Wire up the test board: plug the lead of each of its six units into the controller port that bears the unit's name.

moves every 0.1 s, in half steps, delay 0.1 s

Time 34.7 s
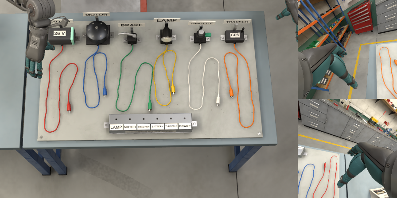C572 R412912426507600498461500408096t515488623i521606624m504606625r487607622e360897512 L635915460497599489441507580096t515512623i521394624m504394625r487393622e623920560

hold
R500496500 L500496500
R500482500e500482500 L500482500e500482500
R500466500e500464500 L500466500e500466500
R500454500e500458498 L500454498e500456498
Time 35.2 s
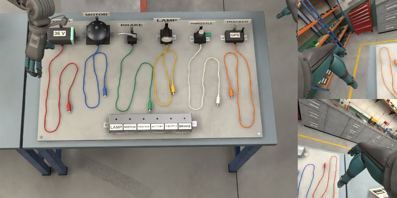C572 R412908426507600497461500408096t515488623i521606624m504606625r487607622e360893512 L635910460497599489441507580096t515512623i521394624m504394625r487393622e623916560

R500450500e503458496 L500450500e503454496
R500452500e500458498 L500452500e502454498
R500458500e500458500 L500458500e500458500
R500460500e500458500 L500460500e500458500
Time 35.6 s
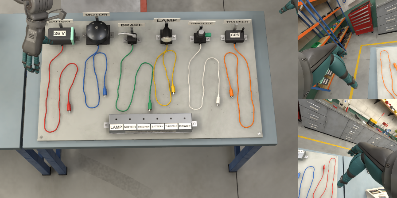C572 R412897426507600498461500408096t515488623i521606624m504606625r487607622e360884512 L635899460497599489441507580096t515512623i521394624m504394625r487393622e624906559

R500460500e500458500 L500460500e500460500
R500462500e500460500 L500462500e500462502
R500472500e499464504 L500472500e495468503
R500488500e499476504 Le495480505
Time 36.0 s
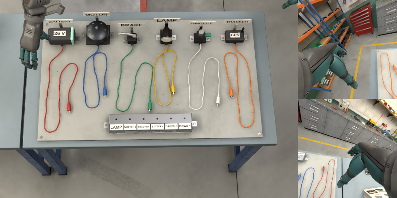C572 R412890425507600498461500408096t515488623i521606624m504606625r487607622e360875512 L635892460497599489441507580096t515512623i521394624m504394625r487393622e623897559

R500498500 L500498500
hold
hold
L500498500
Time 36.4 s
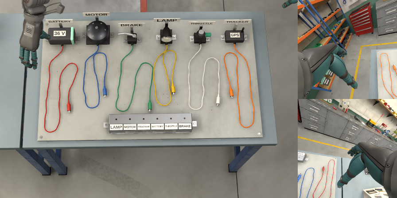C572 R412890425507600498461500408096t515488623i521606624m504606625r487607622e360874512 L635892460497599489441507580096t515512623i521394624m504394625r487393622e623897560

hold
B500507501
B500519503
B500533505
B500545506
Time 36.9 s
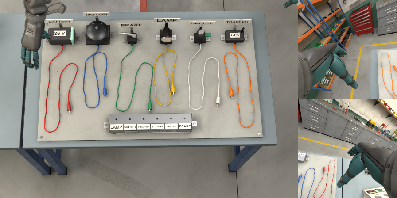C572 R420889425507600498462500407096t515488623i521606624m504606625r487607622e368874511 L643892461497599489440507580096t515512623i521394624m504394625r487393622e631897561

B500554507
B501559508
B502560508
B501557508
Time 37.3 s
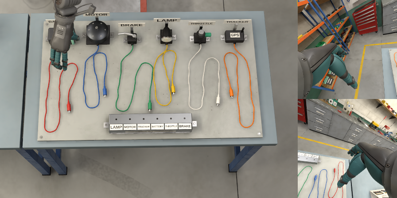C572 R445890424507600498464500407096t515488623i521606624m504606625r487607622e394874508 L667892464497599489439507579096t515512623i521394624m504394625r487393622e656897564

B501551507
B502541506
B501528504
B500514502
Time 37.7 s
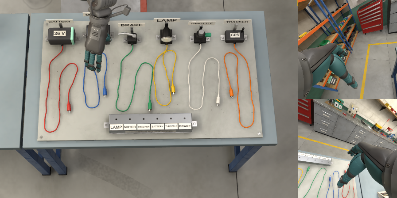C572 R470890422507600498466500406096t515488623i521606624m504606625r487607622e414874506 L691891467497599489437507577096t515512623i521394624m504394625r487393622e674897567

hold
hold
hold
hold
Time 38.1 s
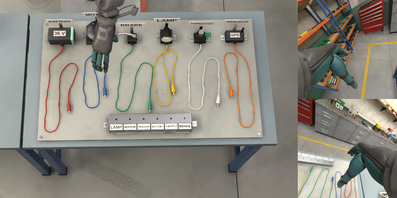C572 R471889422507600498466500406096t515488623i521606624m504606625r487607622e415874506 L692892468497599489437507577096t515512623i521394624m504394625r487393622e675897567

hold
hold
hold
Rm500498500
Ri498500500m500481499r500489501
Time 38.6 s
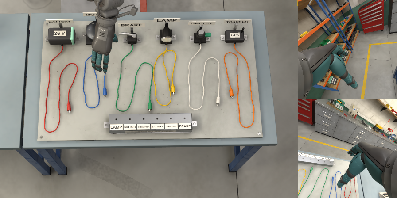C572 R471890422507600498466500406096t515488623i521606624m504605625r487607622e415874506 L692892468497599489437507577096t515512623i521394624m504394625r487393622e675897567

Ri496500500m500456485r500458494
Ri495500500m502444462r502436467
Rm502457456r503447447
Ri498500500m502480467r502475456
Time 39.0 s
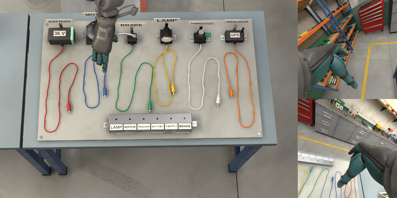C572 R471890422507600498466500406072t515488623i516604624m506546586r490540582e415874506 L692892468497599489437507577096t515512623i521394624m504394625r487393622e675897567

Rm501495486r501495477
Rm500499493r500499493
Rt500501500i499499500m500500495r500501495
R506512499500496502500t500512501i499489501r500501496
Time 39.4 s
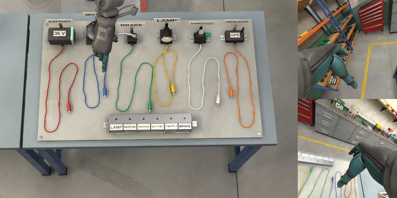C572 R471890422507600498466500406070t515489623i515604624m506543575r490540568e415874506 L692892468497599489437507577096t515512623i521394624m504394625r487393622e675897567

R515528497501488504500t500512501
R532556495500478508500t500515501i500485501
R546584494499466514500t500513500i500487500
R555600494498458518500t500513500i500487500
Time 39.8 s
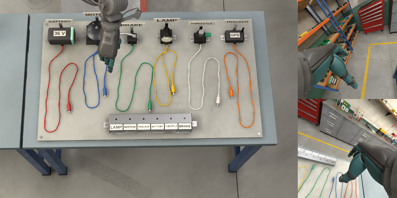C572 R479904421499600498486498401044t515506624i515586625m506543574r490540566e416878506 L692892468497599489437507577096t515512623i521394624m504394625r487393622e675897567

R557604494498454518500t500513500i500488500
R552594495492452519500t500512500i500488500
R546578498485450521500t500510500i500489500
R538562502479450522500t500509500i500495500
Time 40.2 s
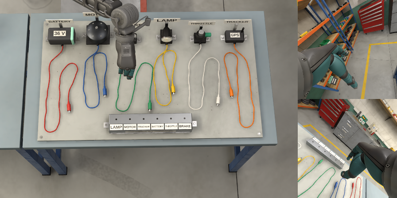C572 R489923420485598488524492403023t515520624i515572625m506543574r490540566e419885506 L692892468497599489437507577096t515512623i521394624m504394625r487393622e675897567

R530552505475450521500t500502500i500496500e487504520
R525548506473450521500t500502500
R525544506473448521500t500502499i500495499
R525546506474448523500t501513497i502486497m500500498r500501498
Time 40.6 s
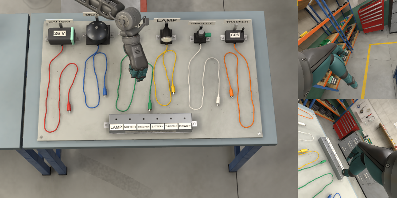C572 R494932420480591465556481420019t515523624i515570625m506543574r490540566e417887510 L692892468497599489437507577096t515512623i521394624m504394625r487393622e675897567

R526546504474450525500t500505499i500495499m500501500r500500499
R524550503474452523500t501511498i502489498m500500498r500500498
R524554503476450523500t499494502i498508502m500500502r500500501
R521562498478450524500i499507502
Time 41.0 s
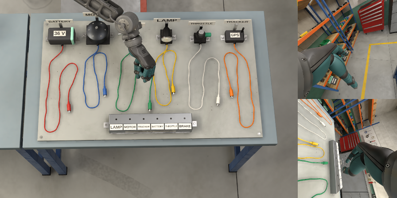C572 R500943420482579441585482451005t516532623i517560624m506543572r490540565e416889513 L692892468497599489437507577096t515512623i521394624m504394625r487393622e675897567

R520572494478452524500
R520578494480454524500
R520580494485456523500
R514566493488464518500
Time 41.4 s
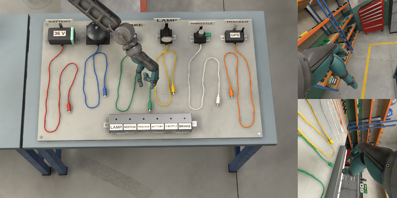C572 R505959419493567426599494486017t515525625i515569626m506543575r490541566e420892509 L692892468497599489437507577096t515512623i521394624m504394625r487393622e675897567

R508546493491476512500
R505526497496486507500
hold
R500500500500500500500
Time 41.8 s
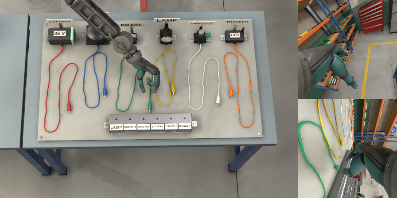C572 R506965418499563422600500498017t515524625i515569626m506543575r490541566e422892506 L692892468497599489437507577096t515512623i521394624m504394625r487393622e675897567

hold
hold
hold
hold
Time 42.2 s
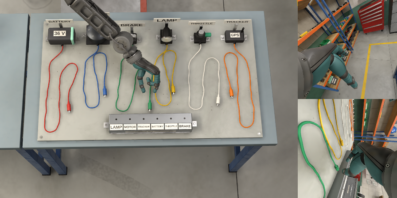C572 R506965418498563422600500498017t515524625i515569626m506543575r490541566e422892507 L692892468497599489437507577096t515512623i521394624m504394625r487393622e675897567

R503512488500496500500t501501500i500499500
R504526474500492500500
R505536458500490500500t500501500
R505542450500490500500
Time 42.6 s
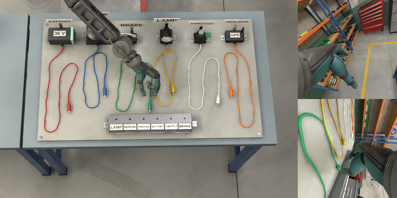C572 R507970413502563422600500503016t515525625i515568626m506543575r490541566e426892502 L692892468497599489437507577096t515512623i521394624m504394625r487393622e675897567

R505542460
R503536476
R500530492
R498520498
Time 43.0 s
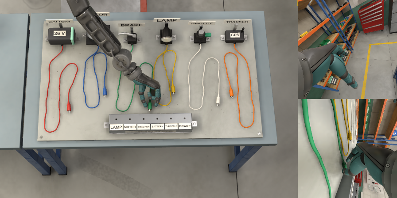C572 R508978407504563422600500506016t515525625i515568626m506543575r490541566e433895497 L692892468497599489437507577096t515512623i521394624m504394625r487393622e675897567

R498512500i500501500
hold
hold
R497504505t502500500
R498500508t502506500i501495500
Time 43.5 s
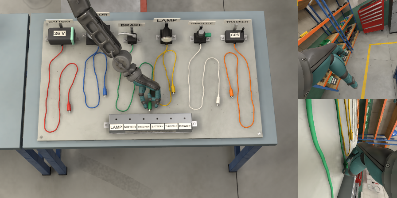C572 R508978406505562422600499505016t514526624i515569626m506543575r490541566e433896498 L692892468497599489437507577096t515512623i521394624m504394625r487393622e675897567

R498500508
R499504506i501494500
Rt500505500i500494500
Rt500505500i500494500
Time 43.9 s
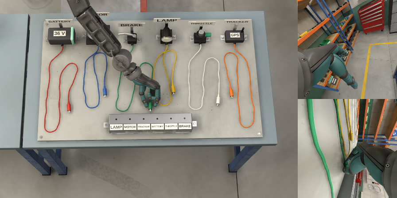C572 R508978407505563422600500506009t515531625i515564626m506543575r490541566e433896498 L692892468497599489437507577096t515512623i521394624m504394625r487393622e675897567

Ri501493500
R496506501t500505500i501491499
Rt500501500
R496504501t501505498i502492497m500500499
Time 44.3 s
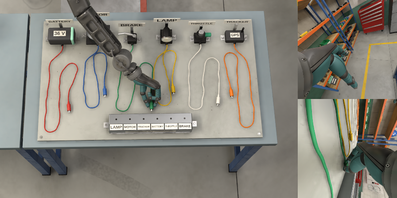C572 R508978407505563422600499506003t514534625i515561627m506543575r490541566e433896498 L692892468497599489437507577096t515512623i521394624m504394625r487393622e675897567

R496496501t501509497i502488496m500500497r500500498
R495484503502502500500t502514495i503486495r500500497
R502456509506508493500t501512496i501489496m500500497
R511432515509514486500t501508498i501493498m500500497r500500497
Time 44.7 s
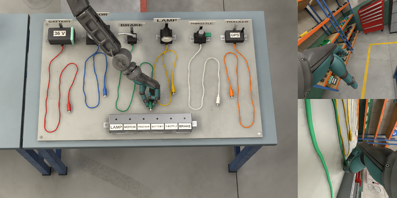C572 R508974408504564423600497503002t515535624i516559626m506544572r490541563e430893498 L692892468497599489437507577096t515512623i521394624m504394625r487393622e675897567

R518418520513522478500t501506498i500494498m500500497r500500497
R525418526519532469500m500500497
R531430525522536464500m500500497r500501498
R536442522525538462500t501508498e499536533
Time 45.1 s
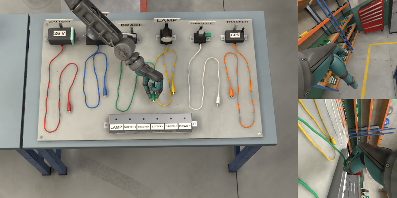C572 R513957414502573432595478480003t515534624i516559626m506544568r490541560e425894505 L692892468497599489437507577096t515512623i521394624m504394625r487393622e675897567

R537448518525540461500t501507498r500501499e510542529
R538456513523540460500t501508498i501493498m500500499e521550525
R546472504523538462500t501507498i501494498r500500499
R553482491523538462500
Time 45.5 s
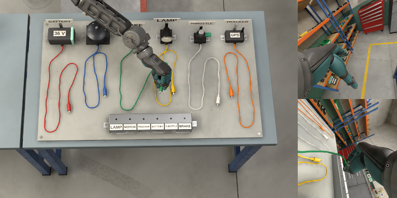C572 R520949417506583444578461451003t515534624i516559626m506544567r490542559e429904510 L692892468497599489437507577096t515512623i521394624m504394625r487393622e675897567

R555490482523540462500
R553496475525540462500
R545498465525540462500t501508498i501493498
R533496454523540462500t502507498i501494498
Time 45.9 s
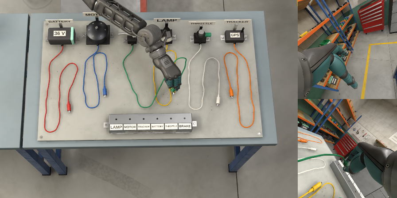C572 R532947413517589458547455424003t515534624i516559626m506544567r490542559e445917510 L692892468497599489437507577096t515512623i521394624m504394625r487393622e675897567

R522496446523540462500i501493498
R515496440523538462500t501509498i501492498m500500499
R509498443523538462500t501510497i501491497r500501499e566510480
R505500448525540462500t501511497i501490497m500501498r500501498
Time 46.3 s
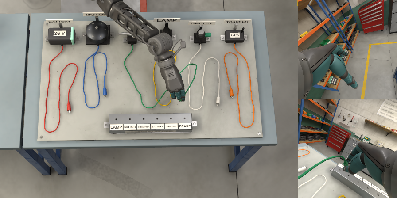C572 R538947400533589468504465407003t515534624i516559626m506544566r490542558e461922507 L692892468497599489437507577096t515512623i521394624m504394625r487393622e675897567

R501504459525540462500t502510497i502491497m500501498
R501510469523540462500t502511497i502490497m500501498e545504492
R497512475522538464500t502507498i501494498m500500499e522492482
R495508474521534468500m500499500r500500501e510484475
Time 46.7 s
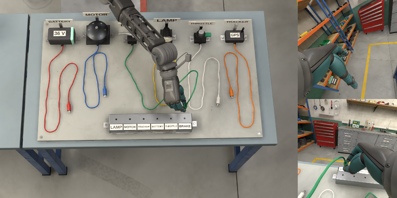C572 R539948393547583472472484405003t515534624i516559626m506545564r490543557e471922504 L692892468497599489437507577096t515512623i521394624m504394625r487393622e675897567

R497506479516526475500m500499502e501484478
R501504488510518484500t501507498r500499502e496486483
R499502496506510493500e496492491
hold
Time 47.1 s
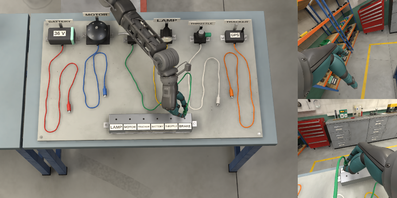C572 R538949389556578471454500411003t515534624i516560626m506544566r490542559e471919500 L692892468497599489437507577096t515512623i521394624m504394625r487393622e675897567

hold
hold
R503514503498498502500t501509498i501492498
R505530503497498503500i501491498m500500499r500501499
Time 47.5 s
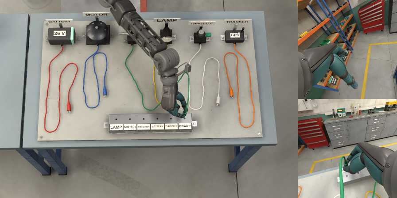C572 R539950389555578471454499411003t515534624i516560626m506544566r490542559e471920500 L692892468497599489437507577096t515512623i521394624m504394625r487393622e675897567

R507544506497500505500
R509550504494500507500t502509497r500501498
R507546504497500505500
R503538503499500504500
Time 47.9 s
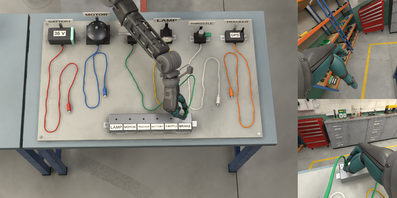C572 R540960390552579469454495411002t515535624i515560626m506544565r490543557e474922502 L692892468497599489437507577096t515512623i521394624m504394625r487393622e675897567

R500528502
R500522502
R500518502m500501499
R499518504500502500500t500510497i502488496
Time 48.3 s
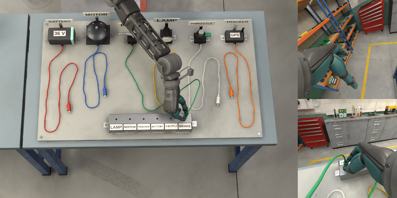C572 R540964390552579468454494411002t517536624i515560626m507545564r490543557e475922503 L692892468497599489437507577096t515512623i521394624m504394625r487393622e675897567

Rt499511497i502487496m500501498r500500499
Rt499513496i503485495
Rt499515495i503483494
Rt499517494i503482493
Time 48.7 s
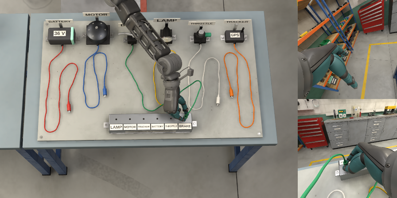C572 R540964390552579467454494411002t517536624i517560626m507545563r490543556e476923503 L692892468497599489437507577096t515512623i521394624m504394625r487393622e675897567

Ri502481493
R499512504t499519493i502480492
R499516506i503479492
R498520510500500502500t500520493
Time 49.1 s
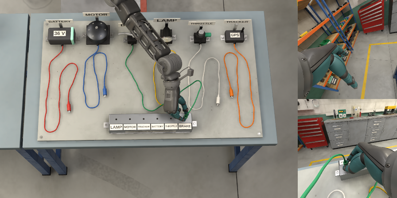C572 R540965390552579467454493411002t517536624i516559626m507545563r490543556e476923503 L692892468497599489437507577096t515512623i521394624m504394625r487393622e675897567

R495522511
R495524511502500502500
hold
hold
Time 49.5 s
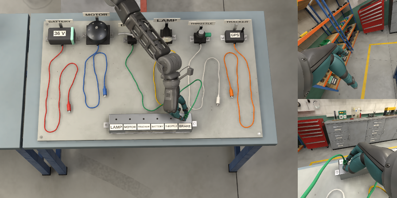C572 R540965391551579466454492411002t518536624i519560626m507545563r490543556e475923504 L692892468497599489437507577096t515512623i521394624m504394625r487393622e675897567

hold
R494524507
R492524507
R492524508
R492526507
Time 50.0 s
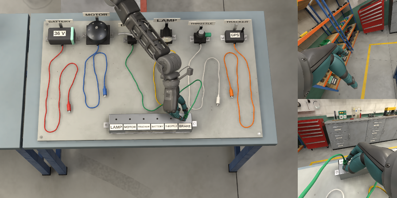C572 R540965391552579466454492411002t518536624i519560626m507545563r490543556e475923505 L692892468497599489437507577096t515512623i521394624m504394625r487393622e675897567

R494526507
Rt499519493i501478491
hold
hold
R498512502t498517494i500479492e498492491
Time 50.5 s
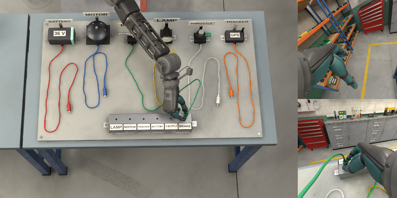C572 R540965391552579466454492411002t519536624i519560626m507545563r490543556e475924505 L692892468497599489437507577096t515512623i521394624m504394625r487393622e675897567

R500502498506500501500t498512496i500485495
R500502498t500504499i501495499
R500504500t501499500i502501500
Rt501497500i501503500
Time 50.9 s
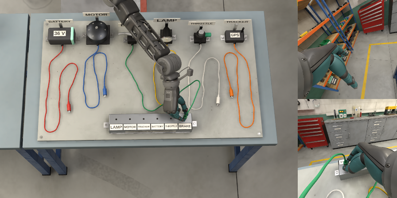C572 R540965390551579468455493411003t518535624i517560627m507545563r490543556e475922503 L692892468497599489437507577096t515512623i521394624m504394625r487393622e675897567

Rt500495500i501505500
Rt498493500i499506499m500499505r500498504
Rt497494500i498503499m500498507r500497506
Rt498498500m500499508r500498508
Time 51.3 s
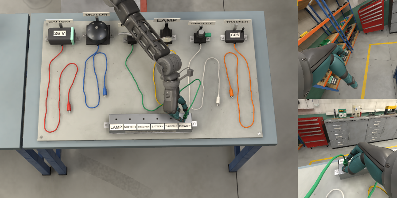C572 R540965390551580468455494411011t518529625i517566626m507544565r490542558e475922503 L692892468497599489437507577096t515512623i521394624m504394625r487393622e675897567

R500498500t498500500m500500506
R500486500i499499500m500500502r500500504
R500476500m500500502
R498474500m500500502
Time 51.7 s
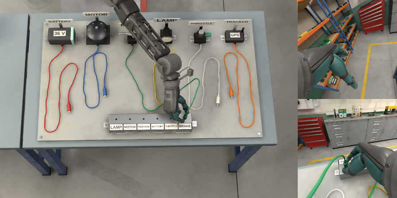C572 R540963390551580468454494411012t515528625i515566626m507544572r490540565e474922502 L692892468497599489437507577096t515512623i521394624m504394625r487393622e675897567

R500478500r500500501
R500488500
hold
hold
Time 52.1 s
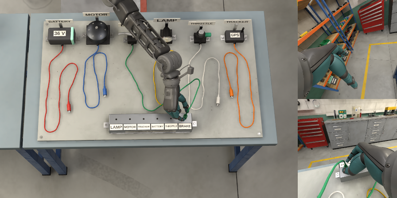C572 R540960390551580468454494411012t515528625i515566626m507544574r490540566e474921502 L692892468497599489437507577096t515512623i521394624m504394625r487393622e675897567

R502500498t500505500i501495500
hold
R502500498t500505500i501494500
Rt500505500i500494500
Rt500505500i500495500
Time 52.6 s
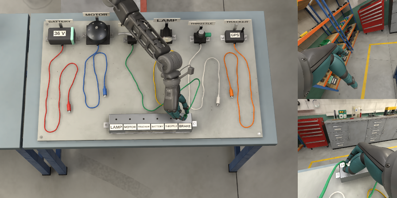C572 R540960390551580468455494411003t515533625i516559626m507544574r490540566e474921502 L692892468497599489437507577096t515512623i521394624m504394625r487393622e675897567

Rt500505500i500494500
R500504502i501494500
R500508502t500503499i501496499
R497514505t500508497i501492496m500500499r500500498
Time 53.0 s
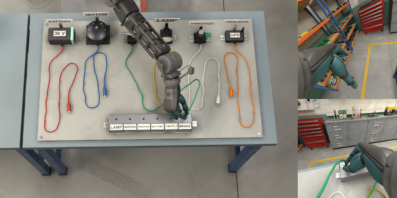C572 R540960390551579468455493411000t516536625i516556627m507544574r490540566e474921502 L692892468497599489437507577096t515512623i521394624m504394625r487393622e675897567

R498518508t500513495i502488494m500500497r500500497
R498518508502502500500t500515494i502488494
Rt499513495m500500497r500500497
Rt499512496m500500497r500500497
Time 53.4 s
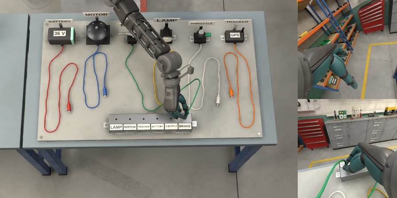C572 R540960390552579467454493411000t517537624i516556625m507544571r490540563e474922503 L692892468497599489437507577096t515512623i521394624m504394625r487393622e675897567

Rm500500497
R497516505m500500497r500500497
R496522507502500502500
R498528510499500504500m500500497r500501497
R497536512497500505500
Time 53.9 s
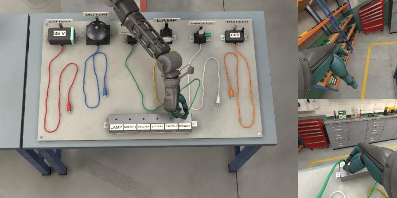C572 R540961390551579466454492412000t517537624i517555625m507544567r490540559e474922504 L692892468497599489437507577096t515512623i521394624m504394625r487393622e675897567

R497540514
R495540515501500504500t499513496m500501497r500501499
hold
hold
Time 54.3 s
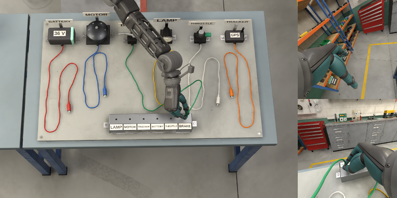C572 R541961391551578463455488412000t518537624i517556625m507545563r490542557e474923505 L692892467497599489437507577096t515512623i521394624m504394625r487393622e675897567

Rt497506498i500493498m500500501r500501500
hold
Rm500499503r500500502
R499532512
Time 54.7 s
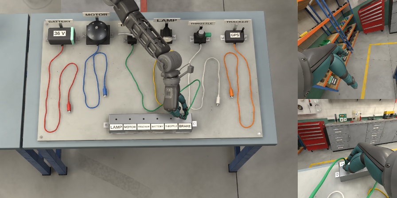C572 R540962391551578463455488412000t518539624i516558626m507545564r490542557e474923505 L692892467497599489437507577096t515512623i521394624m504394625r487393622e675897567

hold
Rm500500502r500499502
hold
hold
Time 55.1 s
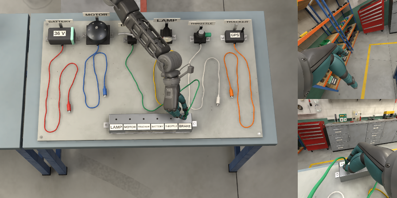C572 R540962390551578463455488412000t518539623i516558626m507544567r490541560e474923505 L692892467497599489437507577096t515512623i521394624m504394625r487393622e675897567

hold
R497536514
R495540515503502503500
R495542515
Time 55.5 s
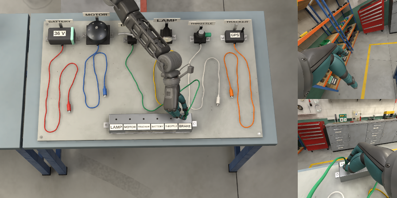C572 R540962390551578463454487412000t519539623i516558626m507544567r490541560e474924505 L692892467497599489437507577096t515512623i521394624m504394625r487393622e675897567

hold
R495540515505500503500
hold
hold
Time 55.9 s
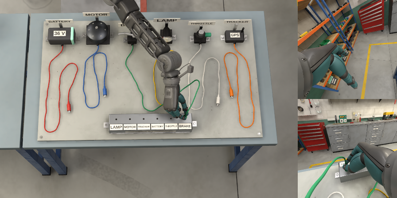C572 R540962390551577462455486412000t519539623i516558626m507544567r490541560e474924506 L692892467497599489437507577096t515512623i521394624m504394625r487393622e675897567

R495532511
R496524507510502502500
R497514503512502501500
R498504502511500498500
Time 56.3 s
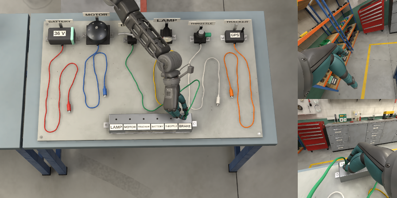C572 R540962390551579464454490412000t518538624i516557626m507544567r490541560e475923504 L692892468497599489437507577096t515512623i521394624m504394625r487393622e675897567

R498496500509500498500m500500501
R498492498506500499500t499507498i502491497
R501492496t500508497i502490496m499500500
Rt501510497i502489496m500500499r500501499
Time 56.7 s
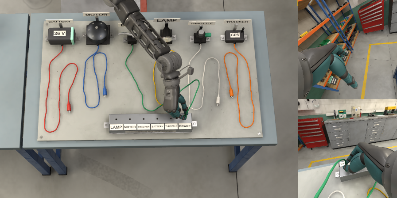C572 R540961390551580468454494411000t516537624i516556625m506544568r490541560e475922502 L692892468497599489437507577096t515512623i521394624m504394625r487393622e675897567

Rt502512496i502489496m500500498r500501498
hold
Rt501513496i502486495m500500497r500501498
hold
R498494498
R497492497t501514495i502485494m500501498r500500498
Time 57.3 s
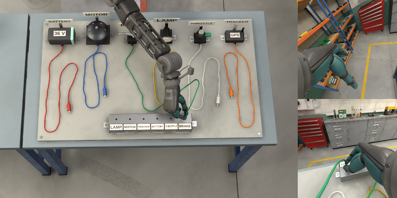C572 R540961390551580468454494411000t515537624i516555625m507544564r490543557e475922502 L692892468497599489437507577096t515512623i521394624m504394625r487393622e675897567

hold
R498494498500500500500
hold
hold
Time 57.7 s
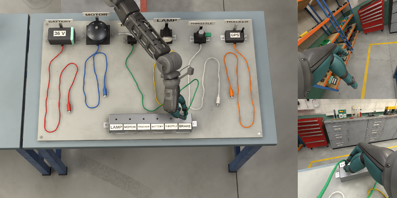C572 R540960390551580468454494411000t514537624i516555625m507545563r490543556e475922502 L692892468497599489437507577096t515512623i521394624m504394625r487393622e675897567

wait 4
Rt502508497i502492497m500500502r500500502
Rt501496499i500505499m500499503r500498506
Rt501488500i499513500m500499509r500499507
Rt501487500i498515500m500499506r500500507
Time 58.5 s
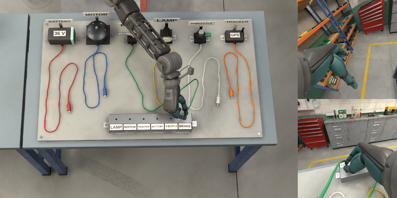C572 R540959389552579468454494411007t515531624i516562625m507544569r490541562e475921502 L692892468497599489437507577096t515512623i521394624m504394625r487393622e675897567

R498506502r500499505
Rm499500502
Rt500499500i500501500r500499502
Rm500500502
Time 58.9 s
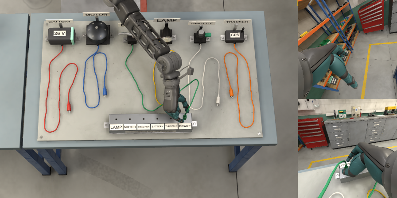C572 R540960389551580468454494411018t515524624i515570625m506544573r490540566e475921502 L692892468497599489437507577096t515512623i521394624m504394625r487393622e675897567

Rm500500502
R500500500
R500498500m500500502e495496497
R500496502
R493494505
R488490510
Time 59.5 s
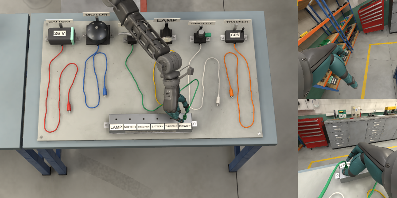C572 R539959390551580468454494411018t515524624i515570625m506544574r490540566e473921502 L692892468497599489437507577096t515512623i521394624m504394625r487393622e675897567

R479474514500498502500
R469454518497494505500
R465428521493488511500
R462412524490482516500e430482501
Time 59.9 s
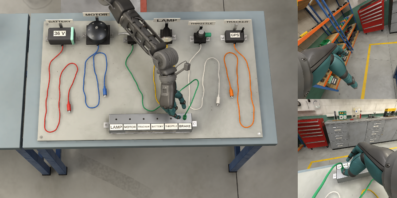C572 R533949394549581468459490409018t515524624i515570625m506544574r490540566e465921504 L692892468497599489437507577096t515512623i521394624m504394625r487393622e675897567

R456416531485476521500e417476504
R447434537479472528500e408474516
R436458547472470533500e400474535
R431476552470468534500e393468550
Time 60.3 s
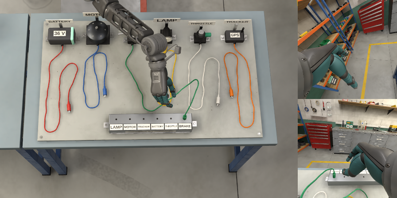C572 R521934402539585464481469407018t515524624i515570625m506544574r490540566e445916508 L692892468497599489437507577096t515512623i521394624m504394625r487393622e675897567

R426486557470466534500e393458556
R426488557467466536500e396448561
R426490557467466536500
R424492555469466536500
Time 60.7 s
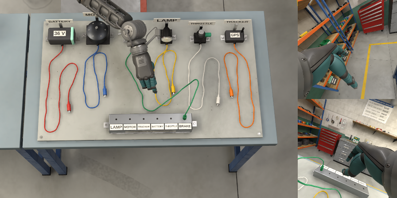C572 R506932412528584453512448415018t515524624i515570625m506544574r490540566e422905521 L692892468497599489437507577096t515512623i521394624m504394625r487393622e675897567

R421498552473464537500
R415508551479462538500
R410520547487462540500
R404528544491462541500
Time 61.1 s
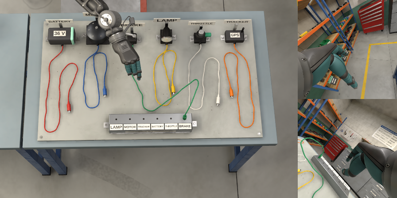C572 R488932424519581444549443434018t515524624i515570625m506544574r490540566e407885533 L692892468497599489437507577096t515512623i521394624m504394625r487393622e675897567

R402532544493460541500
R406536543495460542500
R420542536491462541500
R439552525487462540500
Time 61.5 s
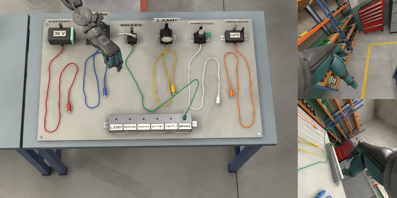C572 R467939433509582443581461457018t515524624i515570625m506544574r490540566e401867538 L692892468497599489437507577096t515512623i521394624m504394625r487393622e675897567

R466568515485460540500
R485574501481460539500
R497578495480462536500
R501574496480464533500
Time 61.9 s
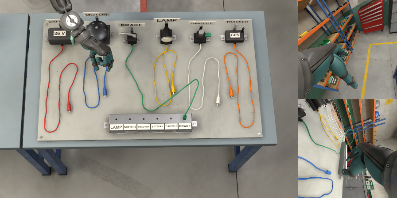C572 R460956434505574433599487492018t515524624i515570625m506544574r490540566e403875536 L692892468497599489437507577096t515512623i521394624m504394625r487393622e675897567

R501556496487472524500
R501536496493484515500
R500516498496492507500
R500506500
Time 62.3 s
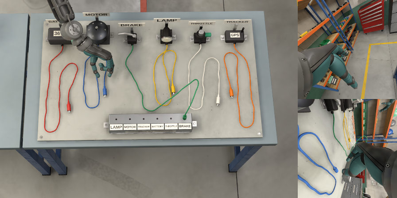C572 R461964434506570428600500508018t515524624i515570625m506544574r490540566e405881533 L692892468497599489437507577096t515512623i521394624m504394625r487393622e675897567

hold
hold
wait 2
R500500502
R500502502
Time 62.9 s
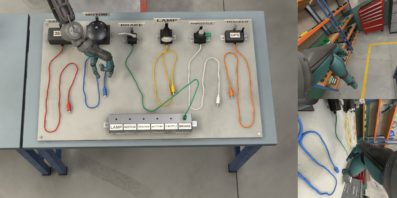C572 R461965434506570428600500508018t515524624i515570625m506544574r490540566e405881534 L692892468497599489437507577096t515512623i521394624m504394625r487393622e675897567

hold
hold
hold
R500514490t500504500i500496500
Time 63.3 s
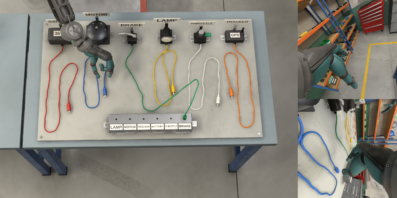C572 R460965434506570428600500508018t515524624i515570625m506544574r490540566e405881534 L692892468497599489437507577096t515512623i521394624m504394625r487393622e675897567

R501526476500498500500
R505536460
R505542452500498502500t500503499i500497499m500500499r500500499
R503542460t500501500i500499500m499500500r500499500
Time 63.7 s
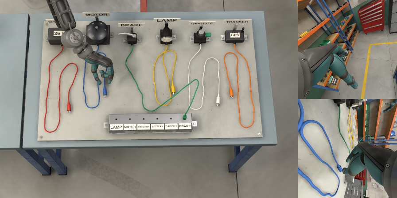C572 R461972426507570428600500509012t515528624i515566625m506544574r490540566e410890528 L692892468497599489437507577096t515512623i521394624m504394625r487393622e675897567

R501536476t500503499i500496499m500500499r500500499
R500528490500500500500t500507498i501492498m500500497r500500497
R501518496t501512497i502488497
R500510500t500499501i500501501m500500501r500500501
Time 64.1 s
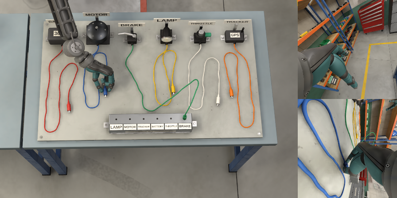C572 R462978422507569428600500510003t515534622i516560623m506544571r490540563e414896525 L692892468497599489437507577096t515512623i521394624m504394625r487393622e675897567

Rt500501500i500498500m500500501r500500501
Rt501506499i501494499m500500497r500501498
Rt501504499i501496499m500500497r500500497
Rt500502500i500498500m500500497r500500497
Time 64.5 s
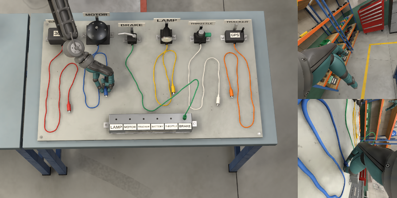C572 R462978422508569428600499510003t515534623i516560624m506544570r490541562e414896525 L692892468497599489437507577096t515512623i521394624m504394625r487393622e675897567

R497504503t501500500i500500501m500500497r500500497
R497498505t501501500i500499500r500501498
R499500506t501506499i501494498m500500497r500501498
R499504504m500500497r500501498
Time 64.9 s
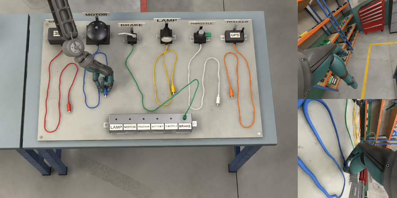C572 R461978423507569428600500510004t515533623i516560624m507544567r490541560e414895526 L692892468497599489437507577096t515512623i521394624m504394625r487393622e675897567

Rt500503499i500497499m500501498r500501498
Rt500504499i500496499m500501498
Rt501505499i501495499r500501499
R500500502t501506498i501494498m500500499r500501499
R499494504t501507498i501493498m500500499r500501498
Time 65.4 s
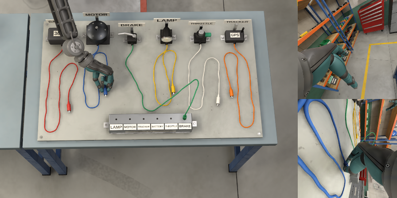C572 R461978423507569428600500510004t515534623i516560624m507545564r490543557e414895526 L692892468497599489437507577096t515512623i521394624m504394625r487393622e675897567

R501482506500502498500t501506498i501494498
R501464506506508491500t500502500i500497500
R503452505512516484500t500501500i500499500m500500501r500499501
R505446503518528473500m500500502r500499502
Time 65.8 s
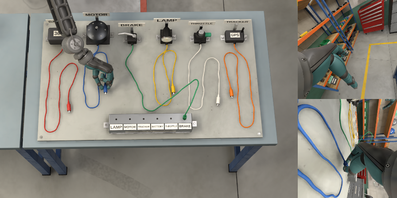C572 R462970425507573432600491500005t515533624i516560625m507545564r490543556e411890527 L692892468497599489437507577096t515512623i521394624m504394625r487393622e675897567

R510446502522536466500t500504499i500497499r500499503
R514446501525540462500m500500502r500499502
R516444500525540461500
R521444498525540461500i501495499
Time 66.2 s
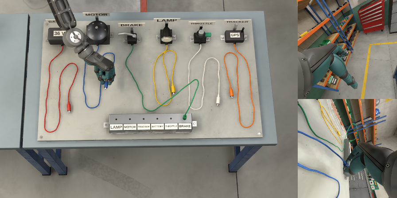C572 R464959425509582443591470471004t515534624i516560625m507544566r490542559e407883530 L692892468497599489437507577096t515512623i521394624m504394625r487393622e675897567

R525446497525540461500t501505499i501494499
R528452496525540461500t501506498i501493498m500500499r500501499
R530460492525540461500t501508498i501492498m500500498r500501498
R538472484525542461500t501509497i501492497m500500497
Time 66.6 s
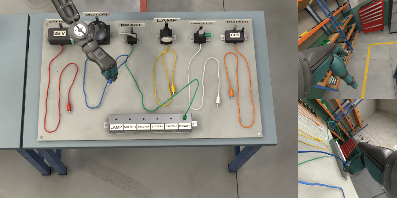C572 R470949425519588456565455439003t515534624i516559625m507544565r490543558e405877529 L692892468497599489437507577096t515512623i521394624m504394625r487393622e675897567

R544484477527542461500t501510497i501491497r500501498
R543494471527540461500t501509498i501493498
R537498463525540461500i501492497
R526500455525540461500i501493498e521518462
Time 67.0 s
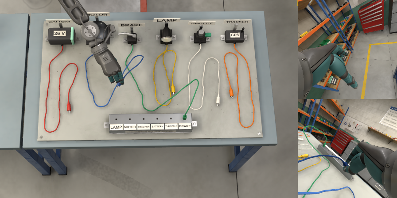C572 R481947418535587466523457412003t515534624i516559625m507544563r490543556e408879522 L692892468497599489437507577096t515512623i521394624m504394625r487393622e675897567

R516498448525540461500t501505499i501496499
R509496443525540461500t501504499i501497499m500500502r500499501
R507498442527540463500r500499502
R505498440527540463500i500496499m500500503r500499503
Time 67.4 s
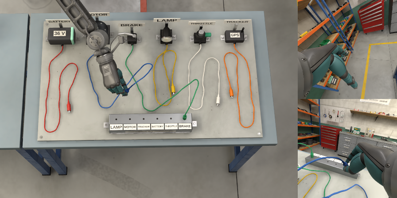C572 R483947407548582470489472405004t515534624i516560625m507544564r490543557e413882513 L692892468497599489437507577096t515512623i521394624m504394625r487393622e675897567

R504500437524538464500r500499502
R504508437521534468500
R501512441518530473500
R500510453512522482500t501505498i501494498
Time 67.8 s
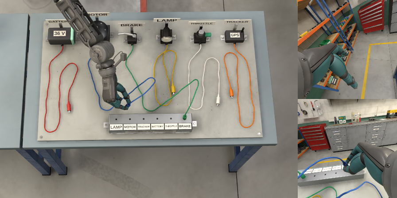C572 R484948392561573469458497409004t515534624i516560625m507544566r490542559e421886504 L692892468497599489437507577096t515512623i521394624m504394625r487393622e675897567

R499506469507512489500t501504499i501495499m500500499r500500499
R499504485503506495500i501496499m499500500
Rr500500501
Rr500500501
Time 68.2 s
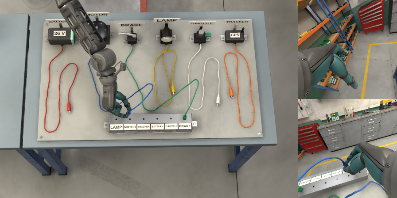C572 R485949389562572468454500411004t515534624i516560625m506544566r490542559e423887502 L692892468497599489437507577096t515512623i521394624m504394625r487393622e675897567

R500502500500500502500m500500501
hold
R500500500
hold
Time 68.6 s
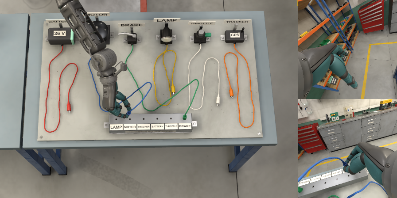C572 R484949389562572468454500411004t515534624i516560625m506544567r490542559e423887502 L692892468497599489437507577096t515512623i521394624m504394625r487393622e675897567

hold
hold
R500514500499500494500t501505498i500495498
R500530500499500487500t502506498i501494498m500500499r500500499e506514501
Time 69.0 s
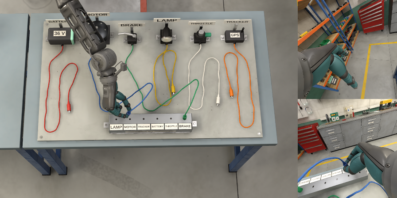C572 R484950389563571468454501411004t515534624i516560625m506544567r490542559e424888502 L692892468497599489437507577096t515512623i521394624m504394625r487393622e675897567

R500546500496500483500t502507498i501493498m500500498e514528503
R500554498496500481500r500501498
R500550500497500485500
R500536500498500491500
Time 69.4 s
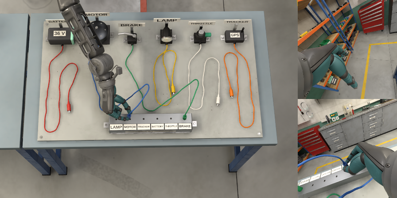C572 R485960389571562467454504411003t515534624i516559625m506544565r490543557e427894502 L692892468497599489437507577096t515512623i521394624m504394625r487393622e675897567

R498528500
R500522502
R499520504t500508498m500501499
R499520506t499510497i501492497r500500499
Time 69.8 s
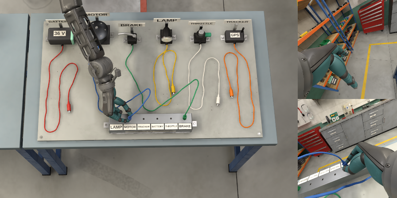C572 R485965389572560466455504411003t518534624i516559625m506545565r490543557e429898503 L692892468497599489437507577096t515512623i521394624m504394625r487393622e675897567

Rt498511497i501490497m500500498
Rt498513496i501488496m500500499
Rt498515495i502487495
Rt498516494i502485494
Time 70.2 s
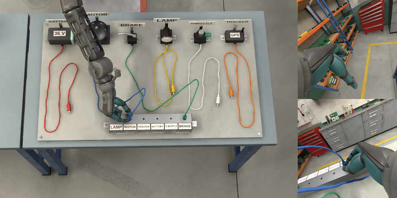C572 R485965389572560466454504411003t518534624i516558625m506545563r490543556e430898503 L692892468497599489437507577096t515512623i521394624m504394625r487393622e675897567

hold
hold
Rt498516495
hold
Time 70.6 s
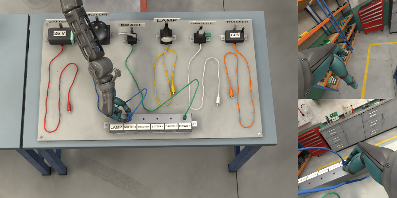C572 R485965389572560466454504411002t518535624i516558625m506545563r490543556e430898503 L692892468497599489437507577096t515512623i521394624m504394625r487393622e675897567

R499508504t498517494i503484494
R501512506500500502500t497518493i503483493
R500518508
R500522510500500502500
R500522510499500504500
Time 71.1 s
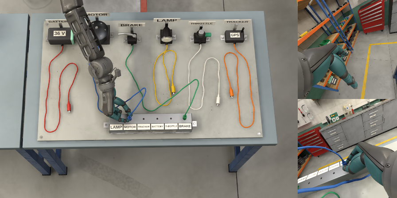C572 R485966390572560465455503411002t517535624i516558625m506545563r490543556e430900504 L692892468497599489437507577096t515512623i521394624m504394625r487393622e675897567

hold
hold
hold
R498516508
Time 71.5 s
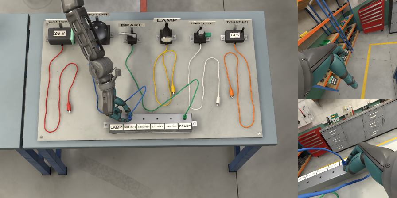C572 R485966390572560465455502411002t517535624i516558625m506545563r490543556e430901505 L692892468497599489437507577096t515512623i521394624m504394625r487393622e675897567

hold
Rt496517494
R499510506504502501500t496516494i503485494
R500502502t495515495
R500494498504500501500t495514495i502486495
R501490496i502487495
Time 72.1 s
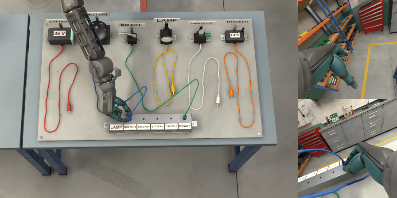C572 R485966390572560465454504411002t515535624i516558625m506545563r490543556e430900504 L692892468497599489437507577096t515512623i521394624m504394625r487393622e675897567

R499490496502500500500t498514495i502487495
hold
Rt501513496
hold
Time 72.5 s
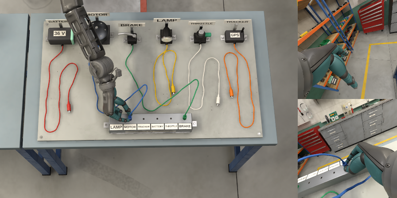C572 R485965390572561466454505411002t513535624i516558625m506545563r490543556e430898503 L692892468497599489437507577096t515512623i521394624m504394625r487393622e675897567

hold
Ri502488496
hold
R498498500
Rt502510497i501491497
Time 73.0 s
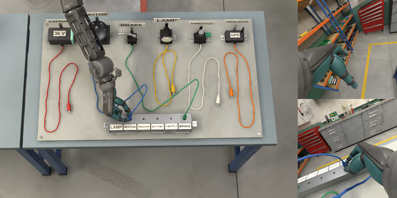C572 R485965390572561466454504411002t513534624i517558625m506545563r490543556e430898503 L692892468497599489437507577096t515512623i521394624m504394625r487393622e675896567

R500500500t501503499i500497499
Rt500499500i500501500
Rt500497500i500503500
Rt500495500i500505500
R500500502t502491500i499510500m500498503r500498504
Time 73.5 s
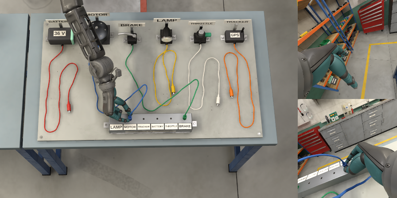C572 R485965389572561466454504411006t512532624i517560625m506545563r490543556e430898503 L692892468497599489437507577096t515512623i521394624m504394625r487393622e675896567

R500498502i499508500m500499503r500499505
R493496505t502495500m500499509r500500506
R486488507t501499500i499502500m500499507r500499506
R475470513500496502500m500500506
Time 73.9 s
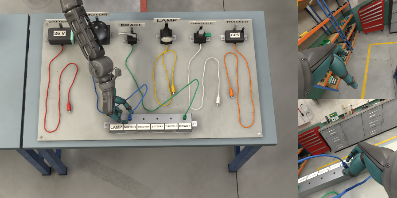C572 R484964390572561466454504411017t514524624i516569625m506543569r490542562e428897504 L692892468497599489437507577096t515512623i521394624m504394625r487393622e675897567

R466446515497494505500r500499503
R464418516492490510500m500501502
R473400519488484516500r500500501
R490402525485478523500
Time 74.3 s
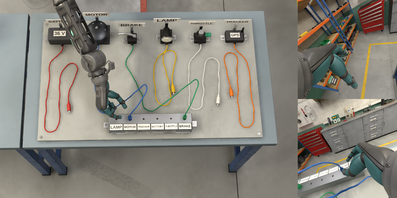C572 R477947394569564468461496408018t514524624i515569625m506544573r490540566e417885508 L692892468497599489437507577096t515512623i521394624m504394625r487393622e675897567

R513418536481474529500e463432520
R540446550478468534500e475460519
R559466556475464538500
R570480563473462539500
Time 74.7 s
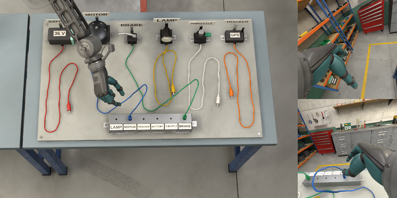C572 R483934404558576471487473405018t514524624i515569625m506544574r490540566e411875513 L692892468497599489437507577096t515512623i521394624m504394625r487393622e675897567

R574482564470460541500
R572486563472462541500
R574490562473462539500
R575498560473462539500
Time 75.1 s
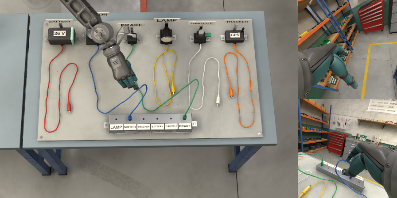C572 R497931416544584469520457412018t514524624i515569625m506544574r490540566e410875514 L692892468497599489437507577096t515512623i521394624m504394625r487393622e675897567

R578510556472460541500
R578522554472460541500e517500469
R579528552472462541500e520500464
R579530552472462541500
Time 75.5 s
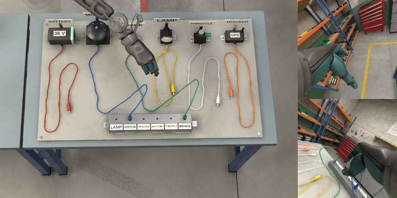C572 R513934428528588461558452434018t514524624i515569625m506544574r490540566e414875508 L692892468497599489437507577096t515512623i521394624m504394625r487393622e675897567

R575532551472462541500
R564542543472462541500
R549552529472462541500
R530564513472462541500
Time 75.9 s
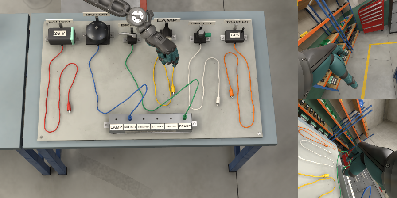C572 R528944438512583446589467469018t514524624i515569625m506544574r490540566e421877499 L692892468497599489437507577096t515512623i521394624m504394625r487393622e675897567

R514574503472462541500e535500463
R505576497473464539500e534500465
R501570496476466536500
R501554496484474527500
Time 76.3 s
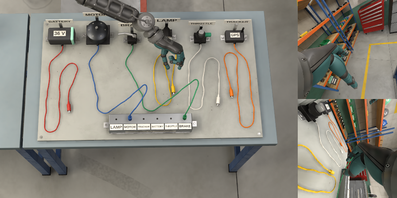C572 R530960438506573432600492500018t514524624i515569625m506544574r490540566e429878491 L692892468497599489437507577096t515512623i521394624m504394625r487393622e675897567

R500536498490484518500
R500518498494492509500
hold
hold
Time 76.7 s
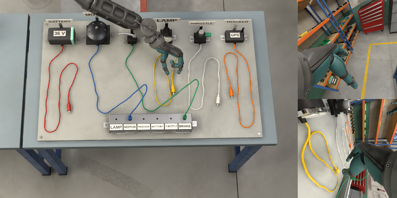C572 R530965437506570429600500508018t514524624i515569625m506544574r490540566e432878489 L692892468497599489437507577096t515512623i521394624m504394625r487393622e675897567

hold
R498512489t501502500i500499500
R497526475t501506499i501494499m500500499r500500499
R499536459500498500500t501502500i500498500m500500501r501500500
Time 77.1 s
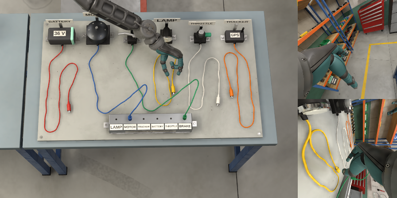C572 R530968433506570429600500509013t515527624i516567625m506544573r490540566e433880489 L692892468497599489437507577096t515512623i521394624m504394625r487393622e675897567

R501542451t501506499i501494499m500500499r500500499
R501542459t500500501i499500500m500500501r500500501
R501538476t499498501i499502501
R500528490t499496501
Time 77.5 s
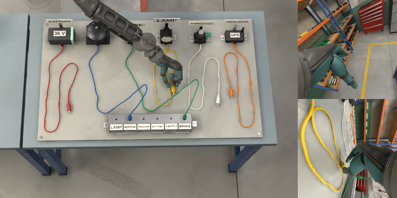C572 R530976426506570429600500509012t515528624i515566625m507544574r490540566e438887489 L692892468497599489437507577096t515512623i521394624m504394625r487393622e675897567

R498520498
R500510500
hold
hold
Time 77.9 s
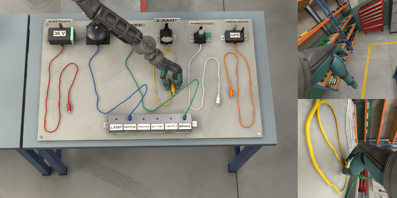C572 R530978426507570429600500509015t514526624i515567626m507544574r490540566e438890490 L692892468497599489437507577096t515512623i521394624m504394625r487393622e675897567

R498496500t501500500
R500490500t501502500i500499500
R506490501t501507499i501493499m500500499r500500499
R512494501t501511498i501489498m500500497r500500497
R514498501t500501500i500499500m499500500r500500499
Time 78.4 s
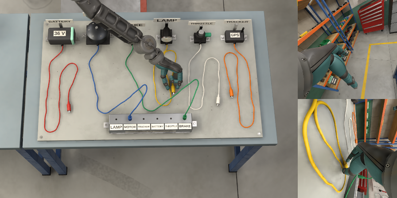C572 R531977426506570429600500509010t515529624i515564625m507544574r490540566e439888488 L692892468497599489437507577096t515512623i521394624m504394625r487393622e675897567

R514500501m500500501r500500501
R512502503m500500502
R510502500
R506508501
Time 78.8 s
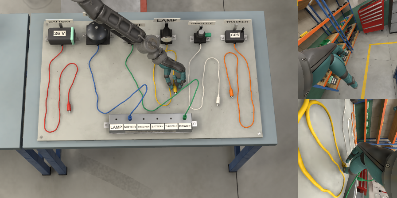C572 R534977426506570429600500509010t515529624i515564625m506544574r490540566e441888487 L692892468497599489437507577096t515512623i521394624m504394625r487393622e675897567

R500514500
R498510502
Rt501505500i501495500
hold
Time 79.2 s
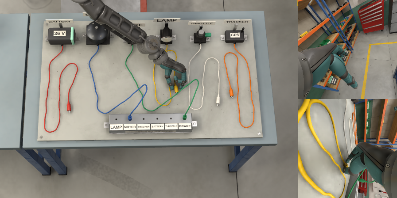C572 R534978426507570429600500509010t515529624i515564626m507544574r490540566e441890488 L692892468497599489437507577096t515512623i521394624m504394625r487393622e675897567

R498504500t501505500i501494500
Rt500505500i501493500
Ri501493500
Rt500501500i501496499
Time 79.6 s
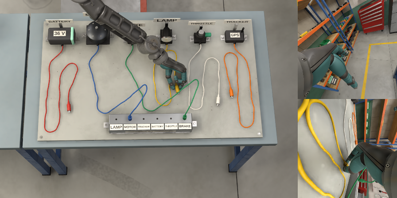C572 R534978426507570429600500509004t515534625i515561627m506544574r490540566e441890488 L692892468497599489437507577096t515512623i521394624m504394625r487393622e675897567

Rt501505498i502492497m500500499r500500499
Rt501510496i502488495m500500497r500500497
Rt501512496i502487495
Ri502487496m500500497r500500497
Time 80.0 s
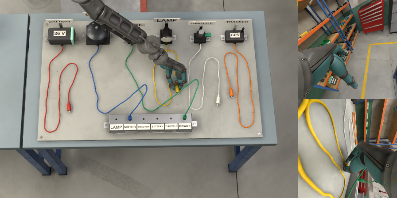C572 R534978426507570429600500509003t515534624i515560626m507544572r490540564e441890488 L692892468497599489437507577096t515512623i521394624m504394625r487393622e675897567

Rm500500497r500500497
Rm500500497
R496504501m500500497r500500497
R496496501
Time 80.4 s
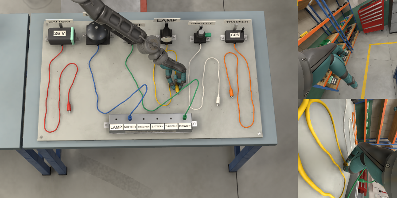C572 R534978426507570429600500509002t515535624i516560626m507544568r490540560e441890488 L692892468497599489437507577096t515512623i521394624m504394625r487393622e675897567

R496484501502502498500m500500497r500501497
R496458501506508493500t501509497i502489496m500500497r500501497
R491436502509514486500t501506499i501493498m500500497e474458498
R483418504515524477500t501505499i501494498r500501499e459456511
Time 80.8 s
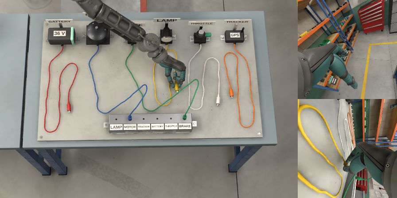C572 R532967427507573432600492501003t515534624i516559626m507544565r490541557e437884488 L692892468497599489437507577096t515512623i521394624m504394625r487393622e675897567

R476408505521532470500m499500500r500501501
R466410507524536464500m500500501
R456418507525538462500r500500502
R441430507525540462500t500507498m500500501
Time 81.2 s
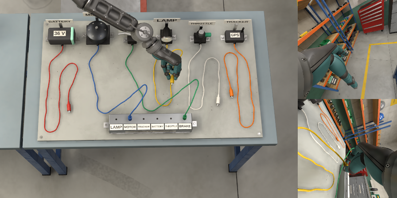C572 R524949429510583444590469470004t515533625i516559626m507544566r490542559e425878496 L692892468497599489437507577096t515512623i521394624m504394625r487393622e675897567

R431440507525538462500t500508498i501492498
R423452505524538464500t500509497i501491497m500500499r500500499
R420460503524538464500t501510497i502490497r500501498
R417472496525538462500t501511496i502489496m500501498
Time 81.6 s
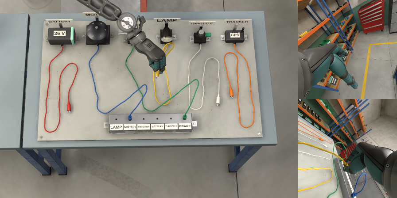C572 R510940430517588455570457443003t515534624i516559626m507544565r490542558e413875510 L692892468497599489437507577096t515512623i521394624m504394625r487393622e675897567

R414484489525538462500t501508498i501493498r500501498e467486556
R410492482523540462500t501506498i501494498r500499500e472486551
R409498478523540462500m500499501r500499501
R411504474524538464500m500499502r500499502
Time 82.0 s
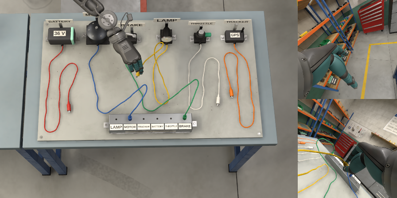C572 R488937426533588465531455416004t515534624i516559626m507545565r490542558e406873522 L692892468497599489437507577096t515512623i521394624m504394625r487393622e675897567

R419504468525538462500
R433506450525540462500
R446512437525540462500
R462516424524538464500m500500501r500500501
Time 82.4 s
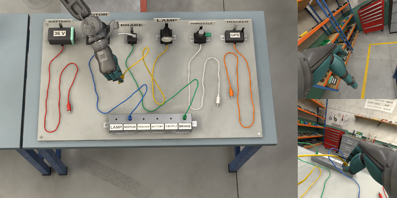C572 R475940415548583470493469405003t515534624i516559626m507544566r490542559e406873523 L692892468497599489437507577096t515512623i521394624m504394625r487393622e675897567

R471520418524538464500
R477524419521536468500t501508498i500492498
R482526424521532472500t502509498i501491498m500500499r500500499e533514444
R489528432518526475500t502510497i501490497m500501498r500501498e534510446
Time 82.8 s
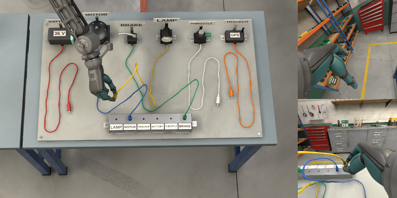C572 R471945398559575470464491407003t515534624i516559626m507544566r490542559e412877511 L692892468497599489437507577096t515512623i521394624m504394625r487393622e675897567

R495528439513522480500t502511497i502489496m500500497r500501497e535514454
R499526457509516488500t501512497i502488496m500501498
R500516471506510493500t501512496m500500498
Rt501511497i501490497
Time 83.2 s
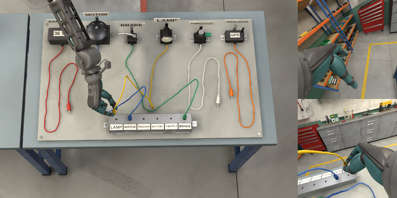C572 R471949389562571468454500411003t515534624i516559626m507545563r490543556e419880503 L692892468497599489437507577096t515512623i521394624m504394625r487393622e675897567

Rt501507498i501493498
R500500500500500500500t501505498i501494498m500500501r500500501
Rm500500502r500499502
Rm500499503
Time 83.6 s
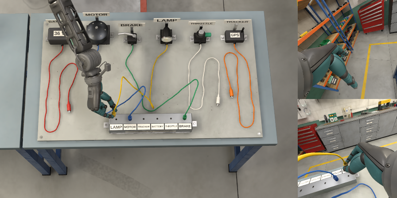C572 R471949389562571468454500411004t515534624i516559626m507545564r490543557e419880503 L692892468497599489437507577096t515512623i521394624m504394625r487393622e675897567

R500502500t501508498i501493498
R502514500500500498500t501509498i501492498m500500501
R502528500501500496500m500501499r500500499
R504542501503500495500
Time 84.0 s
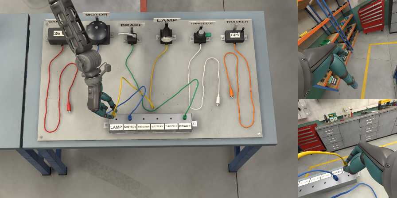C572 R471952389563571468454501411003t516534624i516560626m507544566r490542558e420882502 L692892468497599489437507577096t515512623i521394624m504394625r487393622e675897567

R504550501504500493500i501491497r500501499
R504544499
R500534500
R500526500
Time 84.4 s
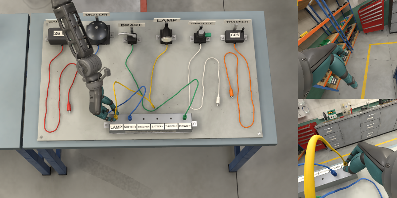C572 R472961389566569469454504411003t515534624i516559626m507545565r490543557e424886501 L692892468497599489437507577096t515512623i521394624m504394625r487393622e675897567

R500522502
R498518502
R499518504t499510497i502491497m500500499r500500499
Rt498512496i502489496m500500498
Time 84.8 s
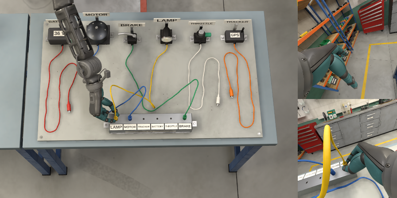C572 R471964389566568469454504411003t519534624i516559625m507545564r490543557e425888501 L692892468497599489437507577096t515512623i521394624m504394625r487393622e675897567

Rt497514496i502487496
R501512506t497515495i502485495
Rt497516494i503484494
Rt497517494i503482493
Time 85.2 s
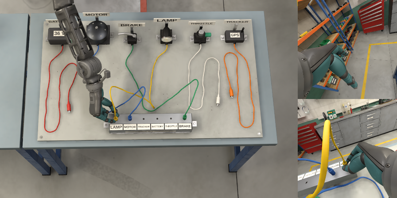C572 R471964389566568469454503411002t519535624i516559626m507545563r490543556e425888501 L692892468497599489437507577096t515512623i521394624m504394625r487393622e675897567

Rt497518493i503481492
R502516509t496519493i502480492
R502520511500500502500
R501522515
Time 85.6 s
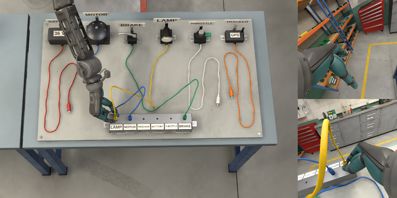C572 R471964389566568468454502411002t519535624i516558625m507545563r490543556e425890502 L692892468497599489437507577096t515512623i521394624m504394625r487393622e675897567

R503524515
R503524513
hold
R503522513
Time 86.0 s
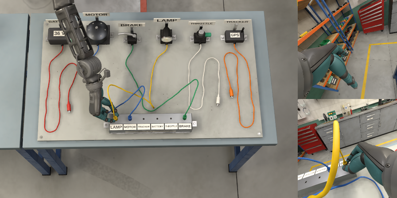C572 R471964389566568467454502411002t519535624i516559625m507545563r490543556e425891503 L692892468497599489437507577096t515512623i521394624m504394625r487393622e675897567

hold
hold
Rt495519493i504480492
hold
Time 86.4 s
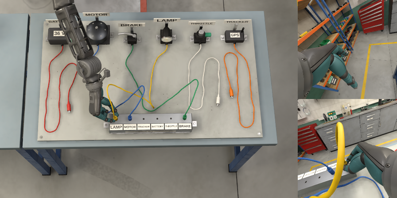C572 R471965389566568467454502411002t519535624i517559626m507545563r490543556e425891503 L692892468497599489437507577096t515512623i521394624m504394625r487393622e675897567

R505522513
R507520514
R507520514
hold
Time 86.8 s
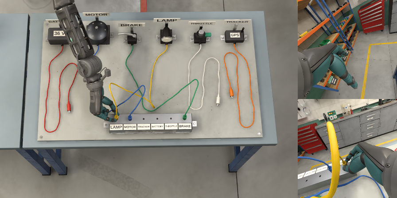C572 R472965390566568468454502411002t516535624i520559626m507545563r490543556e424891503 L692892468497599489437507577096t515512623i521394624m504394625r487393622e675897567

R504522511
hold
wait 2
R502510500504500501500t500517494i499482493
R500502492506500499500t500512496i499486495
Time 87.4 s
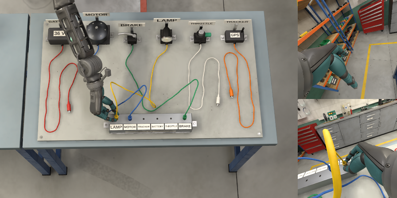C572 R472965390566568468454503411002t515535624i519558626m507545563r490543556e424891503 L692892468497599489437507577096t515512623i521394624m504394625r487393622e675897567

R499500494t500504499i499496499
Rt501500500i501501500
R500504500t501498500i501504500
Rt500496500i501505500
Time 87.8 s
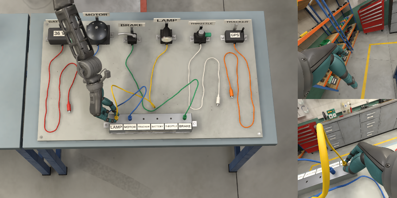C572 R472965389566569469454505411006t516533624i519561626m507545563r490543556e425888501 L692892468497599489437507577096t515512623i521394624m504394625r487393622e675897567

Rt500495500i499506500m500499505r500498504
Rt499495500i497504500m500498507r500499505
Rt500497500m500499509r500499505
R500498500t500499500i497500500r500499506
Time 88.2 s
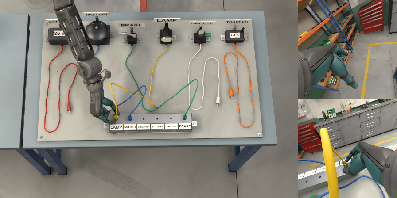C572 R472965389566569469454505411012t515528624i517566626m507543569r490542561e425888500 L692892468497599489437507577096t515512623i521394624m504394625r487393622e675897567

R500488500t500501500m499501504
R498476500r500499504
R498476500m500500502
R502480500m500500501
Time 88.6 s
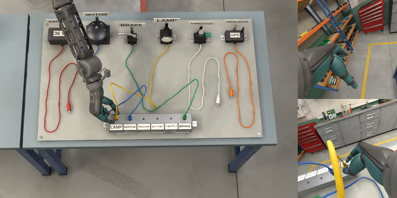C572 R472961389566569469454504411012t515528624i516566626m506544573r490540566e424886501 L692892468497599489437507577096t515512623i521394624m504394625r487393622e675897567

Rm500500501
R500496500
hold
hold
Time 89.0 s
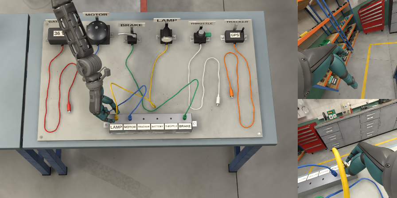C572 R472959389566569469454505411011t515529624i515566626m506544574r490540566e423885501 L692892468497599489437507577096t515512623i521394624m504394625r487393622e675897567

hold
hold
R500502500
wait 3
R504500499t500505500i500493500
R506500499
Ri501492499
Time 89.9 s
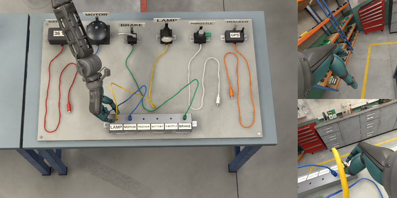C572 R473960389566569469454505411006t515532624i515561626m506544574r490540566e423886501 L692892468497599489437507577096t515512623i521394624m504394625r487393622e675897567

Rt500504500i501492499
Rt500504500
R498500500t500504500i500495500
R498504500t500502499i500499499
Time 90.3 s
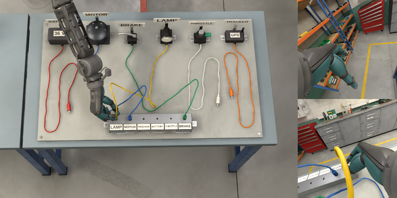C572 R473960389566569469454505411000t515535625i516555626m506544574r490540566e423886501 L692892468497599489437507577096t515512623i521394624m504394625r487393622e675897567

R498510502t500506498i501494498m500500499r500500499
R499514504t501510496i502491496m500500497r500500497
R501516506t500513496i502489496
R500516508m500500497r500500497
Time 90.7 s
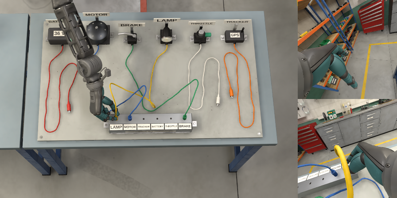C572 R472960389566568469454504411000t517535624i517553625m506544572r490540564e424887501 L692892468497599489437507577096t515512623i521394624m504394625r487393622e675897567

Rm500500497r500500497
Rm500500497
R501514506m500500497r500500497
R501514506502500502500
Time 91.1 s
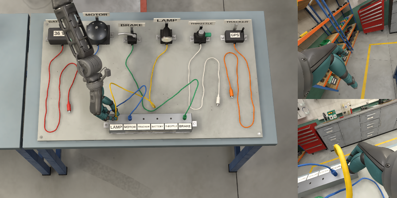C572 R472961389566568469454504411000t517535624i517553625m506544568r490540561e423887502 L692892468497599489437507577096t515512623i521394624m504394625r487393622e675897567

R500520508500500502500m500500497r500501497
R502524511500500502500
R501530513499500504500
R501536515499500506500t498512496m500500497r500501498
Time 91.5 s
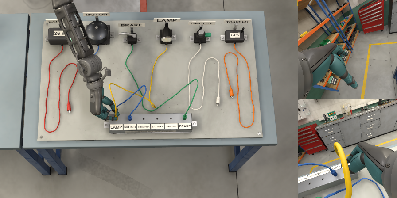C572 R472961389566568467454502411000t518535624i517553625m506544566r490541558e424890503 L692892468497599489437507577096t515512623i521394624m504394625r487393622e675897567

R500540516499500506500
R502536517499500504500
R502536517t498512496i501489495m500501499r500501499
R502536517503500503500
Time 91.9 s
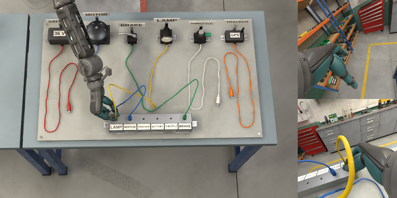C572 R472962389565567465454498411000t518536624i517554625m506544563r490542556e424893505 L692892467497599489437507577096t515512623i521394624m504394625r487393622e675897567

hold
hold
R501528515506500501500t498513496i502487496
R499520512508500502500t498514495i502486495
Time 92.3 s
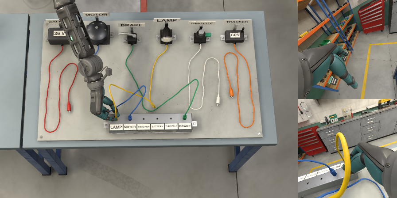C572 R472962389565567465454499411000t518536624i516554625m506545563r490543556e424893505 L692892467497599489437507577096t515512623i521394624m504394625r487393622e675897567

R498512508508500500500
R497504503508500500500
R496498499508500500500
R495492497506500499500
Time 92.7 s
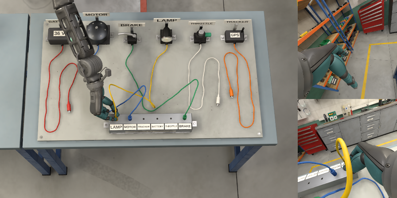C572 R472962389566568468454503411000t517536624i516554625m506545563r490543556e424888501 L692892468497599489437507577096t515512623i521394624m504394625r487393622e675897567

R495492497
hold
hold
hold
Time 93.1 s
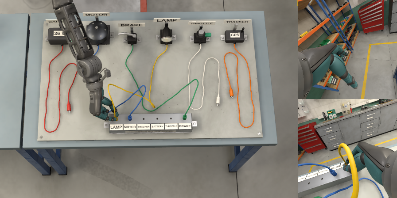C572 R472961388566569469454504411000t515536624i516554625m506545563r490543556e424886500 L692892468497599489437507577096t515512623i521394624m504394625r487393622e675897567

hold
R498498500
Rt501515495
R498500500t501508497i502492497m500500502r500499502
R498502502t500497500i500505500m500499507r500498506
R498500502t500489500i499514500m500499506r500499507
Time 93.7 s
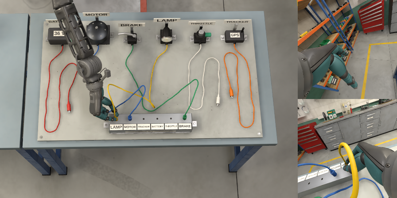C572 R472961389566569469454504411000t516535624i517555625m506545565r490542558e424886501 L692892468497599489437507577096t515512623i521394624m504394625r487393622e675897567

Rt499488500i498516500m500499508r500500507
R500500500r500499505
R502498502t500496500i499505500m500499504r500499504
R493494505m500500502r500499502
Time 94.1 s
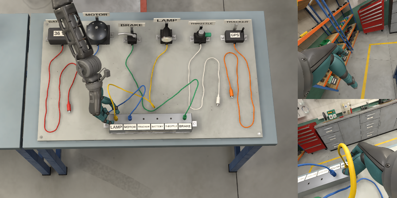C572 R472961389566569469454504411018t515524624i515570625m506543573r490540566e424886501 L692892468497599489437507577096t515512623i521394624m504394625r487393622e675897567

R482488508e487480505
R468474515500498502500e475466513
R460458522497494505500e465454521
R457434527493488515500e457438527
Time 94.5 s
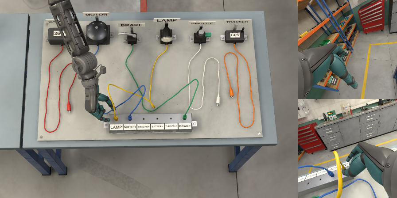C572 R465955392565570470456502410018t515524624i515570625m506543574r490540566e418880504 L692892468497599489437507577096t515512623i521394624m504394625r487393622e675897567

R463412529486480526500e456424531
R475400529482472533500e462420533
R493400533482468537500
R529422537480468536500
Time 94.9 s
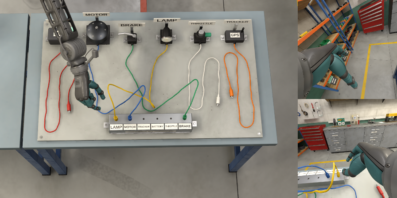C572 R460932399551581471479480404018t515524624i515570625m506543574r490540566e410863512 L692892468497599489437507577096t515512623i521394624m504394625r487393622e675896567

R567450541480468536500
R600474547482468537500
R619484547480470536500
R625492546480470534500
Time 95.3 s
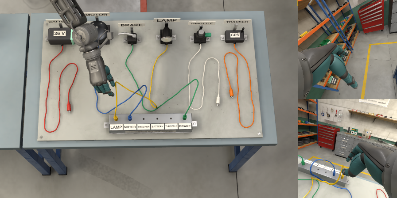C572 R478927408536588469506465407018t515524624i515570625m506543574r490540566e408864515 L692892468497599489437507577096t515512623i521394624m504394625r487393622e675896567

R625494546480470534500
R625492548480470534500e526508457
R625496548480470534500e532504448
R624500542480470536500e545508436
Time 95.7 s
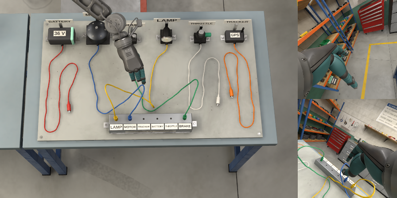C572 R508926419518590460540457419018t515524624i515570625m506543574r490540566e414866506 L692892468497599489437507577096t515512623i521394624m504394625r487393622e675897567

R625508538482470537500e559510427
R627518528482470535500e573508420
R627530518482470535500
R626536512480470536500
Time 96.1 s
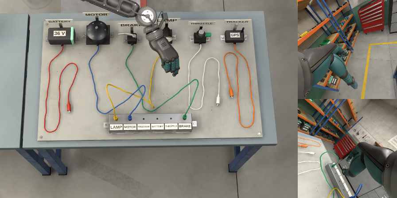C572 R532929424505587452565460436018t515524624i515570625m506543574r490540566e430869489 L692892468497599489437507577096t515512623i521394624m504394625r487393622e675897567

R626538512480470534500e610510428
R626540512482470535500e619504436
R625540511482470537500e624504448
R621542510480470534500e630504459
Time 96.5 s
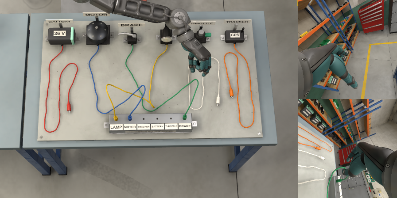C572 R562939426494578437589476462018t515524624i515570625m506543574r490540566e456871475 L692892468497599489437507577096t515512623i521394624m504394625r487393622e675896567

R613546509480472533500e625504472
R585558505483474529500
R557570500486478526500
R525580497489482522500e547546508
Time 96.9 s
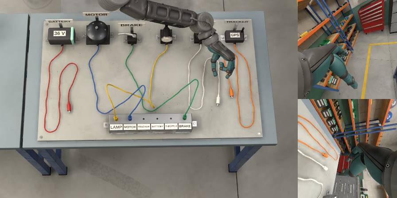C572 R579952426491567427598492481018t515524624i515570625m506543574r490540566e478874471 L692892468497599489437507577096t515512623i521394624m504394625r487393622e675897567

R508582493492484517500e521556515
R497566493493488511500
R497544495496494507500
R500520498
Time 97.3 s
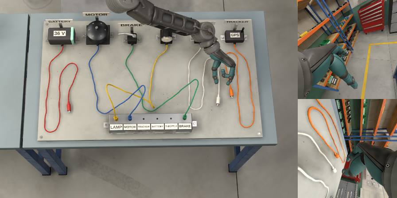C572 R579965425491564424599500488018t515524624i515570625m506543574r490540566e483884474 L692892468497599489437507577096t515512623i521394624m504394625r487393622e675897567

R500506500
R498500500500500500500
hold
hold
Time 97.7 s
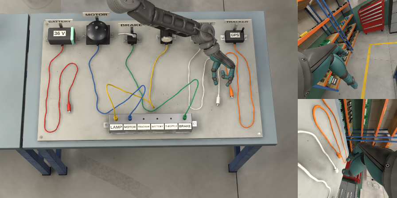C572 R579965425491564424599500488018t515524624i515570625m506543574r490540566e483884474 L692892468497599489437507577096t515512623i521394624m504394625r487393622e675897567

hold
R499512487500502500500t500502500i500498500
R496526472t500507499i501493499m500500499r500500498
R493536459500504500500t500502500i500498500m499500500r499500500
R490542451t501507499i501493499m500500498r500500498
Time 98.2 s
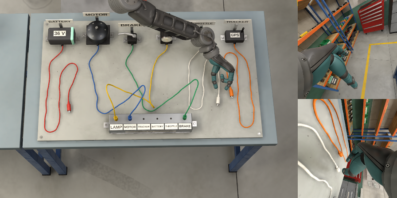C572 R577971418489564424599500486012t515528624i516566625m506543573r490540565e485887475 L692892468497599489437507577096t515512623i521394624m504394625r487393622e675897567

R492542461500502500500t500500501i500499500m500500501r500500501
R495536474t501506499i501493498m500500499r500500499e520522511
R498528489t499496501i499504501m500500502r500500501e516516510
R501520496i499504501r500500501e510512508
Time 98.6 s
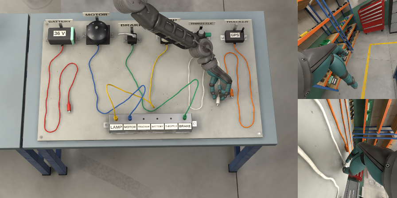C572 R577978413488564424599500485009t515530624i516564625m506543574r490540565e489892478 L692892468497599489437507577096t515512623i521394624m504394625r487393622e675897567

R500512500
hold
Rt501498500i500504501
Ri500505501
Rt501505500i500498501
hold
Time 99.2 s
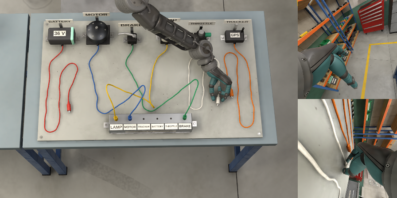C572 R577978413489563423599500485013t514526624i515565625m506543574r490540566e489893478 L692892468497599489437507577096t515512623i521394624m504394625r487393622e675897567

R500504502t501505500i500497500
Rt501504500i501495500
Rt501504500i501494500
hold
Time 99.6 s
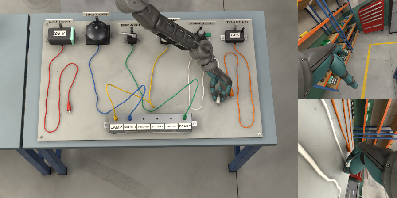C572 R577978413489563423599500485005t515532624i515562626m506543575r490540566e489893478 L692892468497599489437507577096t515512623i521394624m504394625r487393622e675897567

Rt500504500i501493499
Rt500502499i501495498
Rt501506498i502491497m500500498r500500499
Rt501510497i502486496m500500497r500500497
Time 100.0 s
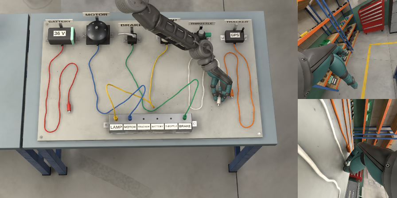C572 R577978413489563423599500485003t515534624i515561626m506543574r490540566e489893478 L692892468497599489437507577096t515512623i521394624m504394625r487393622e675897567

Rt501511497i502486496
Rt501510497m500500497r500500497
Rt501510497i502486495m500500497r500500497
Rm500500497
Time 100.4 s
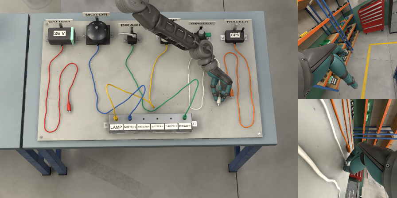C572 R577978413489563423599500485002t515535624i515560626m506544569r490540561e489893478 L692892468497599489437507577096t515512623i521394624m504394625r487393622e675897567

Rm500500497r500500497
hold
R495502503m500500497r500501497
R495496511
R499484522500502500500t501511497m500500497r500501498
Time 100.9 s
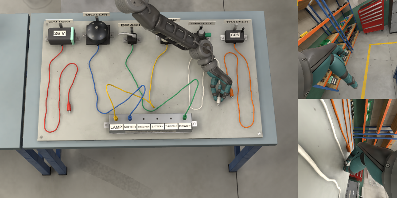C572 R577978414489564424599500485002t515534624i516559626m507544567r490541558e489893478 L692892468497599489437507577096t515512623i521394624m504394625r487393622e675897567

R498458534501504496500t501507498i502490497m500500497r500501498
R491434541504508491500t501505499i501493498m500501498r500501499e453464481
R476414542508518481500m500501500r500501501e436460482
R463402537512526472500t501507498i501492498e425466489
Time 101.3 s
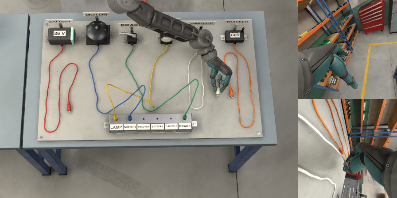C572 R573962424488568428596490475004t515533625i516559626m507545564r490542557e479886475 L692892468497599489437507577096t515512623i521394624m504394625r487393622e675897567

R451404526514532466500t501509497i502491497r500500501e416478500
R442412512515536462500t501511497i502490497m500500499r500500499e416486508
R436422502517538459500i502489496
R433430497518540457500t501512496i501488496r500501498
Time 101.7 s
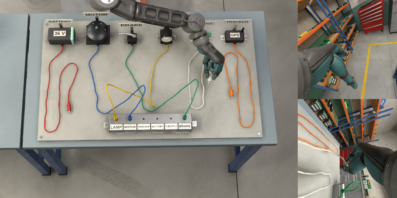C572 R561944426492579440580469448003t515534624i516558626m507545564r490542557e461883476 L692892468497599489437507577096t515512623i521394624m504394625r487393622e675897567

R424450491518542455500m500500499
R418466484516542454500e425510534
R409484478516540456500e428508539
R406494473518540457500e431512544
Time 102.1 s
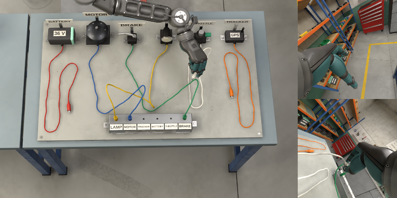C572 R542937423503588452546456423003t515534624i516559626m507545563r490543556e444885484 L692892468497599489437507577096t515512623i521394624m504394625r487393622e675897567

R414504462518540457500t501510497i502490496e446514539
R427510449518540457500t501506498i501493498e467514529
R446514431516540456500t501505499i501494499m500500501r500499502e490516516
R461518420516540456500t501506499m500500502e512520503
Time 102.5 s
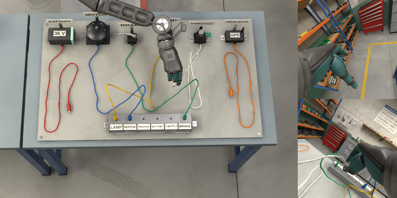C572 R529939413518590460510458410004t515533624i516559626m507545563r490543556e436888490 L692892468497599489437507577096t515512623i521394624m504394625r487393622e675897567

R473522420518540457500m500499503r500499503
R479524428518540457500t501507498i501494498
R486524442518542457500t501509497i501492497r500500501
R492524453516542456500t501510497i501491497m500500499r500500499
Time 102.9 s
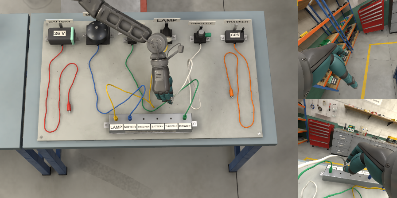C572 R525944398535586464470474408003t515533624i516559626m507544566r490542559e442894490 L692892468497599489437507577096t515512623i521394624m504394625r487393622e675897567

R496522462515538458500t501511497i501490497m500501498r500500498e532524495
R497522469515536462500t501507498i501494498e530518494
R499516477510528472500t501506498m499500500r499500500
R499512485508518481500m500500501r500500501
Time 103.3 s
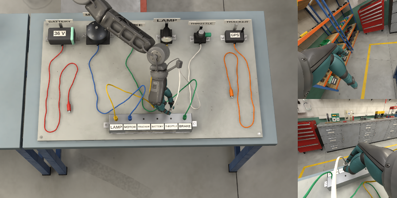C572 R525949390549578462441498419004t515533624i516559626m506545565r490542557e448899489 L692892468497599489437507577096t515512623i521394624m504394625r487393622e675897567

R499504494504508491500m500499502r500500502
hold
hold
R500500500
R500502500t502508498i501493498
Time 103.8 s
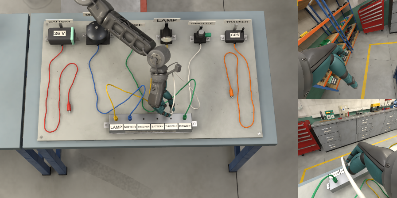C572 R525949390550577462439500421003t515533624i516559626m507544566r490542559e449899489 L692892468497599489437507577096t515512623i521394624m504394625r487393622e675897567

R502514500t502509498i501492498m500501499r500500499
R504528501500500498500
R504542501501500496500m500501498r500500498
R504548499501500496500t501508498i501491497
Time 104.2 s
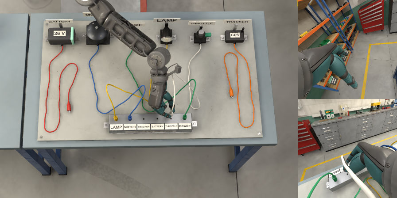C572 R526955390552577462439501421003t515534624i516559626m507545565r490542558e451902490 L692892468497599489437507577096t515512623i521394624m504394625r487393622e675897567

R502544498
R502534500
R500526502e506502499
R500522502e504500499
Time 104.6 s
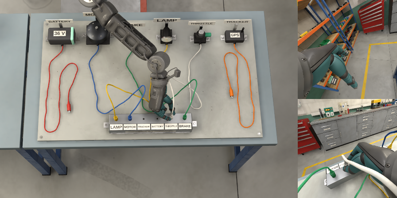C572 R526963390552576462439502420004t515533624i516558626m507545564r490542557e454904491 L692892468497599489437507577096t515512623i521394624m504394625r487393622e675897567

R500516502
R499516504t500511497i501491497m500500499r500501499
R499514506t499513496i502489496
Rt499515495i502487496
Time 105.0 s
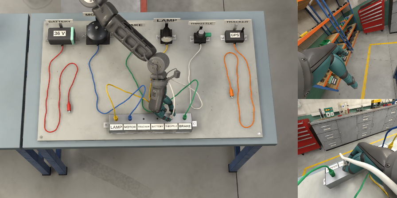C572 R526964390553576461439502420003t517534624i516558626m507545564r490543556e454904491 L692892468497599489437507577096t515512623i521394624m504394625r487393622e675897567

Rt499516495i503486495m500500499
Rt499517494i503484494
R501512504t499517494i503482493
hold
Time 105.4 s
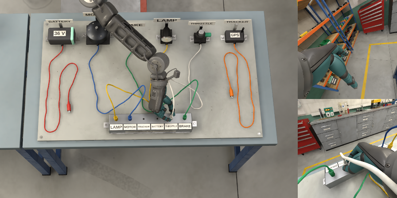C572 R526964390553576461439502421003t517534624i517558626m507545563r490543556e454905491 L692892468497599489437507577096t515512623i521394624m504394625r487393622e675897567

hold
hold
R500514508t499519493i503481492
R500518510i503480492
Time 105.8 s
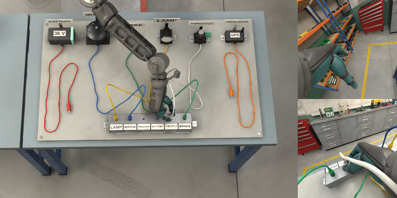C572 R526964390553576461439501420002t517535624i518558626m507545563r490543556e454905491 L692892468497599489437507577096t515512623i521394624m504394625r487393622e675897567

R500522510500500502500
R500524510
hold
hold
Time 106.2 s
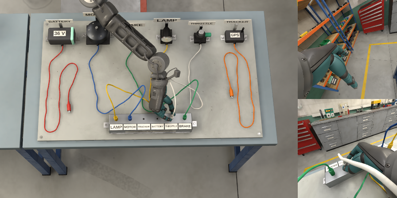C572 R526965390552575460439500420002t518535624i519558626m507545563r490543556e454905491 L692892468497599489437507577096t515512623i521394624m504394625r487393622e675897567

R496522509
R494524509
hold
R496524509
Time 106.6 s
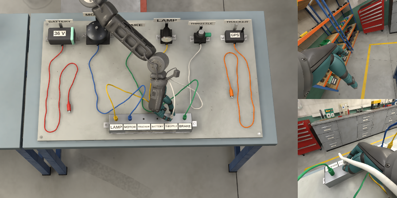C572 R526965390553575460440500420002t518535624i519558626m507545563r490543556e454906492 L692892468497599489437507577096t515512623i521394624m504394625r487393622e675897567

hold
hold
R500512502t499517494i500481492
R503502497506500501500t499512496i500485495
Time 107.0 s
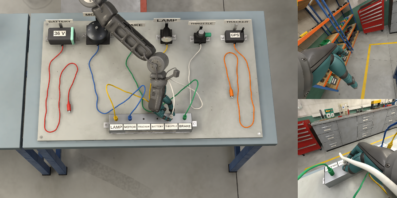C572 R526965390553575461440500420002t518534624i518558626m507545563r490543556e454905492 L692892468497599489437507577096t515512623i521394624m504394625r487393622e675897567

R503502497t500504499i500495499
Rt501499500i502501500
R502504502502500500500t501497500i501503500
Rt500496500i501505500
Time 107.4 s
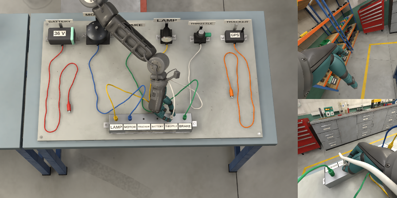C572 R526965390552576463440502420007t518532624i518560626m507545563r490543556e454905491 L692892468497599489437507577096t515512623i521394624m504394625r487393622e675897567

Rt499495500i499507500m500499505r500498504
Rt498496500i498505499m500499506r500497506
Rt498499500i497502499m500500506r500497507
R500498500t498500500m499500506r500499506
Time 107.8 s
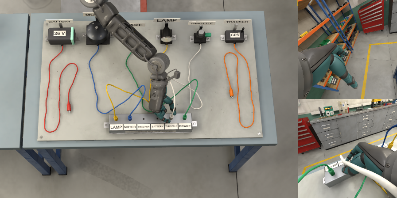C572 R526965390552577463440502420013t516528624i516566625m507544569r490540563e455905491 L692892468497599489437507577096t515512623i521394624m504394625r487393622e675897567

R500488500m499500505
R498478500m500499504
R498478500m500500502r500500501
R500482500r500500501
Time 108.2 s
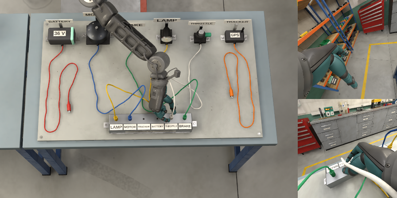C572 R526961390552577463440502420012t515528624i516566625m506543573r490540565e453904490 L692892468497599489437507577096t515512623i521394624m504394625r487393622e675897567

Ri499500500m500500501
R500496498
hold
hold
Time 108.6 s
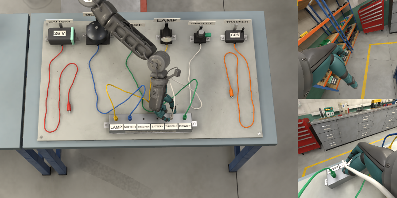C572 R526960390552577463440502420012t515528624i515566625m506543574r490540566e453903490 L692892468497599489437507577096t515512623i521394624m504394625r487393622e675897567

Rt499505500i500496500
R502500498
Rt500505500i501495500
Rt500505500i500495500
Rt500504500i500496500
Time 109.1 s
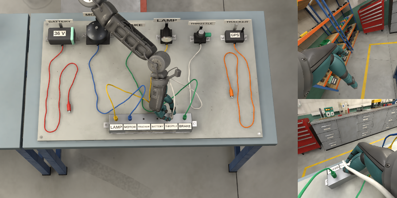C572 R527960390552577463440502420005t515533624i516562625m506543574r490540566e453903490 L692892468497599489437507577096t515512623i521394624m504394625r487393622e675897567

R498502500t500504500i500495500
R496504499t500505500i501495500
R494508501t500499500i501495500
R495514503t500503499i500497499
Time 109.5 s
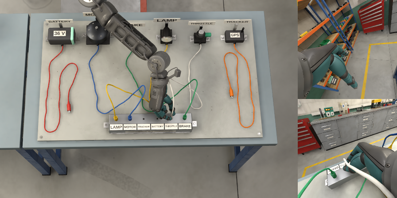C572 R526960389553576463440502420000t515536625i516557626m506543574r490540566e453904490 L692892468497599489437507577096t515512623i521394624m504394625r487393622e675897567

R497518505t500508497i501494497m500500498r500500498
Rt499510497m500500497r500500497
Rt498508497
Rt497507498m500500497r500500497
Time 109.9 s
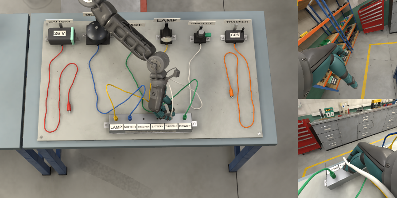C572 R526961389553576462440502420000t517537624i516557625m506543572r490540564e453904491 L692892468497599489437507577096t515512623i521394624m504394625r487393622e675897567

Rm500500497
R499514506
R500520508500502502500m500500498r500501498
R500524510
R501530513499500504500e504506501
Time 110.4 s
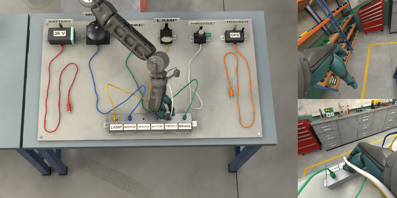C572 R526961389552576461439501421000t518537624i517557625m506544568r490541560e453905491 L692892468497599489437507577096t515512623i521394624m504394625r487393622e675897567

R501536515499500506500
R500538516499500506500t497506498
R502540519
R499536514502500502500
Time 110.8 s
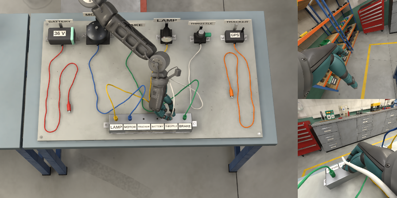C572 R526962390551575458439497421000t519537624i517557625m506544568r490541560e453905491 L692892468497599489437507577096t515512623i521394624m504394625r487393622e675897567

R499534514503500503500
hold
hold
R499528512506500501500
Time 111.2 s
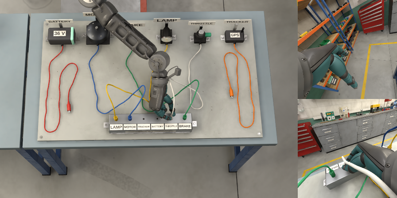C572 R526962390551575458439496421000t519537624i517557625m506544568r490541560e453906492 L692892467497599489437507577096t515512623i521394624m504394625r487393622e675897567

R500520508508500500500
R499512504508500500500
R500502502506500499500r500500501
R498496498507500497500
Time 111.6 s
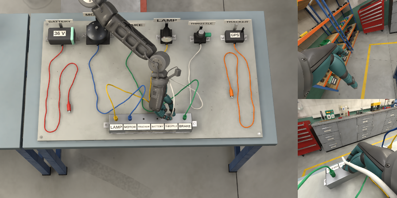C572 R526962390552576460439500420000t518537624i517557625m506544568r490541560e453905491 L692892468497599489437507577096t515512623i521394624m504394625r487393622e675897567

R499492496
R498492498502500498500t500509498i501493498
R498494498t501510497i501492498m500500499r500500499
Rt502511496i501491497r500501498
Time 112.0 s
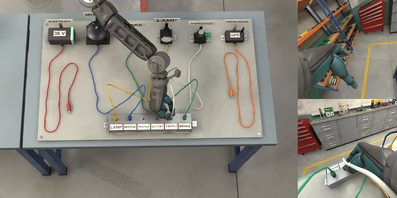C572 R526961390553576462439503421000t516537624i516556625m506544568r490541561e453904490 L692892468497599489437507577096t515512623i521394624m504394625r487393622e675897567

Rt502513496i501490497m500501498
Rt503514495i502489496m500501498r500501498
Rt503515495i502488496m500501498
R498498500t502511497i501492497r500500499
R500500500t500504499i500497499m500499500
Rt500499500i500501500m500499501r500500501
Rt500497500i500503500
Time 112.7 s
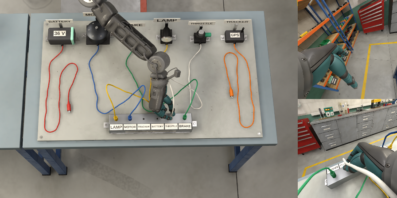C572 R526961389553576462439502421000t516536625i516556625m507544566r490542558e453904490 L692892468497599489437507577096t515512623i521394624m504394625r487393622e675897567

Rt500495500i499505500m500500501
Rt500488500i499514500m500500502r500499503
Rt500490499i499512500m500501504r500499505
Rt499493500r500499505
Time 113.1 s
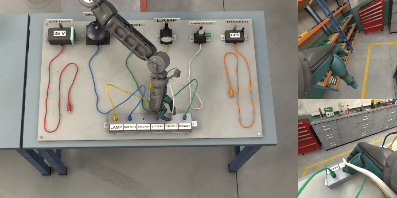C572 R526961389553576462439503420015t516526625i515567625m507544568r490541561e453904490 L692892468497599489437507577096t515512623i521394624m504394625r487393622e675897567

Rm500501503r500499504
Rm500500502
Rm500500502
Rr500500501
R500500500m500500502
R500498500
R498496502
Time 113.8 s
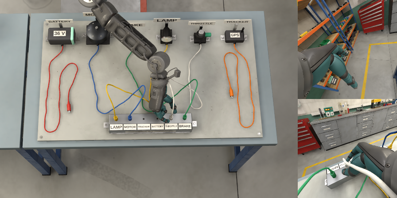C572 R526961390553576462439503420019t515524625i515570625m507544573r490540566e453904490 L692892468497599489437507577096t515512623i521394624m504394625r487393622e675897567

R493492505m499499501
R483488511
R471480520500498502500
R465470527497494505500e450478513
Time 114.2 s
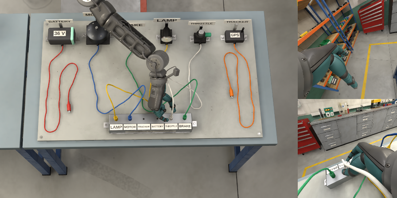C572 R524959391553576462440502420018t515524625i515570625m506544574r490540566e448903492 L692892468497599489437507577096t515512623i521394624m504394625r487393622e675897567

R467458528493486515500
R474448523487476524500
R481442520483468531500
R486440517480462536500
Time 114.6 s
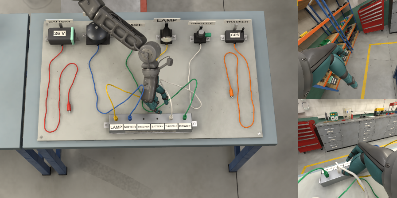C572 R517947397546581463455485412018t515524625i515570625m506544574r490540566e437896495 L692892468497599489437507577096t515512623i521394624m504394625r487393622e675897567

R488438518479460538500
R488438518479460540500e456446505
R483442521479460538500
R472448523479460538500
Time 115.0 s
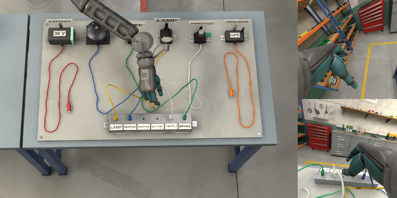C572 R513934401532586461491462408018t515524625i515570625m506544574r490540566e427885496 L692892468497599489437507577096t515512623i521394624m504394625r487393622e675897567

R450460532479460538500
R428472539477460538500
R406484547479460538500
R395492550479460538500
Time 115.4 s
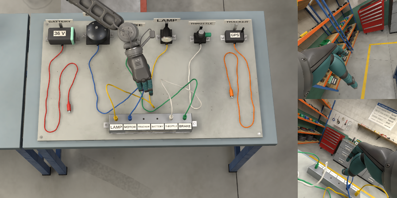C572 R498927409519587454531451419018t515524625i515570625m506544574r490540566e414875508 L692892468497599489437507577096t515512623i521394624m504394625r487393622e675897567

R390494551479460538500
R390496551479460538500
R390502543479460538500
R388514534479460538500
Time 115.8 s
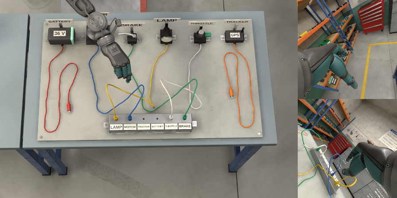C572 R476926419510583446563452439018t515524625i515570625m506544574r490540566e403864528 L692892468497599489437507577096t515512623i521394624m504394625r487393622e675897567

R387528518479460538500
R388542506479460538500
R388550498479460540500
R388552496479460540500
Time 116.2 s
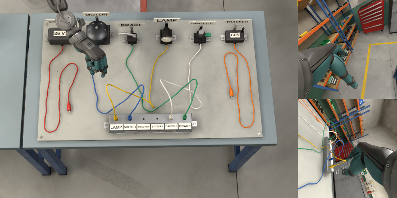C572 R451932422505575435589467469018t515524625i515570625m506544574r490540566e401862534 L692892468497599489437507577096t515512623i521394624m504394625r487393622e675897567

R393554495480460536500
R401556492482464535500
R424564491485472530500
R451576491489480520500
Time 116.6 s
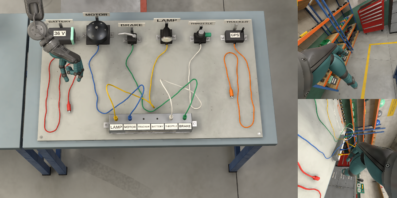C572 R427946420506565425600493502018t515524625i515570625m506544574r490540566e403867528 L692892468497599489437507577096t515512623i521394624m504394625r487393622e675897567

R478582489493488511500
R494582489496494507500
R502564492
R501542496500500502500
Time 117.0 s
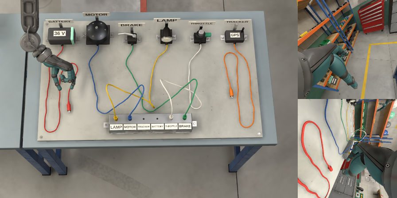C572 R424963418508563423600499509018t515524625i515570625m506544574r490540566e408876520 L692892468497599489437507577096t515512623i521394624m504394625r487393622e675897567

R498520498
hold
hold
hold
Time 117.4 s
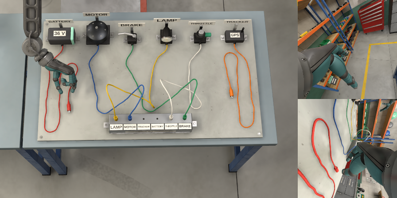C572 R424965418507563423600500509018t515524625i515570625m506544574r490540566e409878519 L692892468497599489437507577096t515512623i521394624m504394625r487393622e675897567

hold
R501512488500498500500t500502499
R502526474500494500500t500507499i500496500r500500499
R503536458500494500500t500502500i500498500r500499500
R503542449500496500500t500505499i500496499r500500499
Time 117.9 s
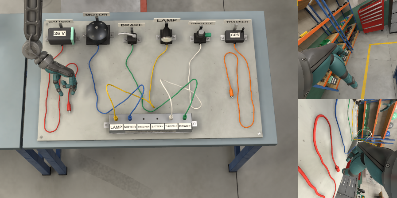C572 R424970412510563423599499512013t515528624i515568625m506543574r490540565e415884512 L692892468497599489437507577096t515512623i521394624m504394625r487393622e675897567

R505542458t500498500i499500500r500500501
R504538474
R498530489
R498522498
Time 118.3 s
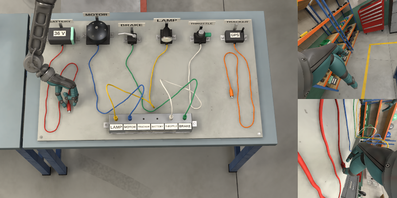C572 R425977406511563423599499513014t515527624i515568625m506543574r490540566e427894502 L692892468497599489437507577096t515512623i521394624m504394625r487393622e675897567

hold
R500508502502500502500i501499500
Rt502502500i501496499r500500499
Rt502506499i502492498m500500498r500500498
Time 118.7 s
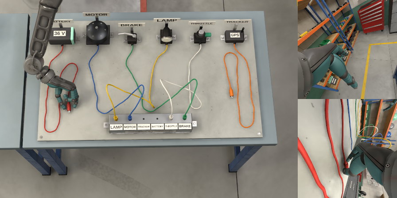C572 R425978406511562423599499513015t514527624i515568625m506543574r490540566e428894501 L692892468497599489437507577096t515512623i521394624m504394625r487393622e675897567

Rt502511497i502488497m501500497r500500497
R501504504t502510498r500500497
R500500508m500500497r500500497
Ri501494499m500500497r500500497
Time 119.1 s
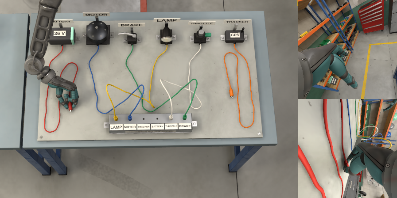C572 R426978406510563423599500513003t515535622i516561624m507543570r490540563e427894502 L692892468497599489437507577096t515512623i521394624m504394625r487393622e675897567

R499504504t501504499m500500497r500500497
Rt500502500i500498500m500500497r500500497
Rt501503499i501497499m500500497r500501497
Rt501505499i501496499m500500497r500501497
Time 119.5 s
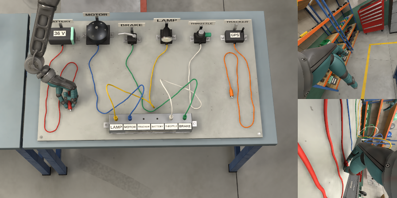C572 R425978406510563423599500513003t515534623i516561624m507543567r490541559e427893502 L692892468497599489437507577096t515512623i521394624m504394625r487393622e675897567

Rt501506499i501494499m500500497
Rm500501498r500501498
R502504502t501507498i501493498m500501498
R502496502t501508498i501492498r500501499
R502484502502502498500m500501499r500501499
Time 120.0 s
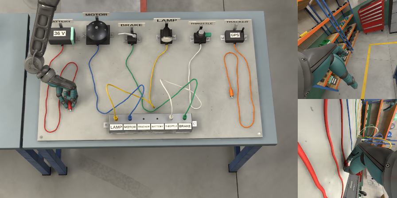C572 R426978406510563423599500513003t515535623i516560624m507544563r490542556e426893503 L692892468497599489437507577096t515512623i521394624m504394625r487393622e675897567

R503466503506508493500t501506499i501494499
R505452507509516486500t500502499i500497499
R509444514516526475500t500501500i500498500m500500502r500500502
R514444520522534466500m500499503r500499503
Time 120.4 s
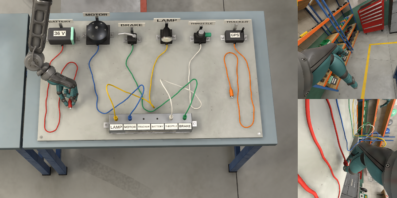C572 R427969408508568427599489500004t515534623i516561625m507545563r490543556e416885510 L692892468497599489437507577096t515512623i521394624m504394625r487393622e675897567

R516444522525540462500t500503499
R516444522527540461500t501505499i501496499m500499502r500499502
R520444523527538461500t501506499i501495499
R527444525527538461500t501506498i501494498m500501500r500500499
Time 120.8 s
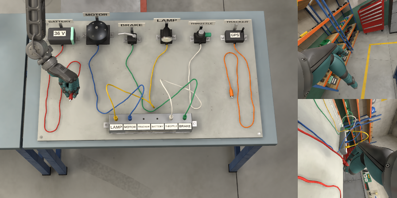C572 R430959413508578438590467471003t515535624i516561625m507544566r490542559e407875521 L692892468497599489437507577096t515512623i521394624m504394625r487393622e675897567

R546444531527532463500t501507498i501492498m500501498r500501498
R565446539528526465500t501508497i501491497
R586446546528520465500t501509497i501491497r500501498
R600448547528516467500m500500499
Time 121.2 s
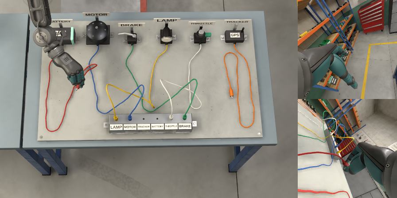C572 R442947421517586453569455443003t515535623i516560625m507545564r490543557e402866531 L692892468497599489437507577096t515512623i521394624m504394625r487393622e675897567

R611458537528520467500t501510497i501491497
R616468524528526465500
R622480505530532466500
R625492489530536468500
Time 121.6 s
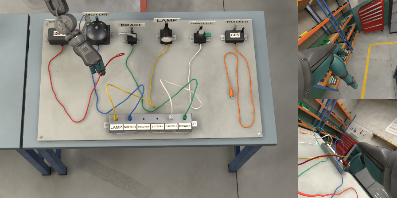C572 R466938428532589467545455423003t515535623i516560625m507545563r490543556e402865531 L692892468497599489437507577096t515512623i521394624m504394625r487393622e675897567

R628498479529538470500
R622502476531542470500
R605504460529544470500
R586510445527546471500
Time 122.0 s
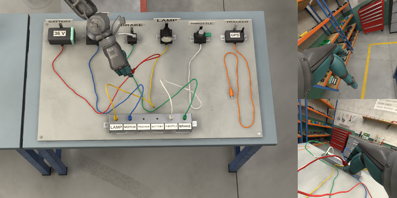C572 R494938424544586476510469405003t515535623i516560625m507545563r490543556e410878517 L692892468497599489437507577096t515512623i521394624m504394625r487393622e675897567

R565516428525548473500
R550520415522550474500
R536524412519544478500
R527528416515536481500
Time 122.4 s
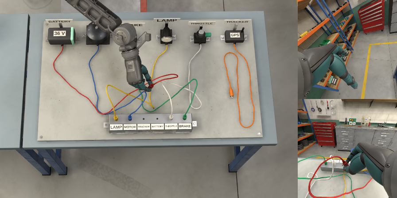C572 R508942408553581474470489405003t515535623i516560625m507545563r490543556e425891502 L692892468497599489437507577096t515512623i521394624m504394625r487393622e675897567

R515530425509524486500
R506530436506514491500
R500522453503508497500
R498514471
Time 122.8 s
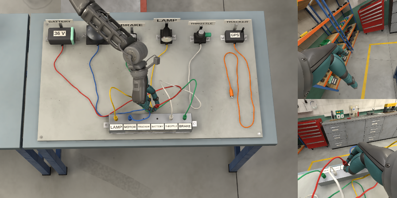C572 R511948392556578472455500411003t515535623i516560625m507545563r490543556e436896495 L692892468497599489437507577096t515512623i521394624m504394625r487393622e675897567

R499508485t501507498i501492498
R499502496500500500500t501504499i501495499e501494494
Rt501502500i501496499m500500501r500499501
Rt501503500m500500502r500499502
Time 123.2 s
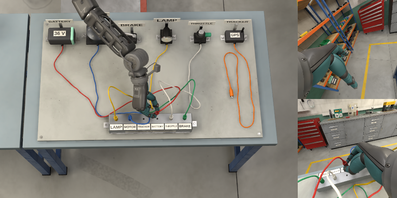C572 R511949389556578471454500411004t515534624i516560625m507545563r490543556e438895493 L692892468497599489437507577096t515512623i521394624m504394625r487393622e675897567

Rt501504499m500500503r500499503
hold
R498500500
hold
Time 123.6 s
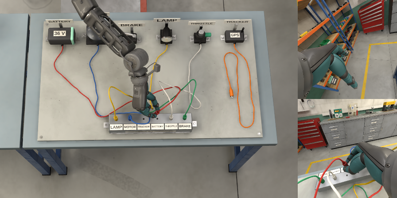C572 R511949389556578471454500411004t515534624i516560625m507545566r490542559e438895494 L692892468497599489437507577096t515512623i521394624m504394625r487393622e675897567

hold
R500512500497500493500t501506499i500494499
R500526500497500487500t501507498i500493498
R502544500494500480500m500500499r500500499
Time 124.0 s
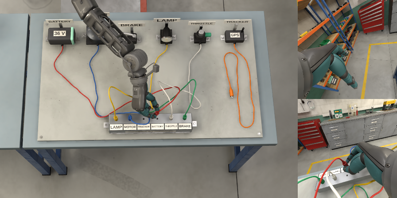C572 R511953389561573470454501411003t514534624i516559625m507545566r490542559e438897495 L692892468497599489437507577096t515512623i521394624m504394625r487393622e675897567

R502550500491500475500t501508498i501493498m500500498
R502546502493500478500t501509498i501492498r500501498
R500532502495502485500t501508498i501493498
R500516498498502491500
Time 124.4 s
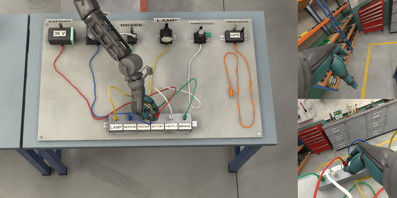C572 R512961389570563466454504411003t514534624i516559625m507545564r490543557e440905499 L692892468497599489437507577096t515512623i521394624m504394625r487393622e675897567

Ri501492498
hold
hold
hold
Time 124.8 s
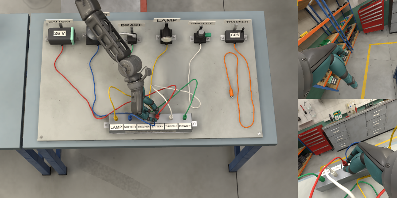C572 R512961389571562466454504411003t514534624i516559626m507545564r490543557e441906499 L692892468497599489437507577096t515512623i521394624m504394625r487393622e675897567

R500504502500500498500
R498508502503500497500
R498512502503500495500
R498514500503500497500
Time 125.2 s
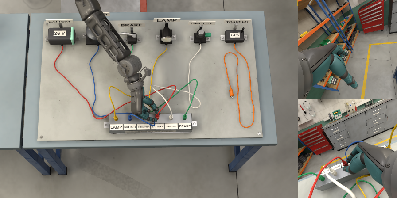C572 R512963389573561467454507411003t514534624i516559626m507545564r490543557e441906500 L692892468497599489437507577096t515512623i521394624m504394625r487393622e675897567

R500518502
R500518502
R499520504t501511497i502490497m499500499
R499520506t500512496i502489496r500500499
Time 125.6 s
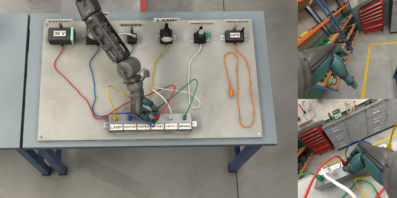C572 R512966390573560467454507411002t517535624i516559626m507545564r490543557e442907500 L692892468497599489437507577096t515512623i521394624m504394625r487393622e675897567

R501512504t500514496i502487495
Rt499515495i502486494
Rt499517494i502484494
Ri503484494
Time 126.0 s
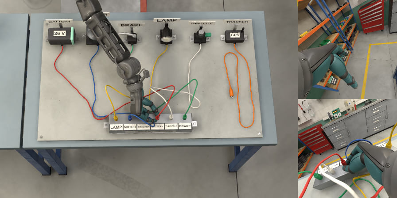C572 R512966390573560467454507411002t517535624i516558625m506545563r490543556e442907500 L692892468497599489437507577096t515512623i521394624m504394625r487393622e675897567

hold
hold
hold
hold
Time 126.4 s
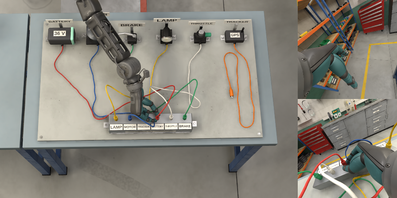C572 R512966390573560467454507411002t518535624i517558625m506545563r490543556e442908500 L692892468497599489437507577096t515512623i521394624m504394625r487393622e675897567

R500504500
R500502500t499516495i502485495
Rt499511496i501490496m500500502r500499502
R500502500t498501499i500500499m500498504r500498506
Rt498494500i499506500m500499509r500498506
Rt498493500i499507500r500499506
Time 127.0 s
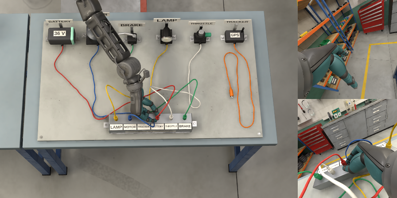C572 R512966390573560468454508411004t517533624i516560625m506543568r490541561e442907500 L692892468497599489437507577096t515512623i521394624m504394625r487393622e675897567

Rt498493500i499507500m500500506r500499505
Rt499497500i499503500
Rm500500502
R500496498502500500500t500501500e496486491
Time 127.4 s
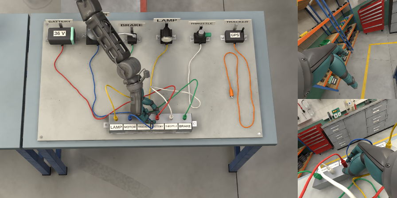C572 R512966390573561468454507411013t515527624i515566625m506543573r490540565e442907500 L692892468497599489437507577096t515512623i521394624m504394625r487393622e675897567

R503482497506500510500
R505468495510500519500i500499500
R507466495510500521500
R505474497508500518500
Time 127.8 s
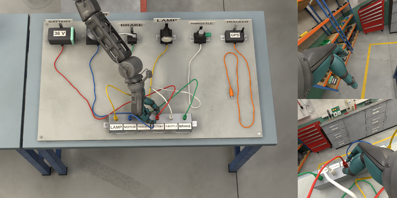C572 R512961389566570471453508412012t515528624i515566625m506543574r490540566e441900495 L692892468497599489437507577096t515512623i521394624m504394625r487393622e675897567

R502486498506498510500
hold
hold
hold
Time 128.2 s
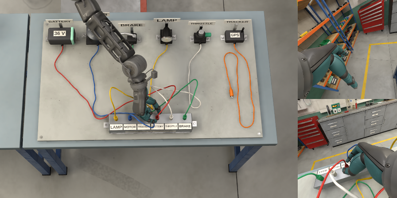C572 R513960389563573474454508412011t515528624i515565625m506543574r490540566e441898493 L692892468497599489437507577096t515512623i521394624m504394625r487393622e675897567

hold
R500500500
Rt500504500i500496500
hold
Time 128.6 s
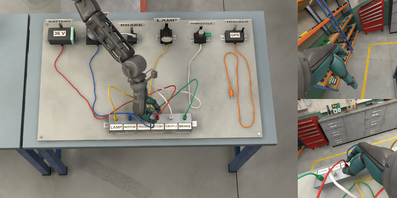C572 R513960389563573474454508412009t515530624i515564625m506543574r490540566e441898493 L692892468497599489437507577096t515512623i521394624m504394625r487393622e675897567

Ri500496500
Rt500503500i501496500
Rt500503500i501496500
Rt500503500i501496500
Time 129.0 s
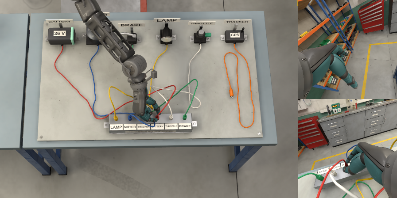C572 R513960389563573474454508412003t515533624i516559625m506543574r490540566e441898493 L692892468497599489437507577096t515512623i521394624m504394625r487393622e675897567

Rt500504500i500496500
Ri500496500
Rt500504500i500496500
Rt500504499i501495499
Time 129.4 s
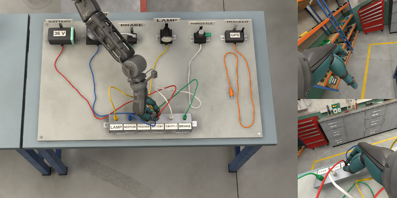C572 R513960389563573474454508412000t515535625i516556626m506543574r490540566e441898493 L692892468497599489437507577096t515512623i521394624m504394625r487393622e675897567

R500500500t500509497i501491497m500500497r500501498
Rt501513496i502487495r500500497
Rm500500497
Rt501513496m500500497r500500497
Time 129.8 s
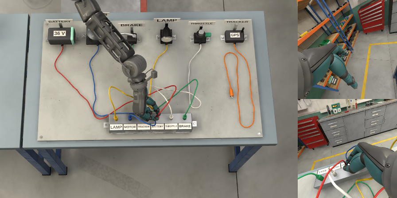C572 R513960389563573474454508412000t515536624i516555625m506543571r490540563e441898493 L692892468497599489437507577096t515512623i521394624m504394625r487393622e675897567

Rm500500497r500500497
Ri502487495m500500497
R502502502m500500497r500501497
R501504504t501514495m500500497
R501508504m500500497r500501497
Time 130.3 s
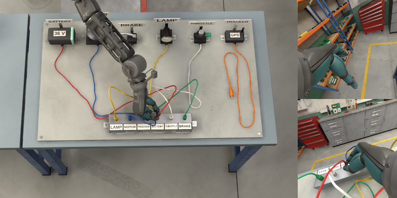C572 R513960389563573474454508412000t515536624i516555625m506544567r490541559e441898493 L692892468497599489437507577096t515512623i521394624m504394625r487393622e675897567

R501514506m500500497
R500518508
R500518508502500502500m500501498r500501499
hold
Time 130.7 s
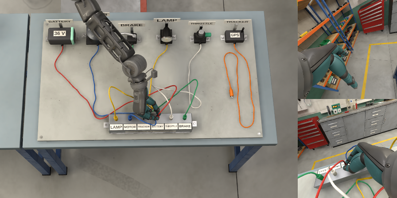C572 R513960389563573473454507412000t516536624i516554625m506544564r490542557e441899494 L692892468497599489437507577096t515512623i521394624m504394625r487393622e675897567

hold
hold
R500520508500500502500
R500526510
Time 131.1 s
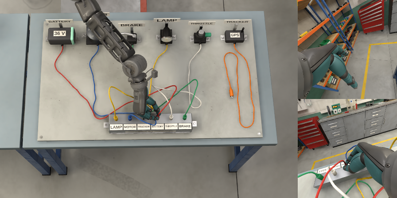C572 R513961389563573472454506411000t516536624i516554625m506545564r490542556e441899494 L692892468497599489437507577096t515512623i521394624m504394625r487393622e675897567

R499530512499502504500
R499530512497502503500
R501536515497500503500
R500538516499500504500
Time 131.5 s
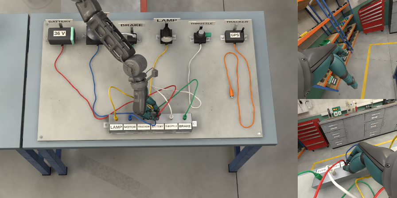C572 R513962389562572469453502411000t517536624i516554625m506545564r490542556e441902496 L692892467497599489437507577096t515512623i521394624m504394625r487393622e675897567

R500540516
hold
hold
R501530513t500516494i503486494m500500499r500501499e505498495
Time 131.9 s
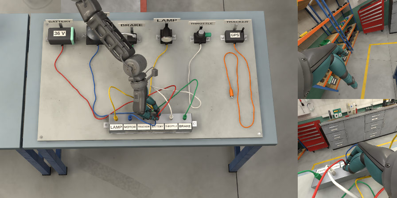C572 R513962389562572468453501412000t517536624i516554625m506545564r490542556e441902496 L692892467497599489437507577096t515512623i521394624m504394625r487393622e675897567

R502522511508500502500t500517494i503485494
R501512504510500500500
R502502500508500500500
R501494496506500499500
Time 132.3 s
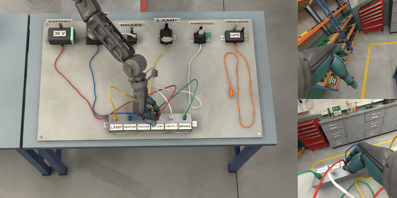C572 R513962390562573472454505412000t517537624i518555626m506545563r490543556e441900494 L692892468497599489437507577096t515512623i521394624m504394625r487393622e675897567

R501488494506500499500
hold
hold
R499492496
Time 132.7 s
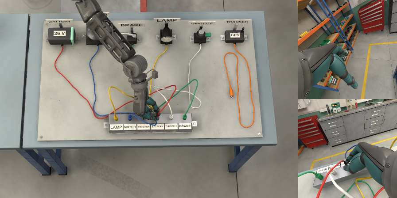C572 R513961389562574474453508412000t514537624i518554625m506545563r490543556e441898493 L692892468497599489437507577096t515512623i521394624m504394625r487393622e675897567

hold
R498494498
R498496498
R498500500t503515495
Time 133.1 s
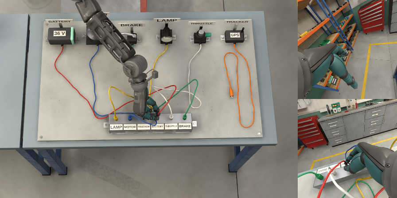C572 R513961389562574474454508412000t513537624i518554625m506545563r490543556e441898493 L692892468497599489437507577096t515512623i521394624m504394625r487393622e675897567

Rt503509497i500492496m500500503r500499502
R498502502t502497499i498505499m500499506r500497506
Rt502488500i497514500m500499511r500498506
R500500502t502487501i497516501r500497507
R500500502t501489501i498513501r500499506
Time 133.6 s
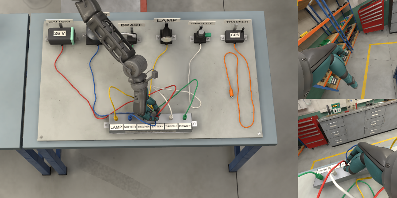C572 R513961389562574474454508412011t515528624i516565625m506543572r490540562e441898493 L692892468497599489437507577096t515512623i521394624m504394625r487393622e675897567

R498498502t500496500i499505500r500500504
R491494504t500499500
R482488508
R468478515498498502500
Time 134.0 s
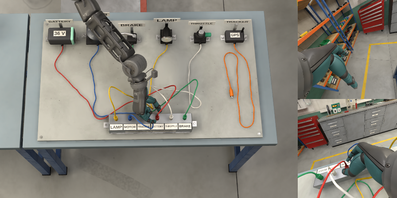C572 R512959390562574474454508412018t515524624i515569625m506544574r490540566e439897494 L692892468497599489437507577096t515512623i521394624m504394625r487393622e675897567

R457462519497494505500
R456436523491486512500
R461412526485476521500e438440519
R473400529479468528500e440430520
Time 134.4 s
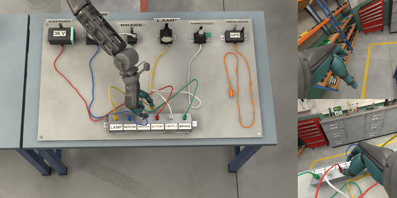C572 R502946395558578474463497407018t515524624i515569625m506544574r490540566e427889499 L692892468497599489437507577096t515512623i521394624m504394625r487393622e675897567

R487400532476462534500e451434520
R518420537476460536500e469452511
R552446544476460536500e487472501
R583470549474460535500e507492489
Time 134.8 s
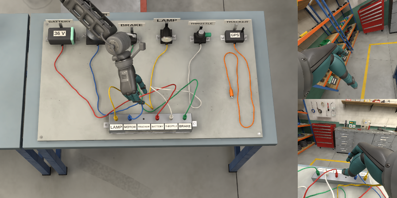C572 R503930402545585474490476403018t515524624i515569625m506544574r490540566e420878501 L692892468497599489437507577096t515512623i521394624m504394625r487393622e675897567

R601486553474460535500e522502476
R609494555474460535500
R609492555474460535500
R607494554476460536500
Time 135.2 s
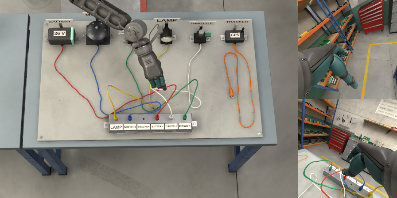C572 R527926415528590467533458415018t515524624i515569625m506544574r490540566e426879495 L692892468497599489437507577096t515512623i521394624m504394625r487393622e675897567

R605498552475460538500e549494454
R606510548473460537500e560494450
R608522540474460535500e571500450
R609534535476460536500e581502450
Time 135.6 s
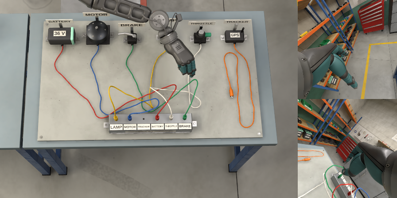C572 R547927424516589457563457436018t515524624i515569625m506544574r490540566e439879485 L692892468497599489437507577096t515512623i521394624m504394625r487393622e675896567

R608540530476460536500e586500454
R606542530474460535500e594496457
R604544529474460535500e600494463
R601546526474460535500e605488468
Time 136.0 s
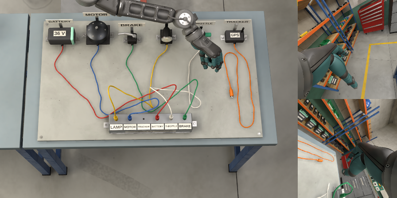C572 R573937431507581442591471471018t515524624i515569625m506544574r490540566e460879475 L692892468497599489437507577096t515512623i521394624m504394625r487393622e675897567

R593552523476462534500
R572562516479468530500
R547572508484472525500
R522582501487478520500
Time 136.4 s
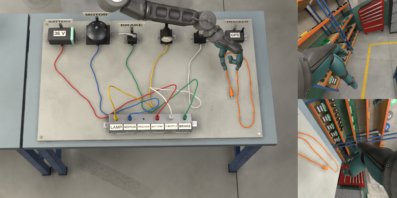C572 R588948434506573432599489496018t515524624i515569625m506544574r490540566e479879472 L692892468497599489437507577096t515512623i521394624m504394625r487393622e675897567

R506582493489484514500e533530509
R499566494492488510500e521524509
R499542496496492507500
R498520498
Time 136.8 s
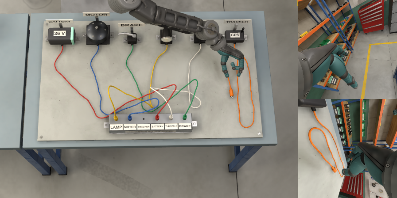C572 R590964433507568427600500509018t515524624i515569625m506544574r490540566e485884474 L692892468497599489437507577096t515512623i521394624m504394625r487393622e675897567

R500506500500498500500
hold
hold
hold
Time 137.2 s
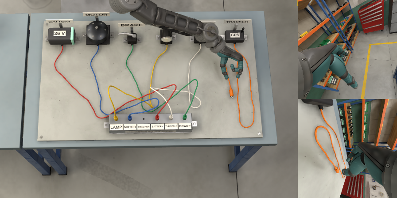C572 R590965433507568427599500510018t515524624i515569625m506544574r490540566e485885474 L692892468497599489437507577096t515512623i521394624m504394625r487393622e675897567

hold
R499512487t500503500i500498500
R500526473500498500500t500508499i501493499m500500499r500500499
R502536462500496500500t500503500i500498500m499500500r500499500
R504540454500496500500t500508498i501492498m500500498r500500498
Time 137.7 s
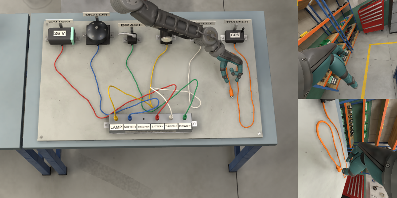C572 R590970427508568427599500511011t515529624i515565625m506544573r490540565e487888476 L692892468497599489437507577096t515512623i521394624m504394625r487393622e675897567

R502542462t500497501i500502501m500500501r500500501
R501536476
R501528488t500495501i499504501
R501520496
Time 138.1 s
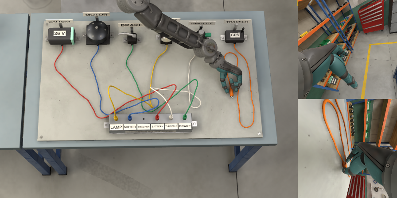C572 R590978421509568427599500512014t515527625i515567626m506543574r490540566e492894479 L692892468497599489437507577096t515512623i521394624m504394625r487393622e675897567

R500512500
hold
Ri500502501
hold
Rt502506500i501497501
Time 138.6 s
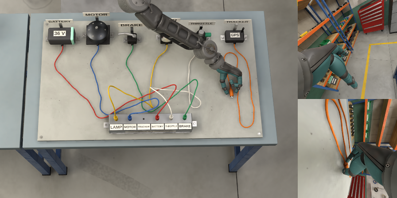C572 R591978421510568427599499513014t514526624i515566625m506544574r490540566e492895480 L692892468497599489437507577096t515512623i521394624m504394625r487393622e675897567

R498506500t501506500i500496500
R498504500i500495500
Rt501505500i501494500
Rt501505500i501494500
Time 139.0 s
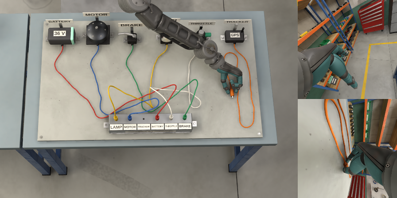C572 R591978421510568427599499513007t514531624i515563626m506544574r490540566e492895480 L692892468497599489437507577096t515512623i521394624m504394625r487393622e675897567

Rt501505500i501493500
R494506499t500505500i501491499
Rt500502499i501494498
R494504499t501506498i502490497m500500499r500500499
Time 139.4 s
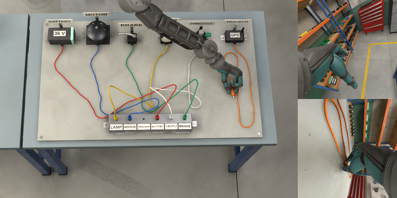C572 R591978421510568427599499513004t515534625i515561627m506544574r490540566e492895480 L692892468497599489437507577096t515512623i521394624m504394625r487393622e675897567

R494496499t501510496i502486495m500500497r500500497
R494486501500502500500t502512496i503485495
R496468501502508492500t501511497i502489496m500500497r500500497
R495456503506518483500t501507498i501493498m500500497r500500497
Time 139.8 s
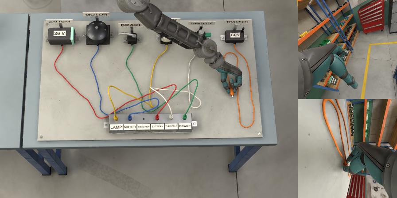C572 R590974421509568427599497510003t515534624i516559626m506544571r490540563e489893479 L692892468497599489437507577096t515512623i521394624m504394625r487393622e675897567

R492454507508528473500t500505499i500494498m500500497e457524511
R488454508510536463500t501506498m500500497r500500497e454544523
R488454508509542459500t501507498i501493498m500500497r500501498e458556534
R486454507510544457500t501509498i501492498m500500497r500501498e467560540
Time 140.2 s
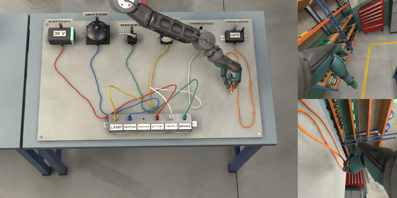C572 R588963423508572431593469479003t515534624i516559626m507544567r490541560e480901483 L692892468497599489437507577096t515512623i521394624m504394625r487393622e675897567

R486454507510544455500t501510497i501491497m500500497r500501498e476556542
R484454507510544455500t501511497i502490497m500500497r500501498
R475454509510544457500t501511496i502488496r500501498
R462454512512544457500t501512496i502487496m500501498r500501498
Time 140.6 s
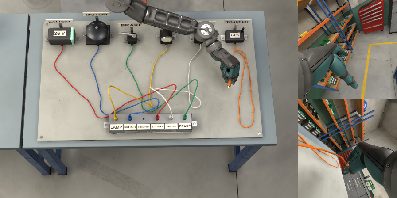C572 R583953425510575434566446448003t515534624i516559626m507544564r490542557e475912492 L692892468497599489437507577096t515512623i521394624m504394625r487393622e675897567

R440452513512544457500
R418452517510544457500r500501499e452528543
R400454519510544457500m500500499e441524544
R392456517510544457500e438522548
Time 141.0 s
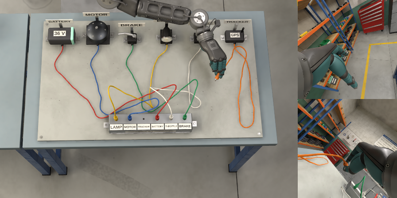C572 R567944428513576437530436429003t515534624i516559626m507545563r490543556e465919501 L692892468497599489437507577096t515512623i521394624m504394625r487393622e675897567

R389464512512544457500e442518549
R387472503512544457500e446514548
R383486492511544459500e451510546
R378498485511544459500e453506545
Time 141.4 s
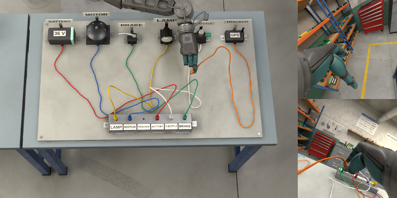C572 R542937429517577439485441421003t515534624i516559626m507545563r490543556e453922512 L692892468497599489437507577096t515512623i521394624m504394625r487393622e675897567

R379502481512544457500e456502543
R382502480512544457500e461500538
R390504469512544457500e473500529
R402508454512544457500e493502515
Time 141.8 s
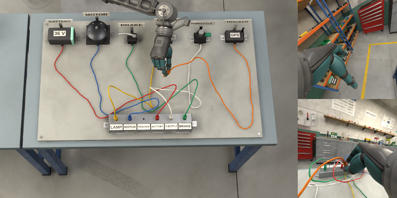C572 R517938424522577439442460429003t515534624i516559626m507545563r490543556e444922520 L692892468497599489437507577096t515512623i521394624m504394625r487393622e675897567

R419514431511544459500t502508498i501491497e518508494
R438518412511544459500t502507498i501492497m500500501e541510474
R454524404510540463500t502509498i501491497e554506461
R466526406507532469500t502511497i502490497e555500455
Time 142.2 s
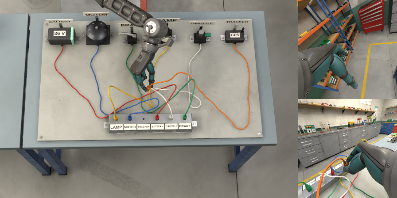C572 R501943404525574438412490453004t515534624i516559626m507545563r490543556e451924516 L692892468497599489437507577096t515512623i521394624m504394625r487393622e675897567

R479530420505522479500t502512496e548496457
R490530434503514486500t502513496i502488496m500500499e542492460
R498524452501508494500
R503516470500504498500
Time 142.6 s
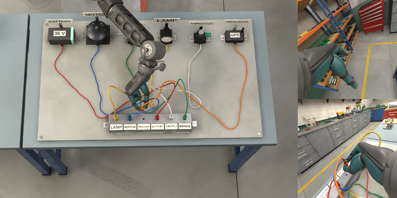C572 R499948392526573437408500461003t515535624i516559626m507545563r490543556e460922508 L692892468497599489437507577096t515512623i521394624m504394625r487393622e675897567

R501508486t501510497
Rt500506498i501491497
Rt500505499i501493498m500500502r500499501
Rm500499503r500499502
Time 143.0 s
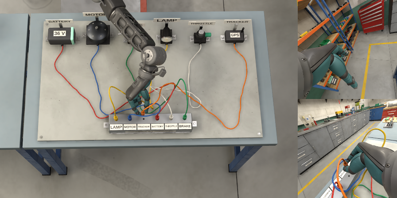C572 R499949390526573437408500462004t514533624i516559626m507545563r490543556e462922506 L692892468497599489437507577096t515512623i521394624m504394625r487393622e675897567

hold
Rm500499502r500499502
hold
hold
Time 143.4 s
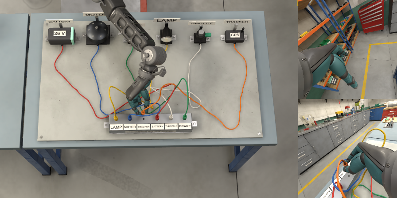C572 R499949390526573437408500462004t514533625i516559626m507544566r490542559e461922506 L692892468497599489437507577096t515512623i521394624m504394625r487393622e675897567

R500512500500500498500t502508498i501492498
R500524500t502509497i501491497m500501500
R502538500500500498500t502510497i501490497m500501499r500501499
R502544498m500501498
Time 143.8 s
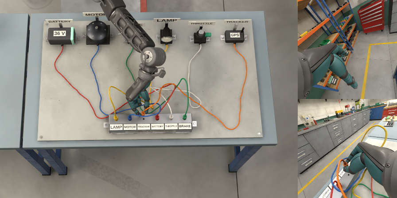C572 R499955390527573437408501462004t514533624i516558626m507545566r490542558e462923507 L692892468497599489437507577096t515512623i521394624m504394625r487393622e675897567

R502540498498500498500r500501498
R502530500
hold
R500504500
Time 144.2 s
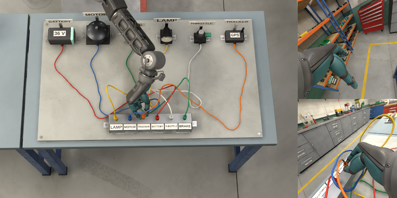C572 R500961390527572437408502462004t514533624i516558626m507545564r490543557e464924508 L692892468497599489437507577096t515512623i521394624m504394625r487393622e675897567

hold
hold
R500502500500500498500
R500506500
R500512500
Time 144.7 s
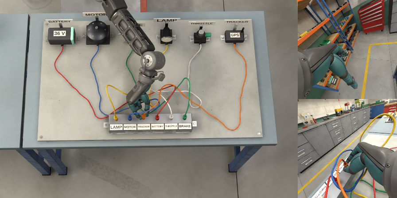C572 R499961390528572437408502462004t514533624i516558626m507545564r490543557e464924508 L692892468497599489437507577096t515512623i521394624m504394625r487393622e675897567

R500518500
R500518502
R500518502
R499520504500500500500t501512497i502489496m500500499
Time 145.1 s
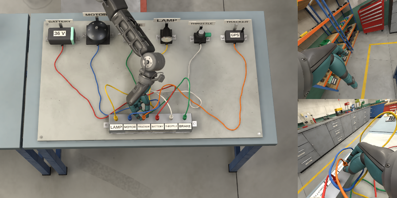C572 R500964390528572436408502462004t516533625i516558626m507545564r490543557e465924509 L692892468497599489437507577096t515512623i521394624m504394625r487393622e675897567

R501516504t500514496i502487496r500500499
R499514504t499515496i503486495
Rt499517494i503484494
Rt499518494i503482493
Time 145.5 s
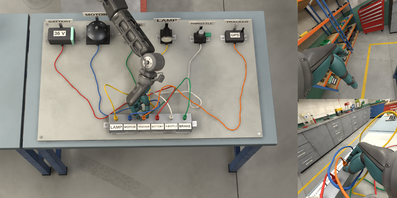C572 R500965390528571436408502462003t517533625i517557626m507545563r490543556e465925509 L692892468497599489437507577096t515512623i521394624m504394625r487393622e675897567

Rt498519494r500501500
hold
Rt498518494m500500499
R500506502t498517494i502484493e495496495
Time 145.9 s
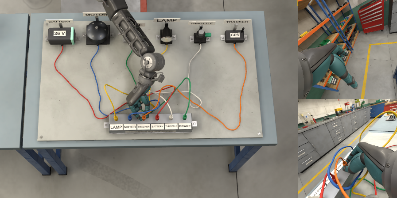C572 R500965390528571436408502462003t516533625i517557626m507545563r490544556e465925509 L692892468497599489437507577096t515512623i521394624m504394625r487393622e675897567

R500504502t498513496i501488496
R498504500502500498500t500504499i501496499m500500501
R498504502t501499500i501501500m500500501
R498504502t501496500i501503500
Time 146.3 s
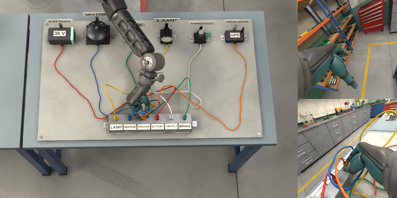C572 R500965390529572437408503461005t516532625i517559626m507545563r490544556e464924508 L692892468497599489437507577096t515512623i521394624m504394625r487393622e675897567

Rt500495500i499505500
Rt499494499i498508499m500501503r500498504
Rt499497500i498505500m500498507r500497506
Rt499500500m499499504r500497507
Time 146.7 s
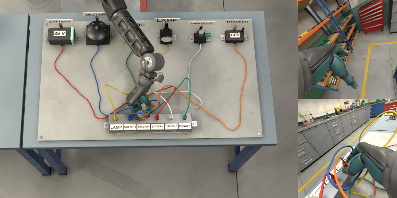C572 R500965390529572437408503462014t515527624i515566626m507544568r490541560e464924508 L692892468497599489437507577096t515512623i521394624m504394625r487393622e675897567

R500498500m499497505r500499506
R500488500m500499504r500500504
R500478498
R502476498m500500502r500500501
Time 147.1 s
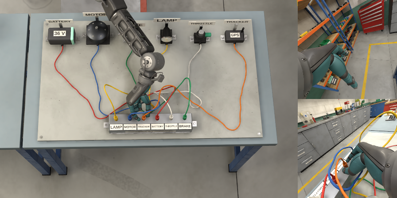C572 R500963390529572437408503462012t515528625i515566626m507542572r490541565e463924508 L692892468497599489437507577096t515512623i521394624m504394625r487393622e675897567

R502480498m500501502r500500501
hold
R500498500
hold
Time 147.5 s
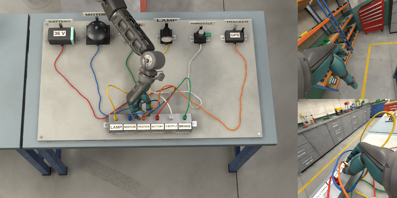C572 R500960390529572437408503462012t515528625i515566626m507543574r490541566e463924508 L692892468497599489437507577096t515512623i521394624m504394625r487393622e675897567

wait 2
Rt500506500i501493500
hold
R502500498i501492500
Rt500505500i501492500
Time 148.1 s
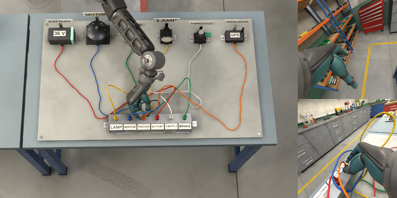C572 R500960390529572437408503462004t515533625i516560626m507543574r490541566e464924508 L692892468497599489437507577096t515512623i521394624m504394625r487393622e675897567

Rt500505500i501493500
Rt500505500i501493499
Rt500502499
Rt500507497i501490497m499500499r500500499
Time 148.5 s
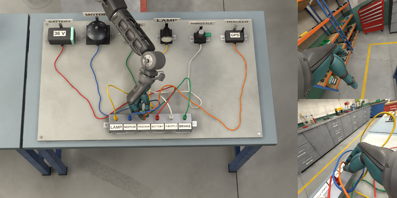C572 R500960389529572437408503462000t515535625i516555627m507543574r490541566e464924508 L692892468497599489437507577096t515512623i521394624m504394625r487393622e675897567

Rt501511496i502487495m500500497r500500497
Rt501513496i502486495
Rm500500497r500500497
Rt501514496i502485495m500500497r500500497
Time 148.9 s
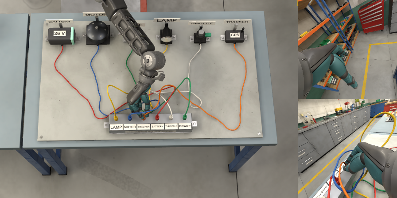C572 R500960389529572437408503462000t515536625i516554626m507543571r490541563e464924508 L692892468497599489437507577096t515512623i521394624m504394625r487393622e675897567

Rm500500497
Ri503484494m500500497r500500497
R500502502t502515495i503484494m500500497r500501497
R500506502t502516495m500500497
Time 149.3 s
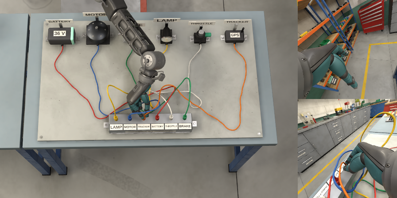C572 R500960389529572437408503462000t514535625i516553626m506543568r490541560e464924508 L692892468497599489437507577096t515512623i521394624m504394625r487393622e675897567

R499510504m500500497r500501497
R501516504
R501518506
Rm500501499r500501499
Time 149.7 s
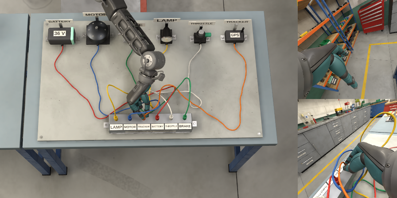C572 R500961389529571436408503461000t516535625i517553626m506543564r490542557e464924509 L692892468497599489437507577096t515512623i521394624m504394625r487393622e675897567

hold
hold
hold
hold
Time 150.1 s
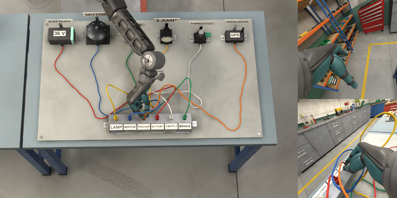C572 R500961390529571436408503462000t516535625i517553626m506544564r490543556e464924509 L692892468497599489437507577096t515512623i521394624m504394625r487393622e675897567

hold
R501520506501500504500
R501526506499500506500
R500530508499500506500
R499536512501500504500
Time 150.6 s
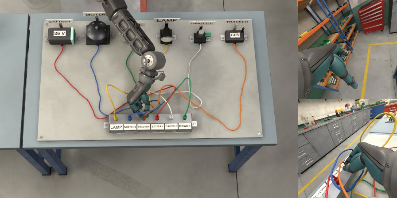C572 R500962390527571435408500461000t517535625i518553626m506544564r490543556e464924509 L692892468497599489437507577096t515512623i521394624m504394625r487393622e675897567

hold
hold
R502534511
hold
Rt499517494i502483493m500501499
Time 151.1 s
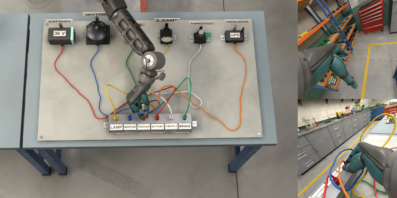C572 R499962390527570434408498461000t519536625i518553626m506544563r490543556e464925510 L692892467497599489437507577096t515512623i521394624m504394625r487393622e675897567

R502526509t499518494i502482493
R501520506506500499500
R500510502507500497500
R499504504507500497500
R500496502505502497500
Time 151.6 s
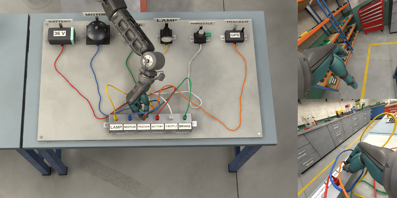C572 R499961390528571436408501461000t517535625i516552626m506545563r490543556e464924509 L692892468497599489437507577096t515512623i521394624m504394625r487393622e675897567

R500492498503502497500
R498492498
Re493494496
hold
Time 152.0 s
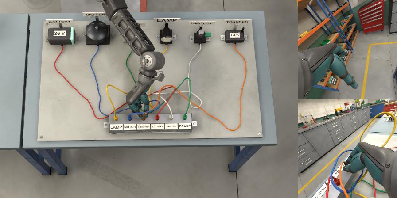C572 R499961390528572437408503462000t515535625i517552626m506545563r490543556e463924508 L692892468497599489437507577096t515512623i521394624m504394625r487393622e675897567

hold
Rt502520493i503482492
hold
R500494498
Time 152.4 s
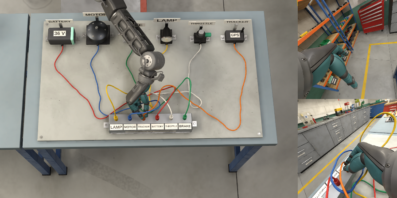C572 R499961389528572436408503462000t513535625i519550625m506545563r490543556e463924508 L692892468497599489437507577096t515512623i521394624m504394625r487393622e675897567

R498492498
Rt504516495i500487495
R496494499t504514496i499489496
Rt505516495i500488495
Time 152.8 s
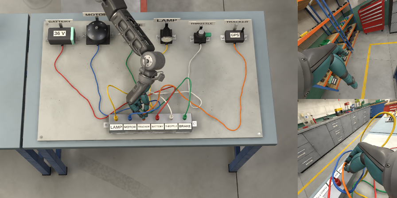C572 R499960389528572436408503462000t512536625i517549625m506545563r490543556e463923508 L692892468497599489437507577096t515512623i521394624m504394625r487393622e675897567

Rt504519494i502484493
Rt505521493i503484493
hold
hold
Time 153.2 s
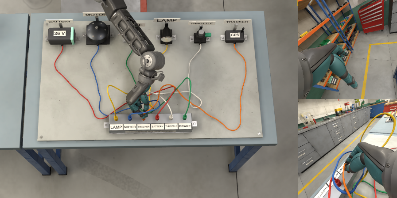C572 R500960389529572436408503462000t512536625i518547624m506545563r490543556e463923508 L692892468497599489437507577096t515512623i521394624m504394625r487393622e675897567

hold
Rt505513496i501493497m500499503r500499502
Rt504501499i499509501m500498507r500498506
Rt503492500i497518502m500499507r500498507
Rt502490500i497520501m500499508
Rt501490500i498513500m500500503r500499505
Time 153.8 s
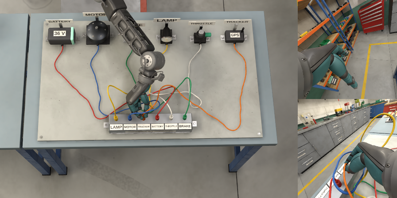C572 R499959389528572436408502462007t515531625i516562626m506544570r490541563e463923508 L692892468497599489437507577096t515512623i521394624m504394625r487393622e675897567

Rt500496500m500500502
Rm500500502
R500504500t500501500
R500512502t500501500
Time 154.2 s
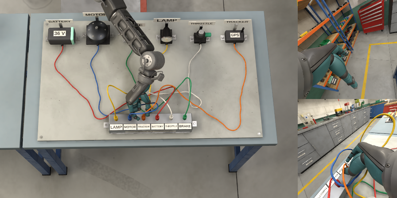C572 R499959389528572436408502462013t515527624i515566625m507543574r490540566e463923508 L692892468497599489437507577096t515512623i521394624m504394625r487393622e675897567

R502520502
R502524502
R502522502i500499500
hold
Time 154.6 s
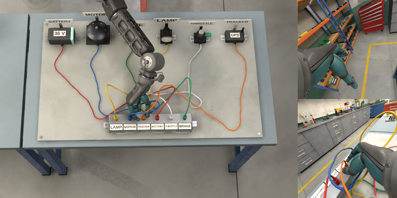C572 R499964390528572436408503462013t515528624i515567625m507543574r490540566e464924508 L692892468497599489437507577096t515512623i521394624m504394625r487393622e675897567

R500504500
hold
Rt500505500i500496500
hold
Rt500505500i500496500
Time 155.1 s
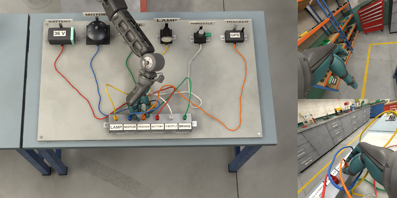C572 R499964390528572436408503462010t515530625i515564625m507543574r490540566e464924508 L692892468497599489437507577096t515512623i521394624m504394625r487393622e675897567

Rt500500499i501495500
hold
Rt500499500i501495500
Ri500495500
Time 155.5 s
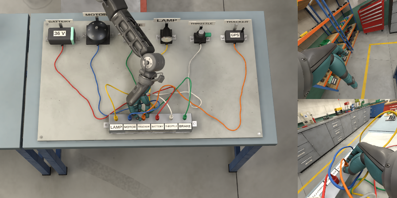C572 R499964390528572436408503462006t515530624i516559625m507543574r490540566e464924508 L692892468497599489437507577096t515512623i521394624m504394625r487393622e675897567

Rt500499500
Rt500503499i500498499
Rt501510497i501493497m500500498r500501498
Rt501512497i501492497m500500497r500500497
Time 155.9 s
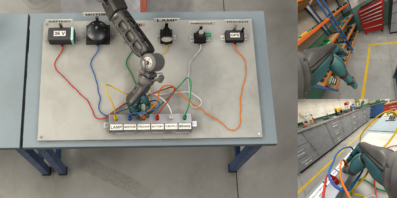C572 R499964389528572436408503462005t515530624i516556625m507543574r490540566e464924508 L692892468497599489437507577096t515512623i521394624m504394625r487393622e675897567

hold
Ri502491497m500500497r500500497
Rm500500497r500500497
R500498500m500500497
R498496500t501510497i501490496m500500497r500500497
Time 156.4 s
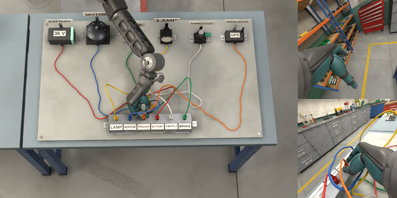C572 R499964390528572436408503462004t515531624i517556625m507543569r490540561e464924508 L692892468497599489437507577096t515512623i521394624m504394625r487393622e675897567

R498492500t501511497m500500497
R498492500t501513497i501488496m500500497r500501497
R498492498t502514496i502487495m500500497
Rt503516495i503485494m500500497r500501498
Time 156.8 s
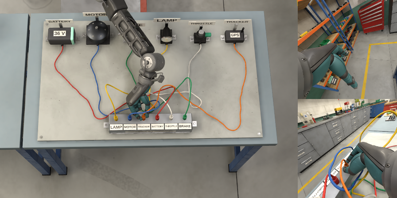C572 R499964390528572437408503462004t514531624i516556625m507544566r490541558e464924508 L692892468497599489437507577096t515512623i521394624m504394625r487393622e675897567

Rt503517494i503484493m500501498r500501499
Rt504518494i503483493m500501498r500501499
Rr500501499
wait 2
Rt502509498i501492497
Rt501500500i500499500
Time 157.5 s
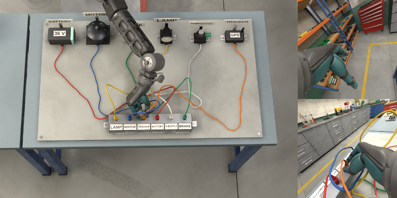C572 R499964389528572436408503462004t513531624i516556625m507545563r490542556e464924508 L692892468497599489437507577096t515512623i521394624m504394625r487393622e675897567

Rt500498500i500502500
Rt501496500i500504500
Rt501491500i499513500m500500502r500499503
Rt501491500m500497504r500499505
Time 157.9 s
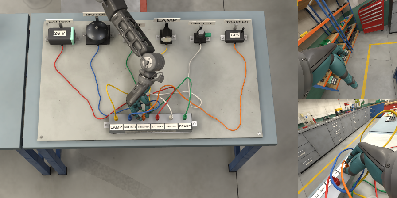C572 R499963389528572436408502462015t514525624i516563625m507545564r490542557e464924508 L692892468497599489437507577096t515512623i521394624m504394625r487393622e675897567

Rt501496500m500499507r500498507
Rt501501500m500500504r500499506
Rm499500506r500499505
Rm499500505
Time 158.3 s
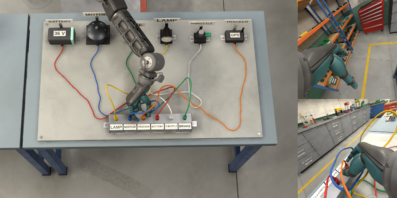C572 R499963389528572436408502462018t515524624i515569625m506543570r490540565e464924508 L692892468497599489437507577096t515512623i521394624m504394625r487393622e675897567

Rt500501500r500500502
hold
R500498500m500501501
hold
R497496503
R496492509m500500501
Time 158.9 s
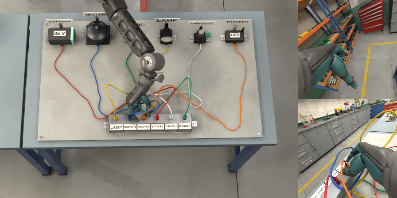C572 R499963389528572436408503462018t515524624i515570625m506543574r490540566e464924508 L692892468497599489437507577096t515512623i521394624m504394625r487393622e675897567

R491480521
R485464530
R482442537e458498521
R481418541e455494519
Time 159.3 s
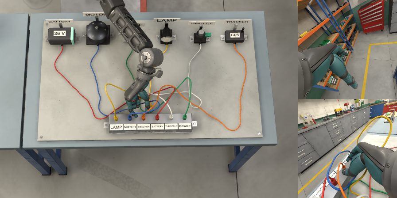C572 R496955396528572436408503462018t515524624i515570625m506543574r490540566e458925513 L692892468497599489437507577096t515512623i521394624m504394625r487393622e675897567

R483408549e456494521
R486408562e459496526
R488418579e458498534
R489430594e457500544
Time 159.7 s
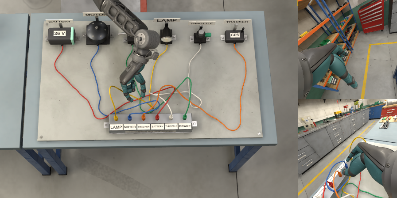C572 R493935409528572436408503462018t515524624i515570625m506543574r490540566e448924518 L692892468497599489437507577096t515512623i521394624m504394625r487393622e675897567

R490440602e459500548
R492446603e463498547
R493456585e471498539
R495470560e480498526
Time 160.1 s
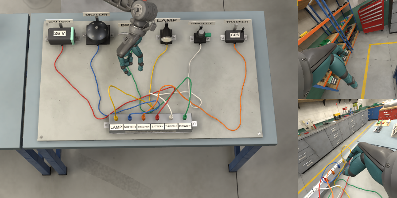C572 R491924428528572436408502462018t515524624i515570625m506543574r490540566e440923528 L692892468497599489437507577096t515512623i521394624m504394625r487393622e675897567

R498482534e489498514
hold
hold
R500500500
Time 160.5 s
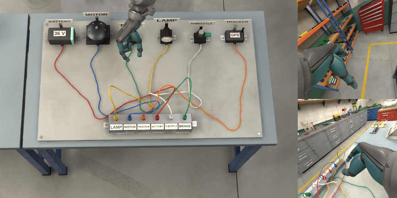C572 R491921435528572436408502462018t515524624i515570625m506543574r490540566e439923530 L692892468497599489437507577096t515512623i521394624m504394625r487393622e675897567

hold
hold
hold
hold
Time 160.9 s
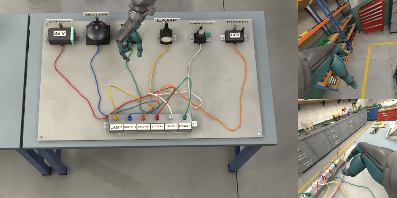C572 R491921435528572436408503462018t515524624i515570625m506543574r490540566e439923530 L692892468497599489437507577096t515512623i521394624m504394625r487393622e675897567

hold
hold
hold
hold
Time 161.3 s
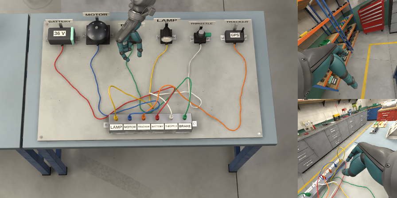C572 R491921435528572436408503462018t515524624i515570625m506543574r490540566e439923530 L692892468497599489437507577096t515512623i521394624m504394625r487393622e675897567

done
